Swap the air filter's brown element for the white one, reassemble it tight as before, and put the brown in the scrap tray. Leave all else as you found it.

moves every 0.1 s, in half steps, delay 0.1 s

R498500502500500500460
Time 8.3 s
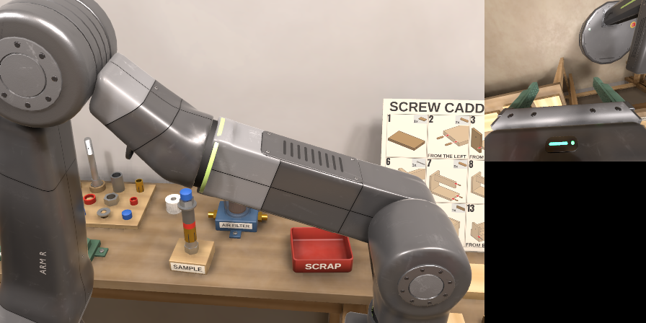C531 R535637336500600500403500525110e455537358

R493496517500500500460
R487494540500500500460
R476490567500498500460
R470488590500498500460
R466488604500498500475
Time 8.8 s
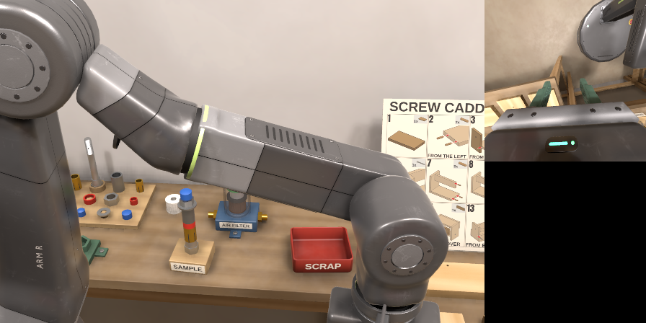C531 R530635349500600500403500525037e448535362

R465488606
R465490606500498500500
R465490606502496500500
R463490607502496500500
R463490607502496500500
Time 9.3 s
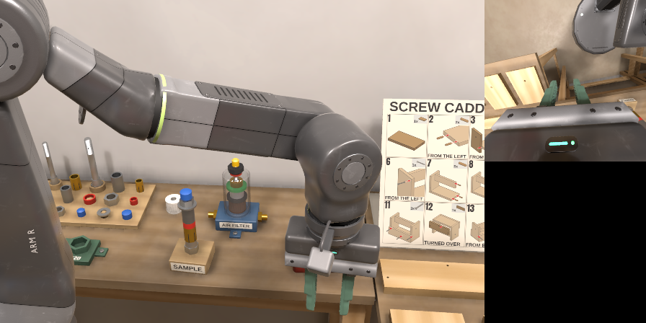C531 R521632378500600499402500522032e439534365

R465490608502496500500
R465492606500496500500
R465492606500496500500
R465492608502496500500
R465490608502496500500
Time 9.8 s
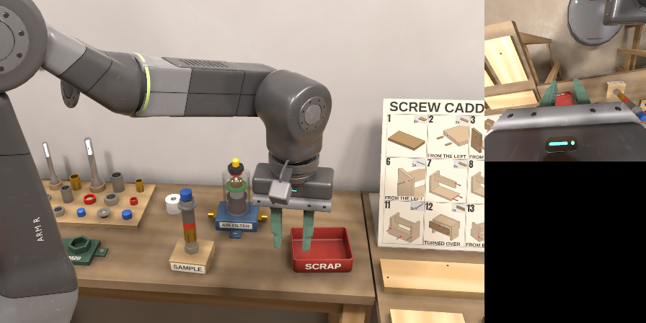C531 R512630408500600499402500518032e436534369

R465490606502496500500
R465492606502496500500
R467494608
R467492608502498500500
R465492608502496500500
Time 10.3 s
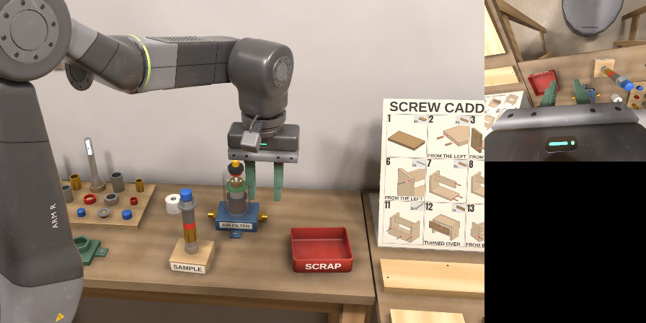C531 R502628437500600499401501515032e439535379

R465494606502496500500
R465494606
R465496606500498500500
R466496604
R470500588502498500500
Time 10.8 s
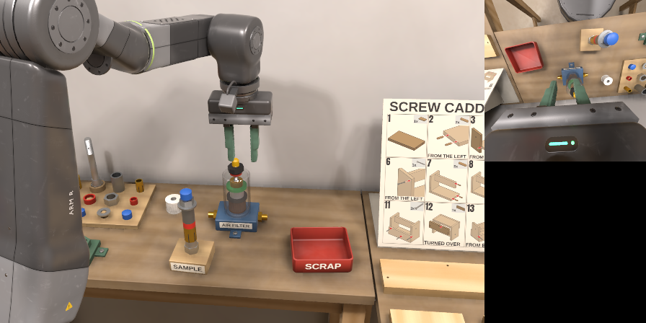C531 R493627466501600499401501513032e441540395

R478504565
R487502538
R496500513
hold
hold
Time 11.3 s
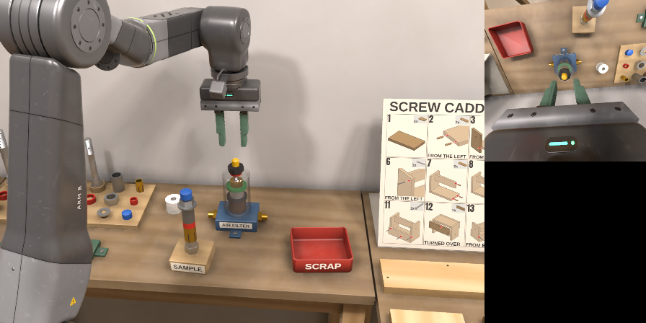C531 R490627476500600500401500512032e442542401

hold
hold
R498498498
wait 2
R500522498500498502500
R502546500
R502546500500500500500
R500534498
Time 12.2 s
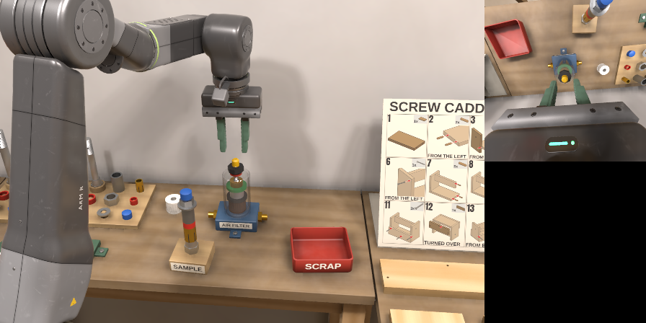C531 R490634476499600500401499511032e443544404

R498524498
R498518498
hold
R498502498
R500500500500500500468
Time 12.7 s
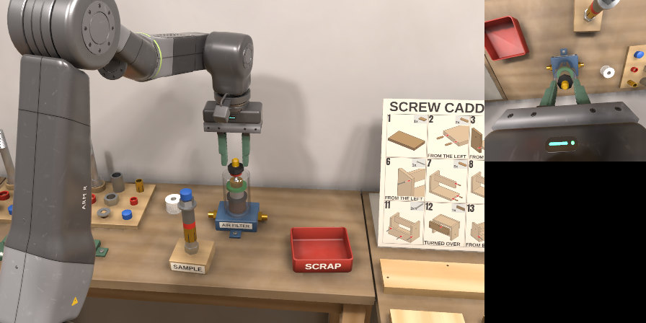C531 R490639476500600500401500512032e443544405

hold
R498498498
hold
hold
hold
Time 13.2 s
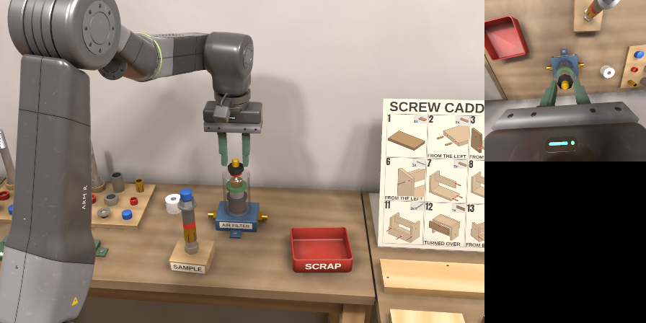C531 R490639476500600500401500512032e443544405

hold
hold
hold
hold
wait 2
R498486498
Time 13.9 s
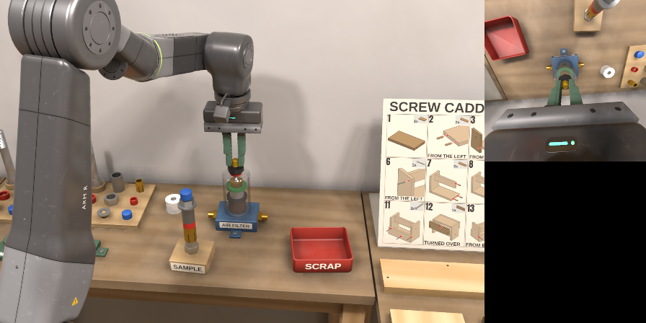C531 R490639476500600500401500512014e444544405

R498472498
R498456498
R494454499500502500500
R483480505500510500500
R465500512500524500500
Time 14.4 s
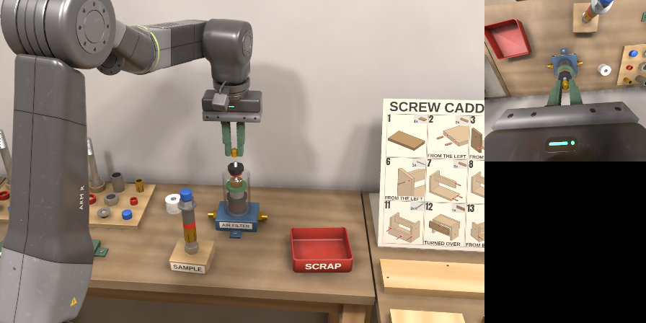C531 R490632476500600500401500513014e442543403

R449524515500546500500
R440546518500566500500
R444556517500576500500
R453556514500580500500
R462556510502582500500
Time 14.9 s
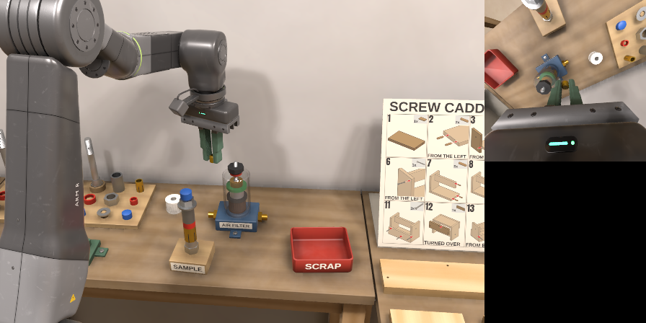C531 R476642481500600499422500563014e438544407

R468560509502582500500
R473562505500582500500
R477566504500582500500
R481574505500580500500
R486580502500574500500
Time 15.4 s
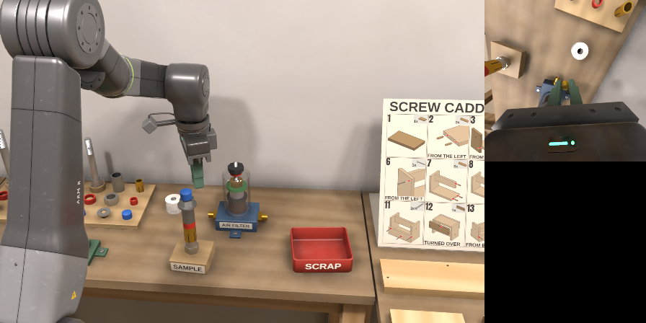C531 R468660484500600499489501599014e437549416

R492570501502556500500
R496552499502534500500
R498532498500516500500
R498518498
R500508498
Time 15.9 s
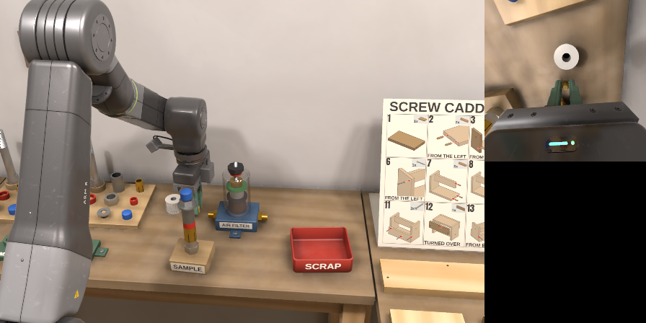C531 R467675484500600499526501597014e438554423

hold
hold
hold
R498498500500500500518
hold
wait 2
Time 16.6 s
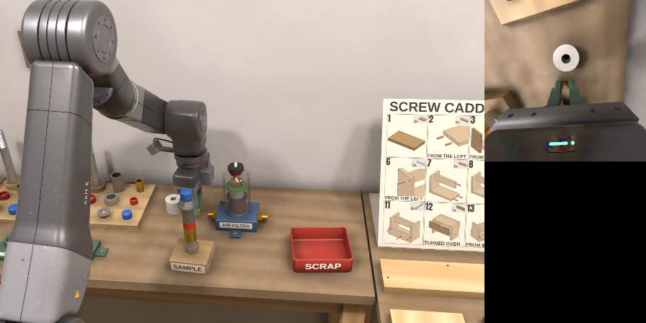C531 R467676484500600499526501597016e438554423

hold
hold
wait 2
R500486498502500500500
R500466498502504498516
R505434495502518498500
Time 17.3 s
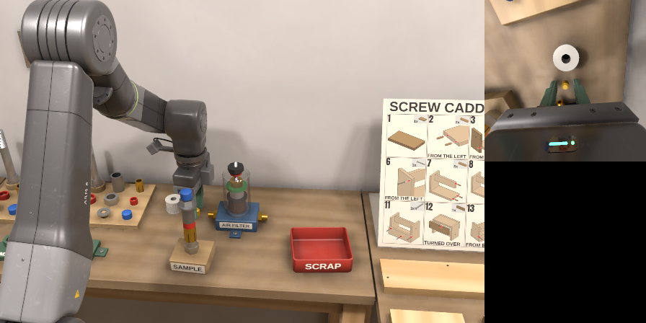C531 R467674484500600500526500597032e437552421

R513406494500536500500
R526390490500554502500
R535390486500566500500
R548396482500574500500
R556404479500576500500
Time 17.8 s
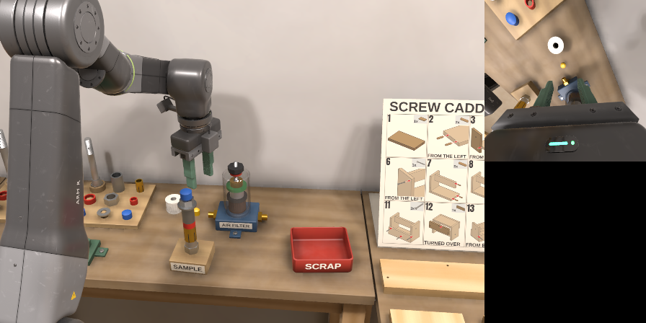C531 R473647482500600501566499575048e438544407

R567422475500566500500
R567446475500554500500
R554494481498540500500
R535536488498526500500
R516552493500514500500
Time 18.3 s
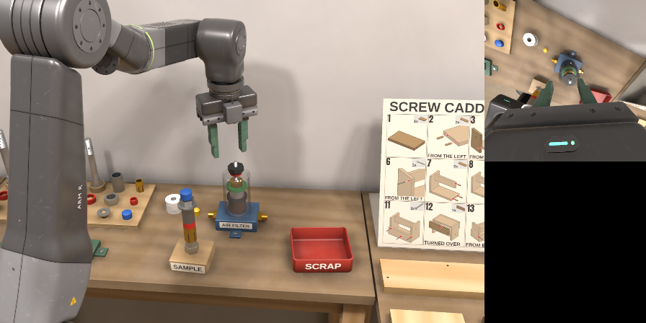C531 R489636477500600500595500532048e443544404

R503544496502504500460
R498526498500500498460
R498508498500500498460
hold
hold
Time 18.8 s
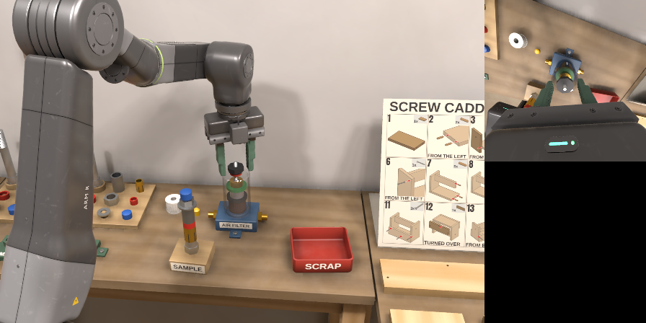C531 R491644476500600500596500528039e444545406

R498498500500500500469
hold
hold
R498498498500474500500
R501498496500444500500
R501498496500414500500
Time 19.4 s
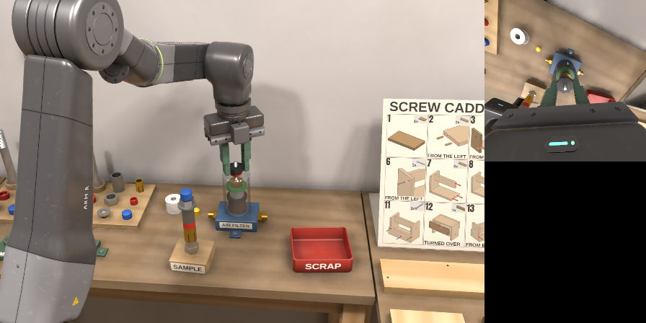C531 R491644476500600501589500547030e444545406

R500498498500392500500
R498498498500384500500
R498498498500382500500
R498498498500382498500
R498498498500382498500
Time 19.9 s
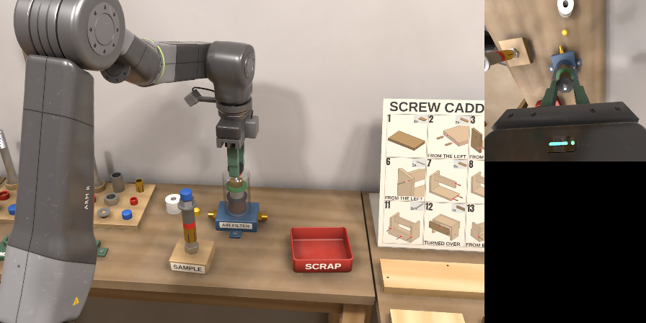C531 R491644476500600500501500600030e444545406

R498498498500382498500
R499498496500382498500
R497498495500382498500
R497498495500382498500
R497498495500382498500
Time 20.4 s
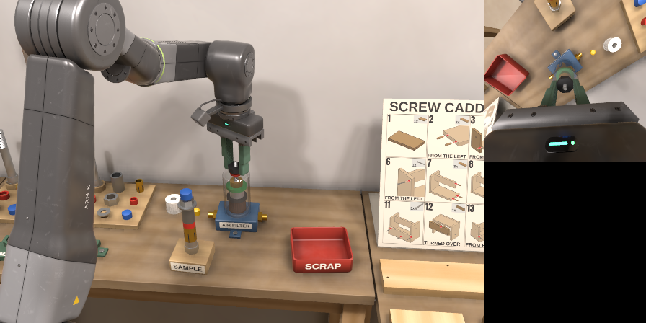C531 R491643477500600500411500545030e444545407

R497498495500382498500
R497498493500382498500
R497498493500382498500
R499498494500382498500
R499498494500382498500
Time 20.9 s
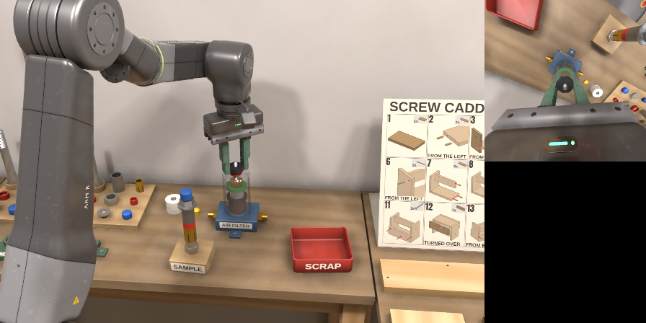C531 R490643477500600500421500439030e444545407

R499498494500380498500
R499498494500380498500
R499498494502382498500
R501498494502382498500
R501498494502382500500
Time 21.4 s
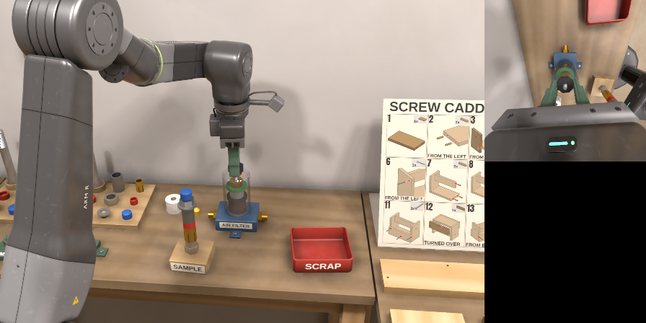C531 R490643476500600500521500402030e444545406

R501498494502386500500
R501498494502406500500
R501498496502432500511
R501498496502464500500
R501498496502488500500
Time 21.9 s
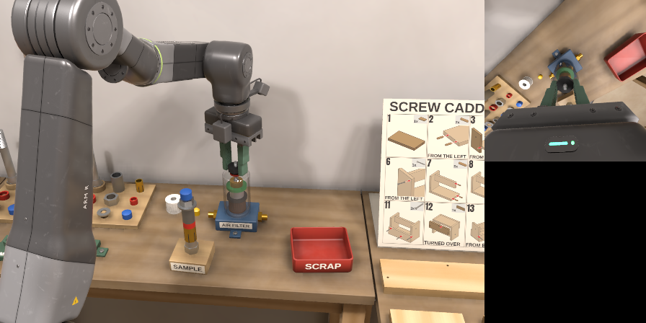C531 R490643476500600500582500443040e444545406

hold
R498500500500508500500
R500500500500550500500
R500498500500594500500
R500498500500614500500
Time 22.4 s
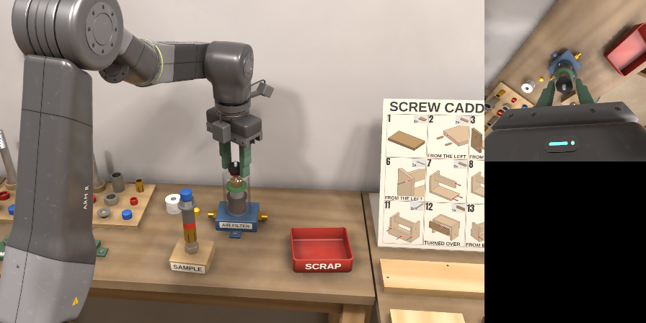C531 R491643476500600500557500418041e444545406

R498498500500618500500
R498498498500618500500
R498498498502618500500
R500498498500618500500
R500498498500618500500
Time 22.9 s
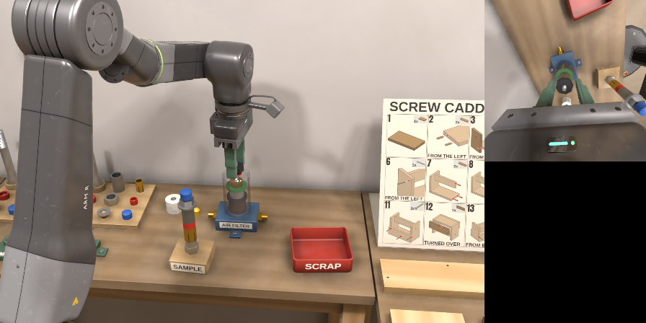C531 R491643476500600500451500413041e444545406

R498500500500618500500
R498498498500618500500
R498498498500618500500
R498498498500618500500
R498500498500618500500
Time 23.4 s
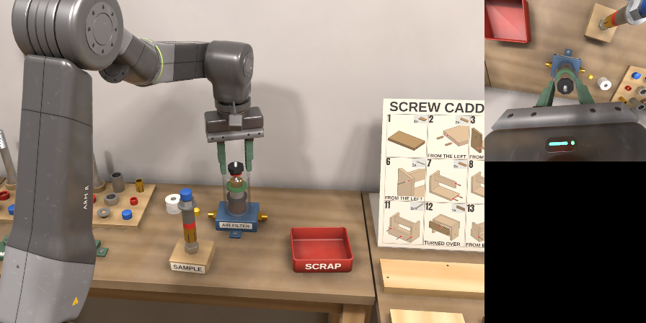C531 R491643476500600500400500506041e444545406

R498500498502618500500
R498498500502618500500
R500498498500618502500
R500498498500618502500
R498498498500618500500
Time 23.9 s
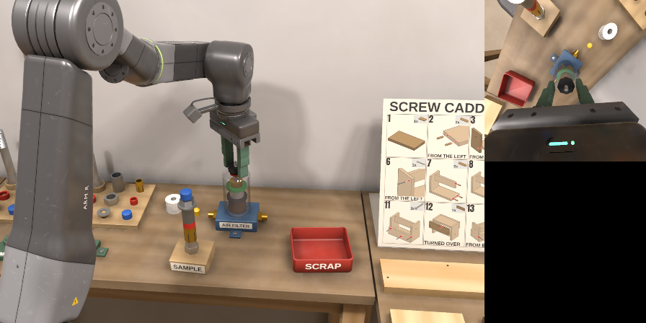C531 R491643476500600500463500593041e444545406

R498498498500618500500
R498500500500618500500
R500500500500618500500
R498498498502618500500
R498498498502618500500
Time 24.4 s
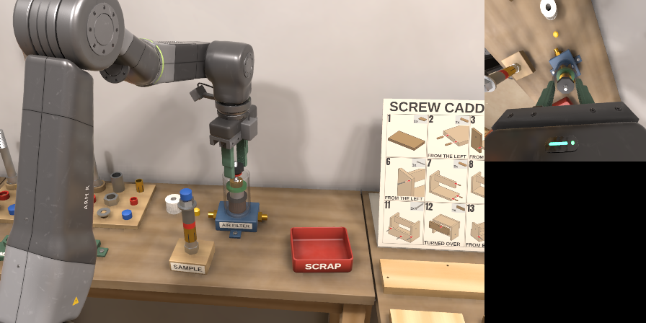C531 R491643476500600500567500574041e444545406

R498498498500612500460
R500498498500580500500
R498498498500546500500
R498498498500520500500
hold
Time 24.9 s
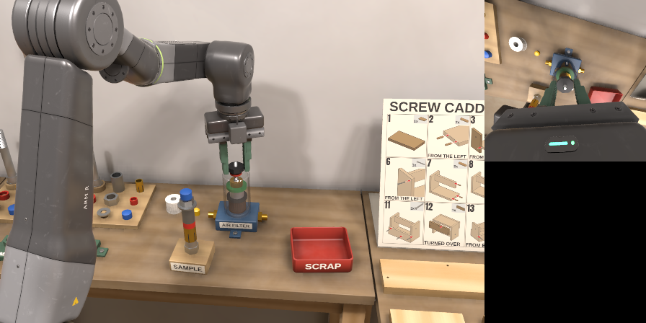C531 R491643476500600500598500519031e444545406

hold
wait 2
R500498498500468500500
R501498496500434500500
R501498496500410500500
R500498498500392500500
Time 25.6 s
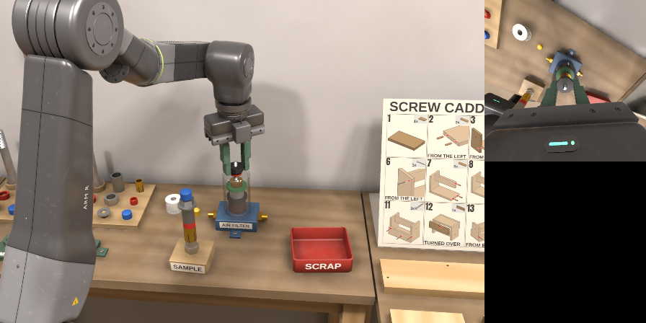C531 R491643476500600500581500558031e444545406

R500498498500384498500
R498498498500382498500
R498498498500382498500
R498498498500382498500
R498498498500382500500
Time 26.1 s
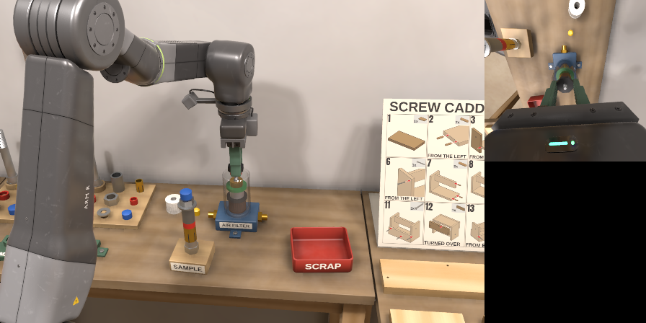C531 R491643477500600500484500599031e444545406

R499498496500382500500
R497498495500380500500
R497498495500380498500
R497498495500382498500
R497498495500382498500
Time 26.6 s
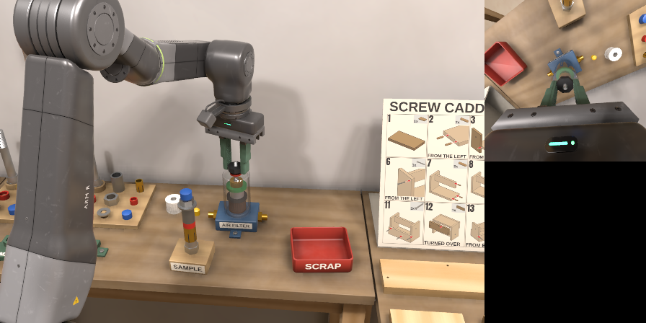C531 R491643477500600501404500528031e444545406

R497498493498382498500
R499498494500382498500
R499498494500382498500
R499498494500382498500
R499498494500382498500
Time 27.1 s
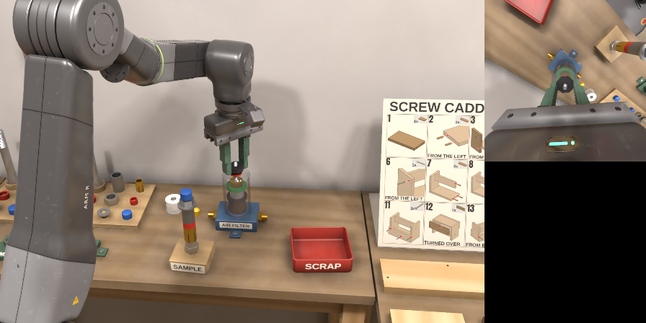C531 R490643477499600500433500426031e444545406

R499498494500382498500
R501498494500382498500
R501498494502382498500
R501498494502382498500
R501498494502384498500
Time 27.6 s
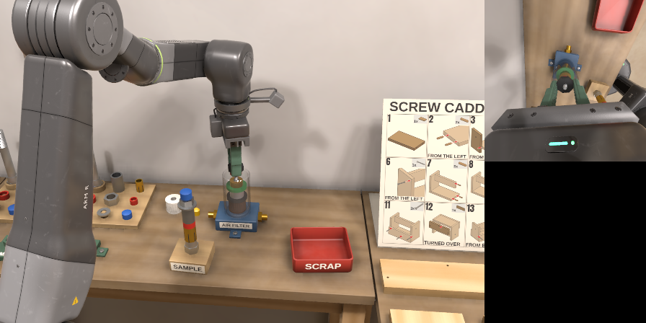C531 R490643476500600500538500407031e444545406

R501498494502400498500
R501498496500422500510
R501498496500456500500
hold
hold
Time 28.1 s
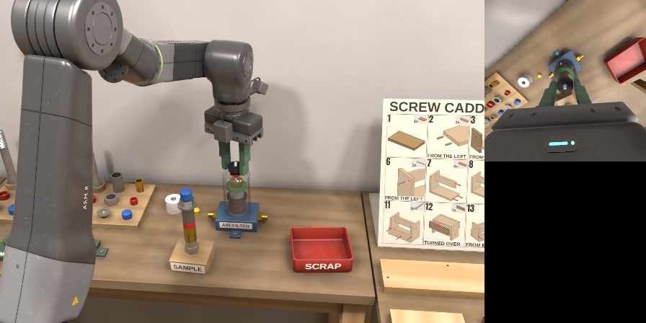C531 R490643476500600500583500444041e444545406

R498500498500508500500
R500500500500550500500
R500500500500594500500
R500498500500614500500
R498498500500618500500
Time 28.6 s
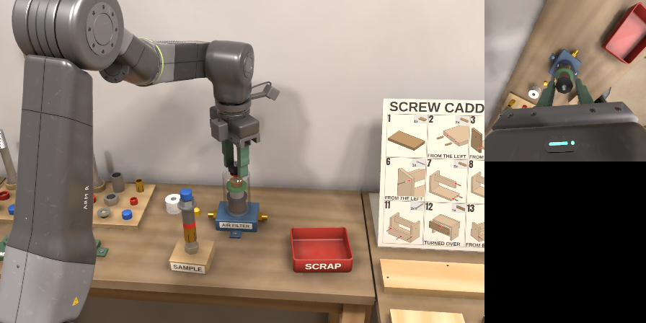C531 R491643476500600500538500407041e444545406

R498498498500618500500
R498498498500618500500
R500498498500618500500
R500498500500618500500
R498500498500618500500
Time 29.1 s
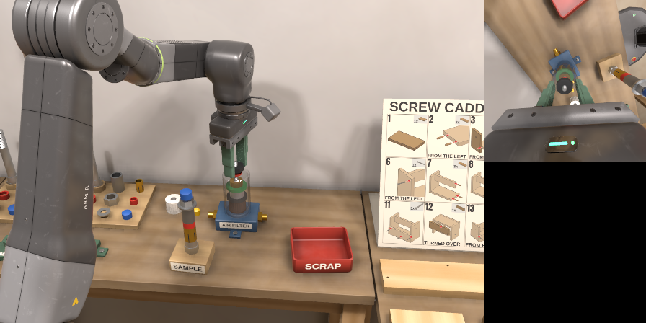C531 R491643476500600500433500426041e444545406

R498500498500618500500
R498498498500618500500
R498498498500618500500
R498498498500618500500
R498498500500618500500
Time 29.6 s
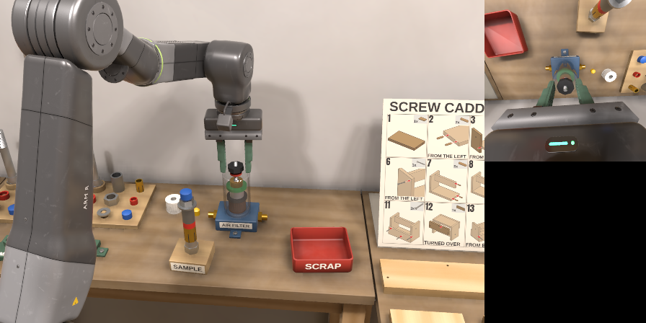C531 R491643476500600500404500529041e444545406

R500498500500618500500
R500500498502618500500
R498498498502618500500
R498498498500618500500
R498498498500618500500
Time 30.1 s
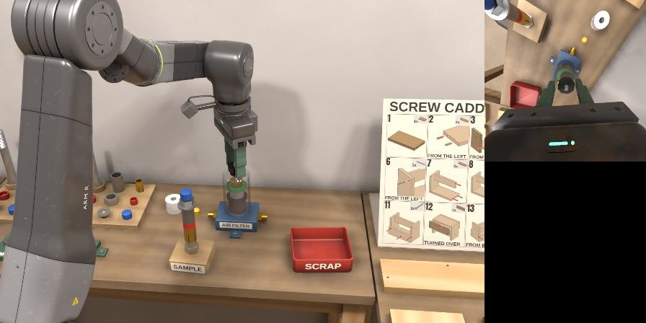C531 R491643476500600500484500599041e444545406

R498500498500618500500
R498498498502618500500
R498498500502618500500
R498498498500618500500
R500500498500612502460
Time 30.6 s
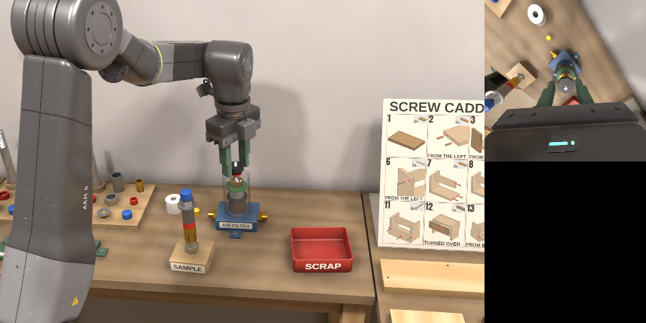C531 R491643476500600500582500557041e444545406

R500500498500580500500
R498498498500546500500
R498496500502520500500
hold
hold
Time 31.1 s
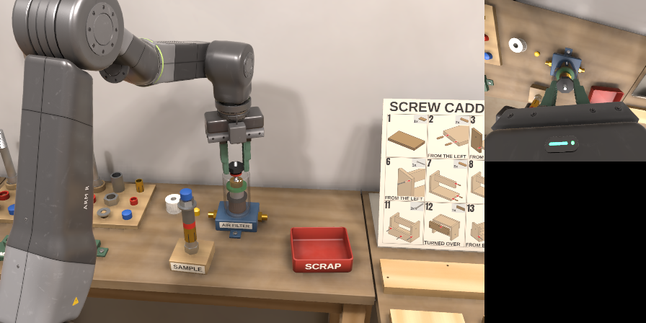C531 R491643476500600500598500519031e444545406

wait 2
R500498498500468498500
R501498496500434498500
R501498496500408498500
R501498496500392500500
R498498498500384500500
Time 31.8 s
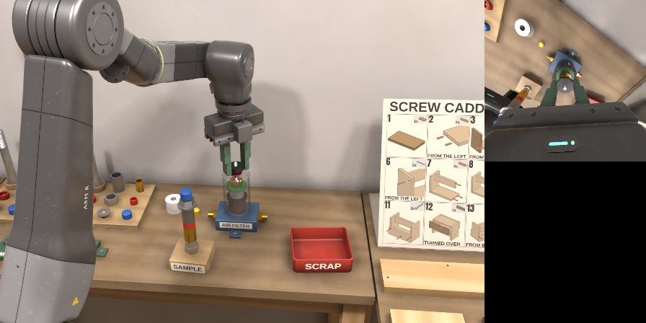C531 R491643476500600500575500567031e444545406

R498498498500382500500
R498498498500382500500
R498498498500382498500
R499498496500382498500
R499498496500382500500
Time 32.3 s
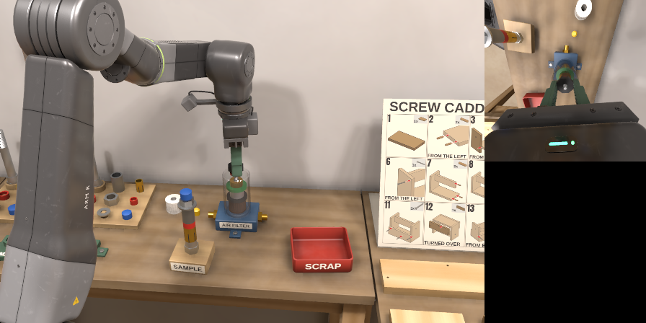C531 R491643477500600501473500596031e444545406

R497498495498382500500
R497498495498382500500
R497498495500382500500
R497498493500382500500
R497498493498382498500
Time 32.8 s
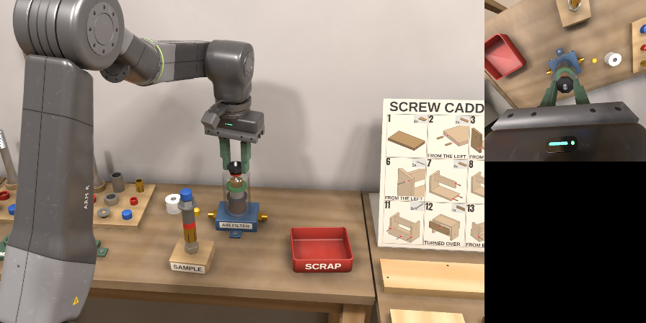C531 R491643477500600501402499517031e444545406

R499498494498380498500
R499498494500380498500
R499498494500382498500
R499498494500382498500
R499498494500382498500
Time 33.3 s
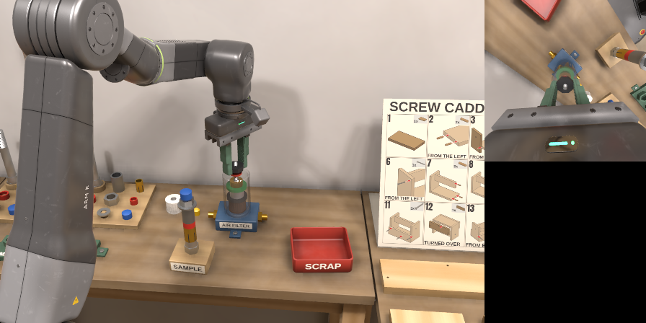C531 R490643477499600500442500419031e444545406

R501498494500382498500
R501498494500382498500
R501498494502382498500
R501498494502386498500
R501498494500400498500
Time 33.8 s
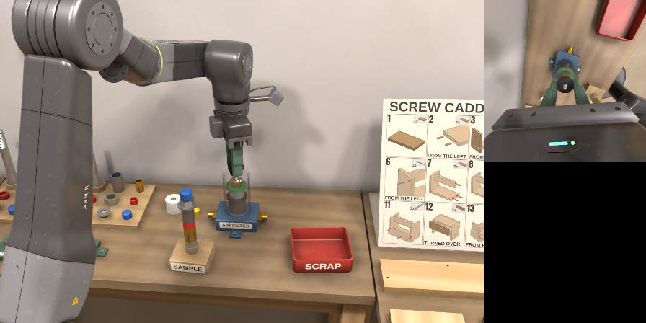C531 R490643476500600500548500412031e444545406

R501498496500422500510
R501498496500456500500
hold
hold
hold
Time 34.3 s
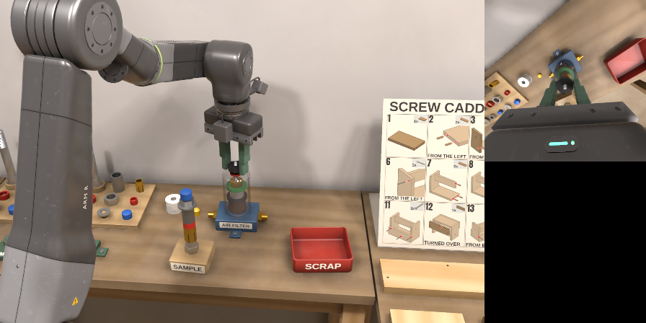C531 R490643476500600500583500444041e444545406

R498500498500500500500
R498500498500508500500
R500498500500550500500
R500498500500594500500
R500498500500614500500
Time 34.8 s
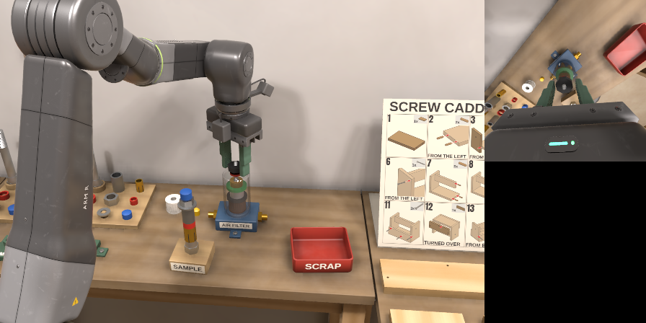C531 R491643476500600500557500418041e444545406

R498498498500618500500
R498498498500618500500
R498498498500618500500
R500498500500618500500
R500498500500618500500
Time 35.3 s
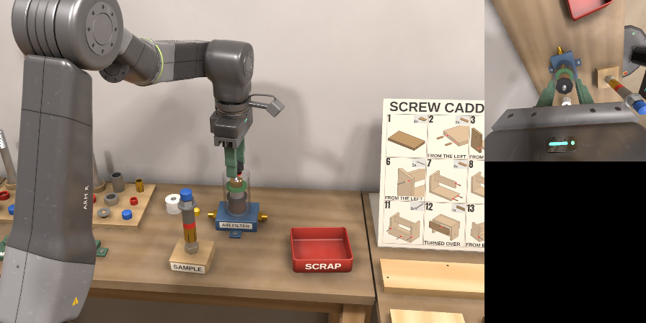C531 R491643476500600500451500413041e444545406

R498500498500618500500
R498498498500618500500
R498498498500618500500
R498498498500618500500
R498498498500618500500
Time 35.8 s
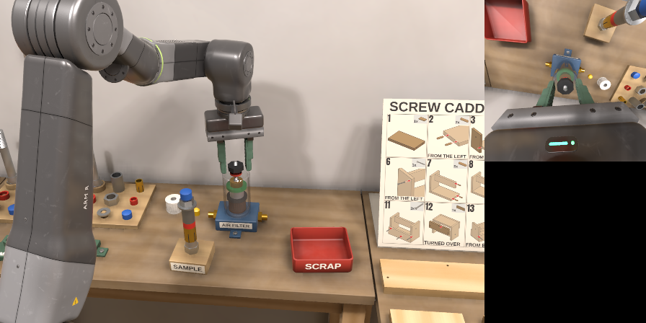C531 R491643476500600500400500507041e444545406

R498498500500618500500
R500500500500618500500
R500500498502618500500
R498498498502618500500
R498496498500618500500
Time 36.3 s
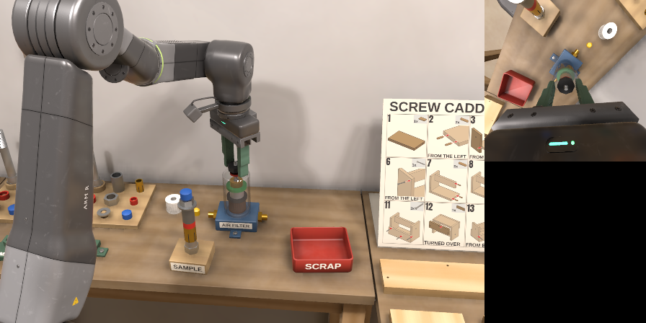C531 R491643476500600501463499593041e444545406

R498498498500618500500
R498500498500618500500
R498498498500618500500
R498498498502618500500
R498500498502618500500
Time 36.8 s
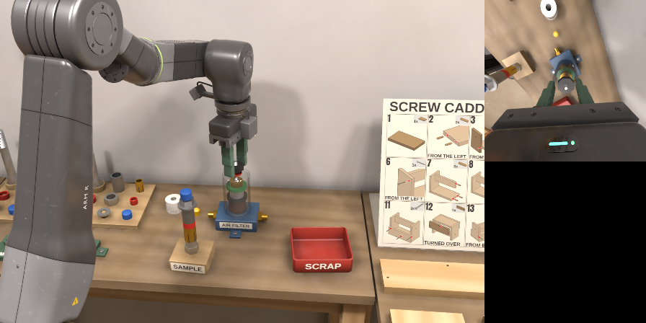C531 R491643476500600500567500574041e444545406

R500500498500612500460
R500498500500580500500
R498498500500544500500
R498498498500520500500
hold
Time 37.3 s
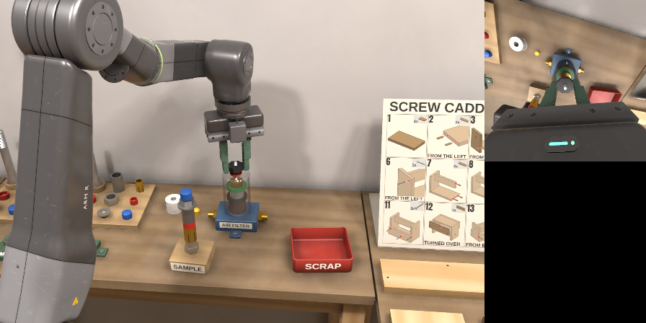C531 R491643476500600500598500519031e444545406

hold
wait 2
R498498498500468500500
R499498496500434500500
R501498496500408500500
R501498496500392500500
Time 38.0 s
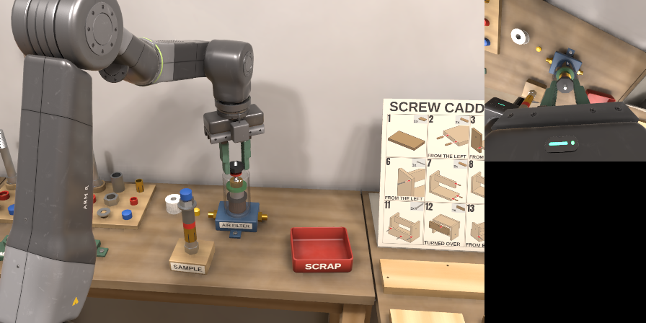C531 R491643476500600500587500550031e444545406

R499498496500384500500
R498498498500382500500
R499498496500380500500
R499498496500380500500
R499498496500382500500
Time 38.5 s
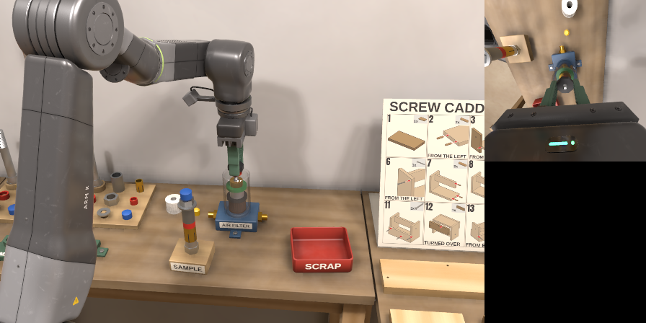C531 R491643476500600500495500600031e444545406

R499498496500382500500
R499498496500382500500
R499498496500382498500
R499498496500380498500
R499498496498380498500
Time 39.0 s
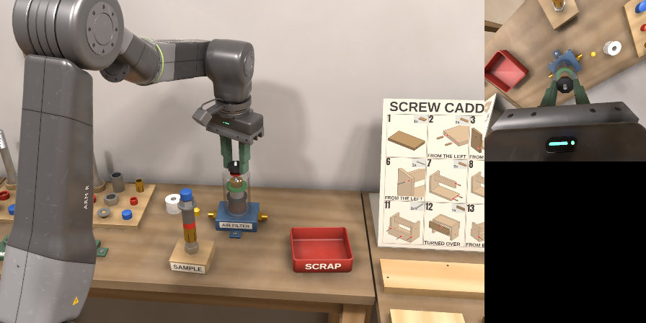C531 R491643477500600501408499539031e444545406

R499498494498382498500
R499498494498382498500
R499498494500382498500
R499498494500382498500
R499498494500380498500
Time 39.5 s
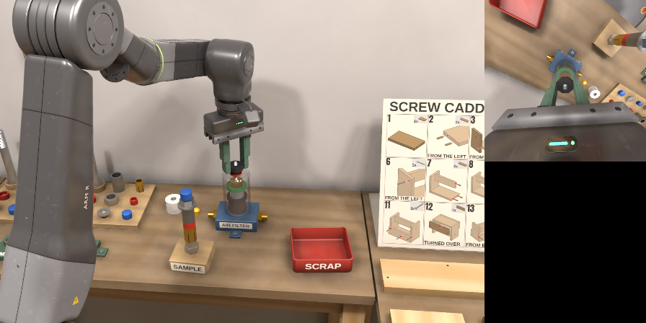C531 R490643477499600500425500434031e444545406

R499498494500380498500
R499498494500382498500
R501498494502382498500
R501498494502382498500
R501498494500384498500
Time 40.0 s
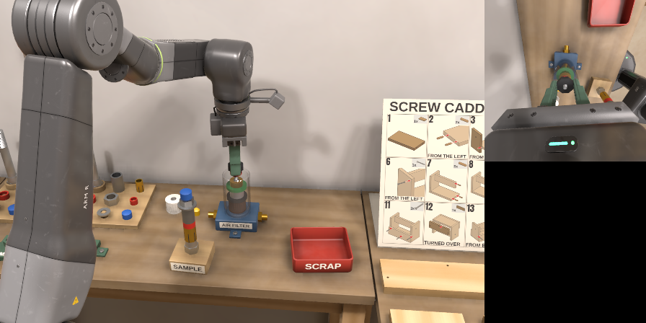C531 R490643476500600500527500404031e444545406

R501498494500400500500
R501498496500422500510
R501498496500456500500
R501498496500484500500
hold
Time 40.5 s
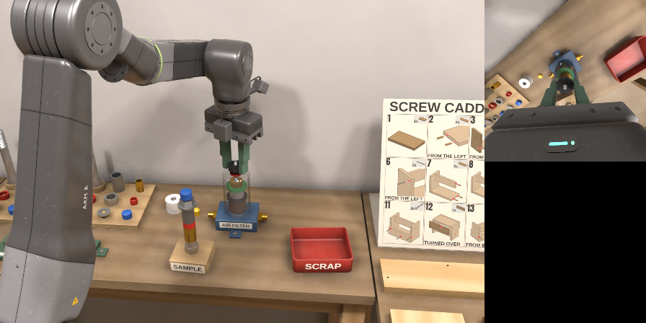C531 R491642476500600500583500444041e444545406

R498500498500504500500
R498500500500516500500
R500498500500536500500
R500498500500570500500
R498498498500602500500
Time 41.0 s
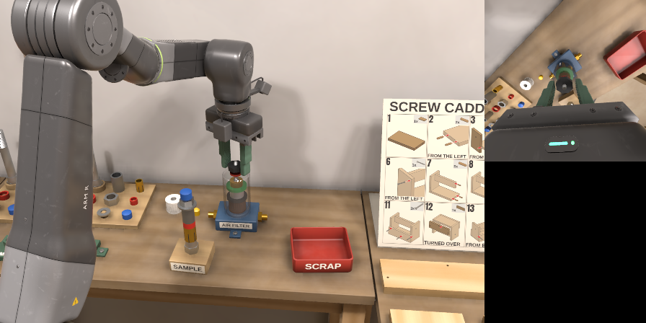C531 R491642476500600500570500428041e444545406

R498498498500616500500
R498498498500618500500
R500500500500618500500
R500500500500618500500
R498498498500618500500
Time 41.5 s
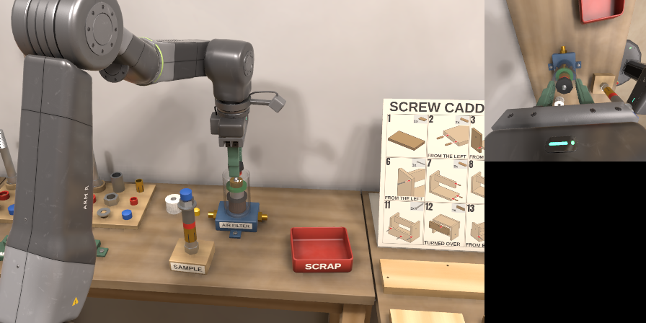C531 R491643476500600500468500405041e444545406

R498498498500618500500
R498498498500618500500
R498498498500618500500
R498498498500618500500
R498498498500618500500
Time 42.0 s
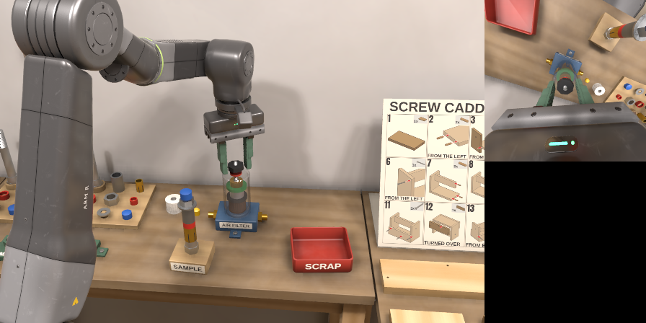C531 R491642476500600500401500487041e444545406

R500500500500618500500
R500498500500618500500
R498498498500618500500
R498498498502618500500
R498498498502618500500
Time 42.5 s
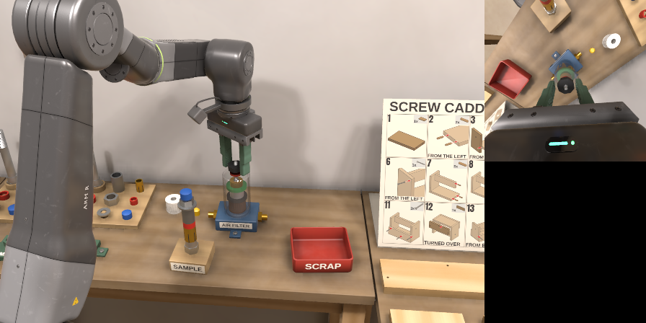C531 R491642476500600500446500584041e444545406

R498498498500618500500
R498500498500618500500
R498500498500610500460
R498498498500576500500
R500498498500540500500
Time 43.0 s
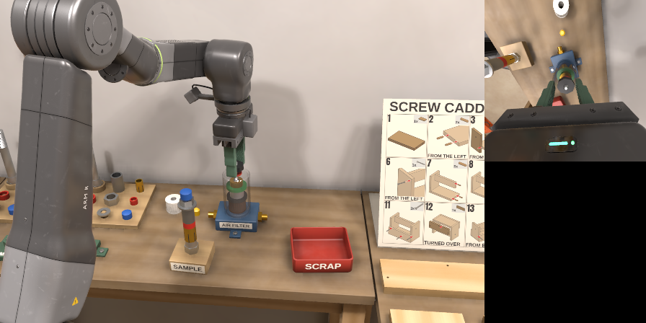C531 R491643476500600500546500589041e444545406

R500498498502516500500
hold
R497498495500500500500
hold
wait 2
R499498496500460500500
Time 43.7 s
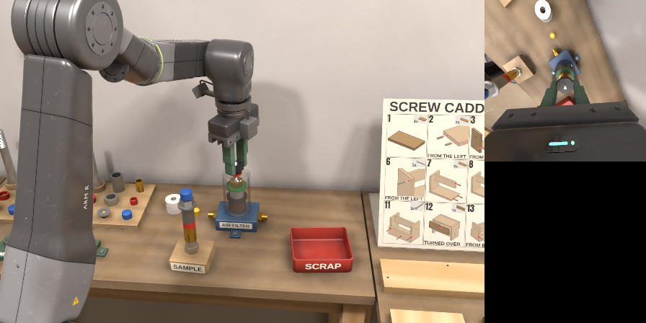C531 R491642476500600501556499583031e444545406

R499498496500418500500
R499498496498396500500
R499498496498386500500
R499496496500382500500
R499496496500380498500
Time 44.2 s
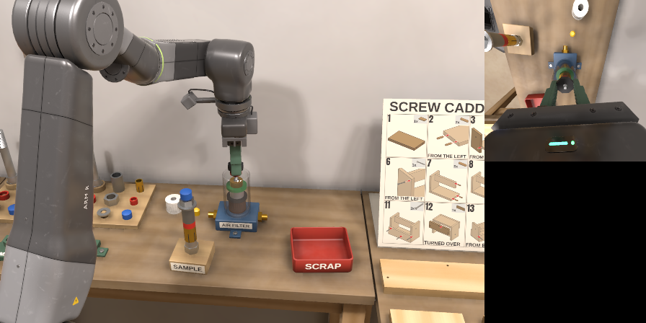C531 R491642477500600501478499597031e444545406

R499496496498378498500
R499496496498378498500
R499496496498380498500
R499496496498380498500
R499494494498380498500
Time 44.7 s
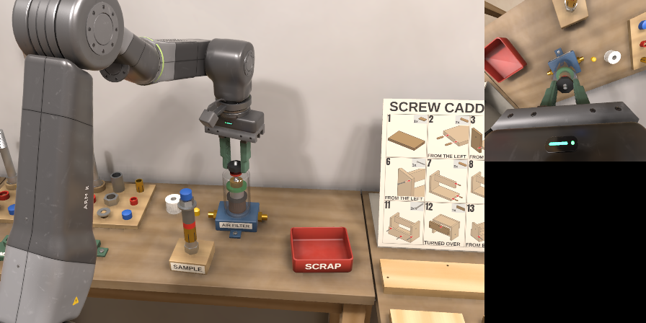C531 R491642477499600501402499522031e444545406

R499494494500380498500
R499494494500380498500
R499494494500378498500
R499494494500378498500
R499494494500382498500
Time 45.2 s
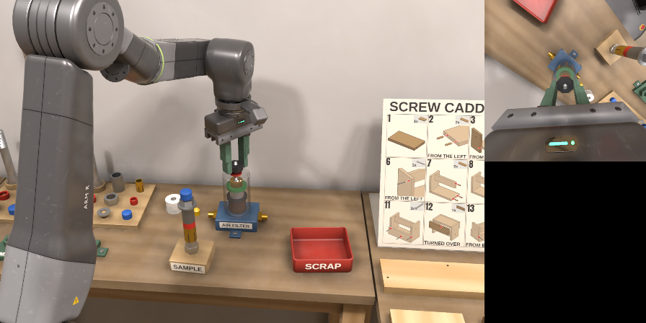C531 R490642477499600500438499421031e444545406

R499494494502392498500
R501496496502406498500
R501498496500444498500
R499498496498480500500
hold
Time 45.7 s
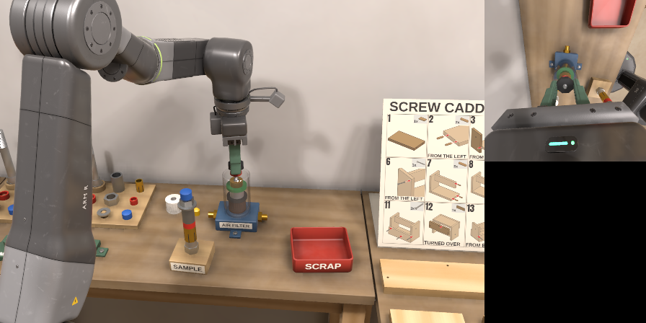C531 R490642476500600501510501400031e444544406

R501500496500498500500
hold
hold
R501474496
R503452494
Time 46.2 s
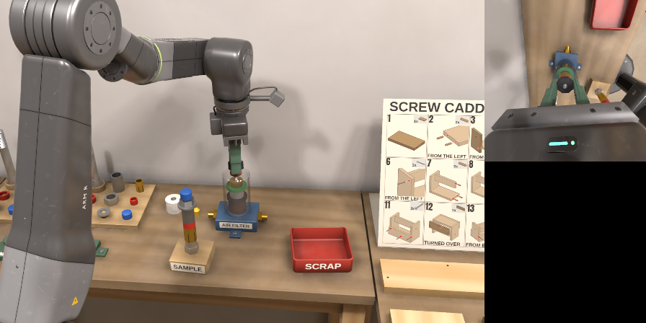C531 R490641476500600500511501401031e443544405

R518454489500506500500
R538478482500516500500
R559510476500530500500
R570536472500542500500
R566560473500554500500
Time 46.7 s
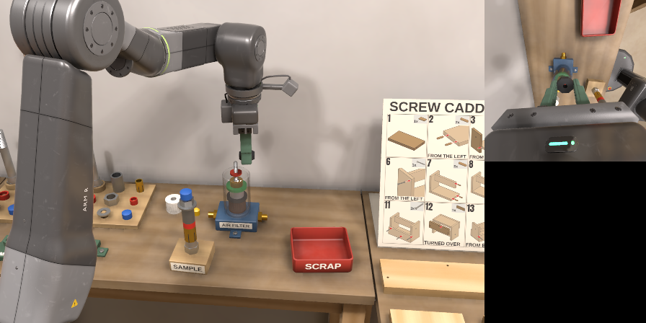C531 R500636472500600500494500400031e448545404

R552576479500560500500
R539588485500562498500
R529592487500562498500
R516594491500556500500
R509590493500548500500
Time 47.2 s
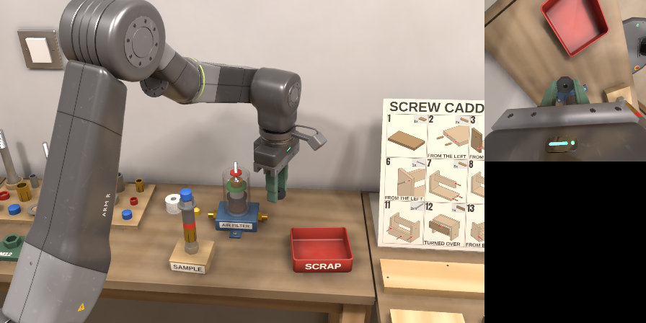C531 R513660468500600500441500419031e458552413

R505574497500534500500
R500552498500520498500
R498532498
R498518500500502500500
hold
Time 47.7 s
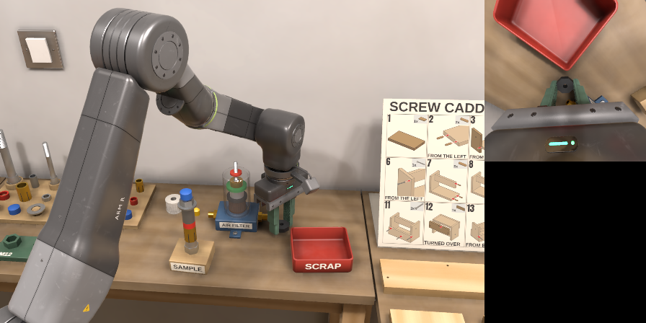C531 R514676467500600500424500435031e462558418

R498500500
hold
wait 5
R496498499500500500517
hold
hold
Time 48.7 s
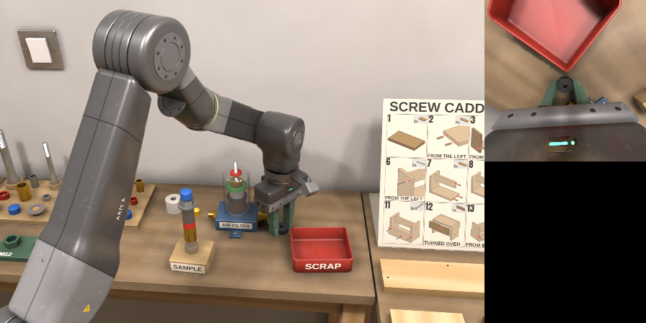C531 R513676467500600500424500435031e462558418

hold
hold
hold
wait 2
R500486498
R498466498502502500528
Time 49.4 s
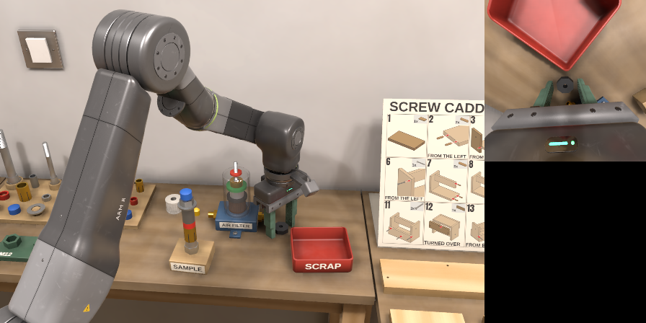C531 R513676467500600500424500435048e462557418

R496438497502512500500
R496414499500526500500
R492400501500540500500
R487396504500548500500
R481396505500556500500
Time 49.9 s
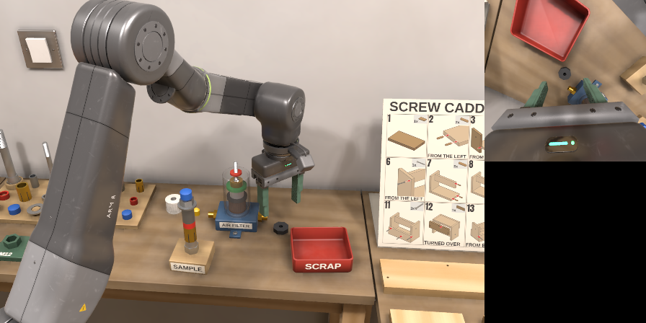C531 R512655468500600501411500454076e456549409

R472400509500560500500
R459410515500560500500
R444426519500558500500
R435462523500552502500
R431502524500544502500
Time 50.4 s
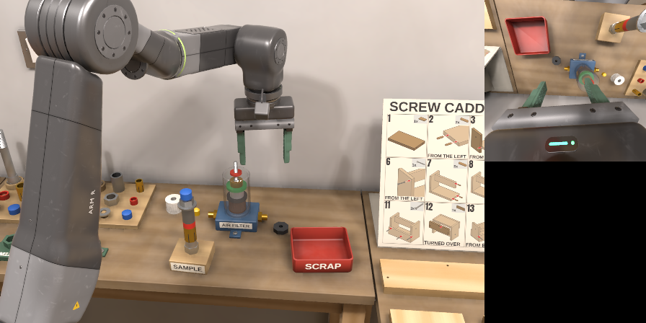C531 R502632472501600501400501508076e446544402

R442542520500536500500
R457566515500528500500
R479566506500516502500
R494556501
R498544498
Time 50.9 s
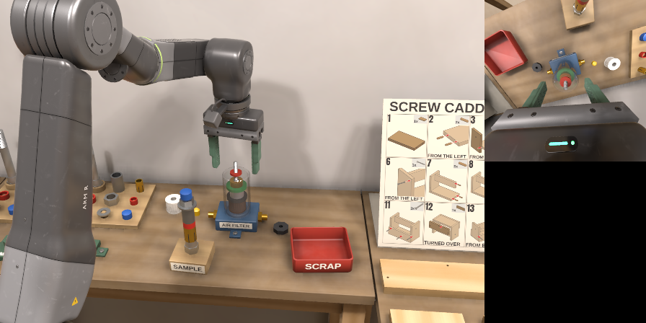C531 R491645476500600500406500533076e445546408

R498534498500500500478
R498518498
hold
hold
hold
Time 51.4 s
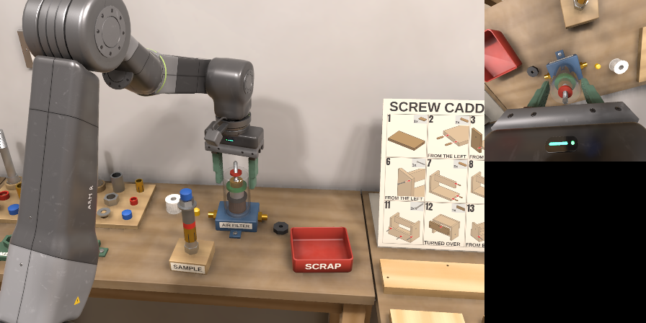C531 R490651476500600500406500533057e445547409

R500498500
R500498500502500498496
hold
R498498498500500500500
hold
hold
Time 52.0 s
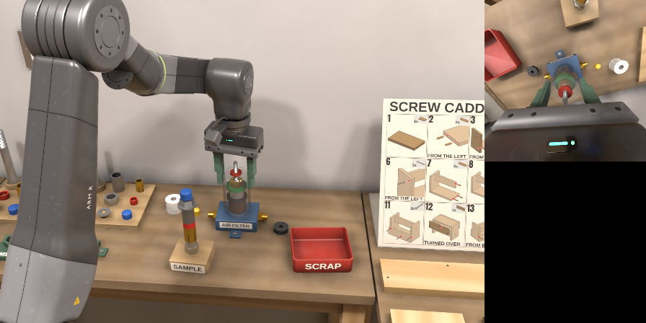C531 R490651476500600500406500533057e445547409

hold
R500476498
R500452498
R498428498
R498412498
R498404498
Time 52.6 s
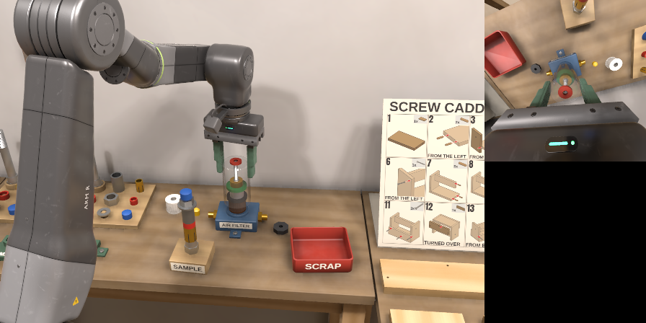C531 R491640476500600500406500533057e443544404

R498408498
R498418498
R502432498
R516454499500504500500
R535476498500512500500
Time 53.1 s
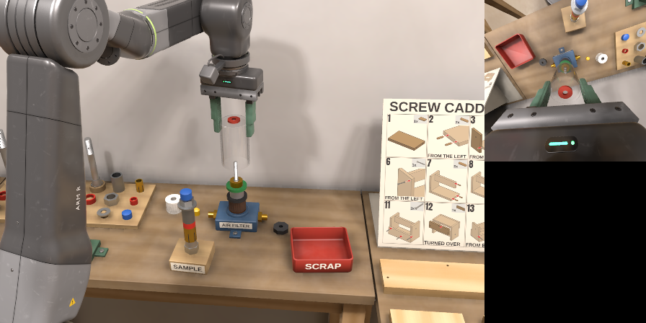C531 R491618476500600500406500534057e442542400

R559498498500524500500
R580512498500534500500
R588530497500546500500
R586544497500554498500
R576560497500558498500
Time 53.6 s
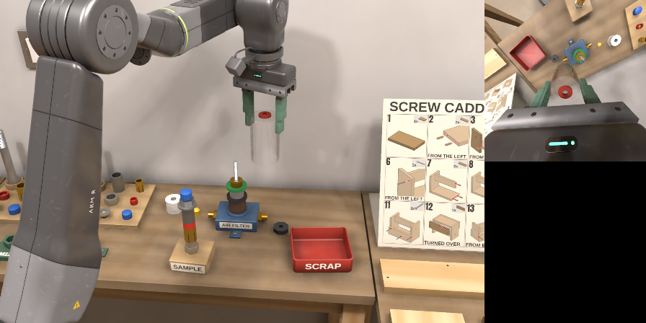C531 R510621476499600500421500561057e453548407

R562574497500562498500
R547586498502560498500
R535590498502556500500
R523588498500548500500
R513584498500538500500
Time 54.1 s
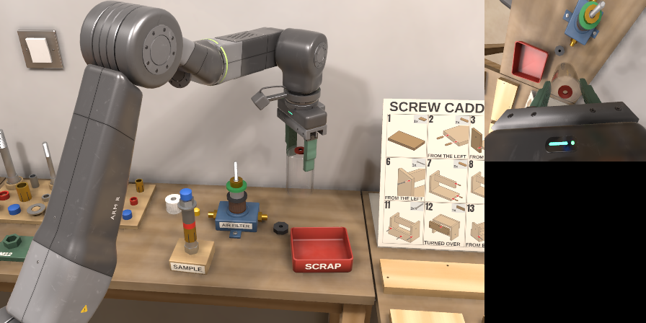C531 R525644476499600500465500594057e463556415

R504566499500524498500
R500544498500514498500
R498526498
R498516500
R498508500
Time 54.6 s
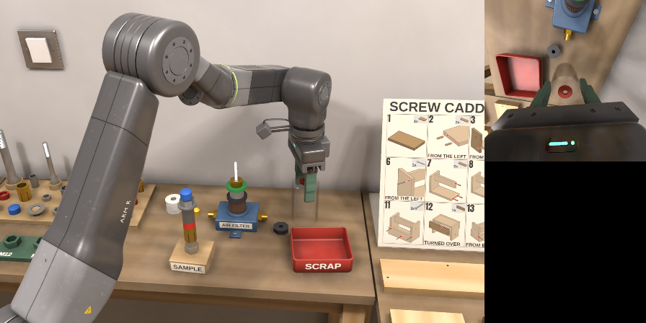C531 R527658476500600500482500598057e466559418

hold
hold
R498498498500500500519
hold
hold
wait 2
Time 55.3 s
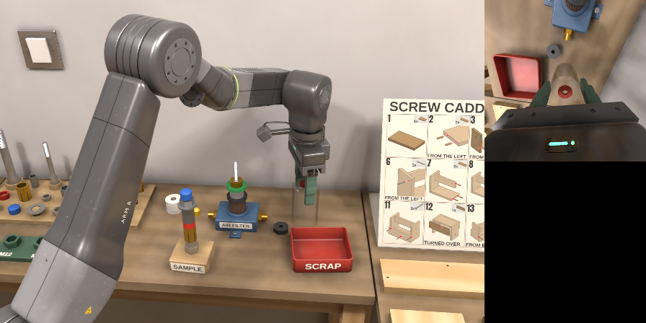C531 R527659476500600500482500598076e466559418

hold
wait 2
R496468499
R494434499500504500466
R476412498502526500500
R456408498500550500500
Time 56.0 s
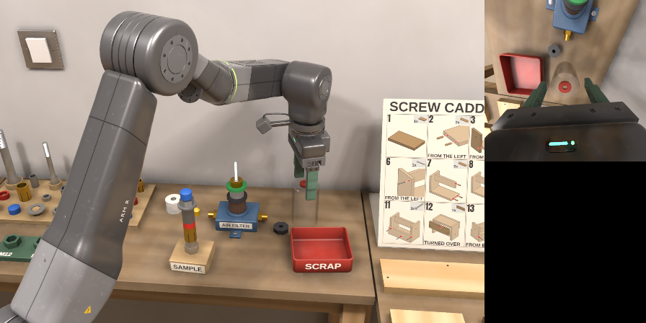C531 R526650476500600500485500599076e463555415

R433414500500570500500
R418428502500584500500
R411446501500592500500
R407468500500594502500
R411504499500592502500
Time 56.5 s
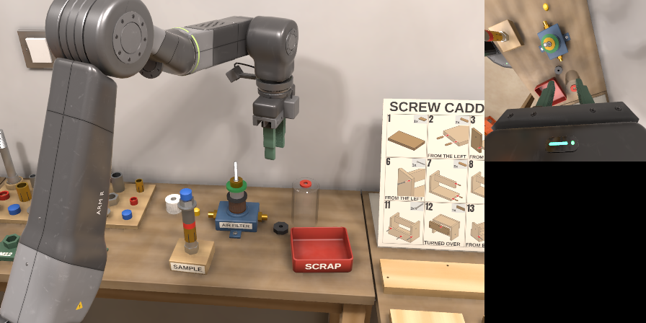C531 R506631476501600500556499583042e448546406

R421540500500586500500
R445574501500572500500
R470590499502558500500
R488576498502534502500
R496550497500510500460
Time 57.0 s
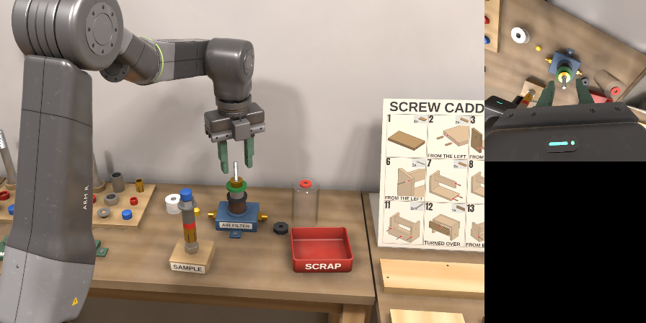C531 R490647476500600500596500529042e445546408

R500524498500500500460
R498506498500500500460
hold
R498498498500500500475
hold
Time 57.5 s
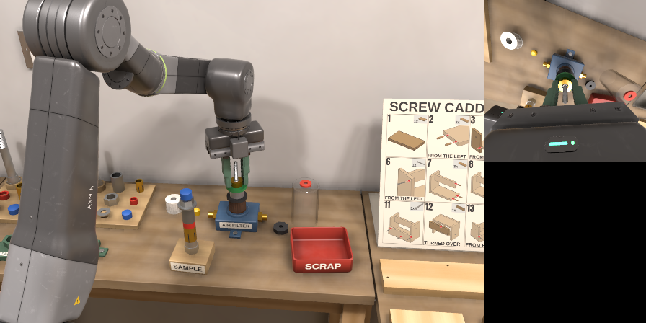C531 R491652476500600500596500528025e445547410

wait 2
R498498498500474500500
R498498498500444500500
R498498498500414500500
R498498498500392500500
R498498498500384500500
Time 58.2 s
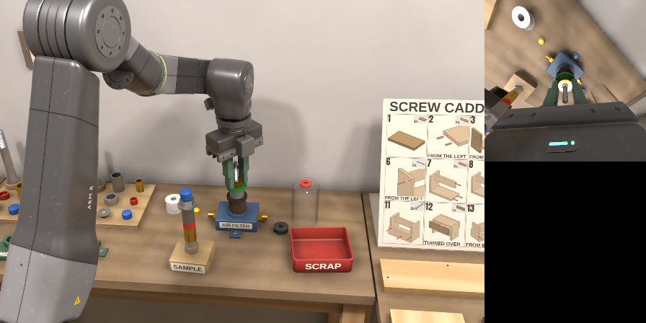C531 R491652476500600500563500578025e445547410

R498498498500382500500
R498498498500382500500
R496498497500382500500
R496498497500382500500
R496498497500382500500
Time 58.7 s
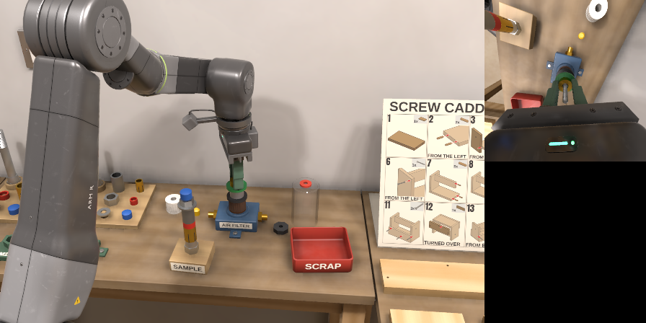C531 R491652477500600500458500591025e445547410

R496498497500382500500
R496498497500382500500
R496498497500382500500
R497498495500382500500
R499498496500382500500
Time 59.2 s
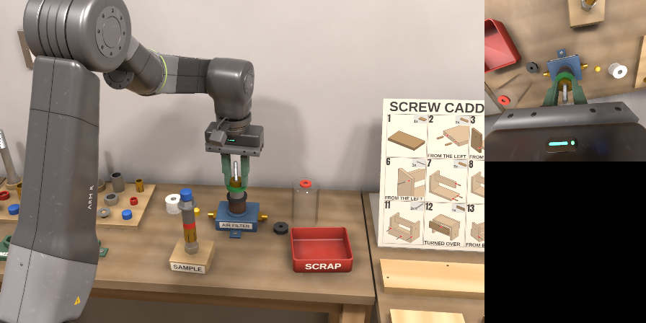C531 R491652477500600500400500501025e445547410

R499498496500382500500
R499498496500382500500
R498498498500382500500
R498498498500382500500
R498498498500382500500
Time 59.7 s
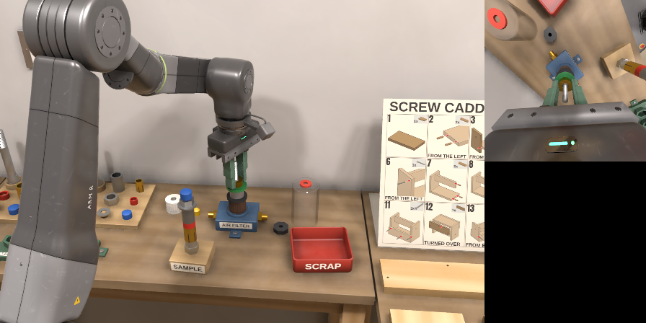C531 R490652477500600500455500411025e445547410

R499498496502382500500
R498498498502382500500
R498498498500382500500
R498498498500386500500
R498498498502406500500
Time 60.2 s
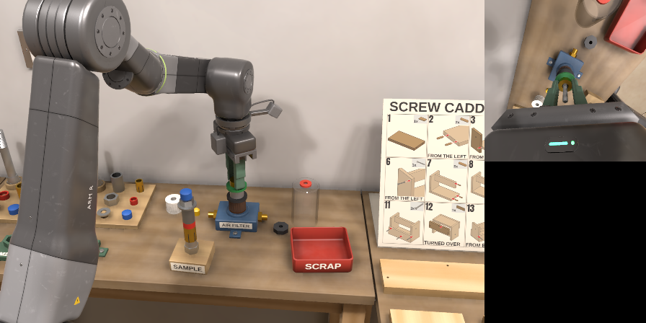C531 R490651476500600500560500420025e445547410

R498498498502430500511
R498498498500462500500
hold
R498498498502498500500
hold
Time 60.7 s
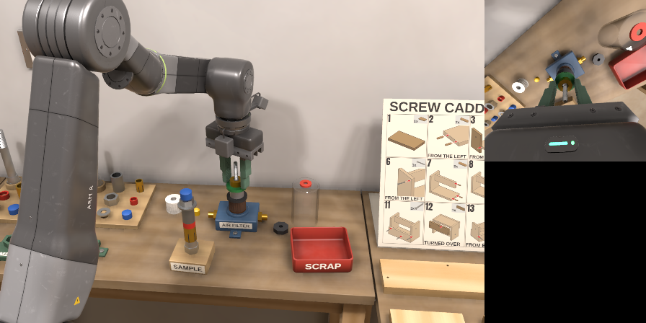C531 R490651476500600500583500444036e445547409

hold
R500500500500510500500
R500498500500550500500
R498498498500594500500
R498498498500614500500
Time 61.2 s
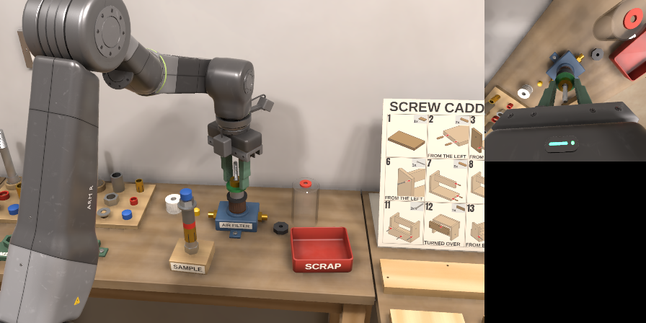C531 R490651476500600500557500418036e445547409

R498498498500618500500
R500498498500618500500
R498498498500618500500
R498498500500618500500
R498498500500618500500
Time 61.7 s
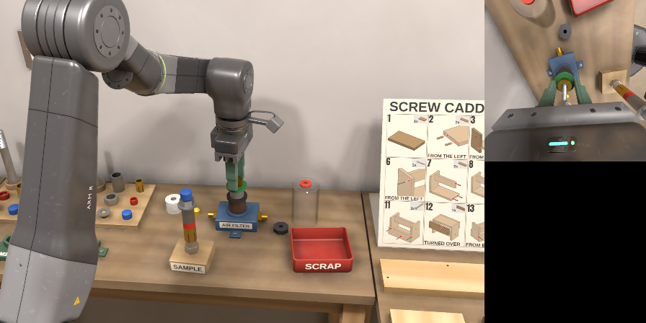C531 R490651476500600500451500413036e445547409

R500498498500618500500
R500500498500618500500
R498500498500618500500
R498498500500618500500
R498498498502618500500
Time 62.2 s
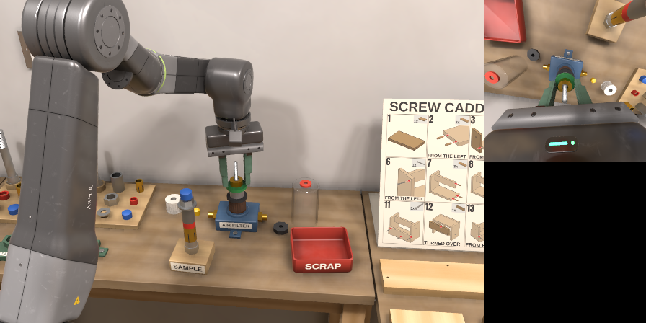C531 R490651476500600500400500507036e445547410

R498498498502618500500
R498498498500618502500
R500498500500618502500
R500500498500618500500
R498498498500618500500
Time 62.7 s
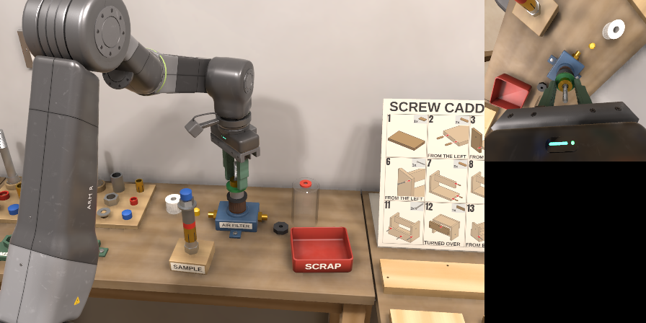C531 R491651476500600500463500593036e445547410

R498498498500618500500
R498498498500618500500
R498500498500618500500
R498498500502618500500
R498498500502618500500
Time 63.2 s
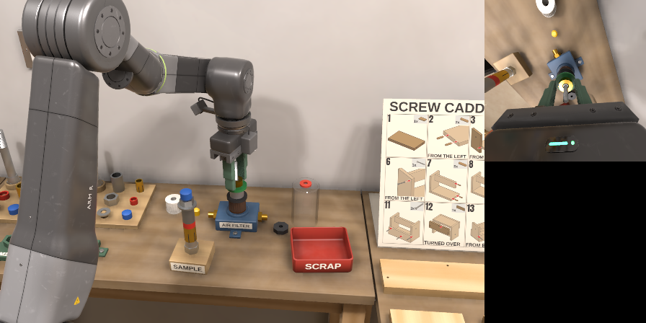C531 R490651476500600500567500574036e445547409

R500498498500612500464
R500500498500580500500
R498500498500544500500
R498498498500520500500
hold
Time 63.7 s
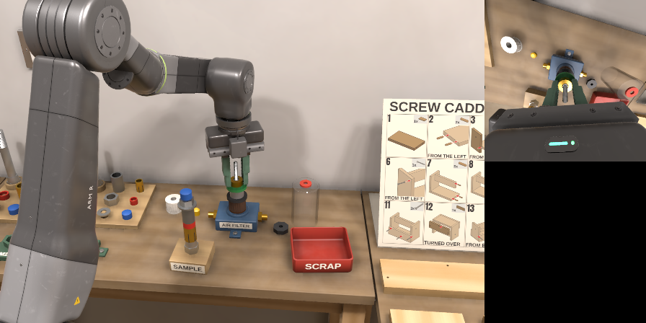C531 R491651476500600500598500519025e445547409

hold
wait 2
R498498498500468500500
R498498498500434500500
R498498498500408500500
R498498498500392498500
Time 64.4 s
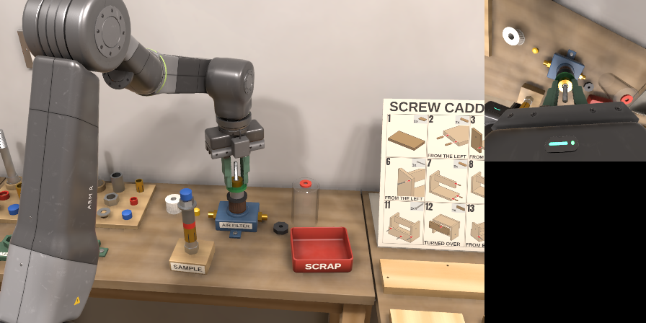C531 R491651476500600500587500550025e445547409

R498498498500384498500
R496498497500382498500
R496498497500382500500
R496498497500382500500
R496498497500382500500
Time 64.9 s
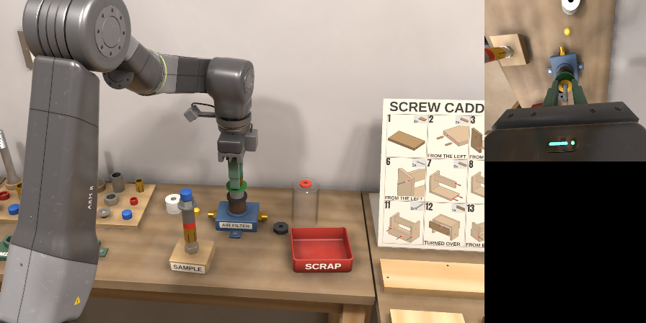C531 R491651476500600500495500600025e445547409

R496498497500382500500
R496498497500382500500
R496498497500382500500
R499498496500382498500
R499498496500382498500
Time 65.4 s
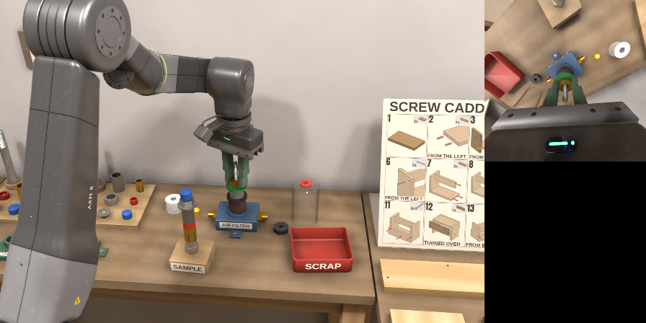C531 R491651477500600500408500539025e445547409

R499498496500382500500
R499498496500382500500
R499498496500382498500
R499498496500382498500
R498498498500382498500
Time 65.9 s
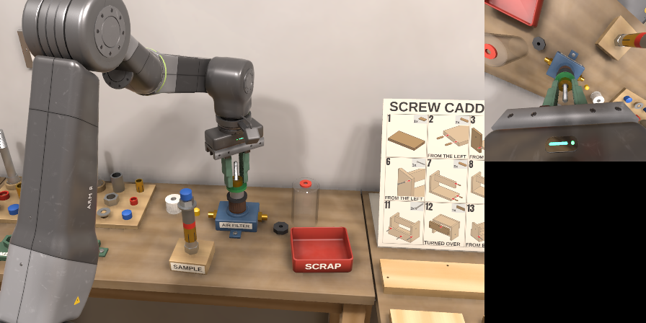C531 R490651477500600500425500434025e445547409

R498498498500382498500
R498498498500380500500
R498498498500380500500
R498498498500382498500
R498498498500386500500
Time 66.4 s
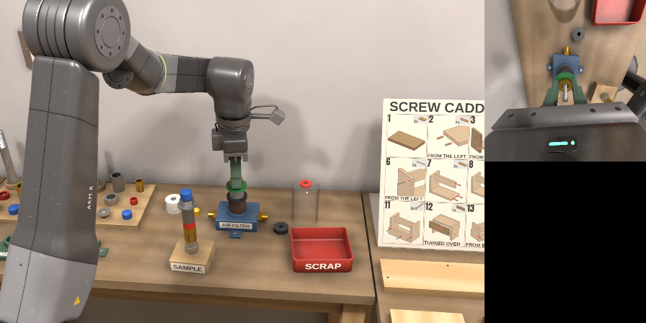C531 R490651476500600500528500404025e445547409

R498498498500402500500
R498498498502422500511
R498498498500456500500
R498498498500486500500
hold
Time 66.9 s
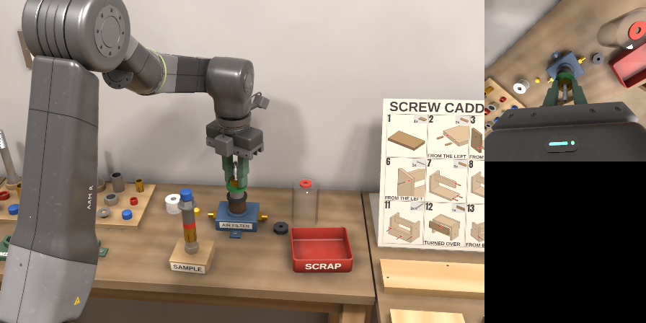C531 R490651476500600500583500444025e445547409

hold
hold
R500500498500508500500
R500498498500550500500
R498498498500594500500
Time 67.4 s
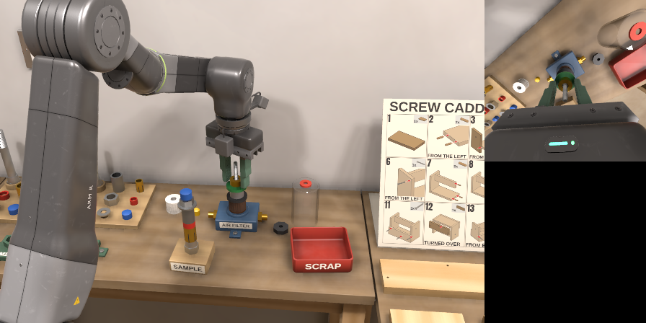C531 R490651476500600500578500438036e445547409

R498498500500614500500
R498498500500618500500
R498498498500618500500
R498498498500618500500
R500498498500618500500
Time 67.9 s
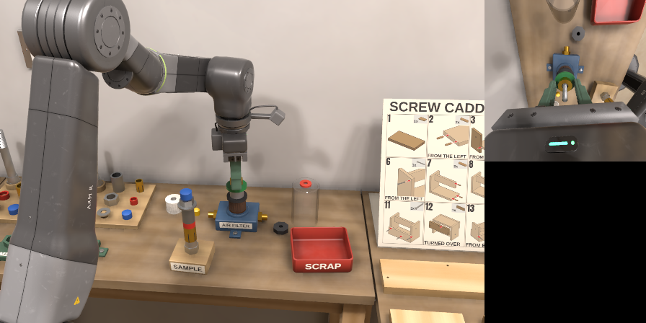C531 R490651476500600500482500402036e445547409

R500498498500618500500
R498500498500618500500
R498500500500618500500
R498498500500618500500
R498498498500618500500
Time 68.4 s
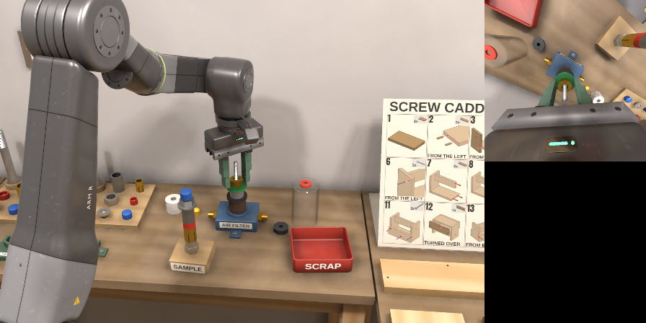C531 R490651476500600500404500473036e445547409

R498498498500618500500
R500498498500618500500
R500498498502618500500
R498498498502618500500
R498498498500618502500
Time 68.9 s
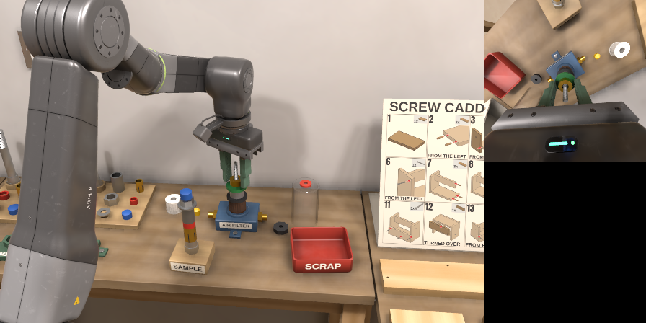C531 R490651476500600500434500575036e445546409

R498500500500618502500
R500500500500618500500
R498498498500618500500
R498498498500618500500
R498498498500618500500
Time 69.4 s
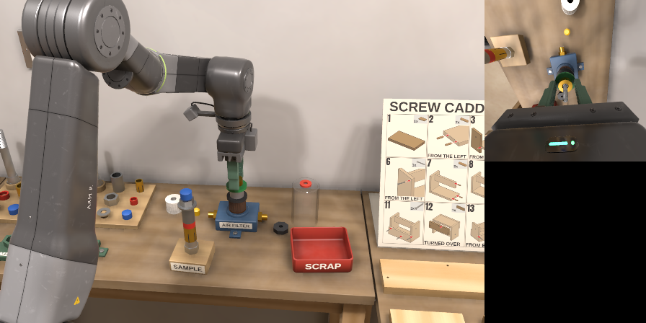C531 R490651476500600500539500592036e445547409

R498498498500618500500
R498498498500612500464
R500500498500580500500
R500500500502544500500
R498498500502520500500
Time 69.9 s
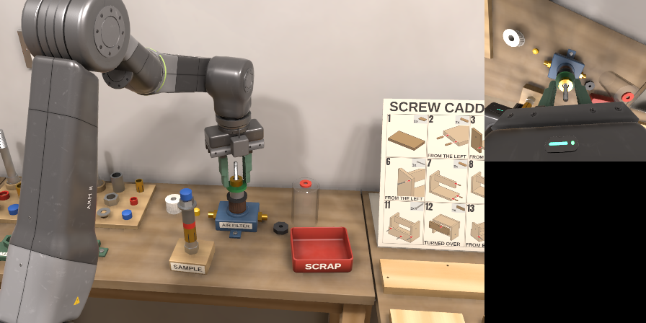C531 R491651476500600500597500524026e445547409

hold
hold
hold
hold
R498498498500468498500
R498498498500434498500
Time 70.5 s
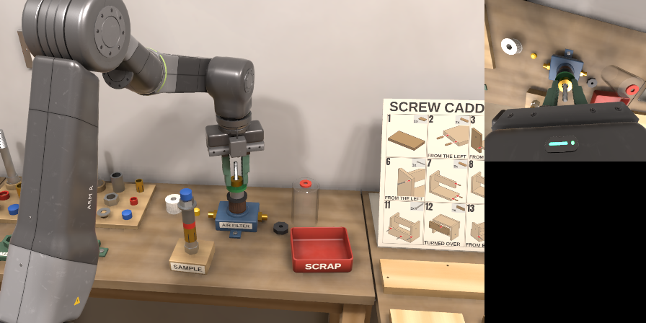C531 R491651476500600500596500528025e445547409

R498498498500408500500
R498498498500390498500
R498498498500384498500
R498498498500382500500
R498498498500382500500
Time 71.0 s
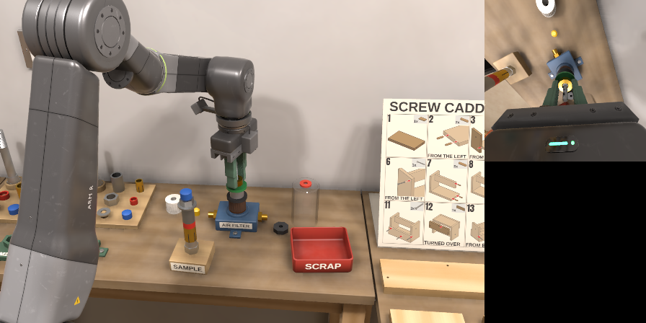C531 R491651476500600500528500596025e445547409

R496498497500382498500
R496498497500382498500
R496498497500382500500
R496498497500382500500
R496498497500382500500
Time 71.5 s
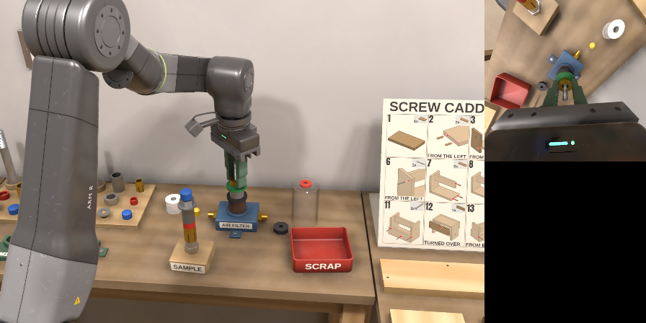C531 R491651477500600500426500567025e445547409

R496498497500382500500
R496498497500382500500
R497498495500382500500
R499498496500382500500
R499498496500382500500
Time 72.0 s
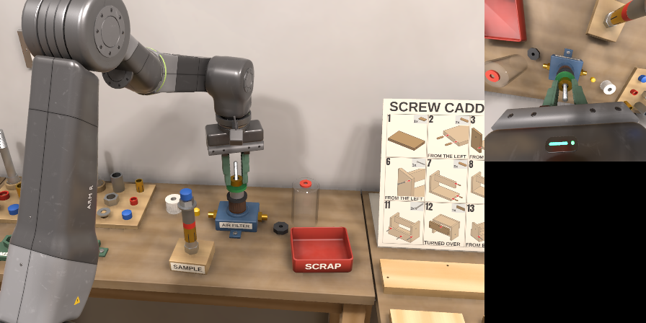C531 R490651477500600500407500462025e445547409

R499498496500382498500
R499498496500382498500
R499498496500382500500
R499498496500382498500
R498498498500382498500
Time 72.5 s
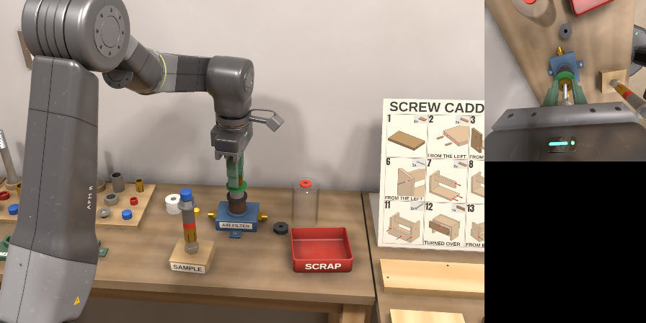C531 R490651476500600500494500400025e445547409

R498498498500382500500
R498498498500384500500
R498498498500400498500
R498498498500422500511
R498498498500456500500
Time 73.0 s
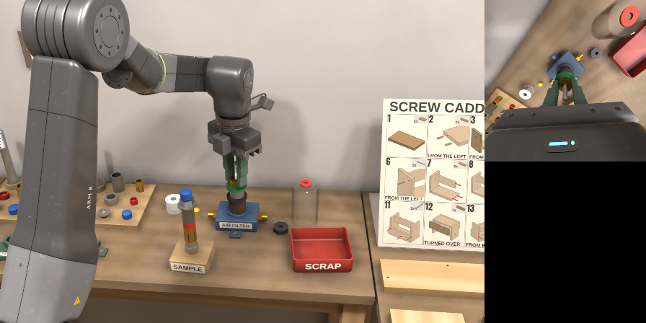C531 R490651476500600500579500439025e445547409

hold
hold
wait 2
R500500498500502500500
R500500498500516500500
R500498500500536500500
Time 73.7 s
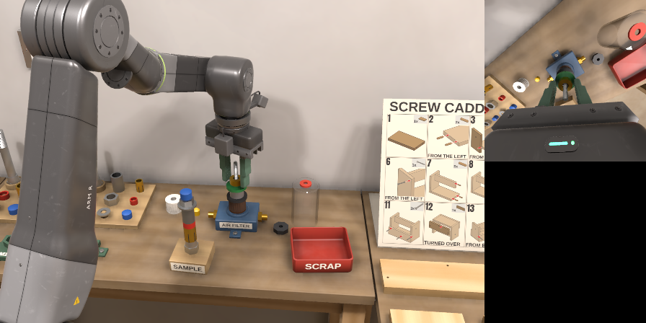C531 R490651476500600500582500442036e445547409

R498498500500570500500
R498498498500602500500
R498498498502616500500
R498498498502618500500
R498498498500618500500
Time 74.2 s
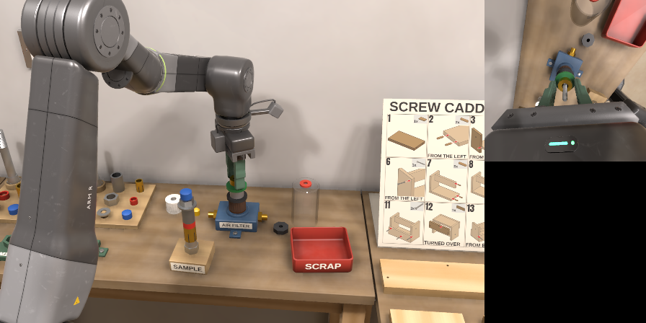C531 R490651476500600501512501401036e445546409

R500498498500618500500
R500500500500618500500
R498500498500618500500
R498498498500618502500
R498498498500618502500
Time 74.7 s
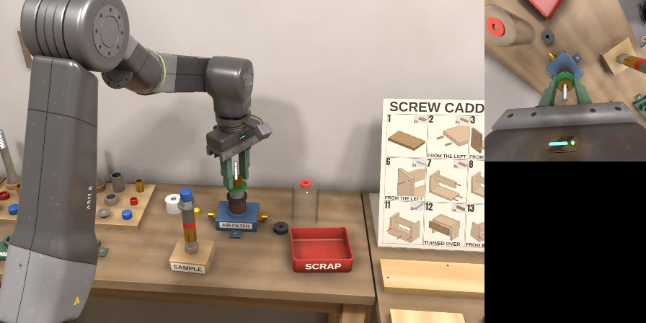C531 R490651476500600500416500446036e445546409

R500498500500618500500
R498498500500618500500
R498498498500618500500
R498498498500618500500
R498500498500618500500
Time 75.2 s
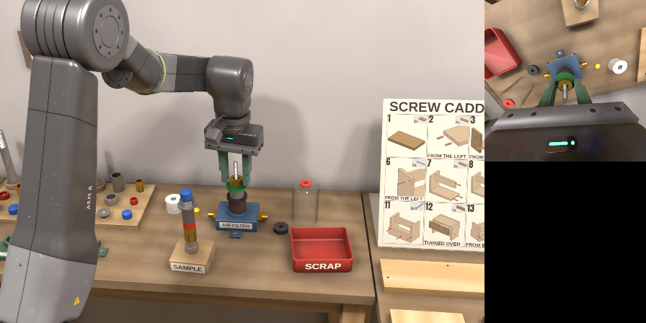C531 R490650476500600500415500552036e445546409

R498500498500618500500
R500498498502618500500
R500498498502618500500
R498498498500618500500
R498498500500610502464
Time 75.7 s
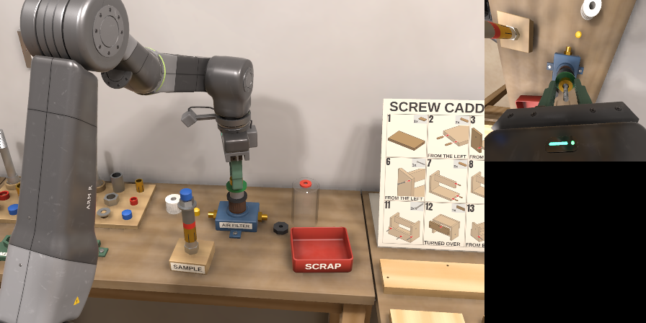C531 R491651476500600500510500599036e445546409

R498498500500576500500
R498500498500540500500
R498500498500516500500
hold
hold
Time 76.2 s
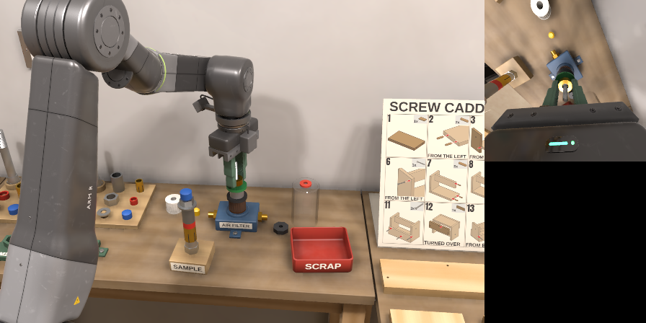C531 R490650476500600500556500583025e445547409

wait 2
R498498498500454500500
R498498498500408500500
R498498498500390500500
R498498498500384500500
R498496498500382500500
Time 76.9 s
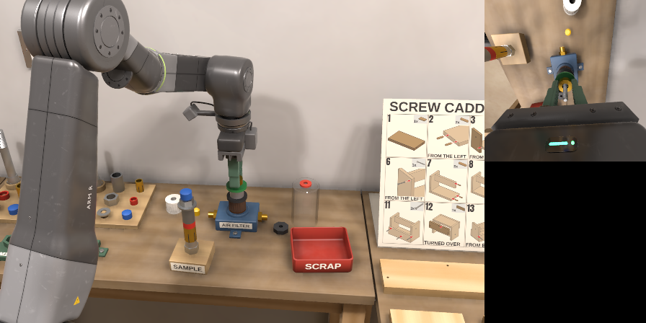C531 R490650476500600500493500600025e445547409

R498496498500382500500
R498496498500382500500
R498496498500382500500
R498494498500382500500
R498494498500382500500
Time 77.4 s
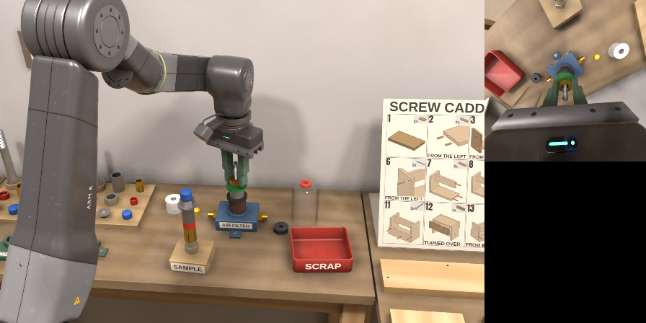C531 R491650476500600500407500537025e445546409

R498494498500382500500
R498494498500382500500
R498494498500386500500
R498494498500398498500
R498498498500438498500
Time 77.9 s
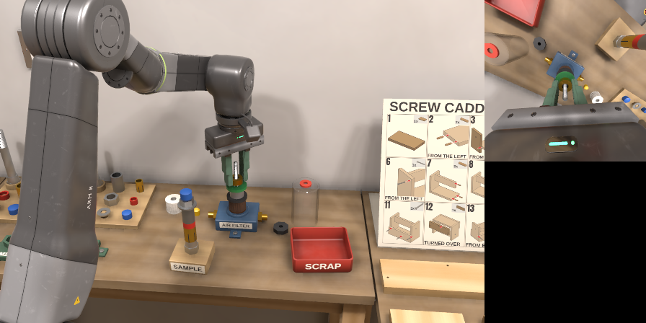C531 R490650476500600500424500435025e445546409

R498500498500478500500
hold
hold
hold
hold
R498474498
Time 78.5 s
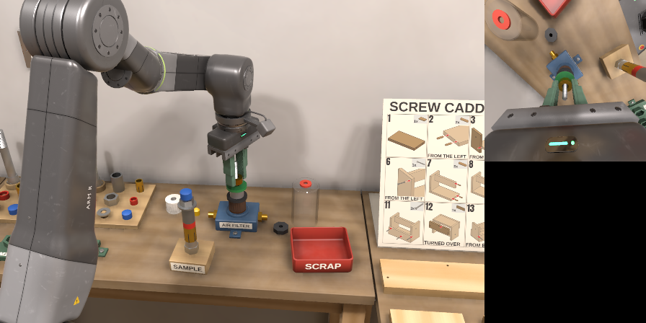C531 R491650476500600500438500422025e445546409

R498448498
R498430498
R496432497500502500500
R476450496500510500500
R453476492500524500500
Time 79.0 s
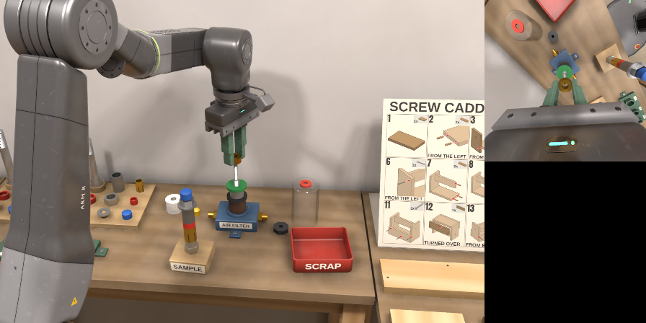C531 R489635476500600500435500424025e442543403

R427506485500546500500
R414534481500564500500
R418556484500576500500
R433570486502584502500
R449580489502588502500
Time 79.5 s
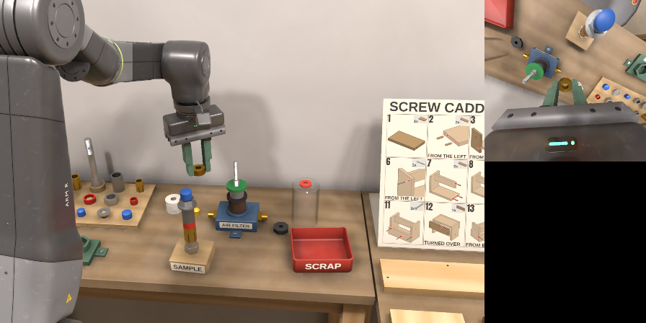C531 R468645472500600500403500475025e434540399

R463588491500586500500
R473596493500580500500
R483598495502572500500
R490582496502552500500
R496560497500532502500
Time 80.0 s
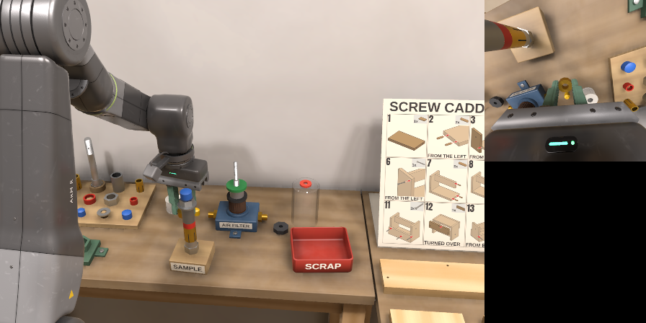C531 R462671471500600500410500543025e434546411

R498536498500514500500
R500518498
R498506498
hold
hold
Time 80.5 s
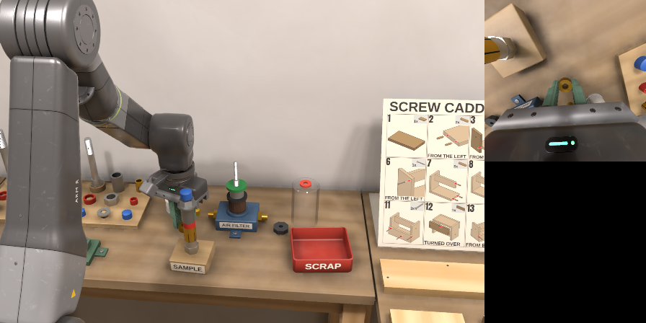C531 R461676471500600500412500548025e435548415

R500500498
hold
R502500498
hold
R502502498
hold
hold
R500498498
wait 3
R498500498500500500517
hold
hold
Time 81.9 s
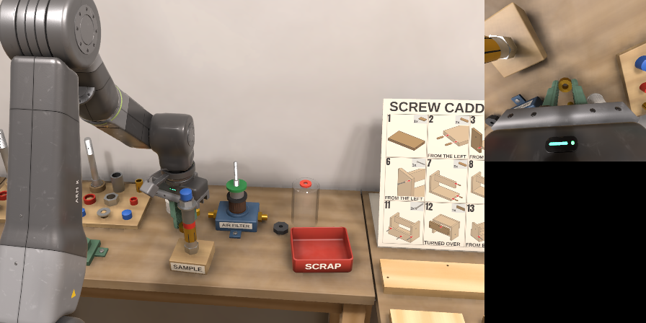C531 R462676471500600500412500548025e435548415

hold
R500498500
hold
R500498498
hold
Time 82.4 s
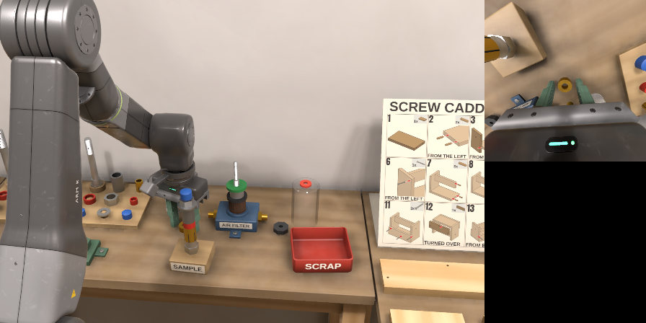C531 R462676471500600500412500548042e435548415

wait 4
R498496498
hold
hold
hold
R500488498
R502474498500504502518
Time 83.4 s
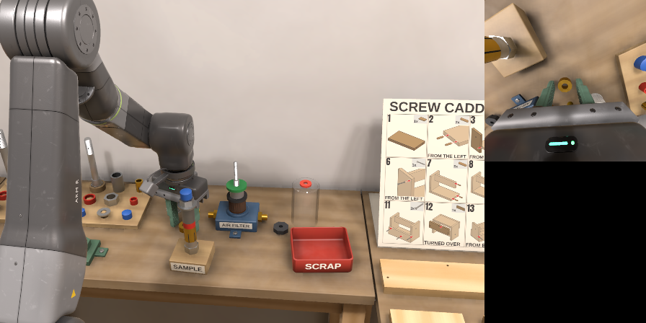C531 R462675471500600500412500548042e435548415

R510446500495526505500
R520422501490548508500
R530414505488564512500
R533422506485572518500
R535432506486576520500
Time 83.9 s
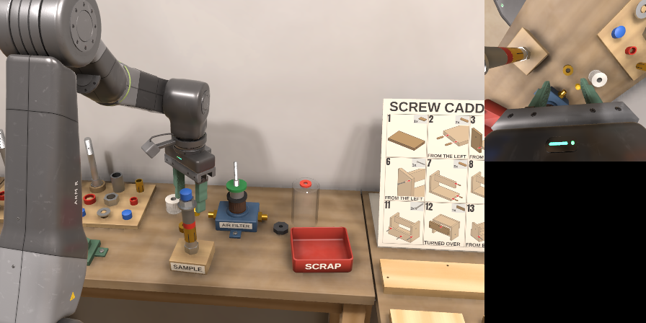C531 R468656472489599493444499583060e439545409

R535438506490576521500
R535442506494576521500
R539444507496576522500
R545448510500576522500
R549458511504574521500
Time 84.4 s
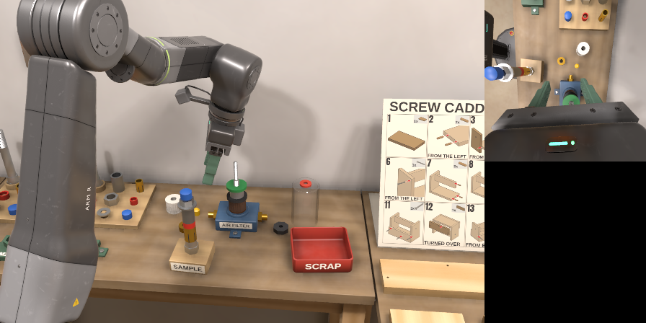C531 R479641475467594505514500599060e447545405

R551484511507566519500
R547514510507560517500
R533550508508556514500
R516574503508550512500
R504572499505530507500
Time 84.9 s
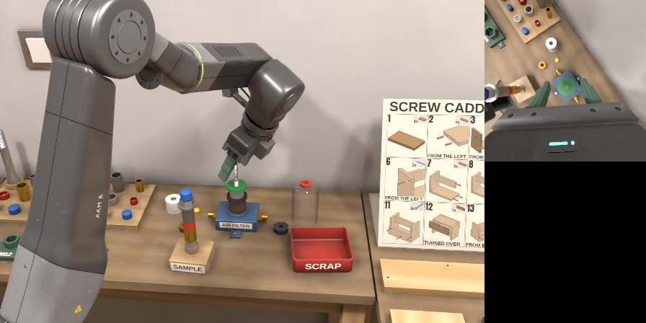C531 R489648477462587532565500576060e455546403

R500556498
R498542500
R498532498500500498478
R498516498
hold
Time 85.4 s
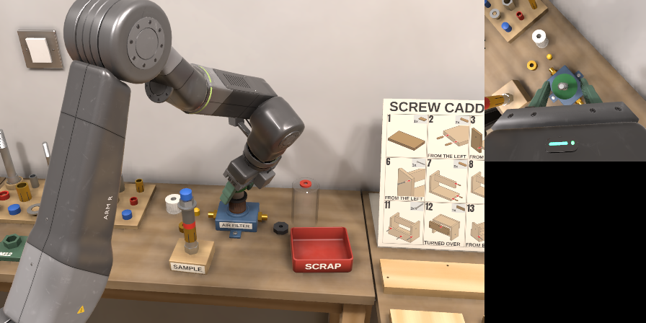C531 R490659477464587534568500573045e458549407

hold
R498500500500500500492
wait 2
R498474498
R498446498
R498424498
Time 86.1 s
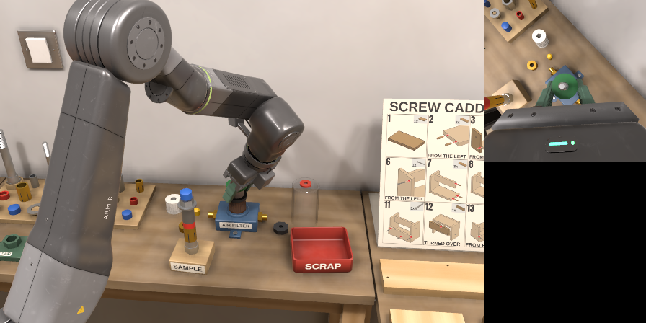C531 R490656477463587534568500573043e457547404

R498414498
R498414500
R499426496
R504452478
R510476455
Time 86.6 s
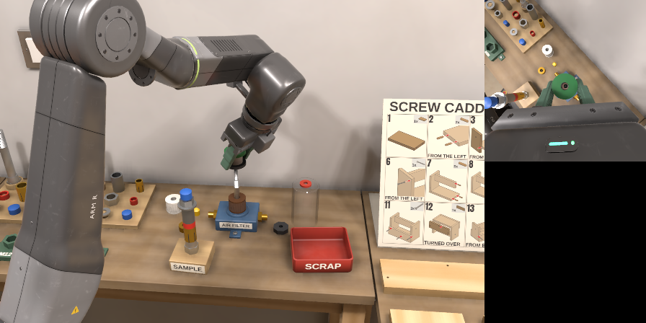C531 R490635477464587534568500573043e451542396

R516506432
R519530416
R518556420
R516572434
R511586449
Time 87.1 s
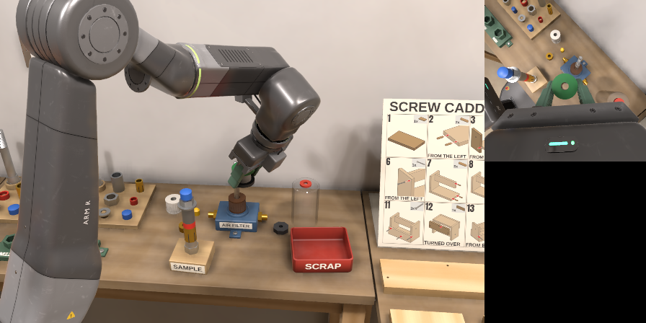C531 R495643458463586535568500573043e454541390

R509594461
R504598474
R503596484
R500578490
R499558494
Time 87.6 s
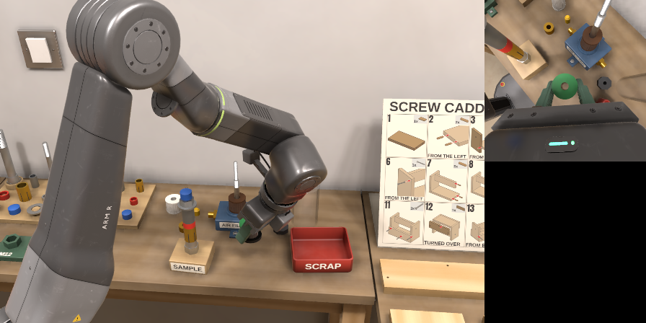C531 R497669450463586534568500573043e466548398

R498536498
R498518500
R498506500
hold
hold
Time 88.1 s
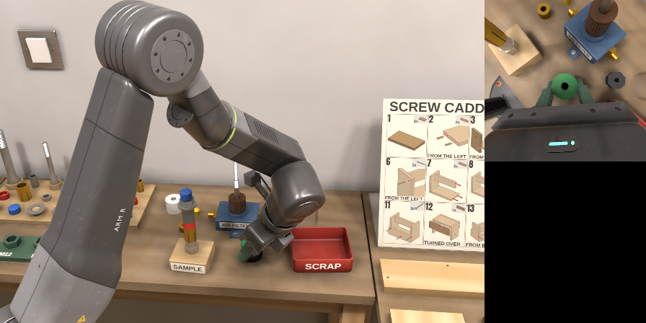C531 R497676450463586534568500573043e469551401

R498498500
hold
hold
hold
R498498500500500500517
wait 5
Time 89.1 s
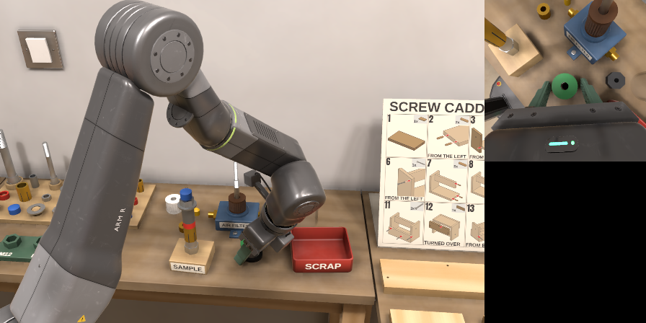C531 R497676450463587534568500573060e468551401

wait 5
R496500499
hold
hold
R498486500
R496472499
R496460497
R498456500500500500494
R495458515
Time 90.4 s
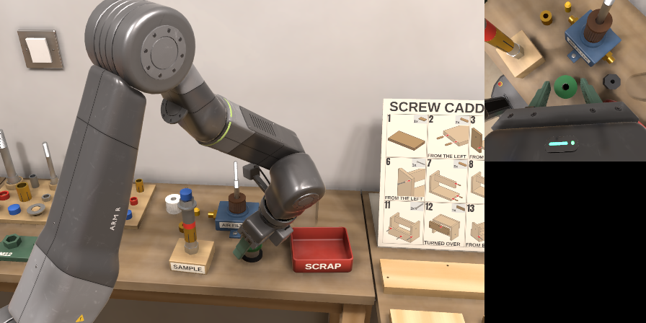C531 R497669450463587534568500573060e464547397

R488464534
R482466558
R479466575
R477472583
R476478581
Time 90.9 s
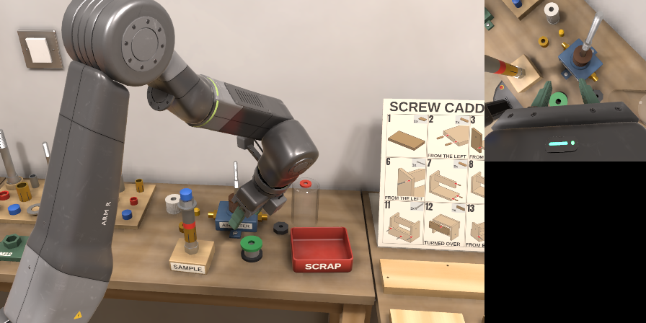C531 R493660464463587534568500573054e459547402

R480488566
R486502544
R492520521
R497530506
R498532498
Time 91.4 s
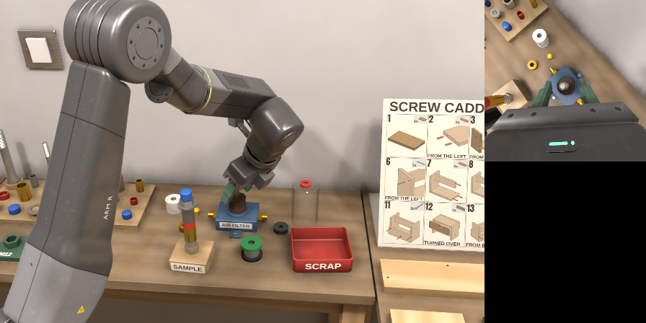C531 R489661477463587534568500573054e459550408

R498526498
R498514498
hold
hold
R498498498500500500480
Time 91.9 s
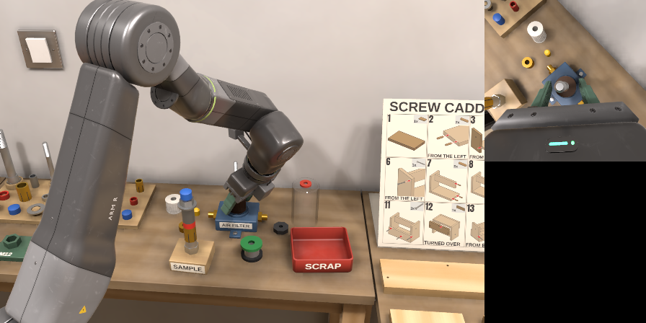C531 R489666477463587534568500573054e460551410

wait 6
R498498500500500500495
hold
hold
hold
R500478498
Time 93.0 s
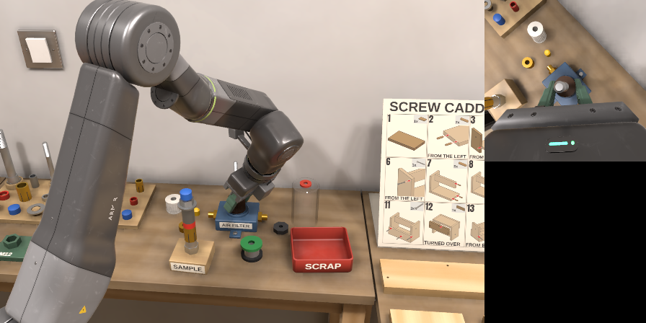C531 R489666477463587534568500573037e460551410

R498452498
R498432498
R498420500
R498416498
R498416498
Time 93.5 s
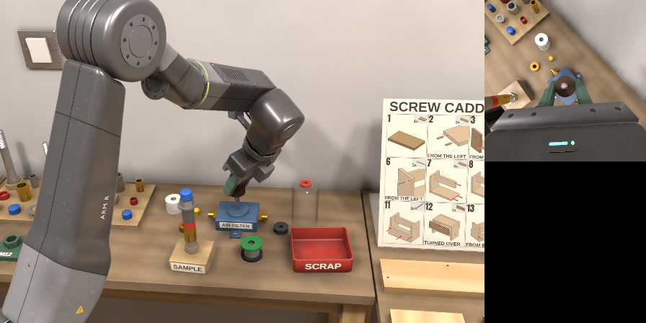C531 R490650477463587534568500573037e455546402

R498420500
R500430498
R515458486
R533488473502500500500
R556518459
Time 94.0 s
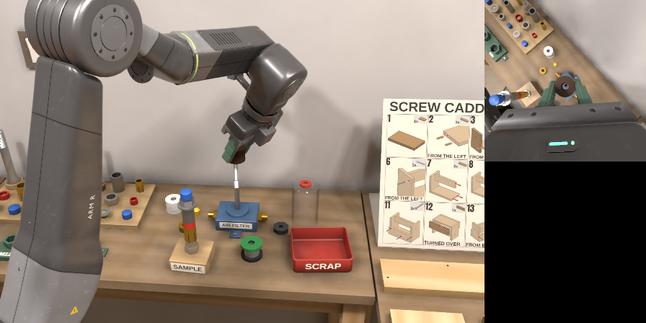C531 R492633475463587534568500573037e453543396

R572536450
R577548444
R577552442
R575556444
R572558446
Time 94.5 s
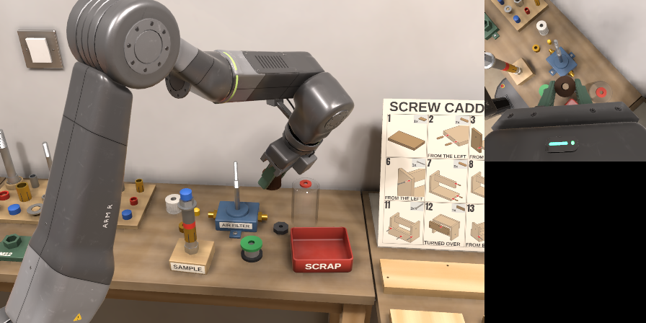C531 R512645461463586535568500573037e467548397

R572560448
R568558449
R552550460
R533538475
R514520488
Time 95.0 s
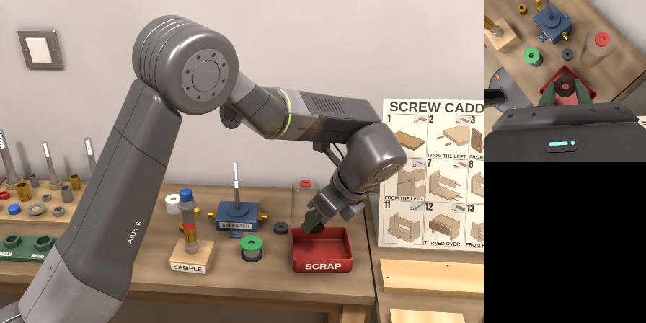C531 R530661449463586535568500573037e482557398

hold
R496498497
hold
R498502500
R498516500
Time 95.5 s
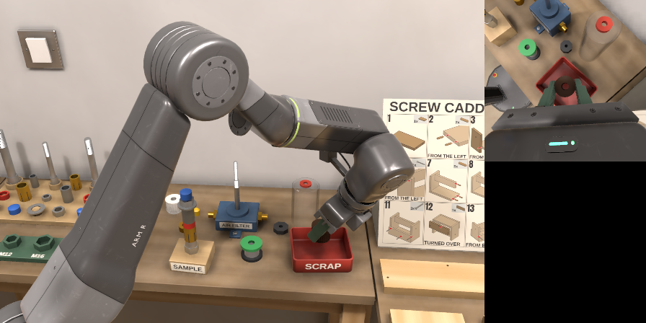C531 R531662448463586535568500573037e482557398

R498534500
R498542500498500498500
R498540500
R498530500
R498518498
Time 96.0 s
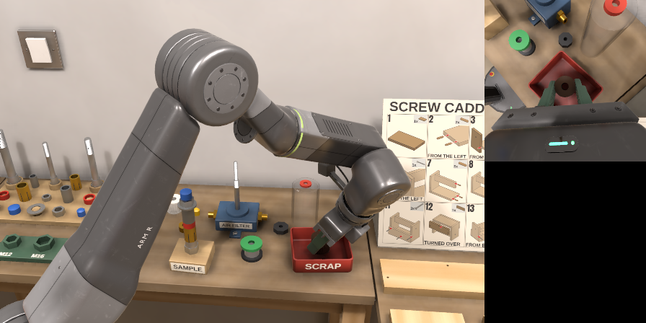C531 R531672448464587534568500573037e486561401

hold
hold
hold
R498500500500500500510
R498500500500500500509
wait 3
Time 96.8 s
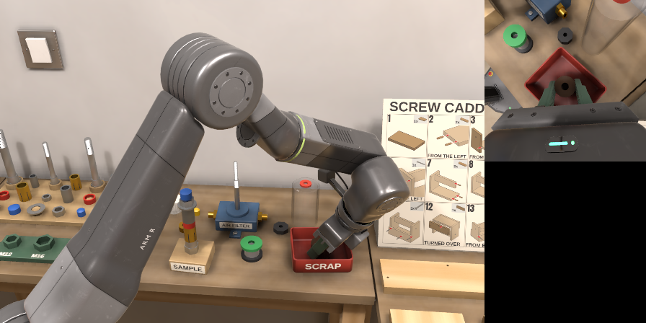C531 R531674448464587534568500573046e486562401

hold
hold
hold
R496470497
R494442499500500500510
R481434507
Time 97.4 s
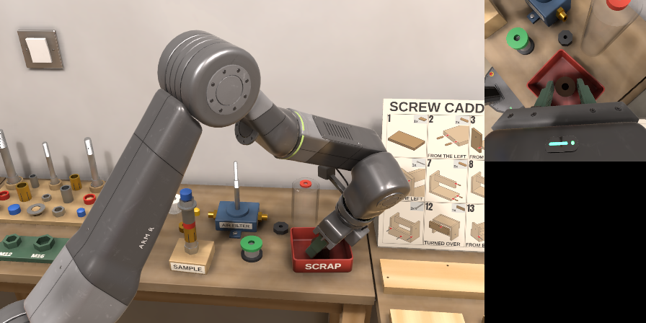C531 R531668448464587534568500573046e484559400

R463438514
R446434521
R432430527
R425430532
R423434531
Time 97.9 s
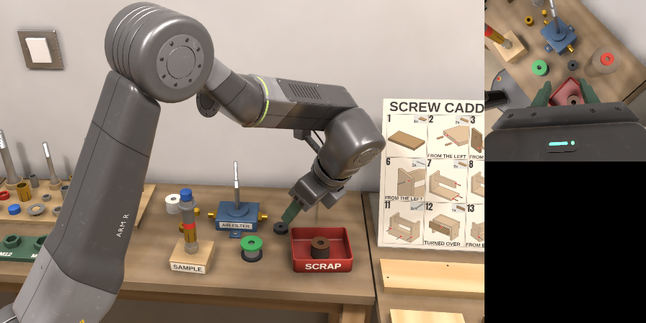C531 R516650455464587534568500573056e468548396

R421440533
R418444536
R414452540
R412460541
R409470543
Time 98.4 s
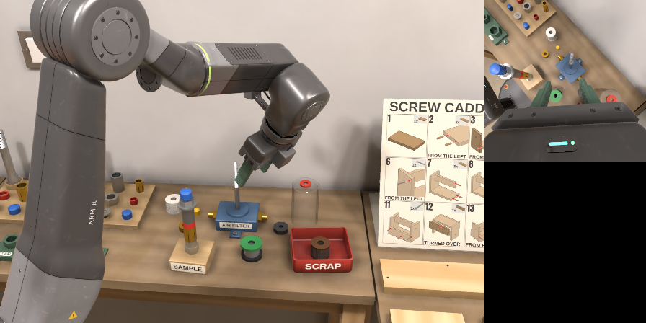C531 R493636465464587534568500573056e451541392

R407482545
R409498547
R411516545
R417536544
R425552544
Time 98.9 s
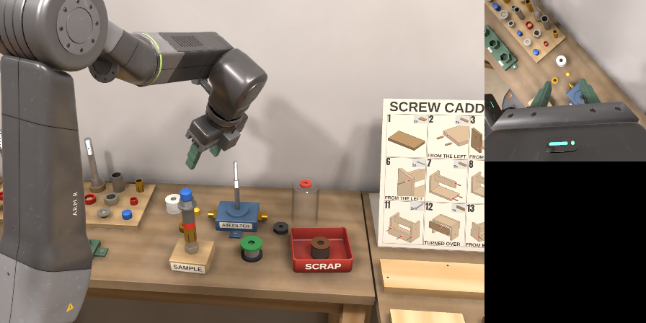C531 R469638478464587533568500573056e442539394

R436566540
R445578535
R456584531
R463584526
R475568518
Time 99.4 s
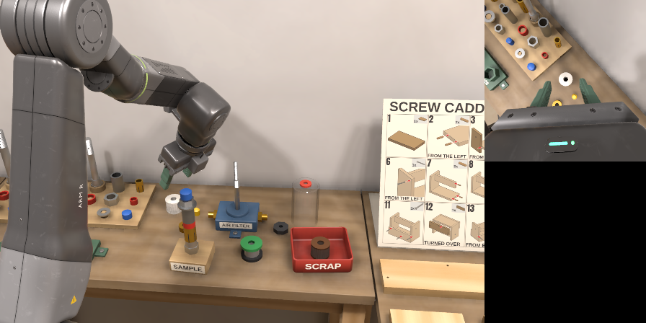C531 R455660488464587533568500573056e441545408

R484548511
R493524503
R498508500
hold
hold
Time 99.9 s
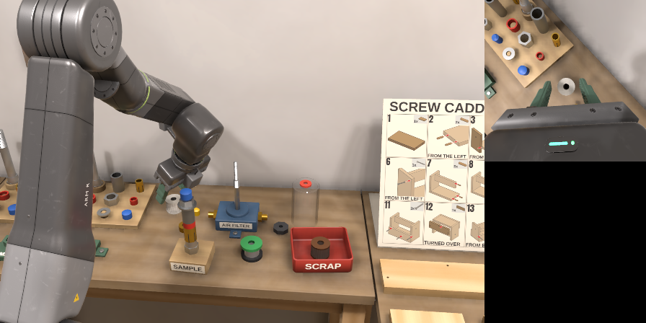C531 R453667490464587534568500573056e442548413

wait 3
R500498498
hold
R500498498
hold
hold
R498514498
R498528500
R500534500
R500532498
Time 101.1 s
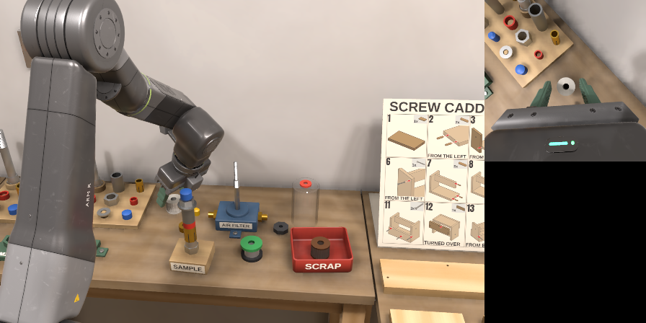C531 R453671490464587534568500573056e443550416

R500520498502500500500
R498506498
hold
R498498498500500500478
hold
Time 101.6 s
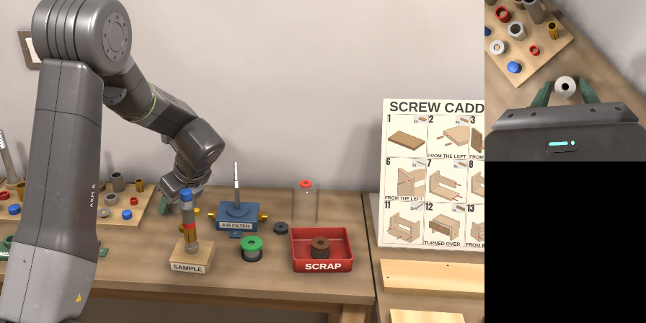C531 R453674490463587534568500573056e444551418

hold
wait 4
R500498498500500500495
hold
hold
hold
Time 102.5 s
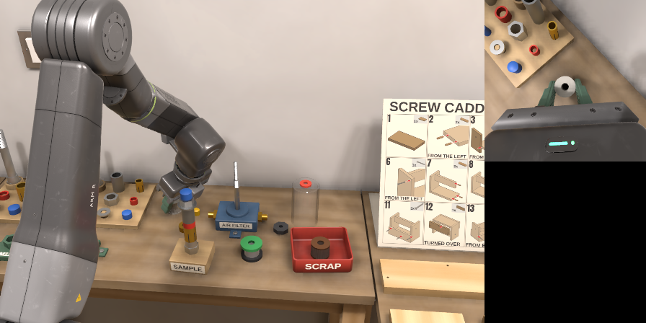C531 R453674490463587534568500573037e444551418

R498492500
R500482500
R503454496
R509426495
R520408491
R533404485
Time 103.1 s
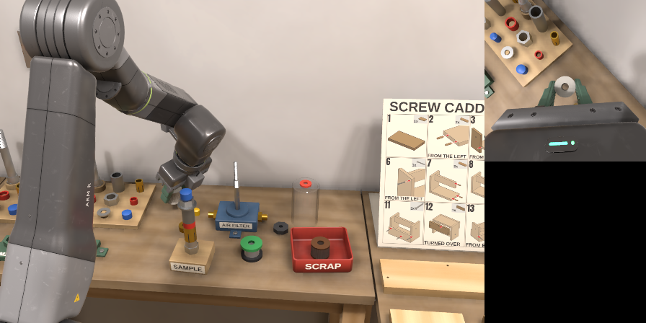C531 R454662490464587534568500573037e442546409

R548408482
R561416478
R574426474
R580438469
R587452467
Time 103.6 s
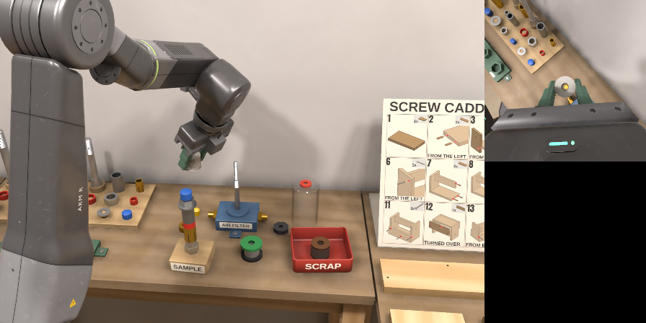C531 R471640484463586534568500573037e445541398

R587464468
R572482474
R550498480
R524502490
hold
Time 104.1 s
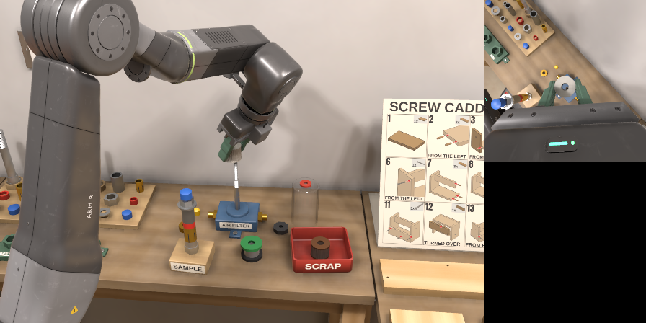C531 R490634477463586534568500573037e451543397

hold
hold
hold
R496500497
hold
R496498499
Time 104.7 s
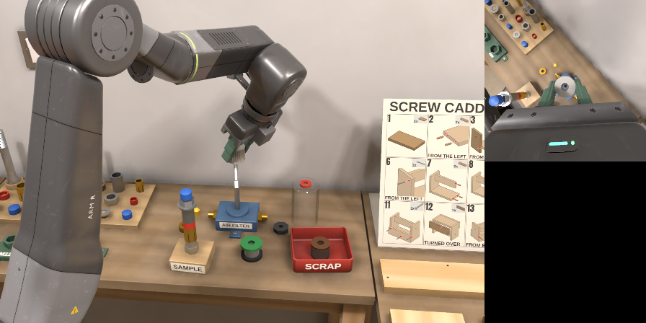C531 R490634477463587534568500573037e451543397

hold
hold
hold
R498502498
R498504498
R498512498
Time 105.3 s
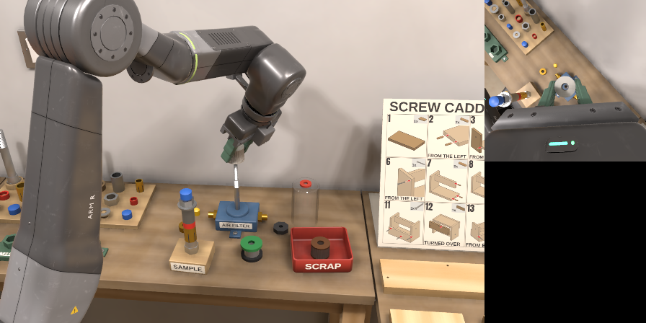C531 R489634477463587534568500573037e451543397

R498520498
R498536500
R498550498
R498550498
R498546498
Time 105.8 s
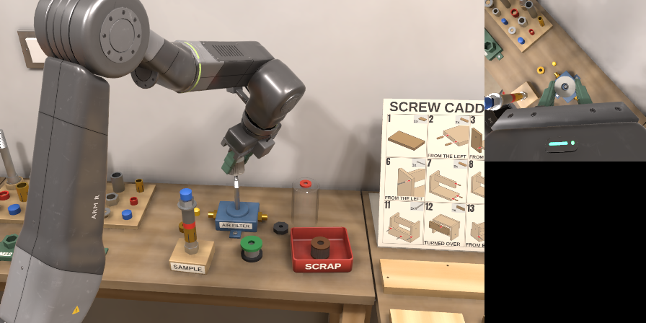C531 R489644477463587534568500573037e454545401

R498552498
R498562500
R498566500
R498562498
R499544496
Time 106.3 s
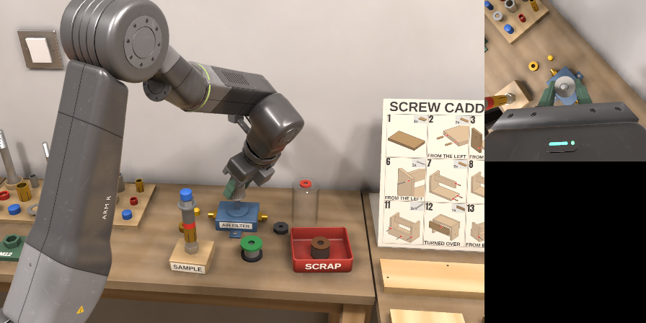C531 R489660477463586534568500573037e459550408

R498524498
R500508498
R498502498
hold
hold
R498500500500500500519
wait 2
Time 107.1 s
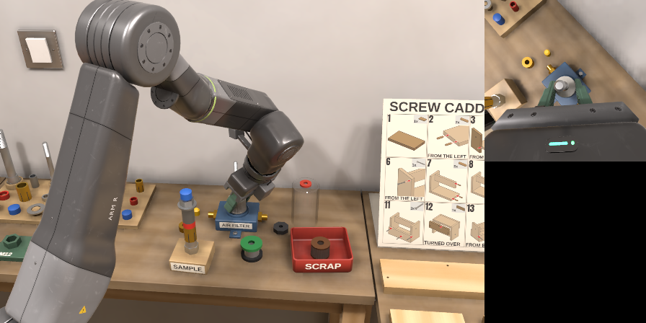C531 R490665477463586534568500573037e460551410

hold
hold
hold
R498496498
hold
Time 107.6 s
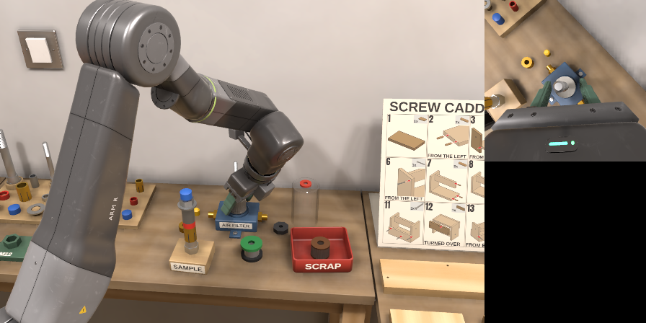C531 R489666477463586534568500573056e460551410

hold
hold
R498472498
R501448492500500500504
R519458459
R536484421
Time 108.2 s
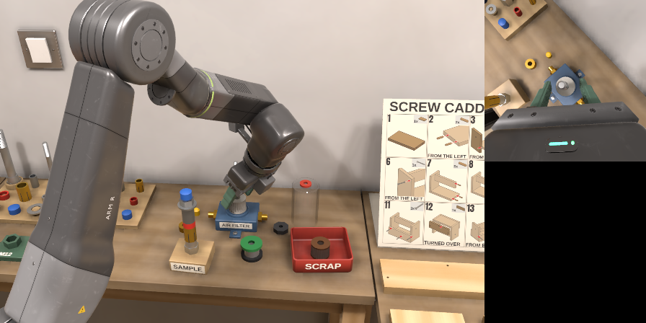C531 R490659476463587534568500573056e459548405

R534510400
R518526398
R506534418
R499532445
R497522473
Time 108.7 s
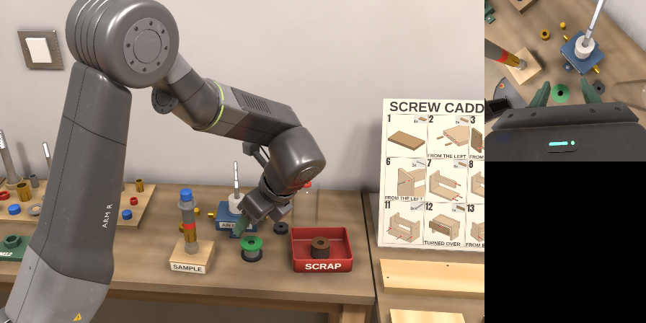C531 R497664452463586535568500573060e463546396

hold
hold
hold
R498516500
R498536500
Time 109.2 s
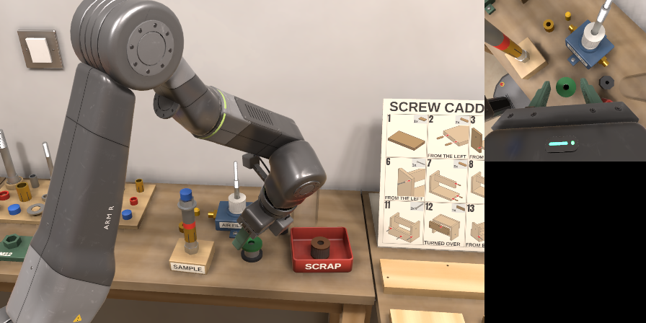C531 R496667450463586534568500573060e464547397

R500544500
R498540500
R498524500
hold
hold
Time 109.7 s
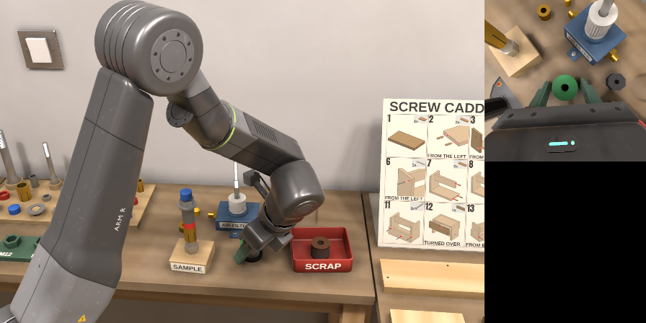C531 R496676450463586534568500573060e468551401

R498498498500500498478
hold
hold
hold
hold
hold
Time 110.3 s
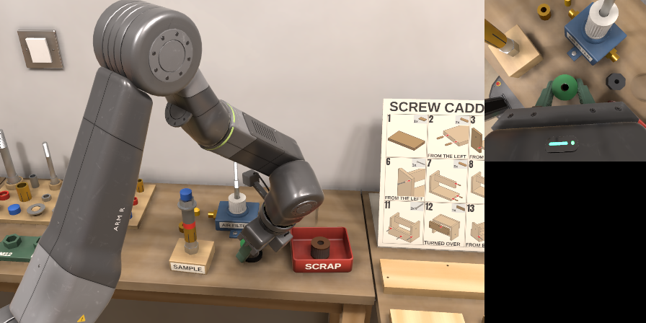C531 R496676450464587534568500573043e468550401

R498498500500500500492
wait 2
R498492500
R498482500
R498458500
R498432502
R495412507
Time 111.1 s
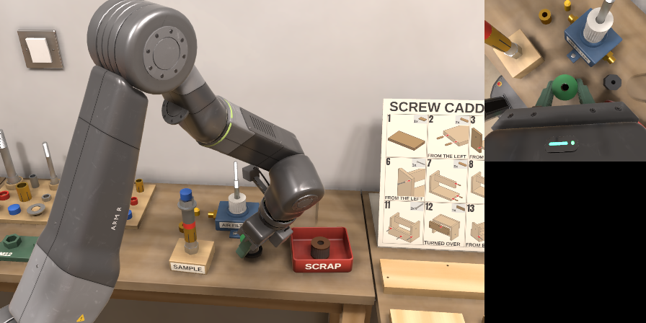C531 R496669450464587534568500573043e463547397

R494404513
R492402525
R488406534
R484416548
R481426562
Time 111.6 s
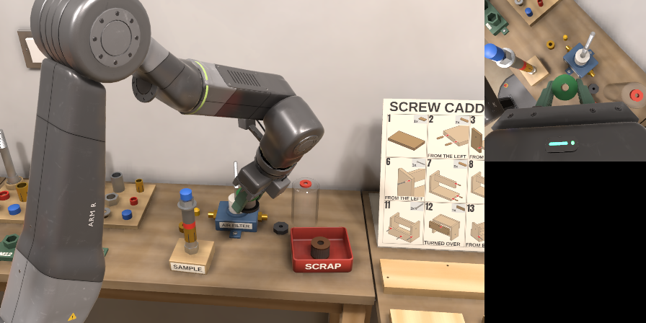C531 R495644457464587534568500573043e452541390

R479446573
R478466579
R480490566
R486506544
R492506521
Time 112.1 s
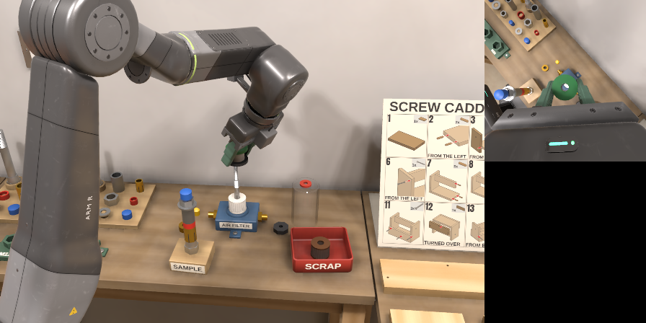C531 R490634476464587534568500573043e451543397

hold
hold
hold
hold
R500502498
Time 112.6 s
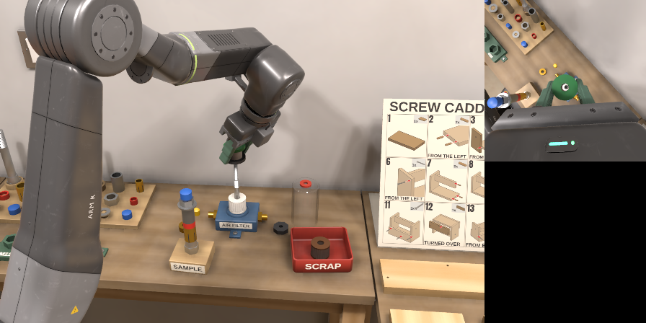C531 R489635478464587534568500573043e451543398

R500506498
R498512498
R498516498
R498524498
R498530498
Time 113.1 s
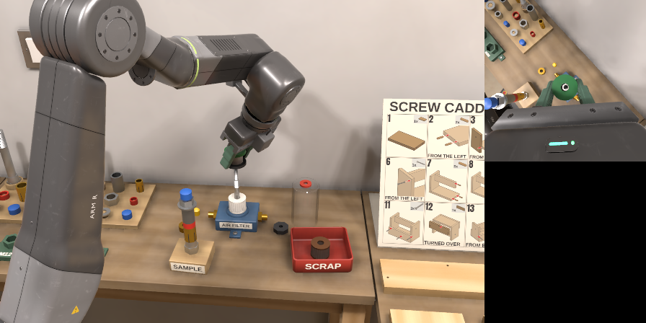C531 R489639478464587534568500573043e452544399

R498532498
R498532498
R498532498
R498532498
R498532498
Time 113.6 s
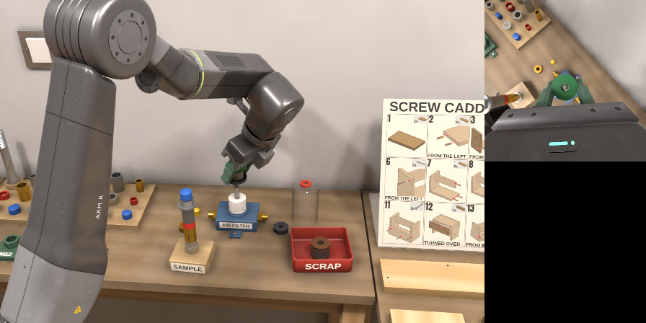C531 R489649478464587534568500573043e455546403

R498534498
R498534498
R498532498
R498524498
R498516498
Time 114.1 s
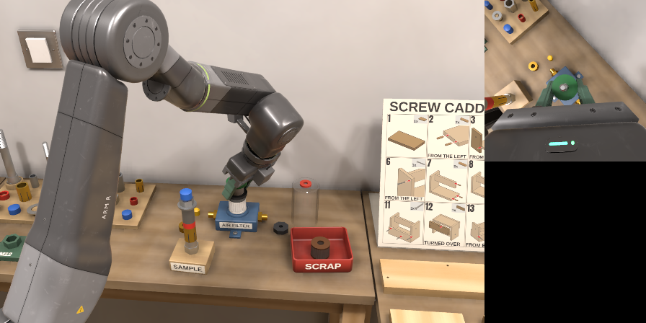C531 R489658478464587534568500573043e458549406

R498508498
hold
hold
R498500500500500500517
hold
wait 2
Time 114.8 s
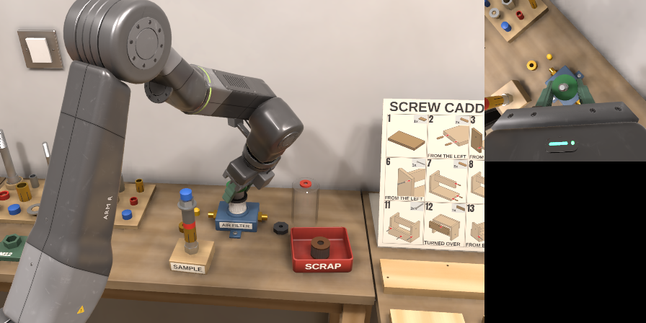C531 R489659478464587534568500573053e458549407

hold
R498498498
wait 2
R498486498
R498472498
R498458498
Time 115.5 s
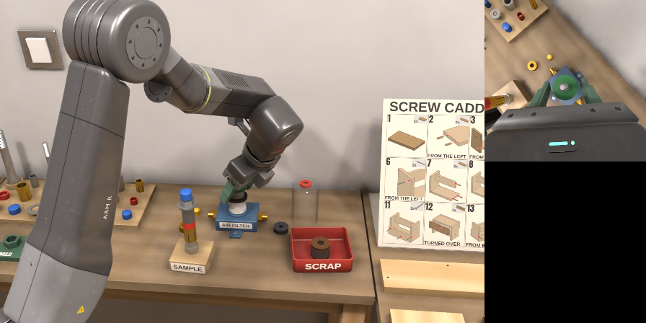C531 R489657477464587534568500573060e457548406

R496446499500494500482
R488428498495474493500
R477414494492452488500
R455428490491434484500
R438458483491426480500
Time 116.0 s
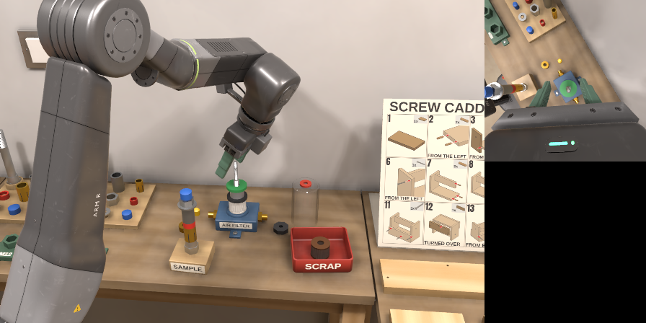C531 R484638476462591517541500591042e451545403

R432494482494422479500
R434520482498422477500
R444540486502422478500
R453550488504422478500
R461560489508422479500
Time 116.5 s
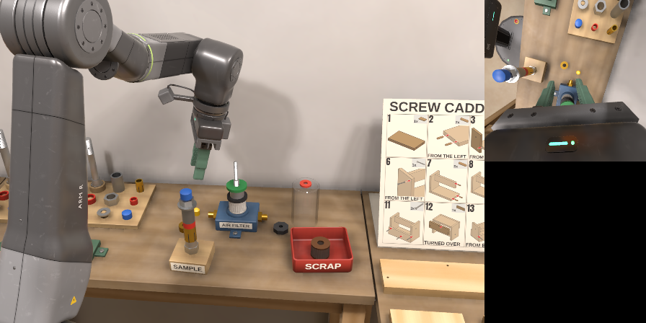C531 R468644473480598493468500595042e440543405

R467568490510422479500
R475578492513424482500
R479586492515428486500
R487574494512446490500
R494556497509468493500
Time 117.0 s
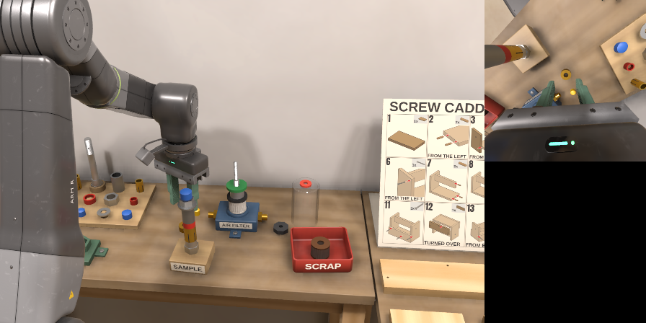C531 R462666471499600497416500554042e434545409

R498530498507484497500
hold
hold
hold
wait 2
R502498498
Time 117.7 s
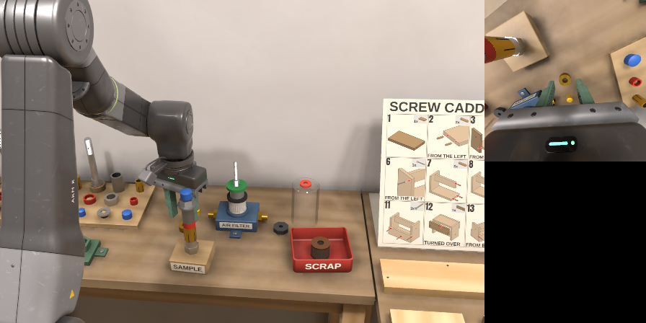C531 R462670471500600500412500548042e434546411

hold
hold
hold
R500512498
R500526498
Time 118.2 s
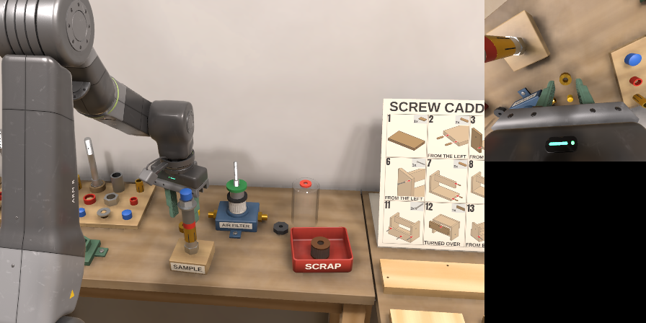C531 R462671471500600500412500548042e434546412

R498532498
R498528498500500500500
R500516498
hold
hold
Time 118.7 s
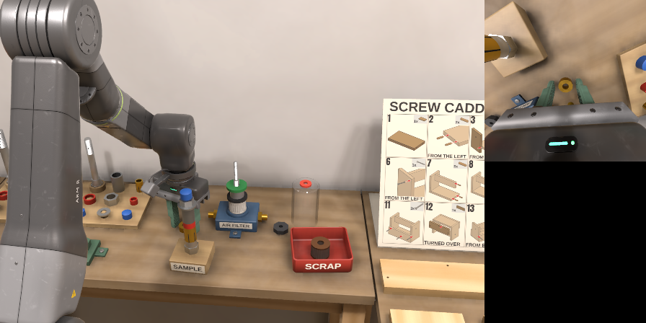C531 R462677471500600500412500548042e435548416

R498498498500500500460
R498498498500500500460
R500498498500500500460
R500498498
R498500498500500500471
hold
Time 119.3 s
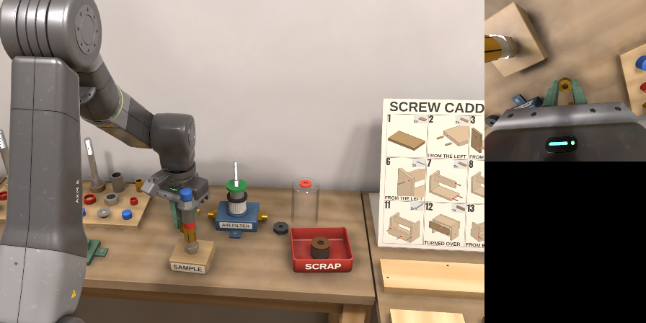C531 R462676471500600500412500548025e435548415

hold
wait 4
R500494498
R500482498
R502456500500492500500
R504430501500484500500
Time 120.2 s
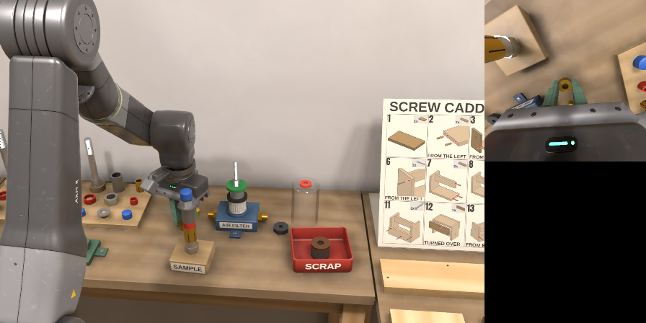C531 R462672471500600500411500546025e435547412

R510412500500474500500
R516404501500466500500
R526402504500460500500
R535406506500456500500
R551416509500456500500
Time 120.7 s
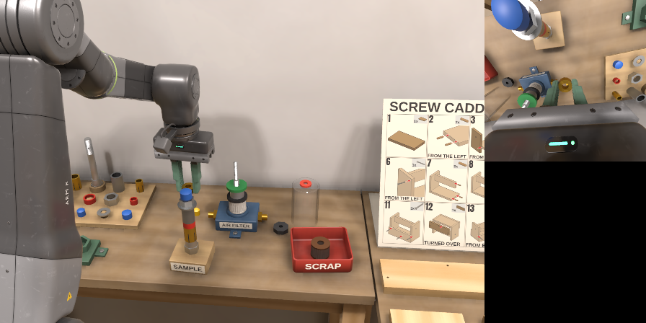C531 R468647472500600500401500514025e434541400

R565428511500456500500
R579448514500460500500
R583468514500468500500
R569490512500478498500
R545506508500488498500
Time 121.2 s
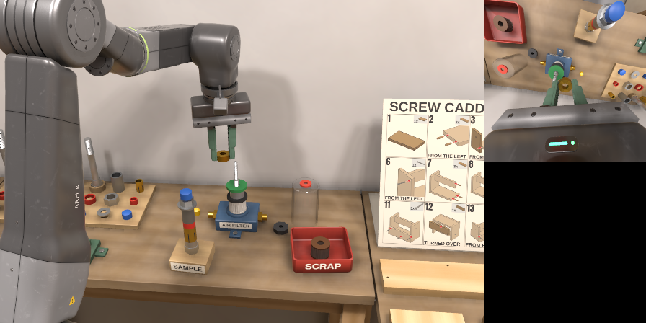C531 R488635476500600500402500481025e442543403

R522508502500494498500
hold
hold
hold
hold
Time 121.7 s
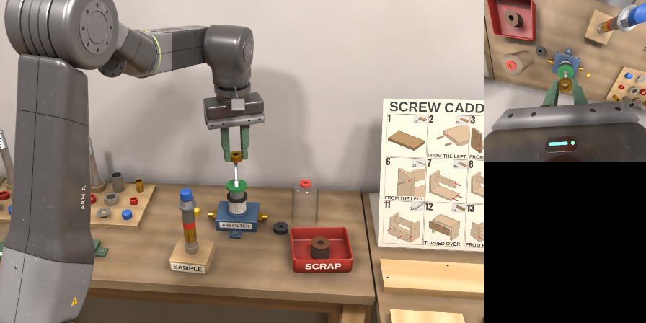C531 R491636476500600500402500479025e443544404

hold
R498502500
R498506500
R498510498
R498516498
R498532498
R498544498
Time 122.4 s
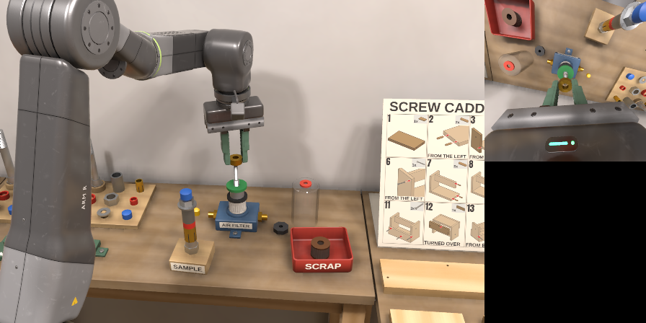C531 R491639476500600500402500479025e444545406

R498544498
R498538498
R498528498
R500518500
R500508498
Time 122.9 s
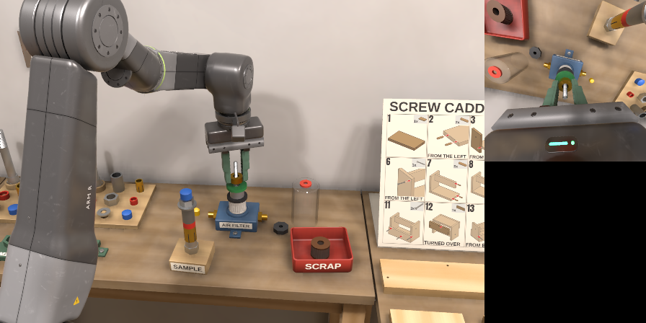C531 R491650476500600500402500479025e445547409

hold
R500502498500500500500
hold
R500502498500508500500
R500502498500548500500
R500502498500590500500
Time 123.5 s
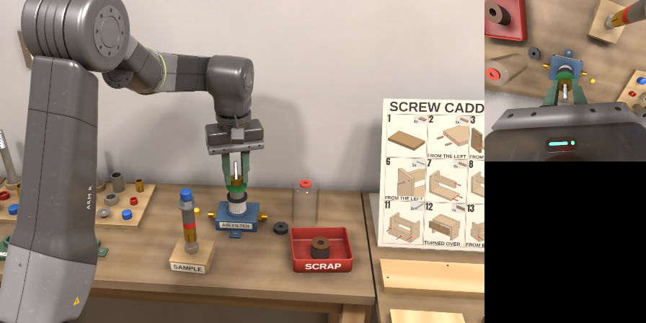C531 R491650476500600500400500494025e445547409

R500502498500612500500
R500502498500618500500
R500502498500620500500
R500502498500620500500
R500502498500620500500
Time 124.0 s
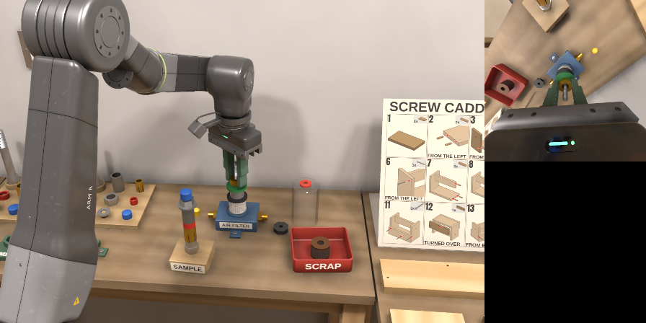C531 R491650476500600500448500586025e445547409

R500502498500620500500
R500502498500618500500
R500502498500618500500
R500502498500620500500
R500502498500620500500
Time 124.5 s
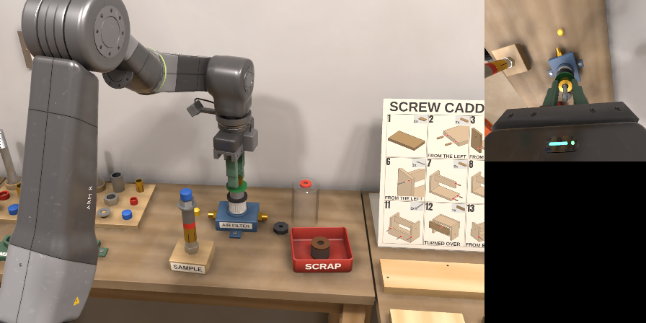C531 R491651476500600500555500584025e445547409

R500502498500620500500
R500502498500620500500
R500502498500618500500
R500502498500606500511
R500502498500566500500
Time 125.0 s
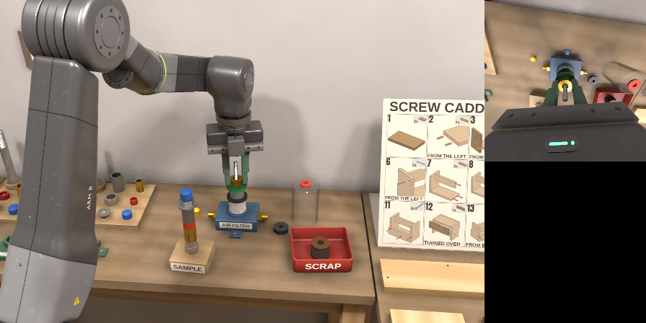C531 R491651476500600500600500491025e445547409

R500502498500524500500
hold
hold
hold
R498498498500492500500
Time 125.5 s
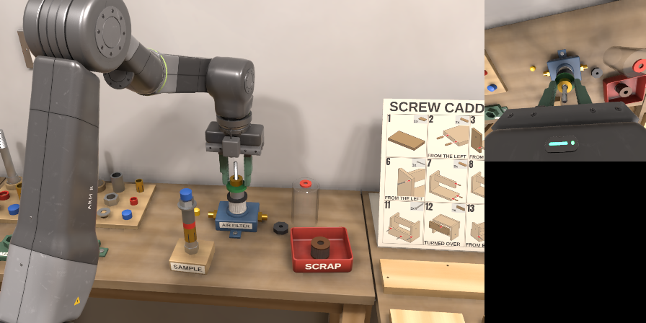C531 R491651477500600500598500481036e446547410

R498496498500452500500
R498496498500406500500
R498496498500386500500
R498498498500382500500
R498498500500382500500
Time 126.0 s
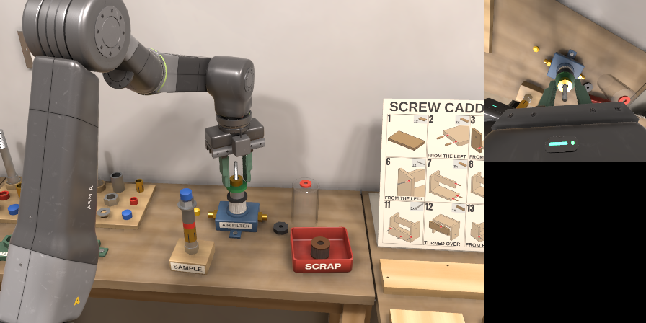C531 R491651476500600500581500558036e445547410

R498498500500382500500
R500498498500382500500
R500498498500382500500
R498498498500382500500
R498500498500382500500
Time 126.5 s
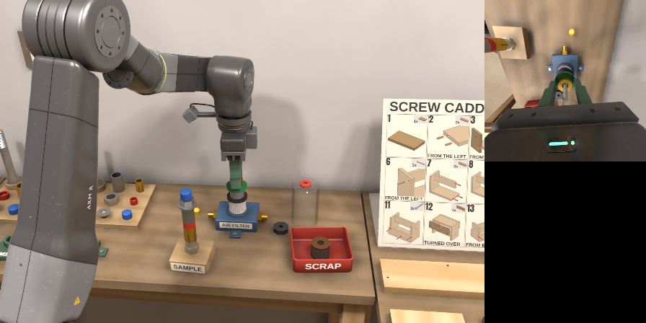C531 R491651476500600500483500599036e445547409

R498500498500382500500
R498498498500382500500
R498498500500382500500
R500498500500382500500
R500500498500382500500
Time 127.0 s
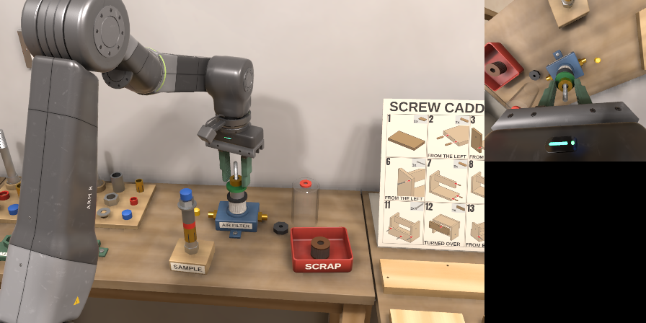C531 R491651477500600500404500527036e445547409

R498500498500382500500
R498498498500382500500
R498498498500382500500
R498498498500382500500
R498498498500382500500
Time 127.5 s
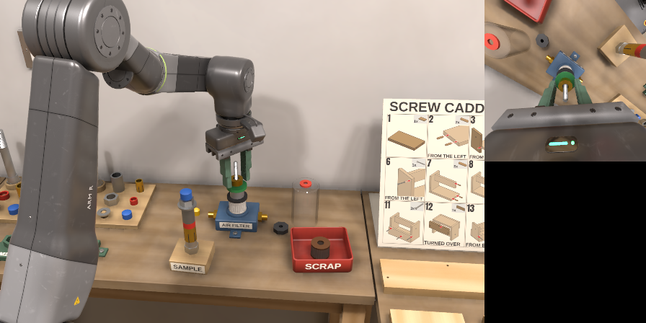C531 R491651476500600500434500425036e445547409

R500498500500382500500
R500498500500382500500
R498500498500382500500
R498500498502388500464
R498498498502420500500
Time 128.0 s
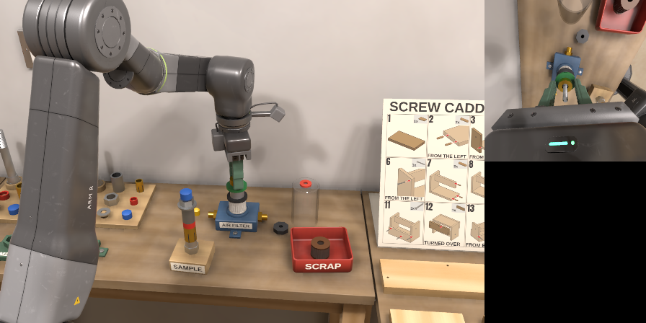C531 R491651476500600500537500407036e445547410

R500498498500456500500
R500498498500480500500
hold
hold
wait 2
R498498498500532498500
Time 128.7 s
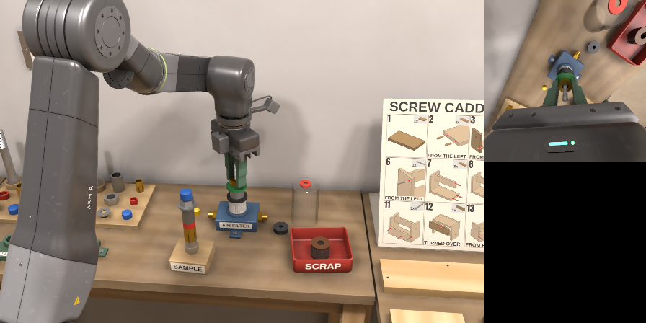C531 R491651477499600500556500417025e445547409

R498500498500566498500
R498500498500590500500
R500500498500608500500
R500500498500616500500
R500500498500618500500
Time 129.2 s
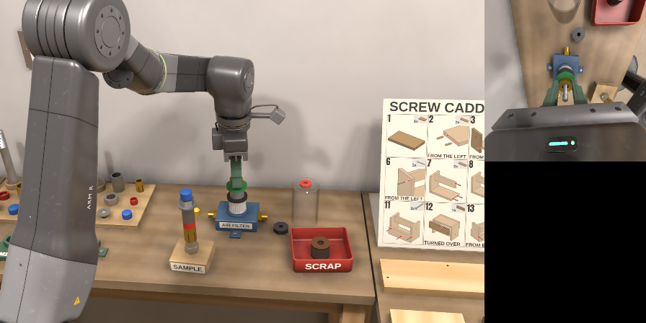C531 R491651476500600500483500401025e445547409

R498500498500618500500
R498500498500618500500
R500500498500618500500
R500500498500618500500
R500500498500618500500
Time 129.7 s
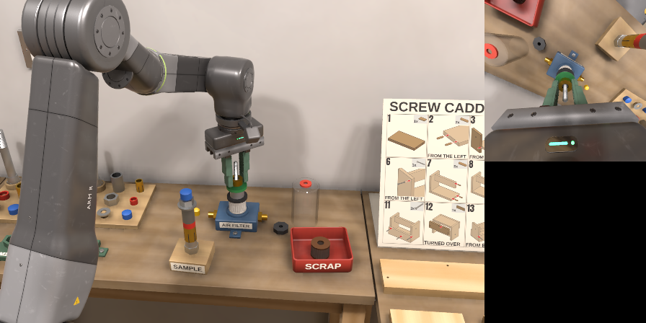C531 R491651476500600500404500472025e445547409

R500500498500620500500
R500500498500620500500
R500500498500618500500
R500500498500618500500
R500500498500618500500
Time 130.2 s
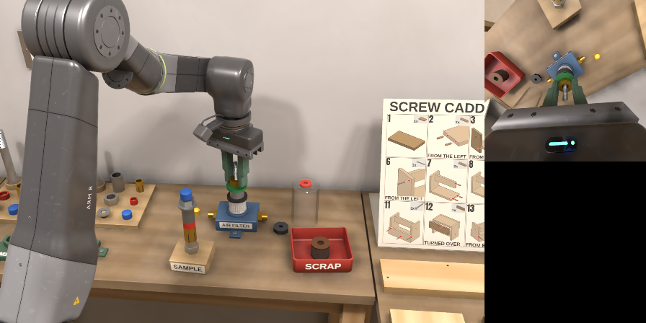C531 R490651476500600500434500575025e445547409

R500500498500618500500
R500500498500618500500
R500500498500618500500
R500500498500618500500
R500500498500618500500
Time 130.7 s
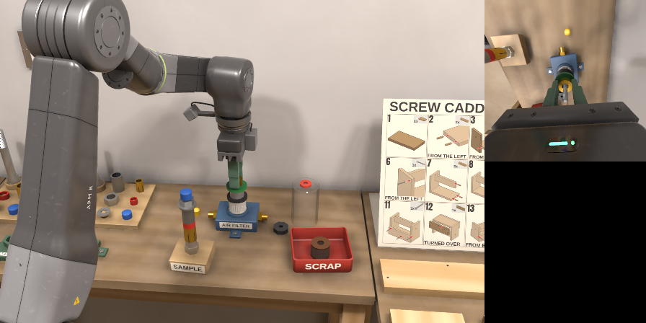C531 R490651476500600500539500592025e445547410

R500500498500618500500
R500500498500618500500
R500500498500616500500
R500500498500600500500
R500500498500578500511
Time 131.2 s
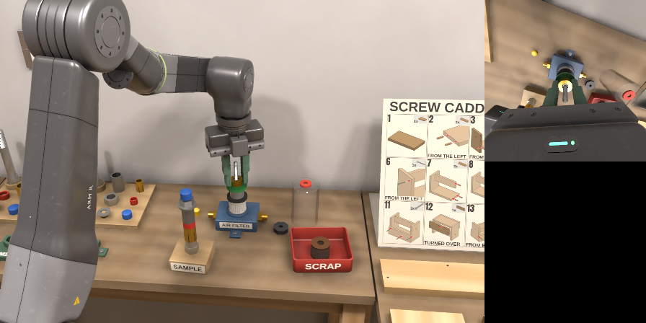C531 R491651477500600500600500508025e445547410

R500498498500544500500
hold
hold
hold
hold
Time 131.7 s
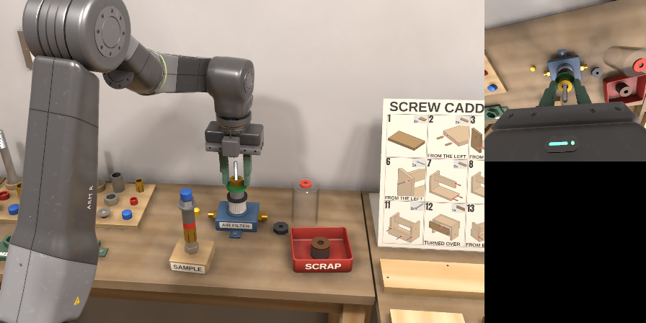C531 R491651477500600500598500480036e445547410

R498500498500492500500
R498500498500450500500
R498498498500406500500
R498498498500386500500
R498498498500382500500
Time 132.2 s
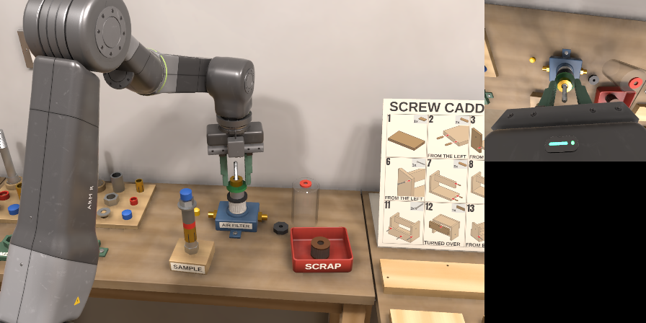C531 R491651476500600500596500528036e445547410

R498498500500382500500
R498498500500382500500
R498500498500382500500
R500500498500382500500
R500498498500382500500
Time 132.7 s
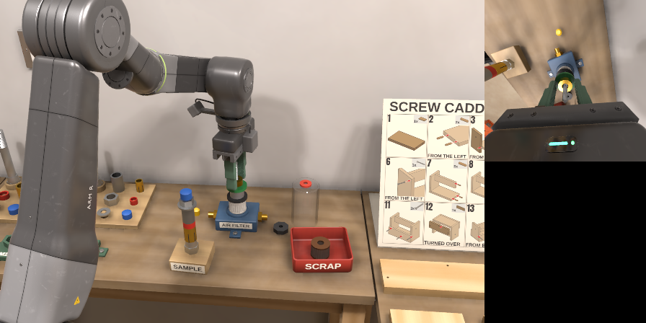C531 R491651476500600500516500599036e445547410

R498498498500382500500
R498498498500382502500
R498498500500382500500
R500500500500382500500
R498498498500382500500
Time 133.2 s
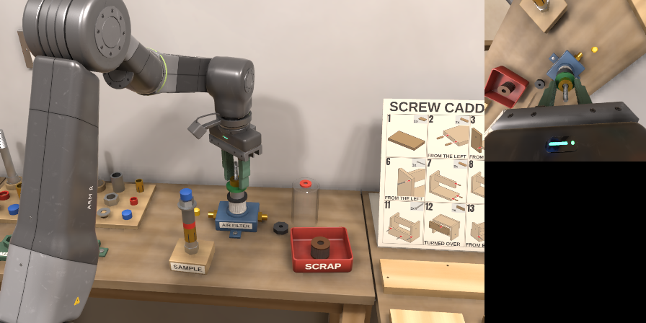C531 R491651477500600500418500558036e445547410

R498498498500382500500
R498498498500382500500
R498500498500382500500
R500500498500382500500
R500498498500382500500
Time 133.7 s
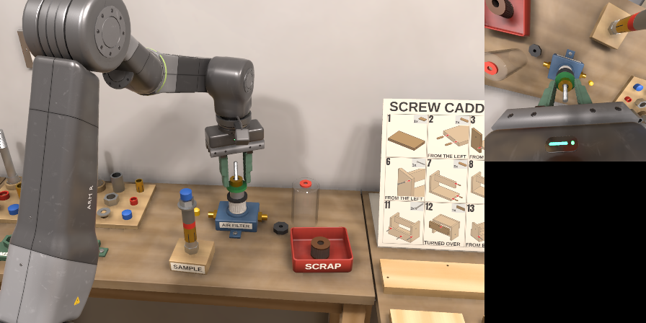C531 R491651476500600500413500451036e445547410

R498498500500382500500
R498498500500382500500
R498498498500382500500
R498498498502382500500
R498498498502388500464
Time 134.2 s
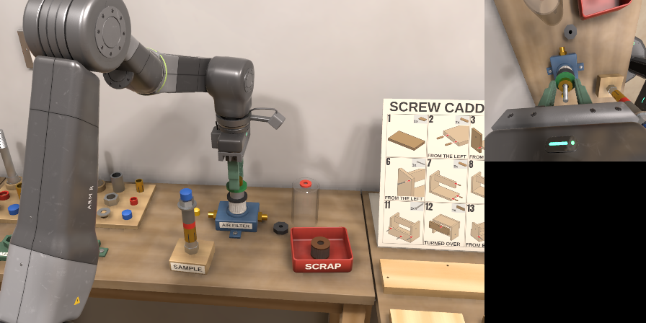C531 R491651476500600499506499400036e445547410

R500498498500420500500
R500500498500456500500
R498500498500480500500
R498500498
hold
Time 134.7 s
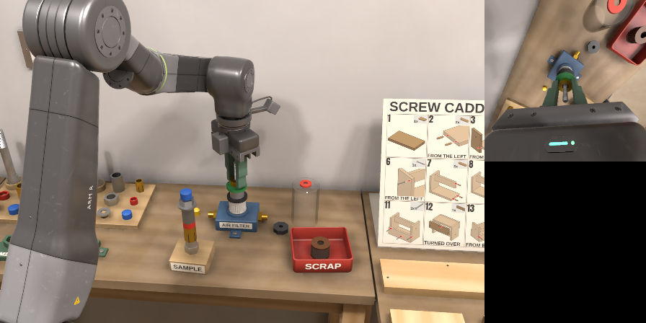C531 R491651477500600500556500417025e445547410

hold
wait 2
R498500498500532500500
R498500498500566500500
R498500498500590500500
R498500498500608500500
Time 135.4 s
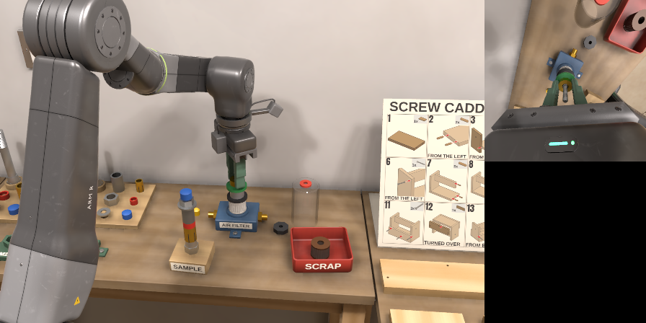C531 R491651476500600500526500403025e445547410

R498500498500616500500
R498500498500618500500
R498500498500618500500
R498500498500618500500
R498500500500618500500
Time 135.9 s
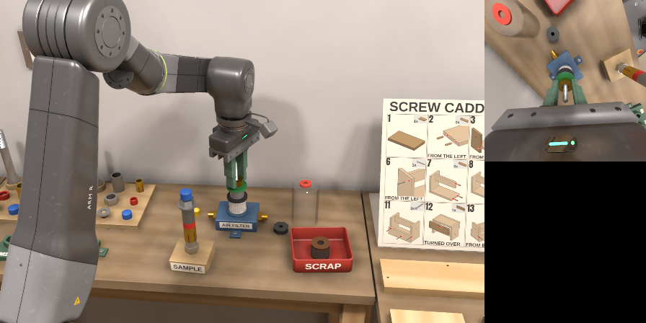C531 R491651476500600500425500433025e445547409

R500500500500618500500
R500500500500618500500
R500500500500618500500
R500500500500618500500
R500500500500620500500
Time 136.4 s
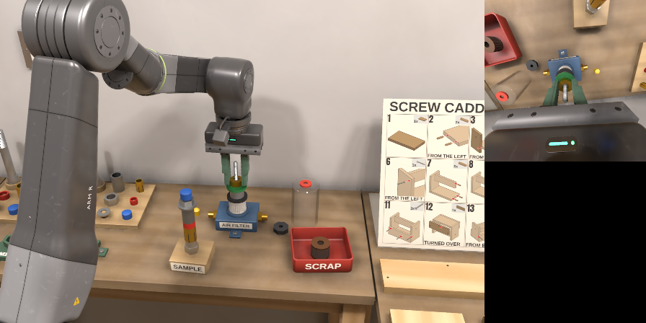C531 R490651476500600500408500538025e445547410

R500500500500620500500
R500500498500618500500
R500500498500618500500
R500500498500618500500
R500500498500618500500
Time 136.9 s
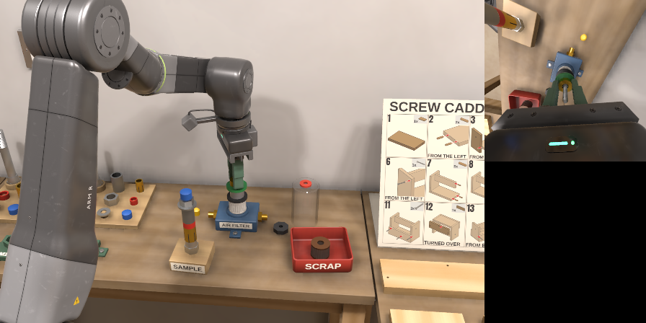C531 R490651476500600500495500600025e445547410

R500500498500618500500
R500500498500618500500
R500500498500618500500
R500500498500618500500
R500500498500616500500
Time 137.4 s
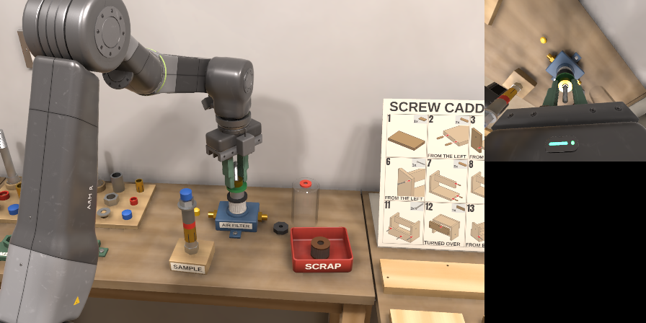C531 R490651477500600500588500548025e445547410

R500500498500600500500
R500500498500576500511
R500500498500544500500
hold
hold
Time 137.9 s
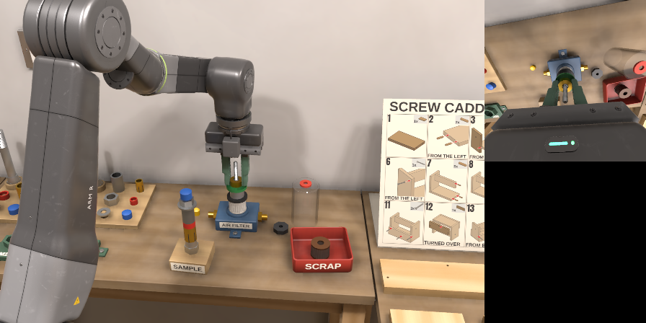C531 R491651477500600500598500480025e446547410

hold
hold
hold
hold
R498498498500492500500
R498498498500450500500
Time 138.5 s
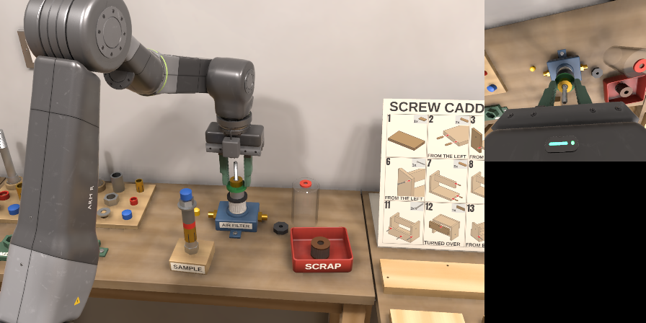C531 R491652477500600500598500481036e446547410

R498498498500406500500
R498498498500386500500
R498498498502382500500
R498498498502382500500
R498498498500382500500
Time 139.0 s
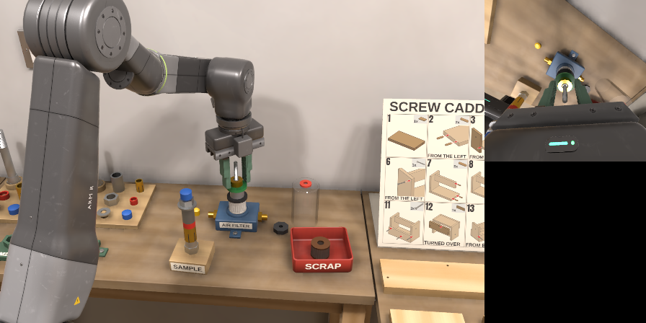C531 R491651476500600500574500567036e445547410

R498498500500382500500
R500500500500382500500
R500500498500382500500
R498498498500382500500
R498498498500382500500
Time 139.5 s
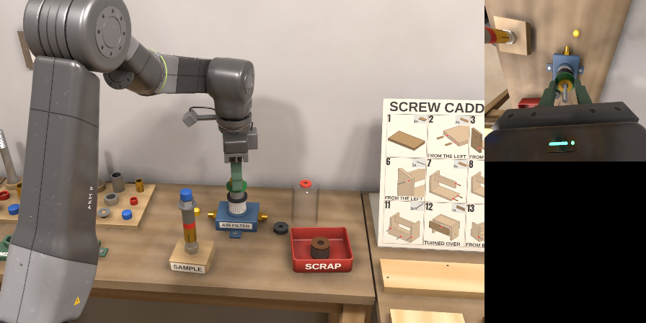C531 R491652476500600500472500596036e445547410

R498498498500382500500
R500498498500382500500
R498498498500382500500
R498500500500382500500
R498500500500382500500
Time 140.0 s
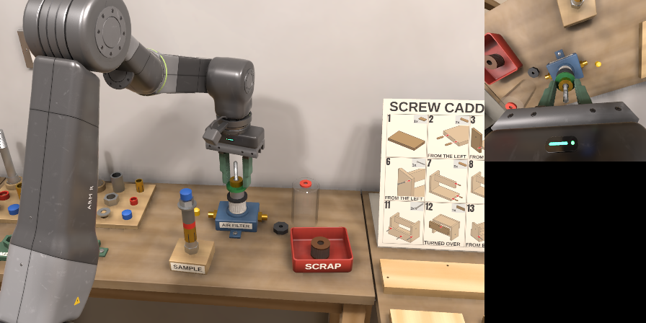C531 R491651476500600500401500516036e445547410

R500498498500382500500
R498498498500382500500
R498498498500382500500
R498498498500382500500
R500498498502382500500
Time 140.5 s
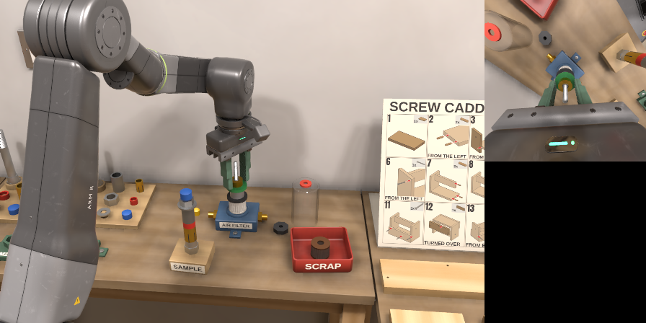C531 R491651476500600499442499418036e445547410

R500500498502382500500
R498500498500382500500
R498498500500388500464
R498498500500420500500
R498498498500454500500
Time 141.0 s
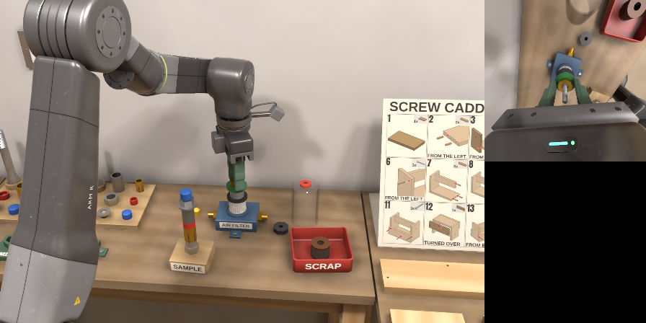C531 R491651477500600500544500410036e446547410

R498498498500480500500
hold
hold
hold
hold
R500500498500530500500
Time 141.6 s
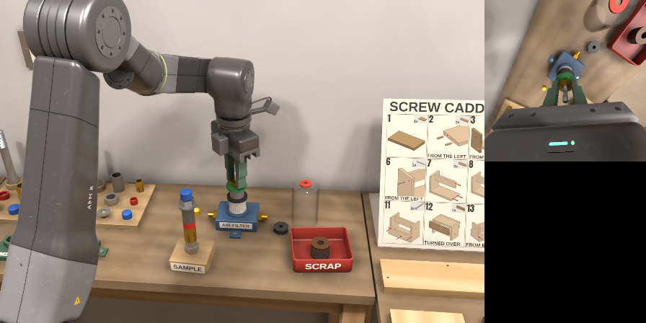C531 R491651476500600500556500417025e445547410

R500500498500564500500
R500500498500588498500
R500500498500602498500
R500500498500608500500
R500500498500608500500
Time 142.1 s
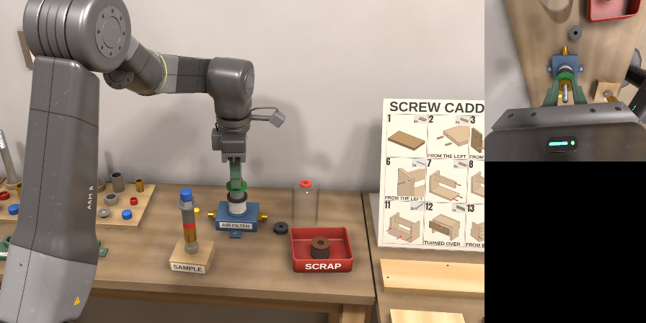C531 R491651476500600500476500403025e446547410

R500500498500610500500
R500500498500610500500
R500500498500610500500
R500500498500610500500
R500500498498610500500
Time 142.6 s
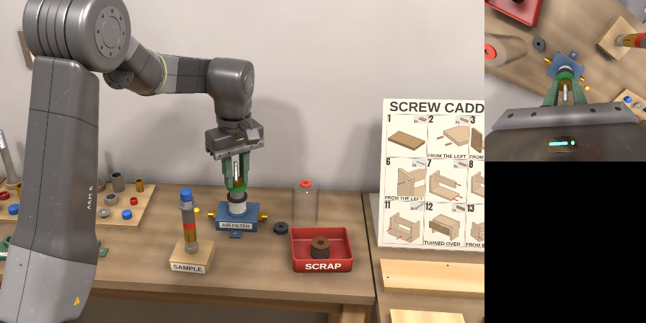C531 R491652476500600500404500471025e446547410

R500500498498610500500
R500500498500610500500
R500500498500610500500
R500500498500610500500
R500500498500608500500
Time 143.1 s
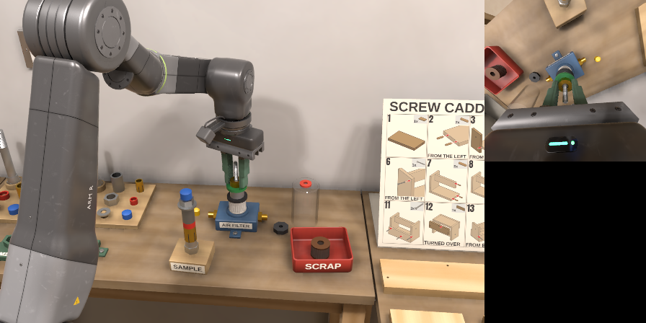C531 R491652476500600500427500569025e445547410

R500500498500608500500
R500500498500604500500
R500500498500574500500
R500500498500540500500
R500500498500528500500
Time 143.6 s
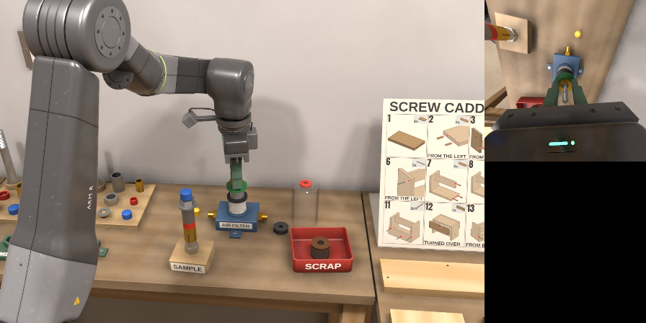C531 R491652476500600500495500600025e445547410

R500500498500532500500
R500500498500542500500
R500500498500552500500
R500500498500556500500
R500500498500558500500
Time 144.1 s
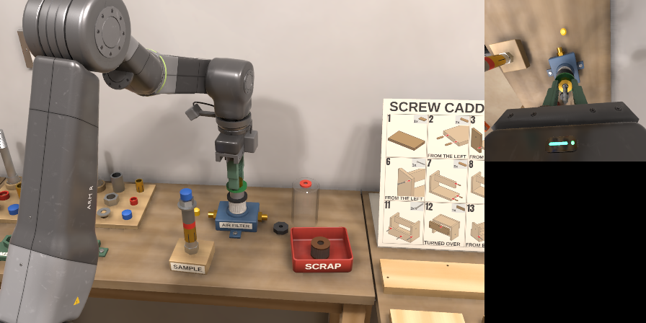C531 R491652476500600500537500593025e445547410

R500500498500558500500
R500500498500556500500
R498498498500496500500
hold
hold
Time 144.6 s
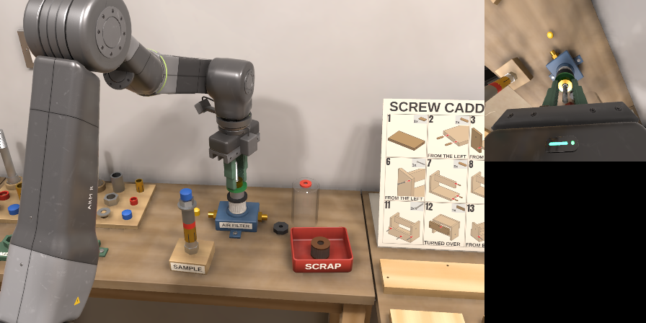C531 R491652476500600500556500583025e446547410

hold
hold
R498498498500496500517
hold
hold
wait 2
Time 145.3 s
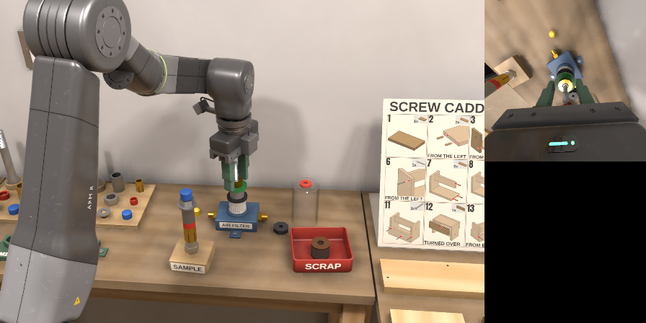C531 R491652476500600500554500584042e445547410

hold
R500488500
R504474499502498500534
R523458498502486500500
R547452498500470498500
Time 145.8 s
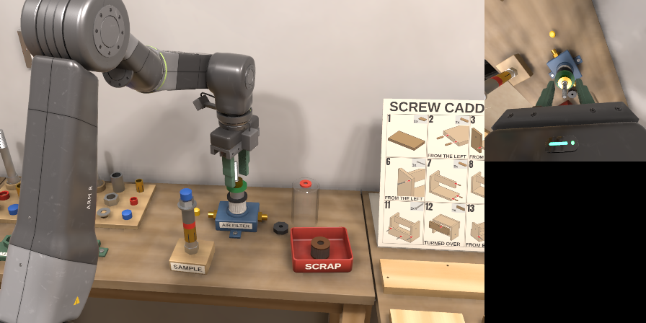C531 R493646476500600501550500587055e446546408

R580470498500450498500
R602492500500432500500
R612510499498428500500
R606520498500432500500
R582526496500450500500
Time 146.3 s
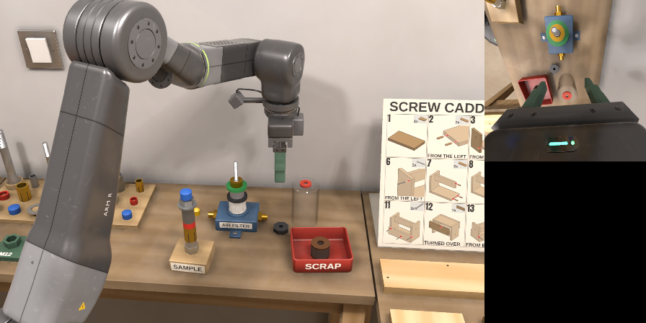C531 R519645477499600500494500600076e460553414

R554526495500472498500
R525514498500488498500
R506502499
R498498500
hold
hold
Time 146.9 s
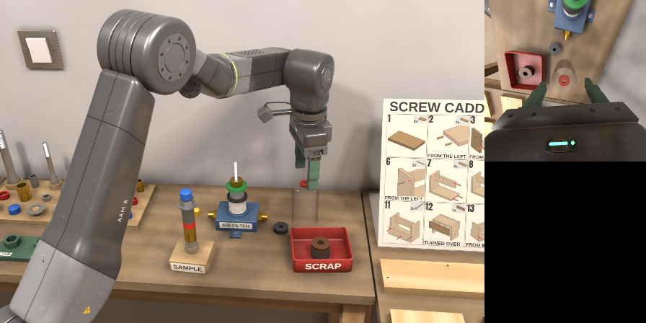C531 R527649476500600500481500598076e465557416

hold
R496498499
R494498499
hold
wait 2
R499518496
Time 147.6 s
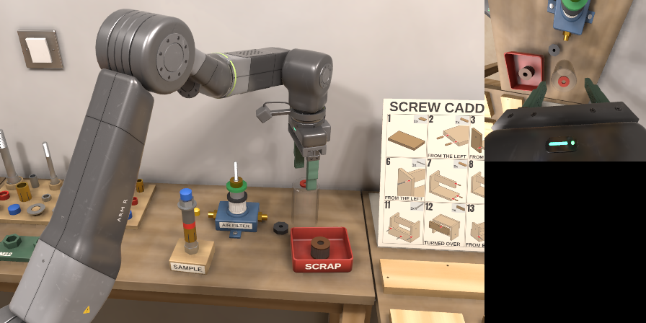C531 R526649476500600500481500598076e464557416

R501536494
R501546494
R498540498
R496524497
hold
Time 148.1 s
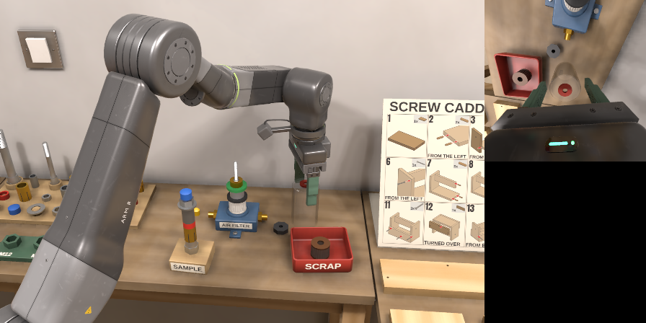C531 R527659476500600500481500598076e466559418

hold
R498498500500498500478
hold
hold
hold
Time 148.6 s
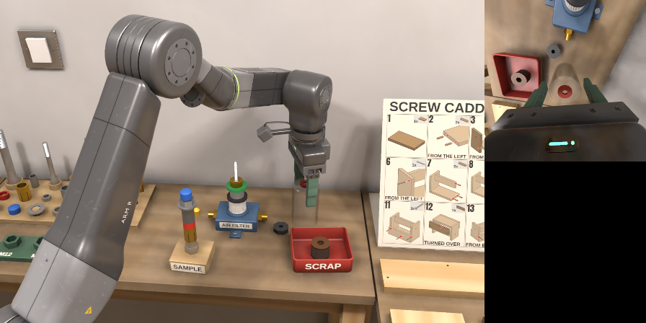C531 R527659476500600500480500598057e466560418

hold
hold
R498496498500500498496
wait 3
R498494500
R498482500
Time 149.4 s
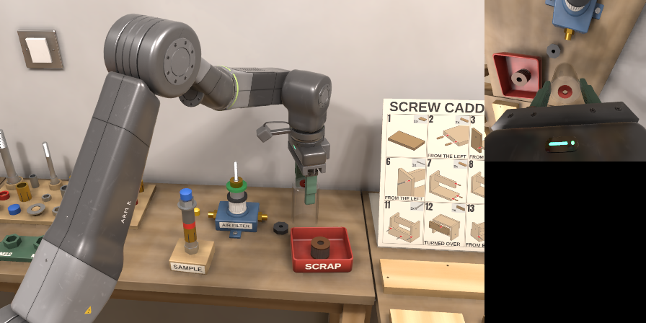C531 R527659476500600500480500598057e466559418

R496456499
R490432498
R478408498
R466396498
R449396499
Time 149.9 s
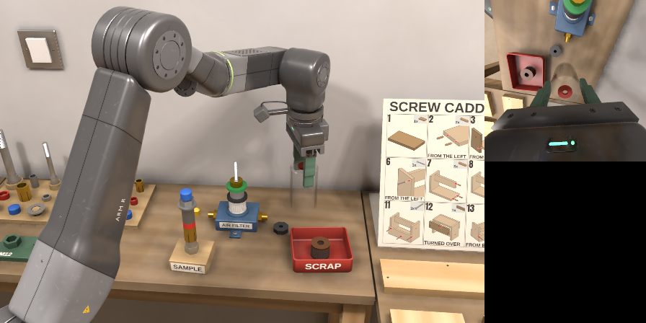C531 R524642476501600500480500598057e460553412

R437406499
R423416501
R414426501
R409442500
R409460498
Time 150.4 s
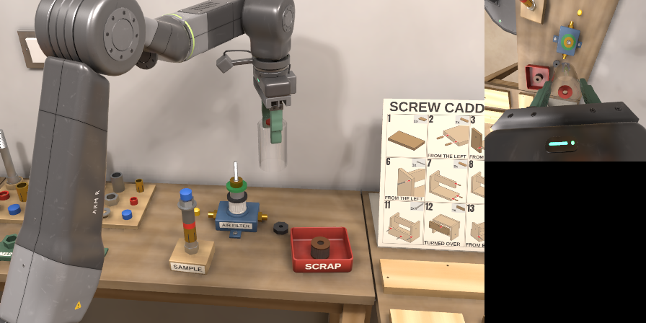C531 R504619476501600500480500598057e446544403

R427486499
R451510500
R478536500
R494552499
R498560498
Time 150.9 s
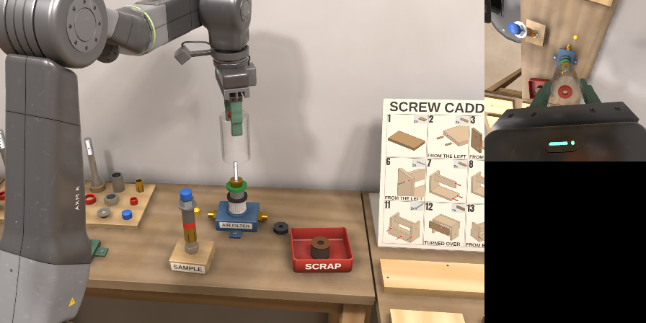C531 R490621476501600500480500598057e442542401

R498562498
R498562498
R500560498
R500550498
R498538498
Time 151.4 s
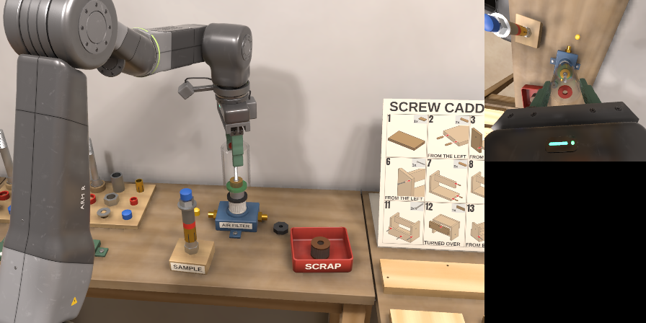C531 R491638476500600500480500598057e443544405

R498522498
hold
hold
hold
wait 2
R500498498
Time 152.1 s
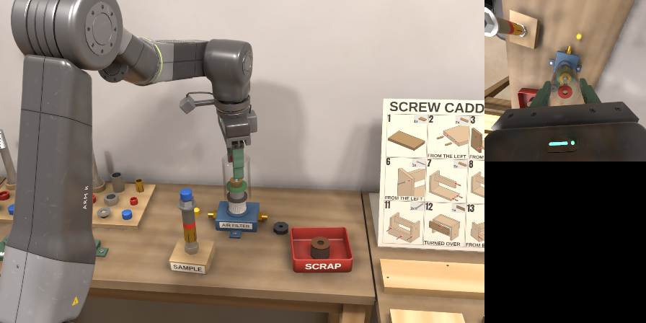C531 R491643476501600500480500598057e444545406

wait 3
R498500498
R498504500
R498510500
R498514498
R498518498
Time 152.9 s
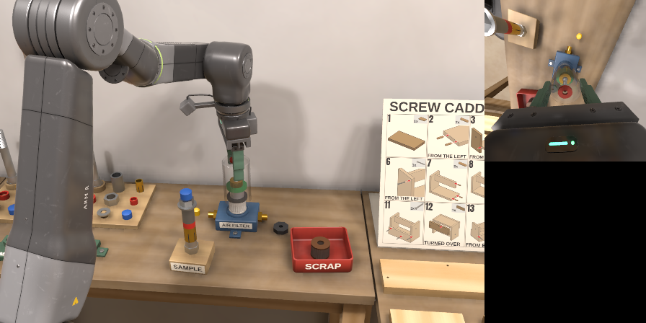C531 R490645476500600500480500598057e444545407

R498518498
R498518498
R498518498
R500516498
R500514498
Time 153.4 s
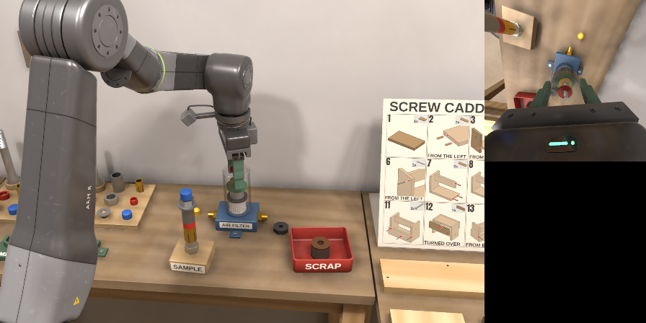C531 R490650476500600500480500598057e445546409

hold
R500502498500500500500
hold
hold
R498498498500500500519
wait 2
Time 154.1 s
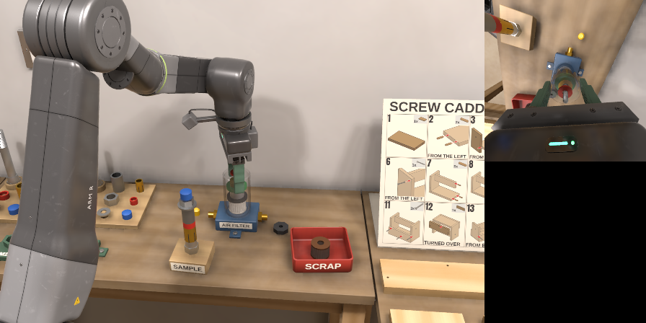C531 R490651476499600500480500598057e445547410

hold
hold
hold
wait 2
R500468500
R502438498500496498472
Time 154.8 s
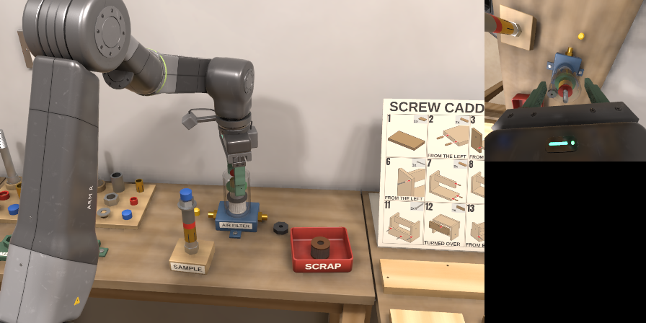C531 R490651476499600500480500598076e445546409

R518422489500472498500
R540424483500446500500
R559442476500426500500
R566472473500414500500
R561506474500410500500
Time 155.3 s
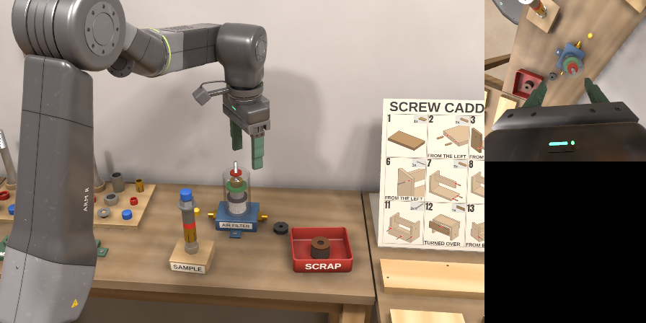C531 R500633472500600500440500580076e448544403

R550534478500410500500
R535552484500410498500
R524560488500410498500
R516566491500410498500
R513572494500410498500
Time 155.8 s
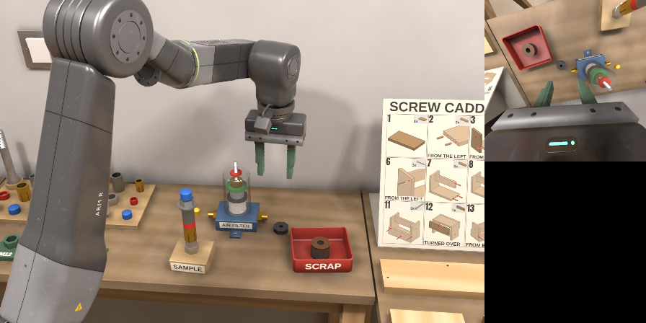C531 R512645468500600500400500506048e455548407

R509580493500412498500
R505584495500416500500
R501574496500436500500
R500556498500458498500
R498530498500480498500
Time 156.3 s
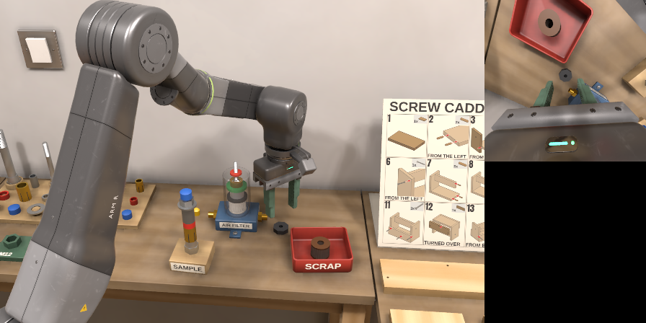C531 R514666467500600500421500439048e460554415

hold
hold
R498498500
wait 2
R498512498
R498526498
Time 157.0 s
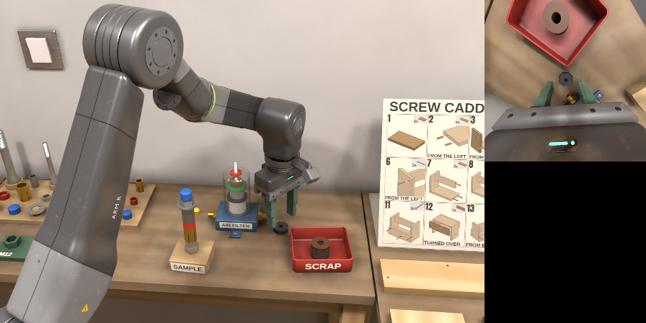C531 R514669467500600500424500435048e461555416

R498534498
R498530498
R498516500
hold
hold
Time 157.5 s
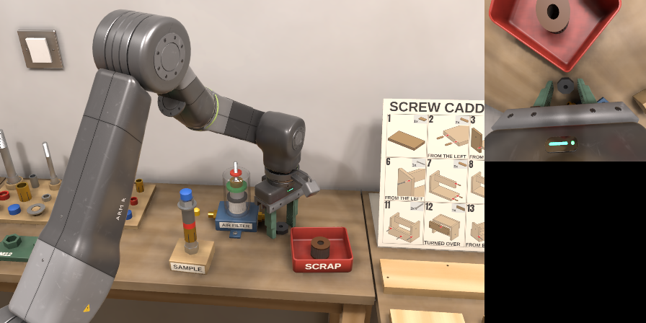C531 R514676467500600500424500435048e463558418

R498498498500500500460
R498498498500500500460
R498498500500500500460
R498498500
hold
R498498498500500500469
hold
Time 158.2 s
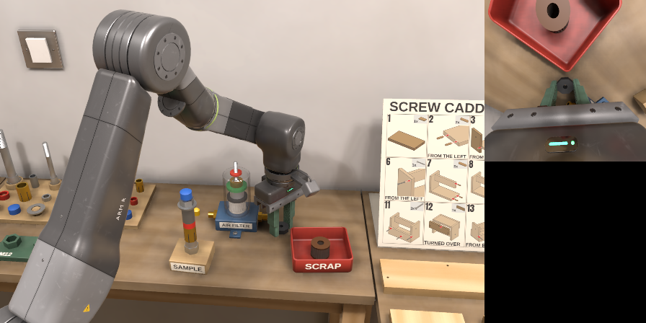C531 R514676467500600500424500435030e463558418

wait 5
R498494500
R498482500500498500500
R496450499500494500500
R494418499500488500500
R487396502500480500500
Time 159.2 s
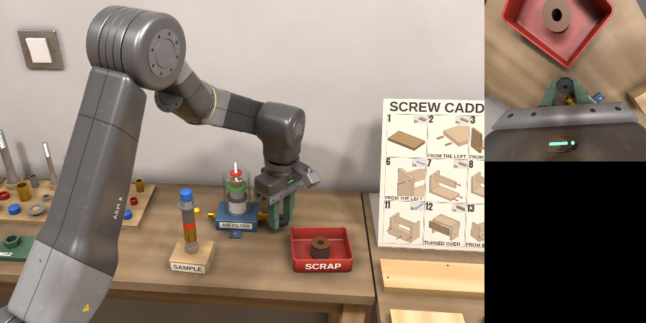C531 R513666467500600500427500431030e460554414

R479390506500474500500
R465390512500472500500
R453398516500470500500
R433416523500472500500
R421436531500476500500
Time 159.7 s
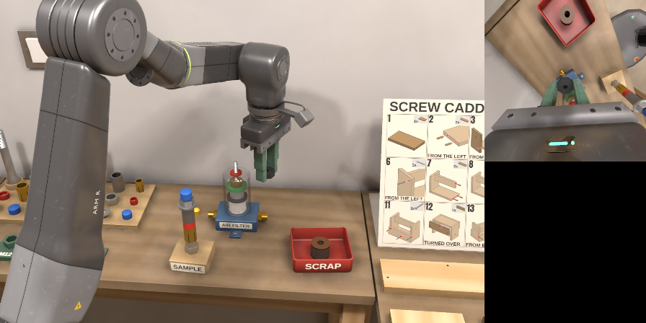C531 R502638472500600500448500415030e448545404

R428470528500482500500
R446500519500490500500
R470508509500496502500
hold
R500500498502500500500
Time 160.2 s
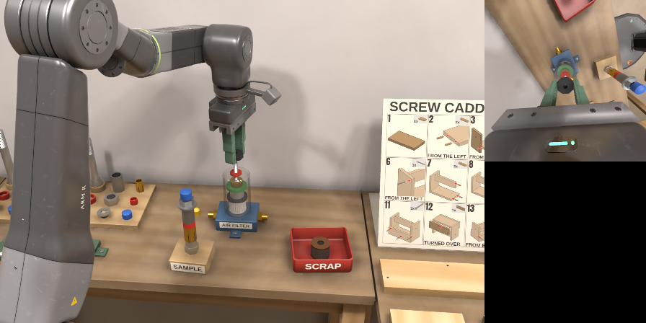C531 R490636477500600500456500410030e443544404

hold
R498498498
hold
R498500498
R500504498
R500508498
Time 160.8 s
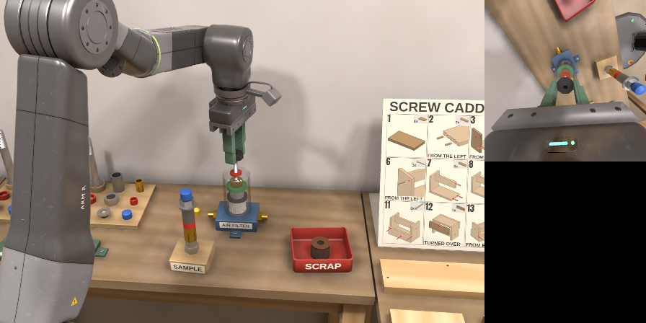C531 R491636476500600500456500410030e443544404

R498510498
R498510498
R498510498
R498510498
R498510498
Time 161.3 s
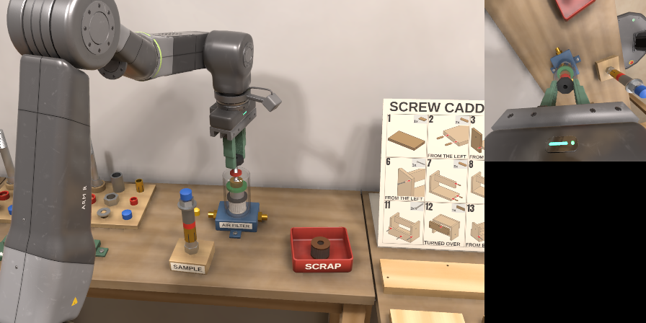C531 R491639476500600500456500410030e444544405

R498510498
R498510498
R500510498
R500508498
R498504498
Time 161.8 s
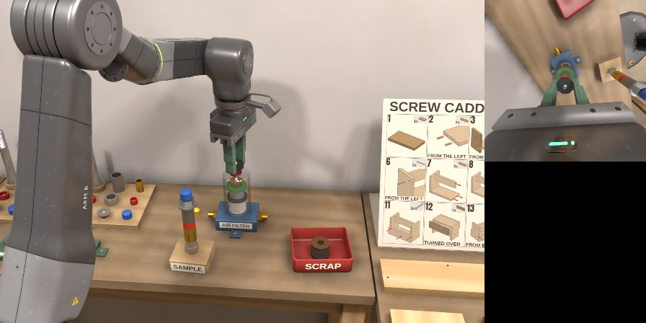C531 R491642476500600500456500410031e444545406

hold
hold
R498502498500546500500
R498502498500594500500
R498502498500614500500
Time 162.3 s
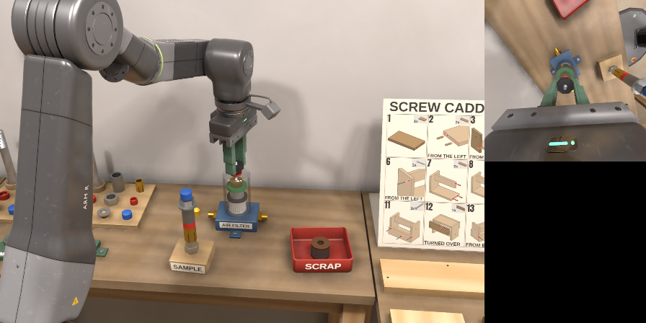C531 R491642476500600500436500423030e444545406

R498502498500614500500
R498502498500588500500
R498502498500556500500
R498502498500542500500
R498502498500540500500
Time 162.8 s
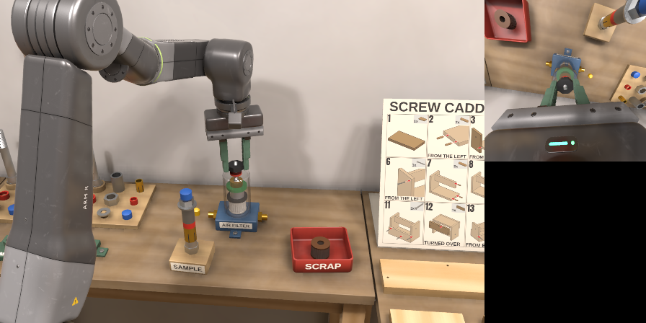C531 R491642476500600500400500492030e444545406

R498502498500540500500
R498502498500546500500
R498502498500574500500
R498502498500598500500
R498502498500584500500
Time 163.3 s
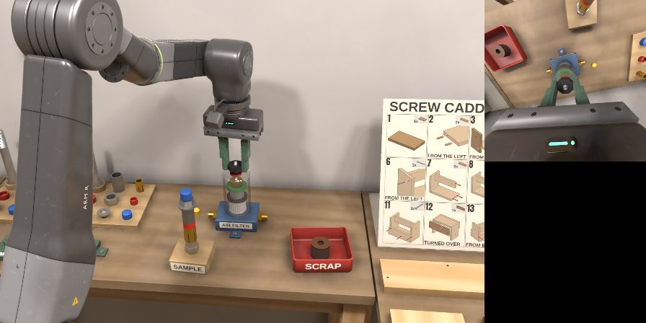C531 R491642476500600500410500544030e444545406

R498502498500556500500
R498502498500544500500
R498502498500540500500
R498502498500540500500
R498500498500540500500
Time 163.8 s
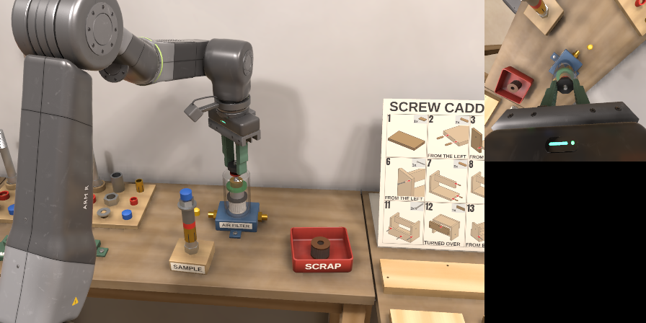C531 R490642476500600500443500582030e444545406

R498500498500540500500
R498498498500486500500
hold
hold
hold
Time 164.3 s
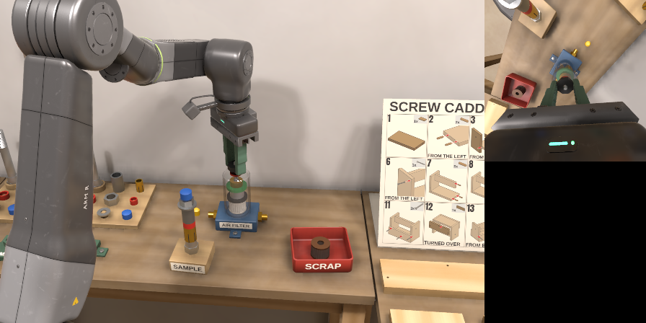C531 R490642476500600500447500585030e444545406

hold
R498500498500530500500
R500500498500562500500
R500502498500588500500
R500502498500608500500
R500502498500616500500
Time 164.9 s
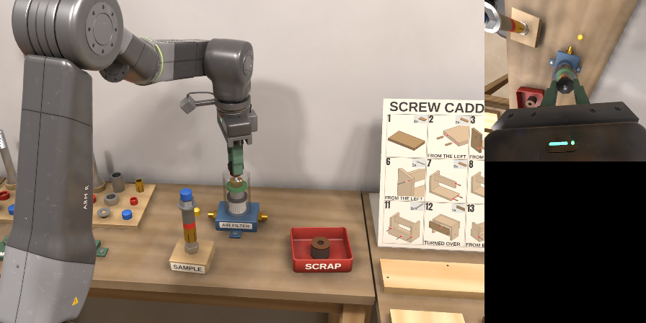C531 R490642476500600500497500600030e444545407

R498502498500618498500
R498502498500618498500
R498502498500618500500
R500502498500618500500
R500502498500616498500
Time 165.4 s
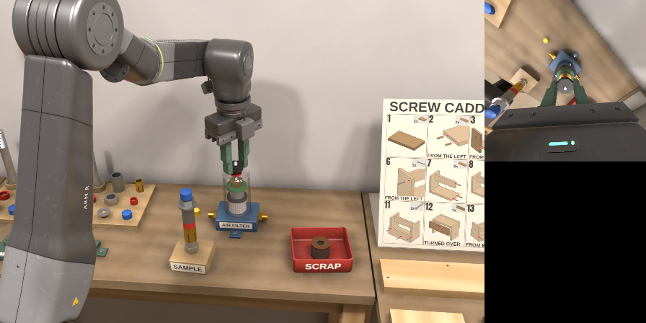C531 R491643476500600500588500547030e444545407

R500502498500598498500
R498502498500574500511
R498502498500542498500
hold
hold
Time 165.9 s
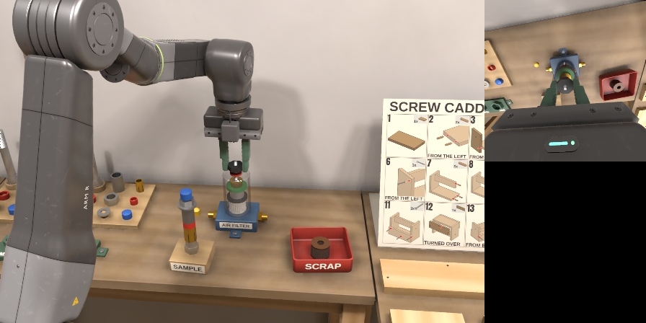C531 R490643476500600500598500480041e444545407

R500498498500492500500
R500496498500450500500
R498496498500406500500
R498496498500386500500
R498498498500382500500
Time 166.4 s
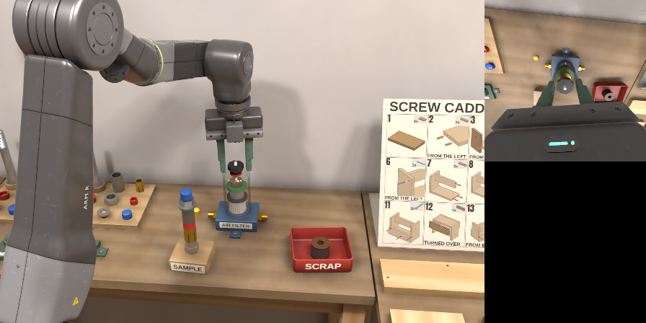C531 R491643476500600500596500528041e444545406

R500498498500382500500
R500498498500382500500
R498500498500382500500
R498500500500382500500
R498498500500382500500
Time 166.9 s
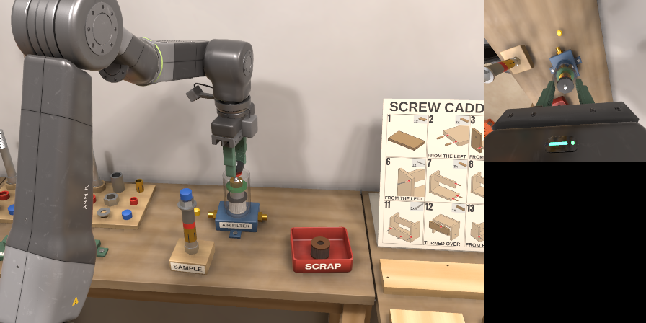C531 R491643476501600500517500599041e444545406

R498498498498382500500
R498498498498382500500
R498500498500382500500
R500500498500382500500
R500498498500382500500
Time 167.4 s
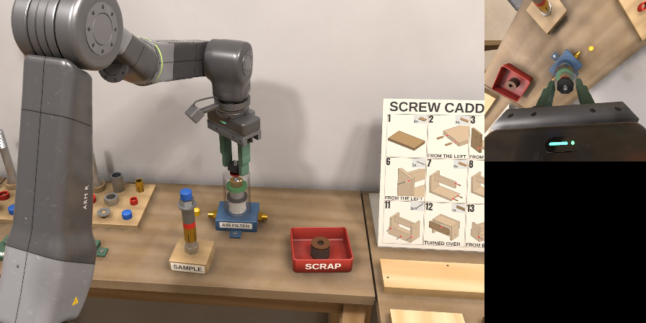C531 R491643476500600500418500558041e444545406

R498498500500382500500
R498498498500382500500
R498498498498382500500
R498498498498382500500
R498500500500382500500
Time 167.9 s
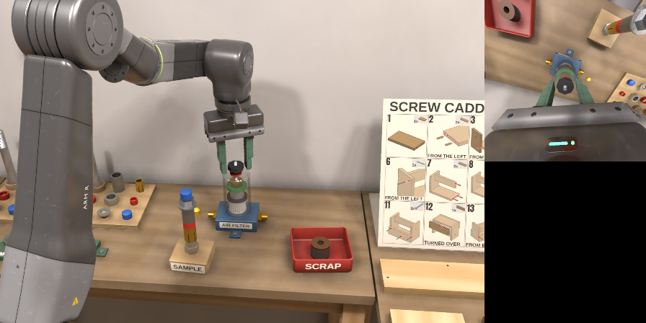C531 R491643476500600499413500452041e444545406

R500498498500382500500
R500498498500382500500
R498498498500382500500
R498500498500382500500
R498498500500388500460
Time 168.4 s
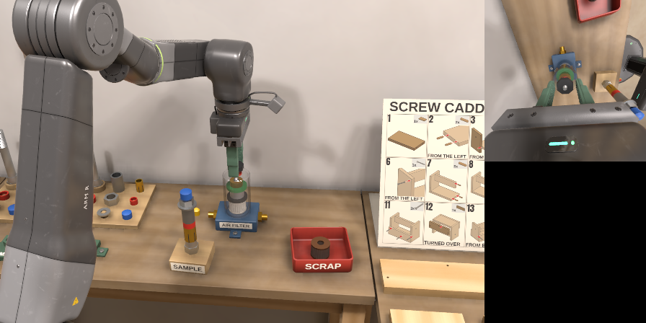C531 R491643476500600499506499400041e444545406

R500498500500418500500
R500498498500454500500
R498500498500482500500
hold
hold
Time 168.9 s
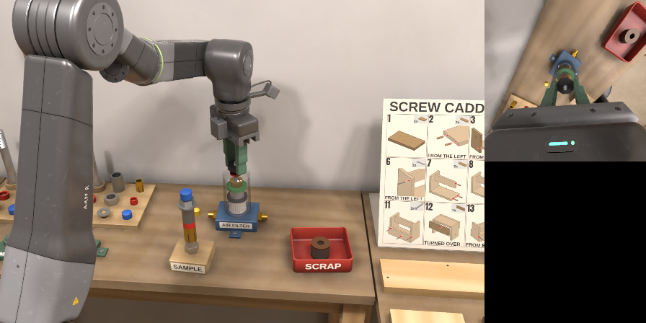C531 R491643477500600500555499417030e444545407

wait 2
R498498498500530500500
R498498498500564500500
R498498498502592500500
R498498498502610500500
R498498498500616500500
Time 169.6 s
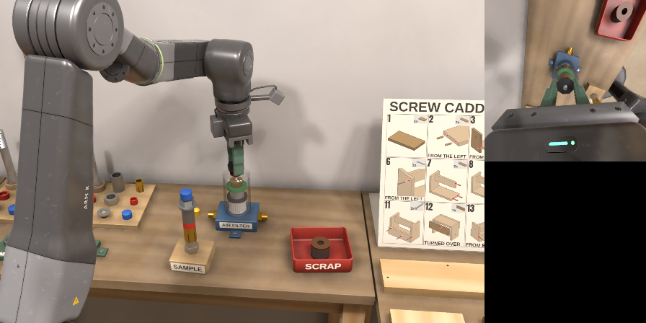C531 R491643476500600500505500400030e444545406

R498498498500618500500
R498498498502618498500
R498498498500618498500
R498498498500618498500
R498498498500618498500
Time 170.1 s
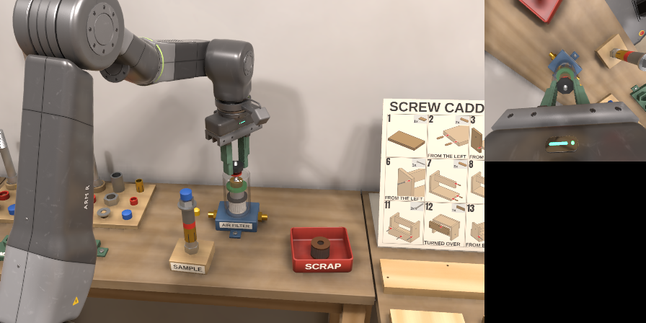C531 R491643476500600500412500452030e444545406

R498500498500618498500
R498500498500618498500
R500500498500618498500
R500500498500618498500
R500500498500618498500
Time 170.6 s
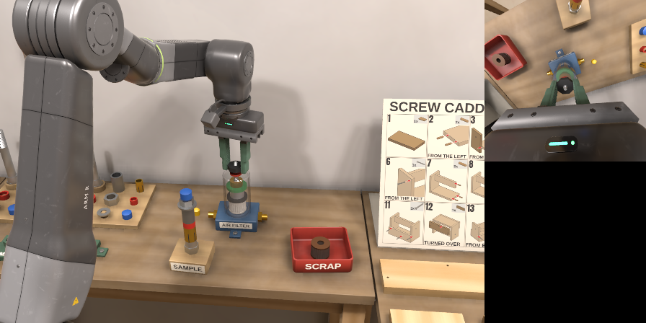C531 R490643476500600500418500558030e444545406

R500500498500618498500
R500500498500618500500
R500500498500620500500
R500500498498620500500
R500500498500618500500
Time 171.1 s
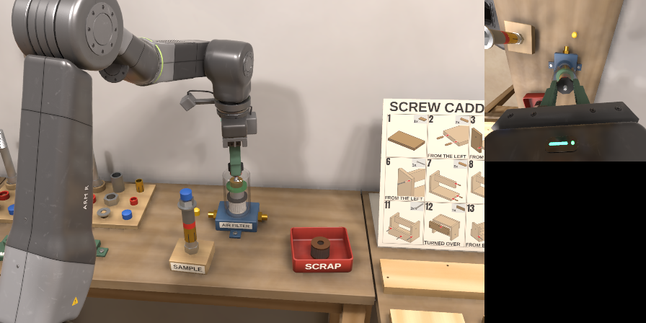C531 R490643476500600500517500598030e444545406

R500498498500618500500
R500498498498618500500
R501498496500618500500
R501498496500614500500
R499498496500600500500
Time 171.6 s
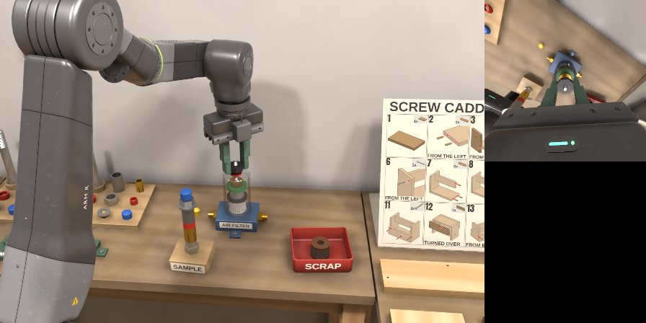C531 R491643477500600500596500528030e444545406

R499498496500578500511
R499498496500544500500
hold
hold
R498498498500500500500
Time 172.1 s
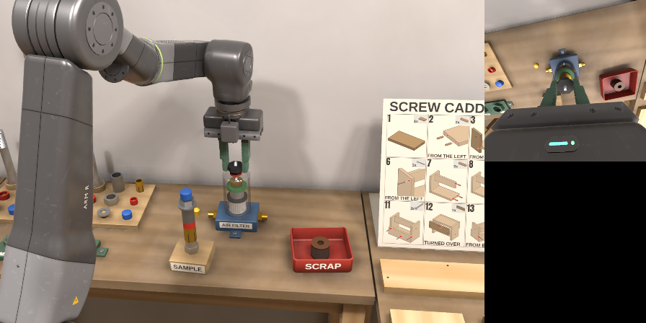C531 R491643476500600500598500480041e444545406

hold
R500500500500490500500
R500500498500450500500
R498498498500406500500
R498498498500386500500
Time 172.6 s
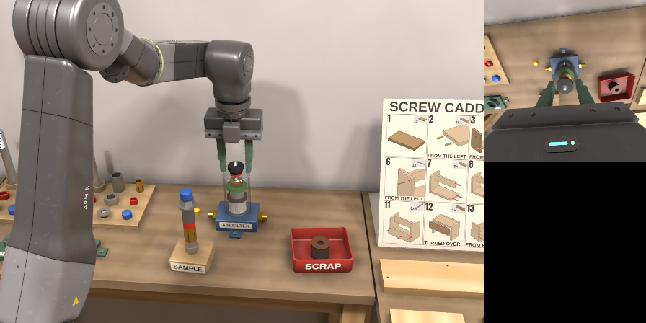C531 R491643476500600500600500506041e444545406

R498498500500382500500
R498498500500382500500
R498498498500382500500
R500498498500382500500
R500500498500382500500
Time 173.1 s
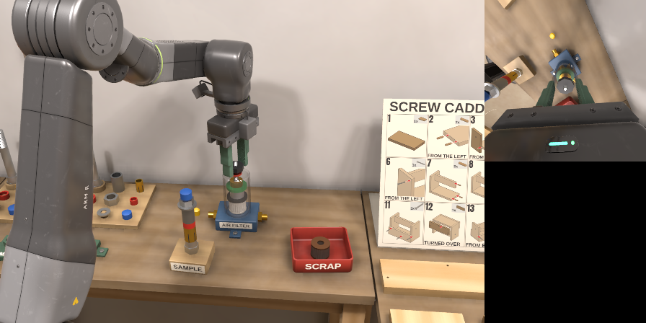C531 R491643476500600500538500592041e444545406

R498500498500382500500
R498498498500382500500
R498498498500382500500
R498498498498382500500
R498498498498382500500
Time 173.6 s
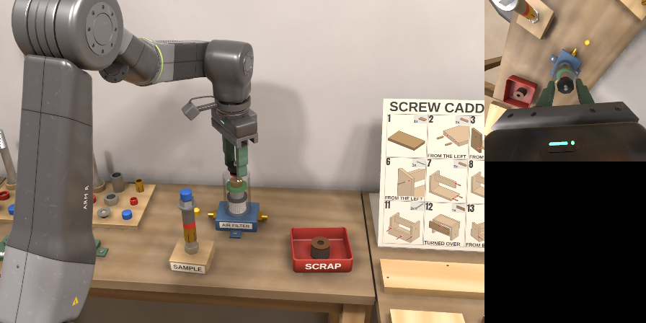C531 R491643476500600500433500574041e444545406

R500500500500382500500
R500500500500382500500
R498498498500382500500
R498498498500382500500
R498498498500382500500
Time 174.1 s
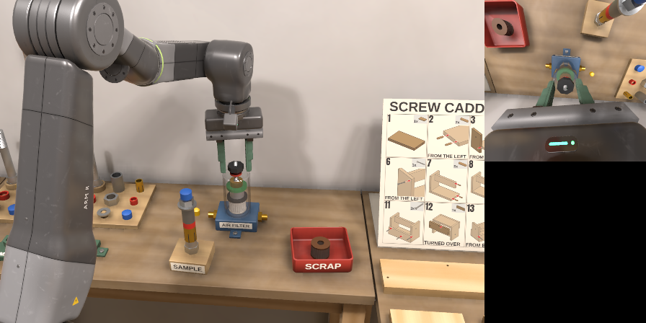C531 R491643476500600500404500472041e444545406

R498498500500382500500
R498498500500382500500
R500498498500382500500
R500498498500382500500
R498500498500382500500
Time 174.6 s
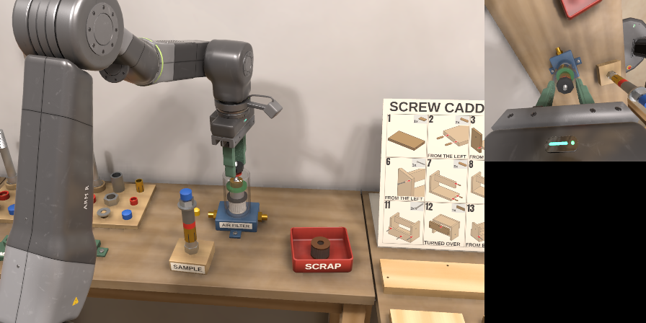C531 R491643476500600500484500401041e444545407

R498500498500388500460
R498498498500420500500
R500498498500456500500
R500498500500480500500
hold
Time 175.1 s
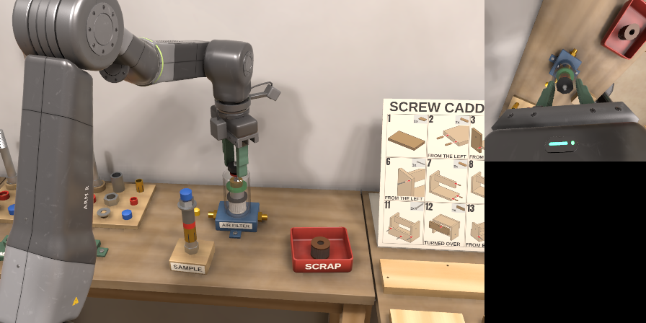C531 R491643476500600500555500416031e444545407

R498498498
hold
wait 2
R498498498500532500500
R498498498500566500500
R498498498500592500500
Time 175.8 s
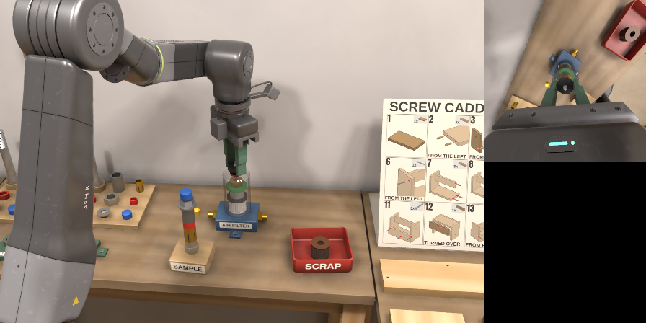C531 R491643476500600500541500409030e444545407

R498498498500608500500
R498498498500616498500
R498498498500618498500
R498498498500618500500
R498498498500618498500
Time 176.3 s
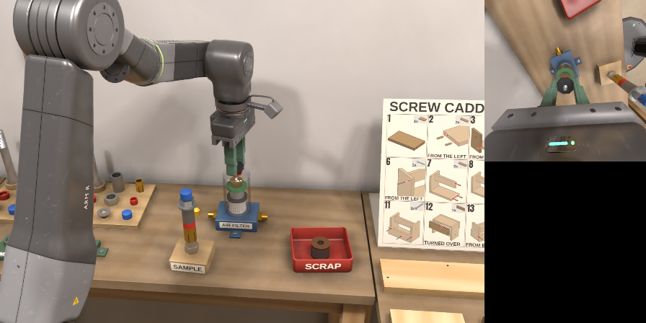C531 R491643476500600500442500419030e444545407

R498498498500618498500
R498498498500618498500
R498498498500618498500
R500498498500618498500
R500498498500618498500
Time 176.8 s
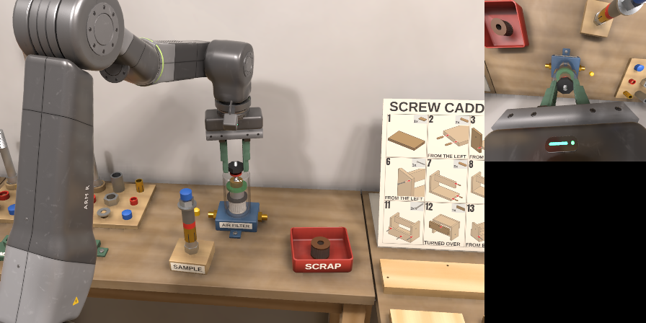C531 R491643476500600500401500517030e444545406

R500498498500618498500
R498498498500618500500
R498498498500618500500
R500498498500618500500
R500498498500620500500
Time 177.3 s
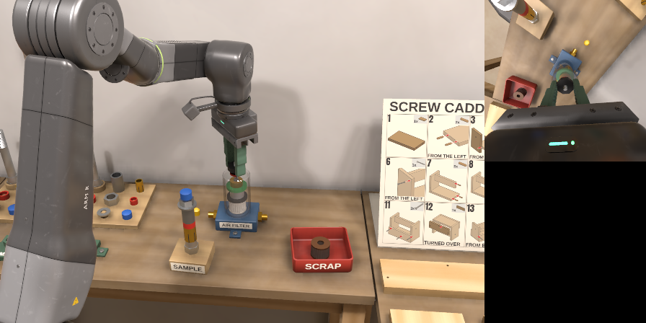C531 R490643476500600500472500596030e444545406

R500498498500620500500
R498498498500612500500
R498498498500584500500
R498498498500556500500
R500498498500542500500
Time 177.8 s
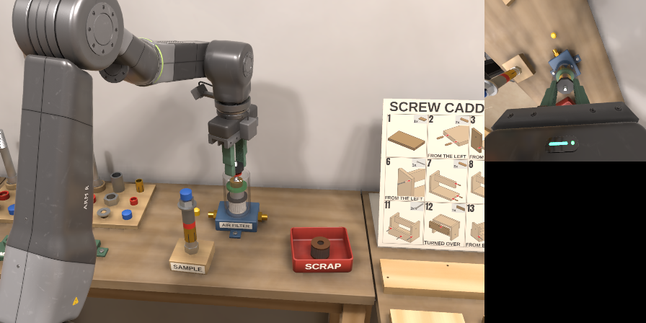C531 R490643476500600500562500578030e444545406

R500498498500538500500
R500498498500538500500
R500498498500544500500
R498498498500572500500
R498498498500600500500
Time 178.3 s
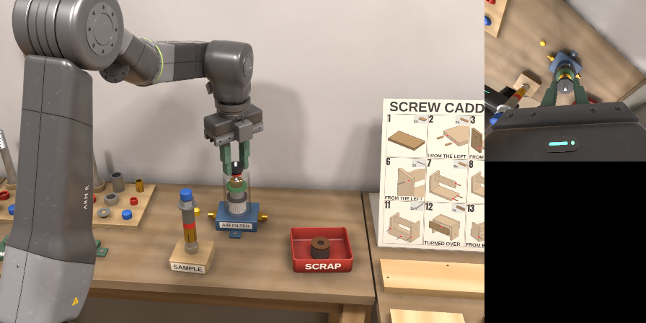C531 R491643477500600500589500545030e444545406

R498498498500596500500
R498498498500576500511
R498498498500544500500
R498498498500516500500
hold
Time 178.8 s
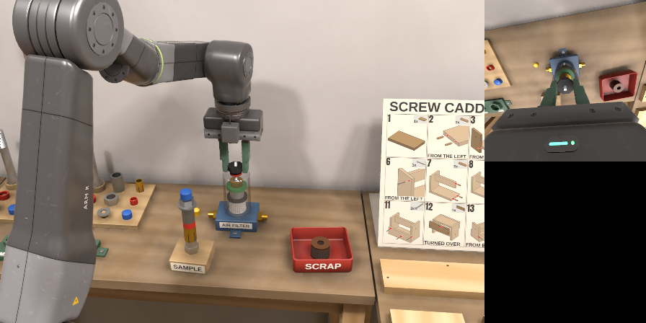C531 R491643477500600500598500481030e444545407

hold
hold
R500500498500492500500
R500500498500450500500
R498498498500406500500
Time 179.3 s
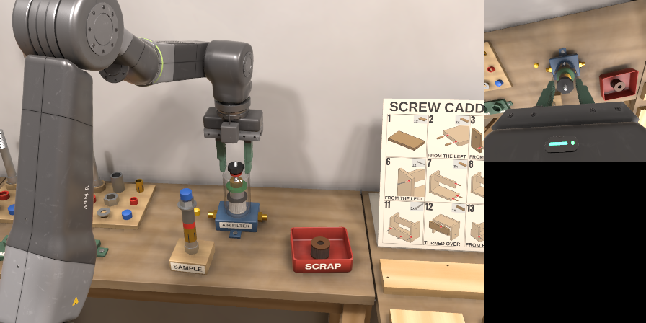C531 R491643476500600500599500487041e444545407

R498498498500386500500
R498498498500382500500
R500498498500382500500
R500498500500382500500
R498498500500382500500
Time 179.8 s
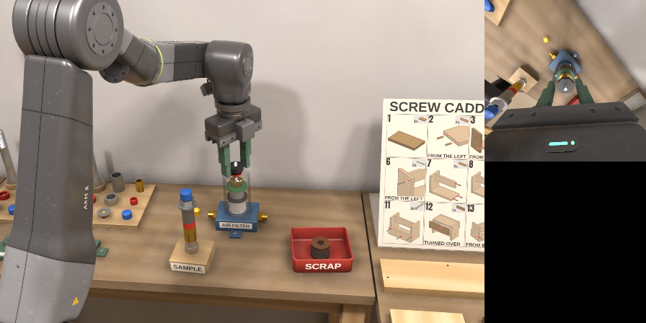C531 R491643476500600500558500582041e444545407

R498500498500382500500
R498498498500382500500
R498498498500382500500
R498498498500382500500
R498500498500382500500
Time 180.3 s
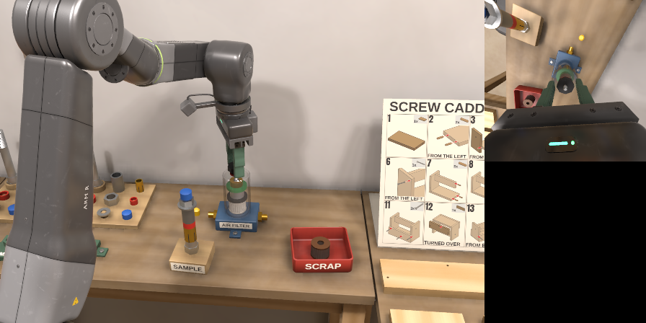C531 R491643476500600500452500587041e444545406

R500500498498382500500
R500498498498382500500
R498498500500382500500
R498498498500382500500
R498498498500382500500
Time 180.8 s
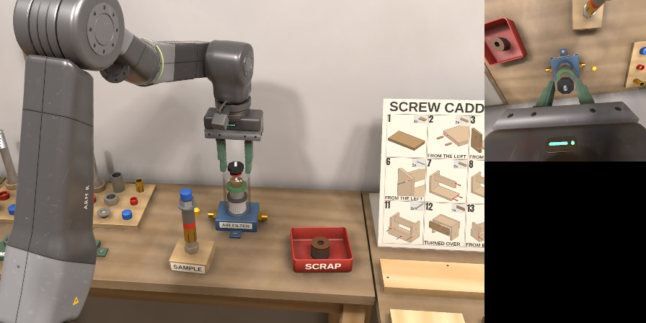C531 R491643476500600500400500494041e444545407

R498498500500382500500
R500498500500382500500
R500498498500382500500
R498500498500382500500
R498498498500382500500
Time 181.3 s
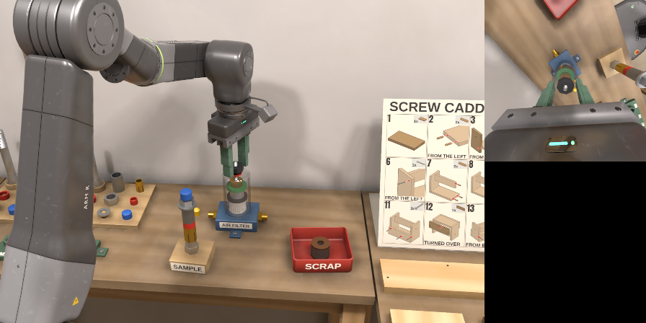C531 R491643476500600500462500408041e444545407

R498498498500382500500
R498498498500388500460
R498500498500420500500
R500498500500454500500
R500498500500480500500
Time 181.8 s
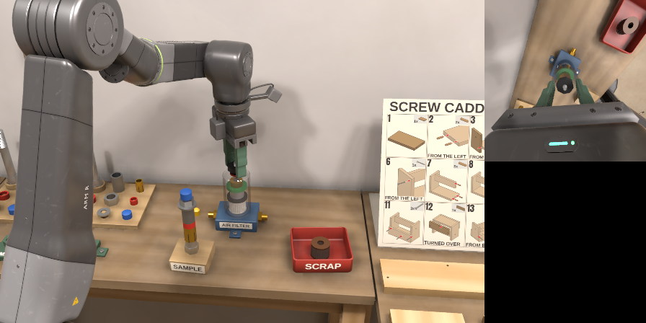C531 R491643476500600500551499414039e444545407

hold
hold
hold
hold
R498498498500532500500
R498498498502566500500
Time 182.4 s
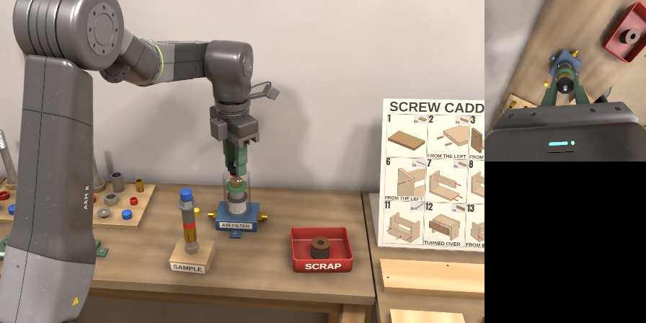C531 R491643476500600499547499412031e444545407

R498498498502590500500
R498498498502608500500
R498498498502616500500
R498498498500618498500
R498498498500618498500
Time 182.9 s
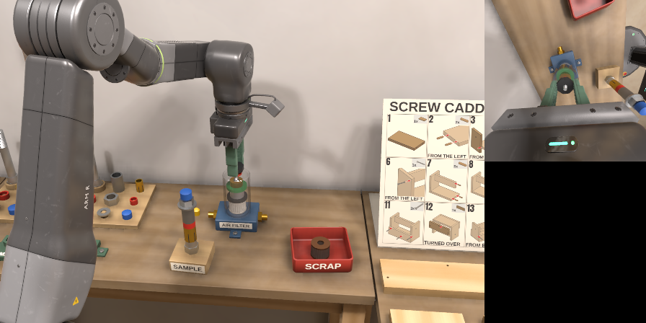C531 R491643476500600500451499413031e444545407

R498498498500618498500
R500498498500618498500
R500498498500618498500
R500498498500618498500
R498498498500620498500
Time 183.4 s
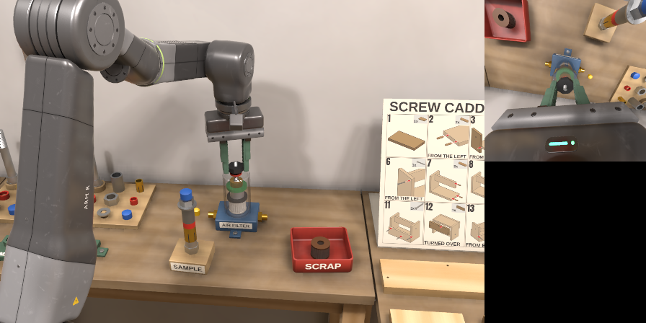C531 R491643476499600500400499506030e444545407

R498498498500620498500
R498498498500618498500
R498498498500618498500
R498498498500618500500
R498498498500618500500
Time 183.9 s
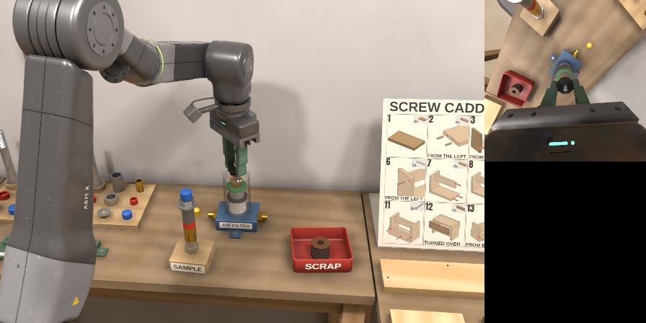C531 R491643476500600500462500593030e444545406

R498498498500618500500
R498498498500618500500
R498498498500618500500
R498498498500618500500
R498498498500618500500
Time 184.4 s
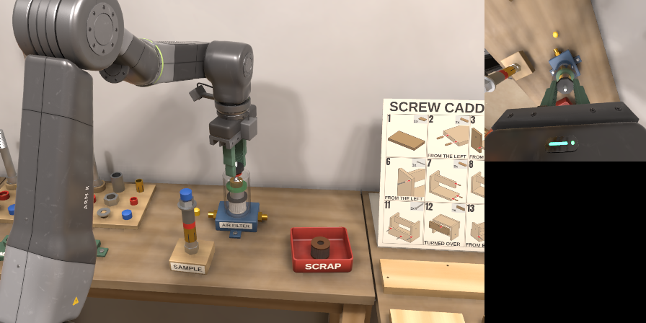C531 R491643476500600500567500574030e444545407

R498498498500618500500
R498498498500616500500
R498498498500600500500
R498498498500578500511
R498498498500544500500
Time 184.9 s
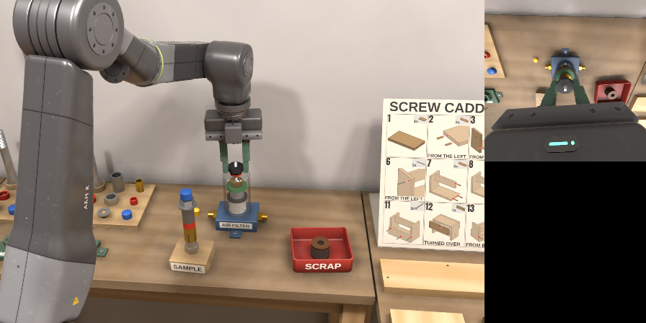C531 R491643476500600500599500487030e444545407

hold
R500498498500502500500
R500500498500492500500
R498500498500450500500
R498498498500406500500
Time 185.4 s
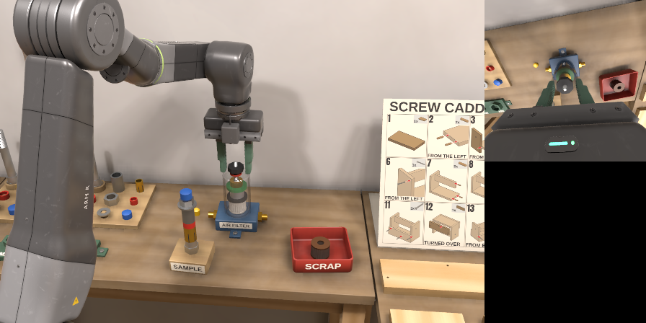C531 R491644476500600500600500496041e444545407

R498498500500386500500
R500498500500382500500
R500498498500382500500
R498498498500382500500
R498498498500382500500
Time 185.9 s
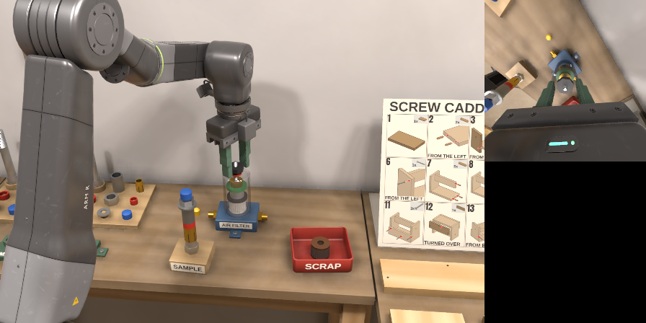C531 R491643476500600500548500587041e444545407

R498500498500382500500
R498500498500382500500
R498498498500382500500
R498498498500382500500
R500498498498382500500
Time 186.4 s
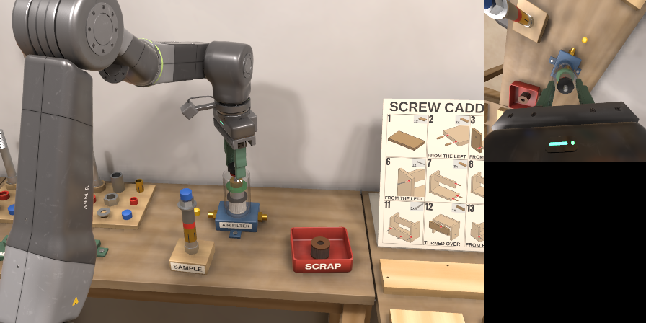C531 R490643476500600500442500582041e444545406

R500498498498382500500
R498498500500382500500
R498498500500382500500
R498498498500382500500
R498500498500382500500
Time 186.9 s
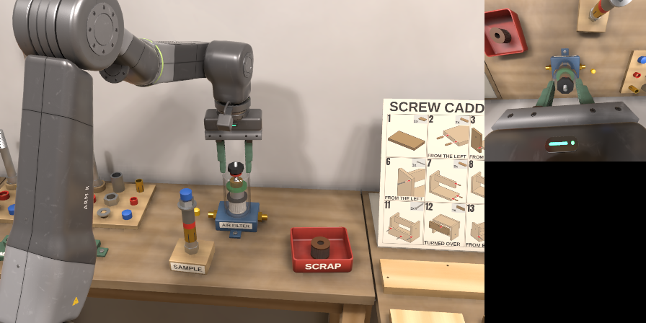C531 R491643476500600500401500483041e444545407

R500500498500382500500
R500498498500382500500
R498498498500382500500
R498498498500382500500
R498498500500382500500
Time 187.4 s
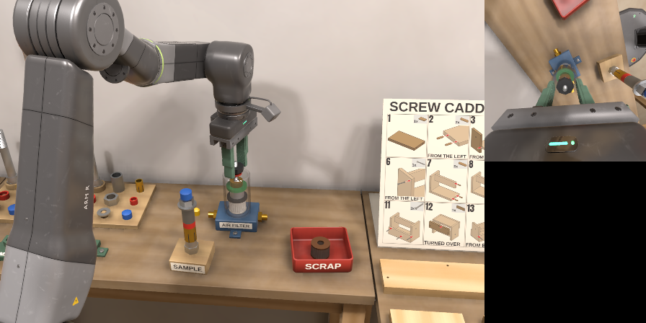C531 R491643476500600500472500404041e444545407

R498498500500382500500
R498498498500388500460
R500500498500420500460
R500500498500454500460
R498498498500480500500
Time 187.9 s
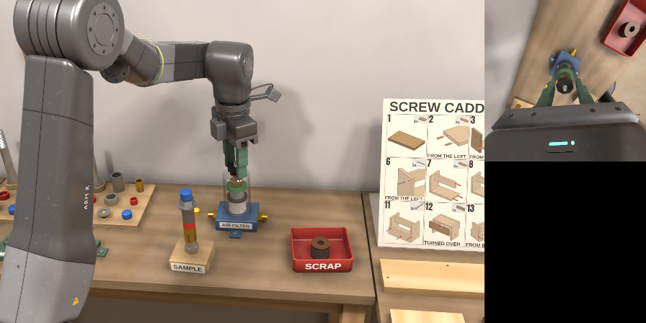C531 R491644476500600499553500416031e444545407

R498498498500494500490
R498498498500500500490
R498498498500502500490
hold
hold
hold
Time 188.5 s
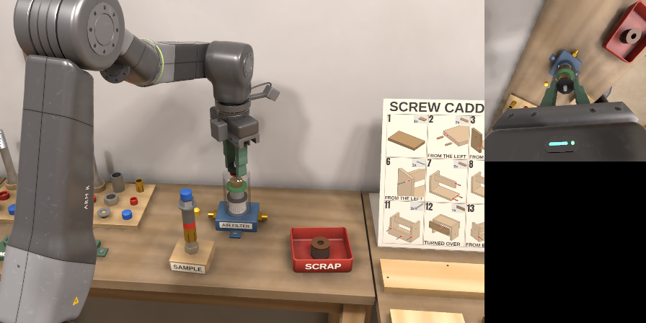C531 R491644476500600500555500417031e444545407

hold
R498498498500536500500
R498498498500576500500
R498498498500596498500
R498498498500604498500
R498498498500608500500
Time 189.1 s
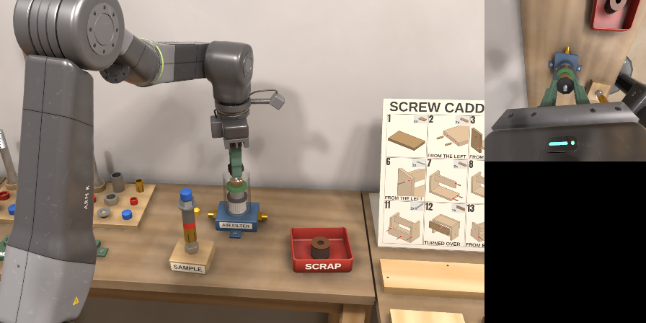C531 R491644476500600499491499400031e444545407

R498498498502610500500
R498498498502610500500
R498498498500610500500
R498498498500610500500
R498498498500610500500
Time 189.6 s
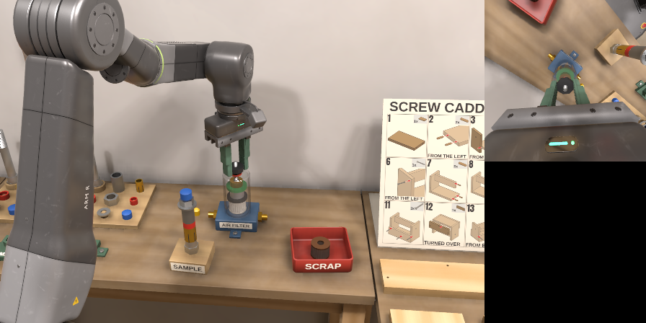C531 R491644476500600500410500457031e444545407

R498498498500610500500
R498498498500610500500
R498498498500610500500
R498498498500610500500
R498498498500610500500
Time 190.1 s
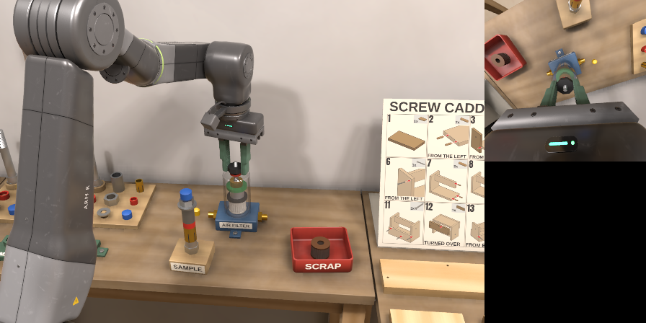C531 R491644476500600500418500557031e444545407

R500498498500610500500
R500498498500610500500
R500498498500604500500
R498498498500572500500
R498498498500540500500
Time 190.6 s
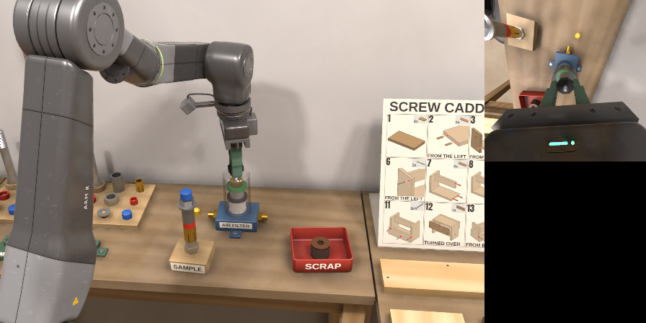C531 R490644476500600500496500600031e444545407

R498498498500532500500
R500498498500536500500
R500498498500546500500
R500498498500554500500
R500498498500556500500
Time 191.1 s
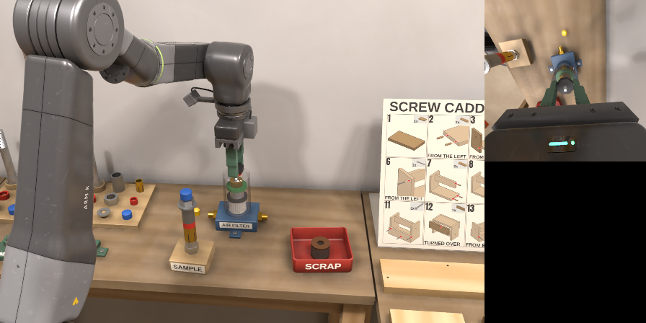C531 R491644476500600500535500594031e444545407

R498498498500558500500
R498498498500558500500
R498498498500558500500
R500498498500558500500
R500498498500558500500
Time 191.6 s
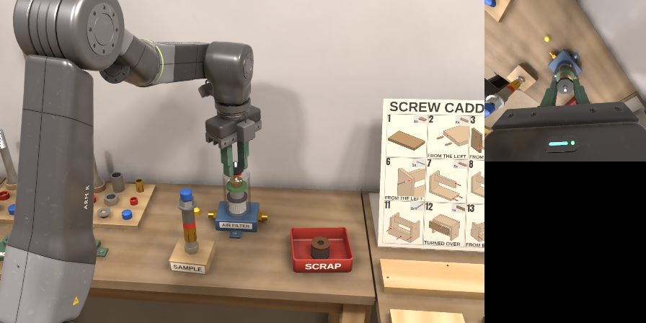C531 R491644476500600500578500563031e444545407

R498498498500496500500
hold
hold
hold
hold
R498498498500496500517
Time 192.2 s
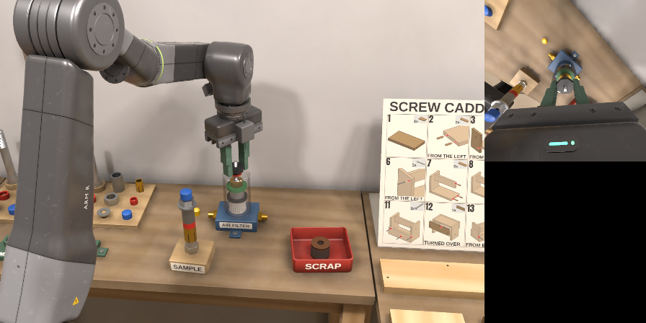C531 R491644476500600500577500563030e444545407

hold
hold
hold
hold
hold
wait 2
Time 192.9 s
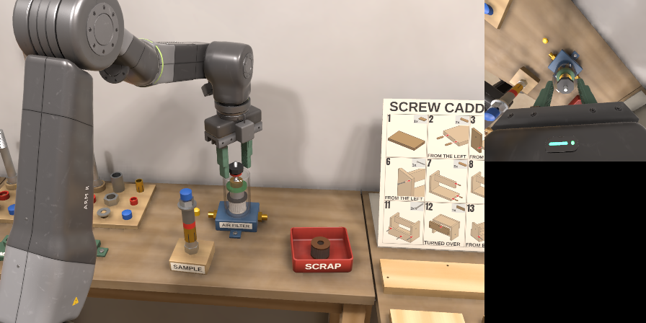C531 R490644476500600500576500564048e444545407

R500484500
R498466500500498500484
R494442499500492500500
R487430502500486500500
R474452508500484500500
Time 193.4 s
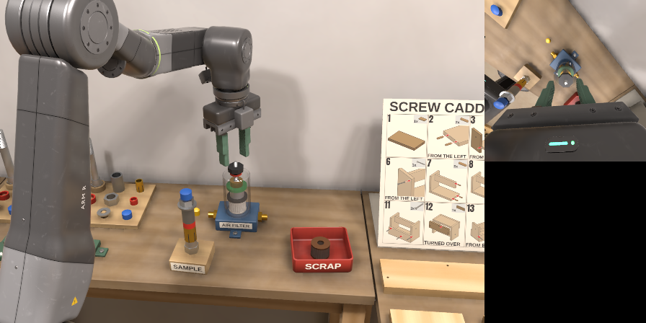C531 R489633477500600500573500569032e442543403

R461492512500482500500
R451538514500472500500
R447574515500464500500
R447592515500460500500
R451596514502458500500
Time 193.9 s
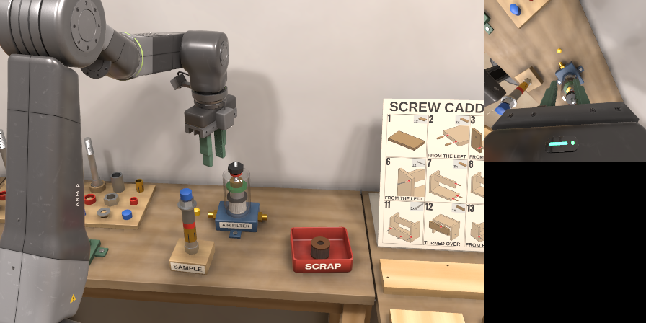C531 R477645481500600500550500586032e439545408

R455598512502462500500
R461596512500468500500
R470578509500478500500
R481556505502486500500
R492526501
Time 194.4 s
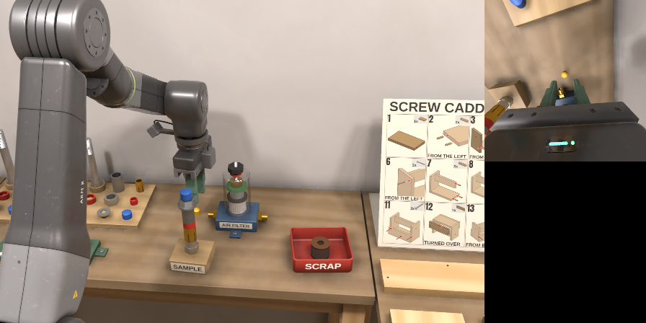C531 R467668484500600500526500597032e437551419

R496506497
hold
hold
R500514498
R498528498
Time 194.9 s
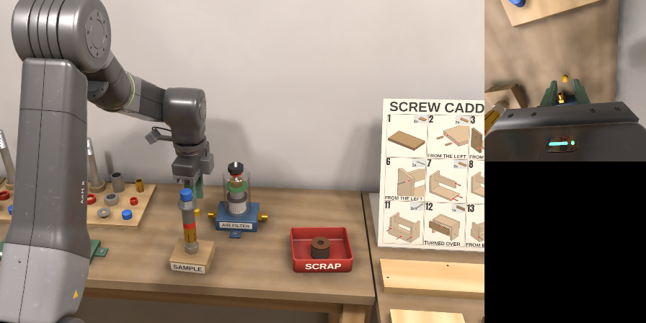C531 R467670484500600501525499597032e437551420

R498534498
R498530498
R500518498
hold
R500498498500500500500
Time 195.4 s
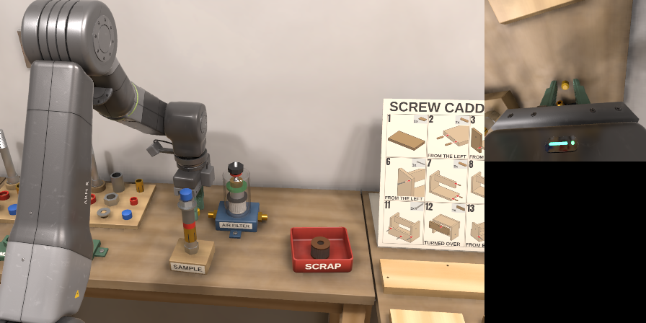C531 R467676484500600500525500597032e438554423

R498498498500500500468
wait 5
R500498498
hold
hold
R500492500
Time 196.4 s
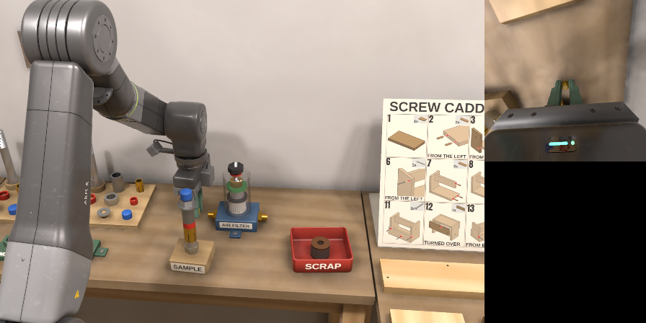C531 R467676484500600500525500597014e438554423

R500482498
R503454496
R505424495
R513402494
R526396490
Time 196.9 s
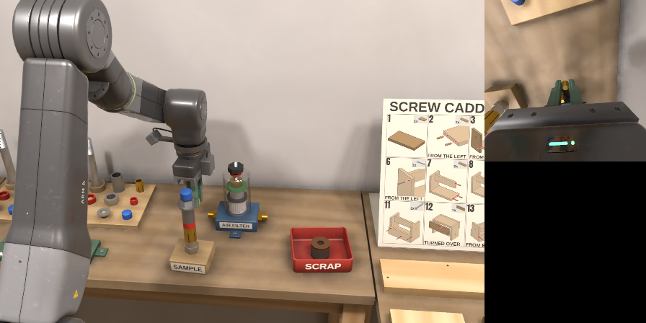C531 R468664484500600501525499597014e437548415

R541400487
R552406483
R565418477
R574434474
R565462477
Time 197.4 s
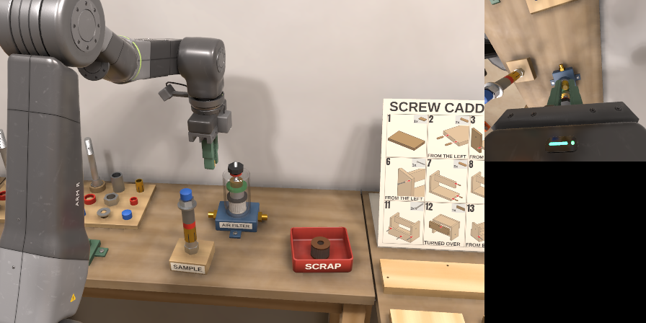C531 R482639479500600501525499597014e441543404

R547486484
R524498492
hold
hold
hold
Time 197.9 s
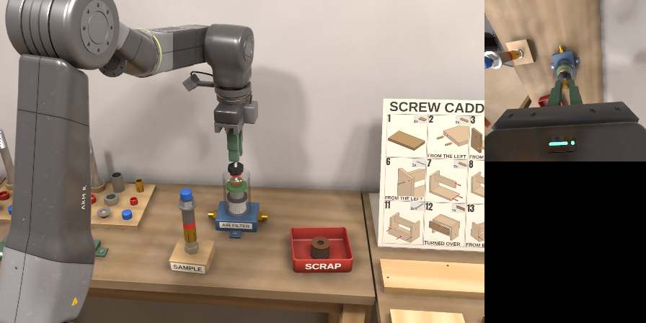C531 R491636477500600500525500597014e443544404

R498500498
R498502498
R498504498
R498508498
R498510498
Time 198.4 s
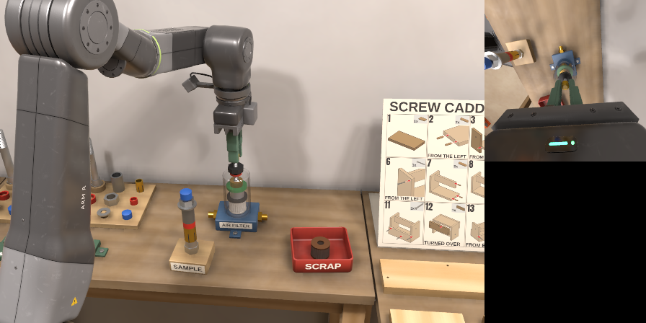C531 R491637477500600500525500597014e443544404

R498510498
R498510498
R498510498
R498510498
R498512498
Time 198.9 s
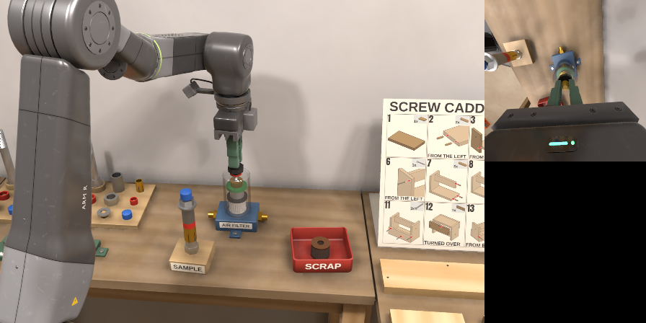C531 R490639476500600500525500597014e443544405

R498516498
R498520498
R498526498
R500500500500500500500
R500498500498500502500
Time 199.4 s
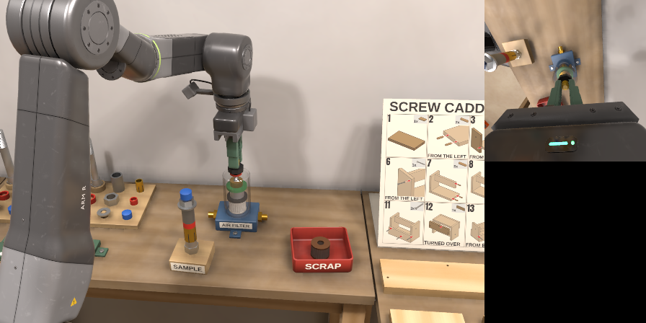C531 R490640476501600501525499597014e443544405

hold
hold
hold
hold
R498496498
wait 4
R498496498500500500518
hold
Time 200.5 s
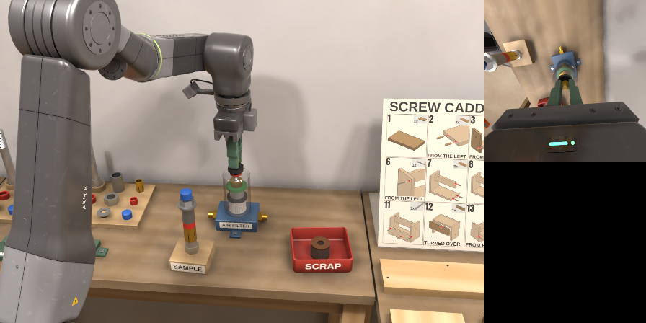C531 R490640476500600500525500597014e443544405

hold
hold
hold
hold
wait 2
R498470498500500500540
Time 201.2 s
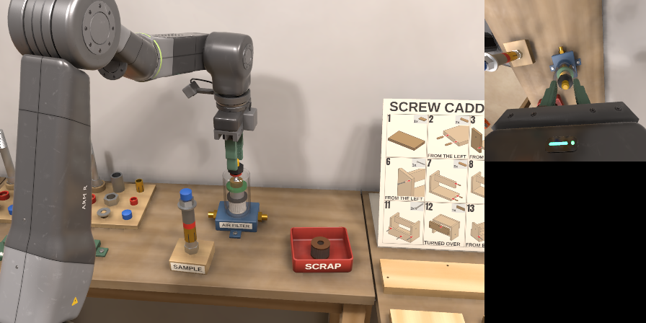C531 R490639476500600500525500597032e443544405

R498440498500500500540
R498412498500500500540
R498398500500500500540
R498408500500500500540
R500432498498500500538
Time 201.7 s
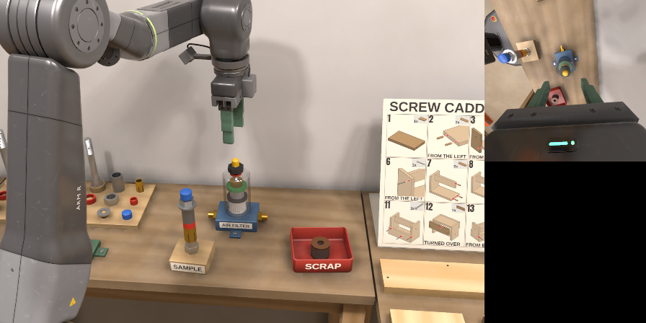C531 R490617477500600500525500597072e441541400

R500466498
R498490498500500500500
hold
hold
hold
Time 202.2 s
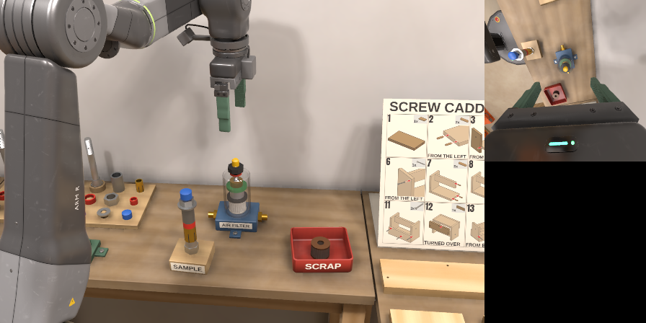C531 R490613476500600500525500597100e441541399

hold
hold
hold
hold
hold
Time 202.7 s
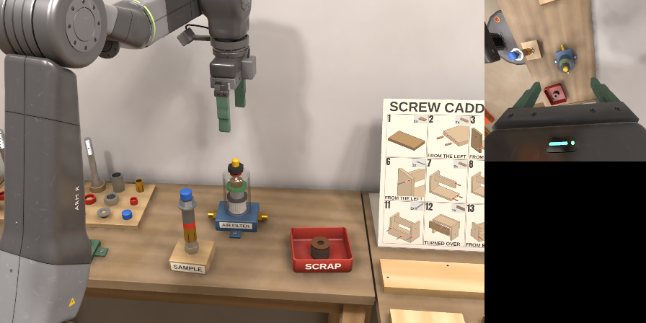C531 R490613476500600500525500597100e441541399

hold
hold
hold
hold
hold
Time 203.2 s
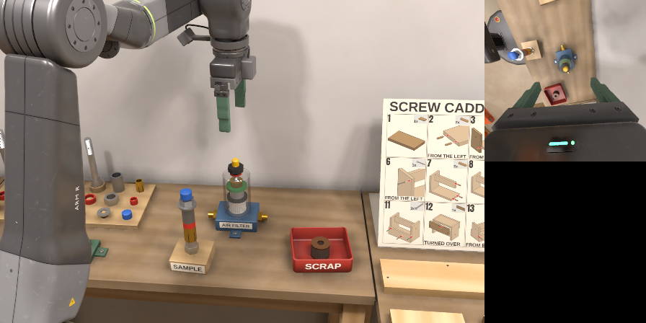C531 R490613476500600500525500597100e441541399

done
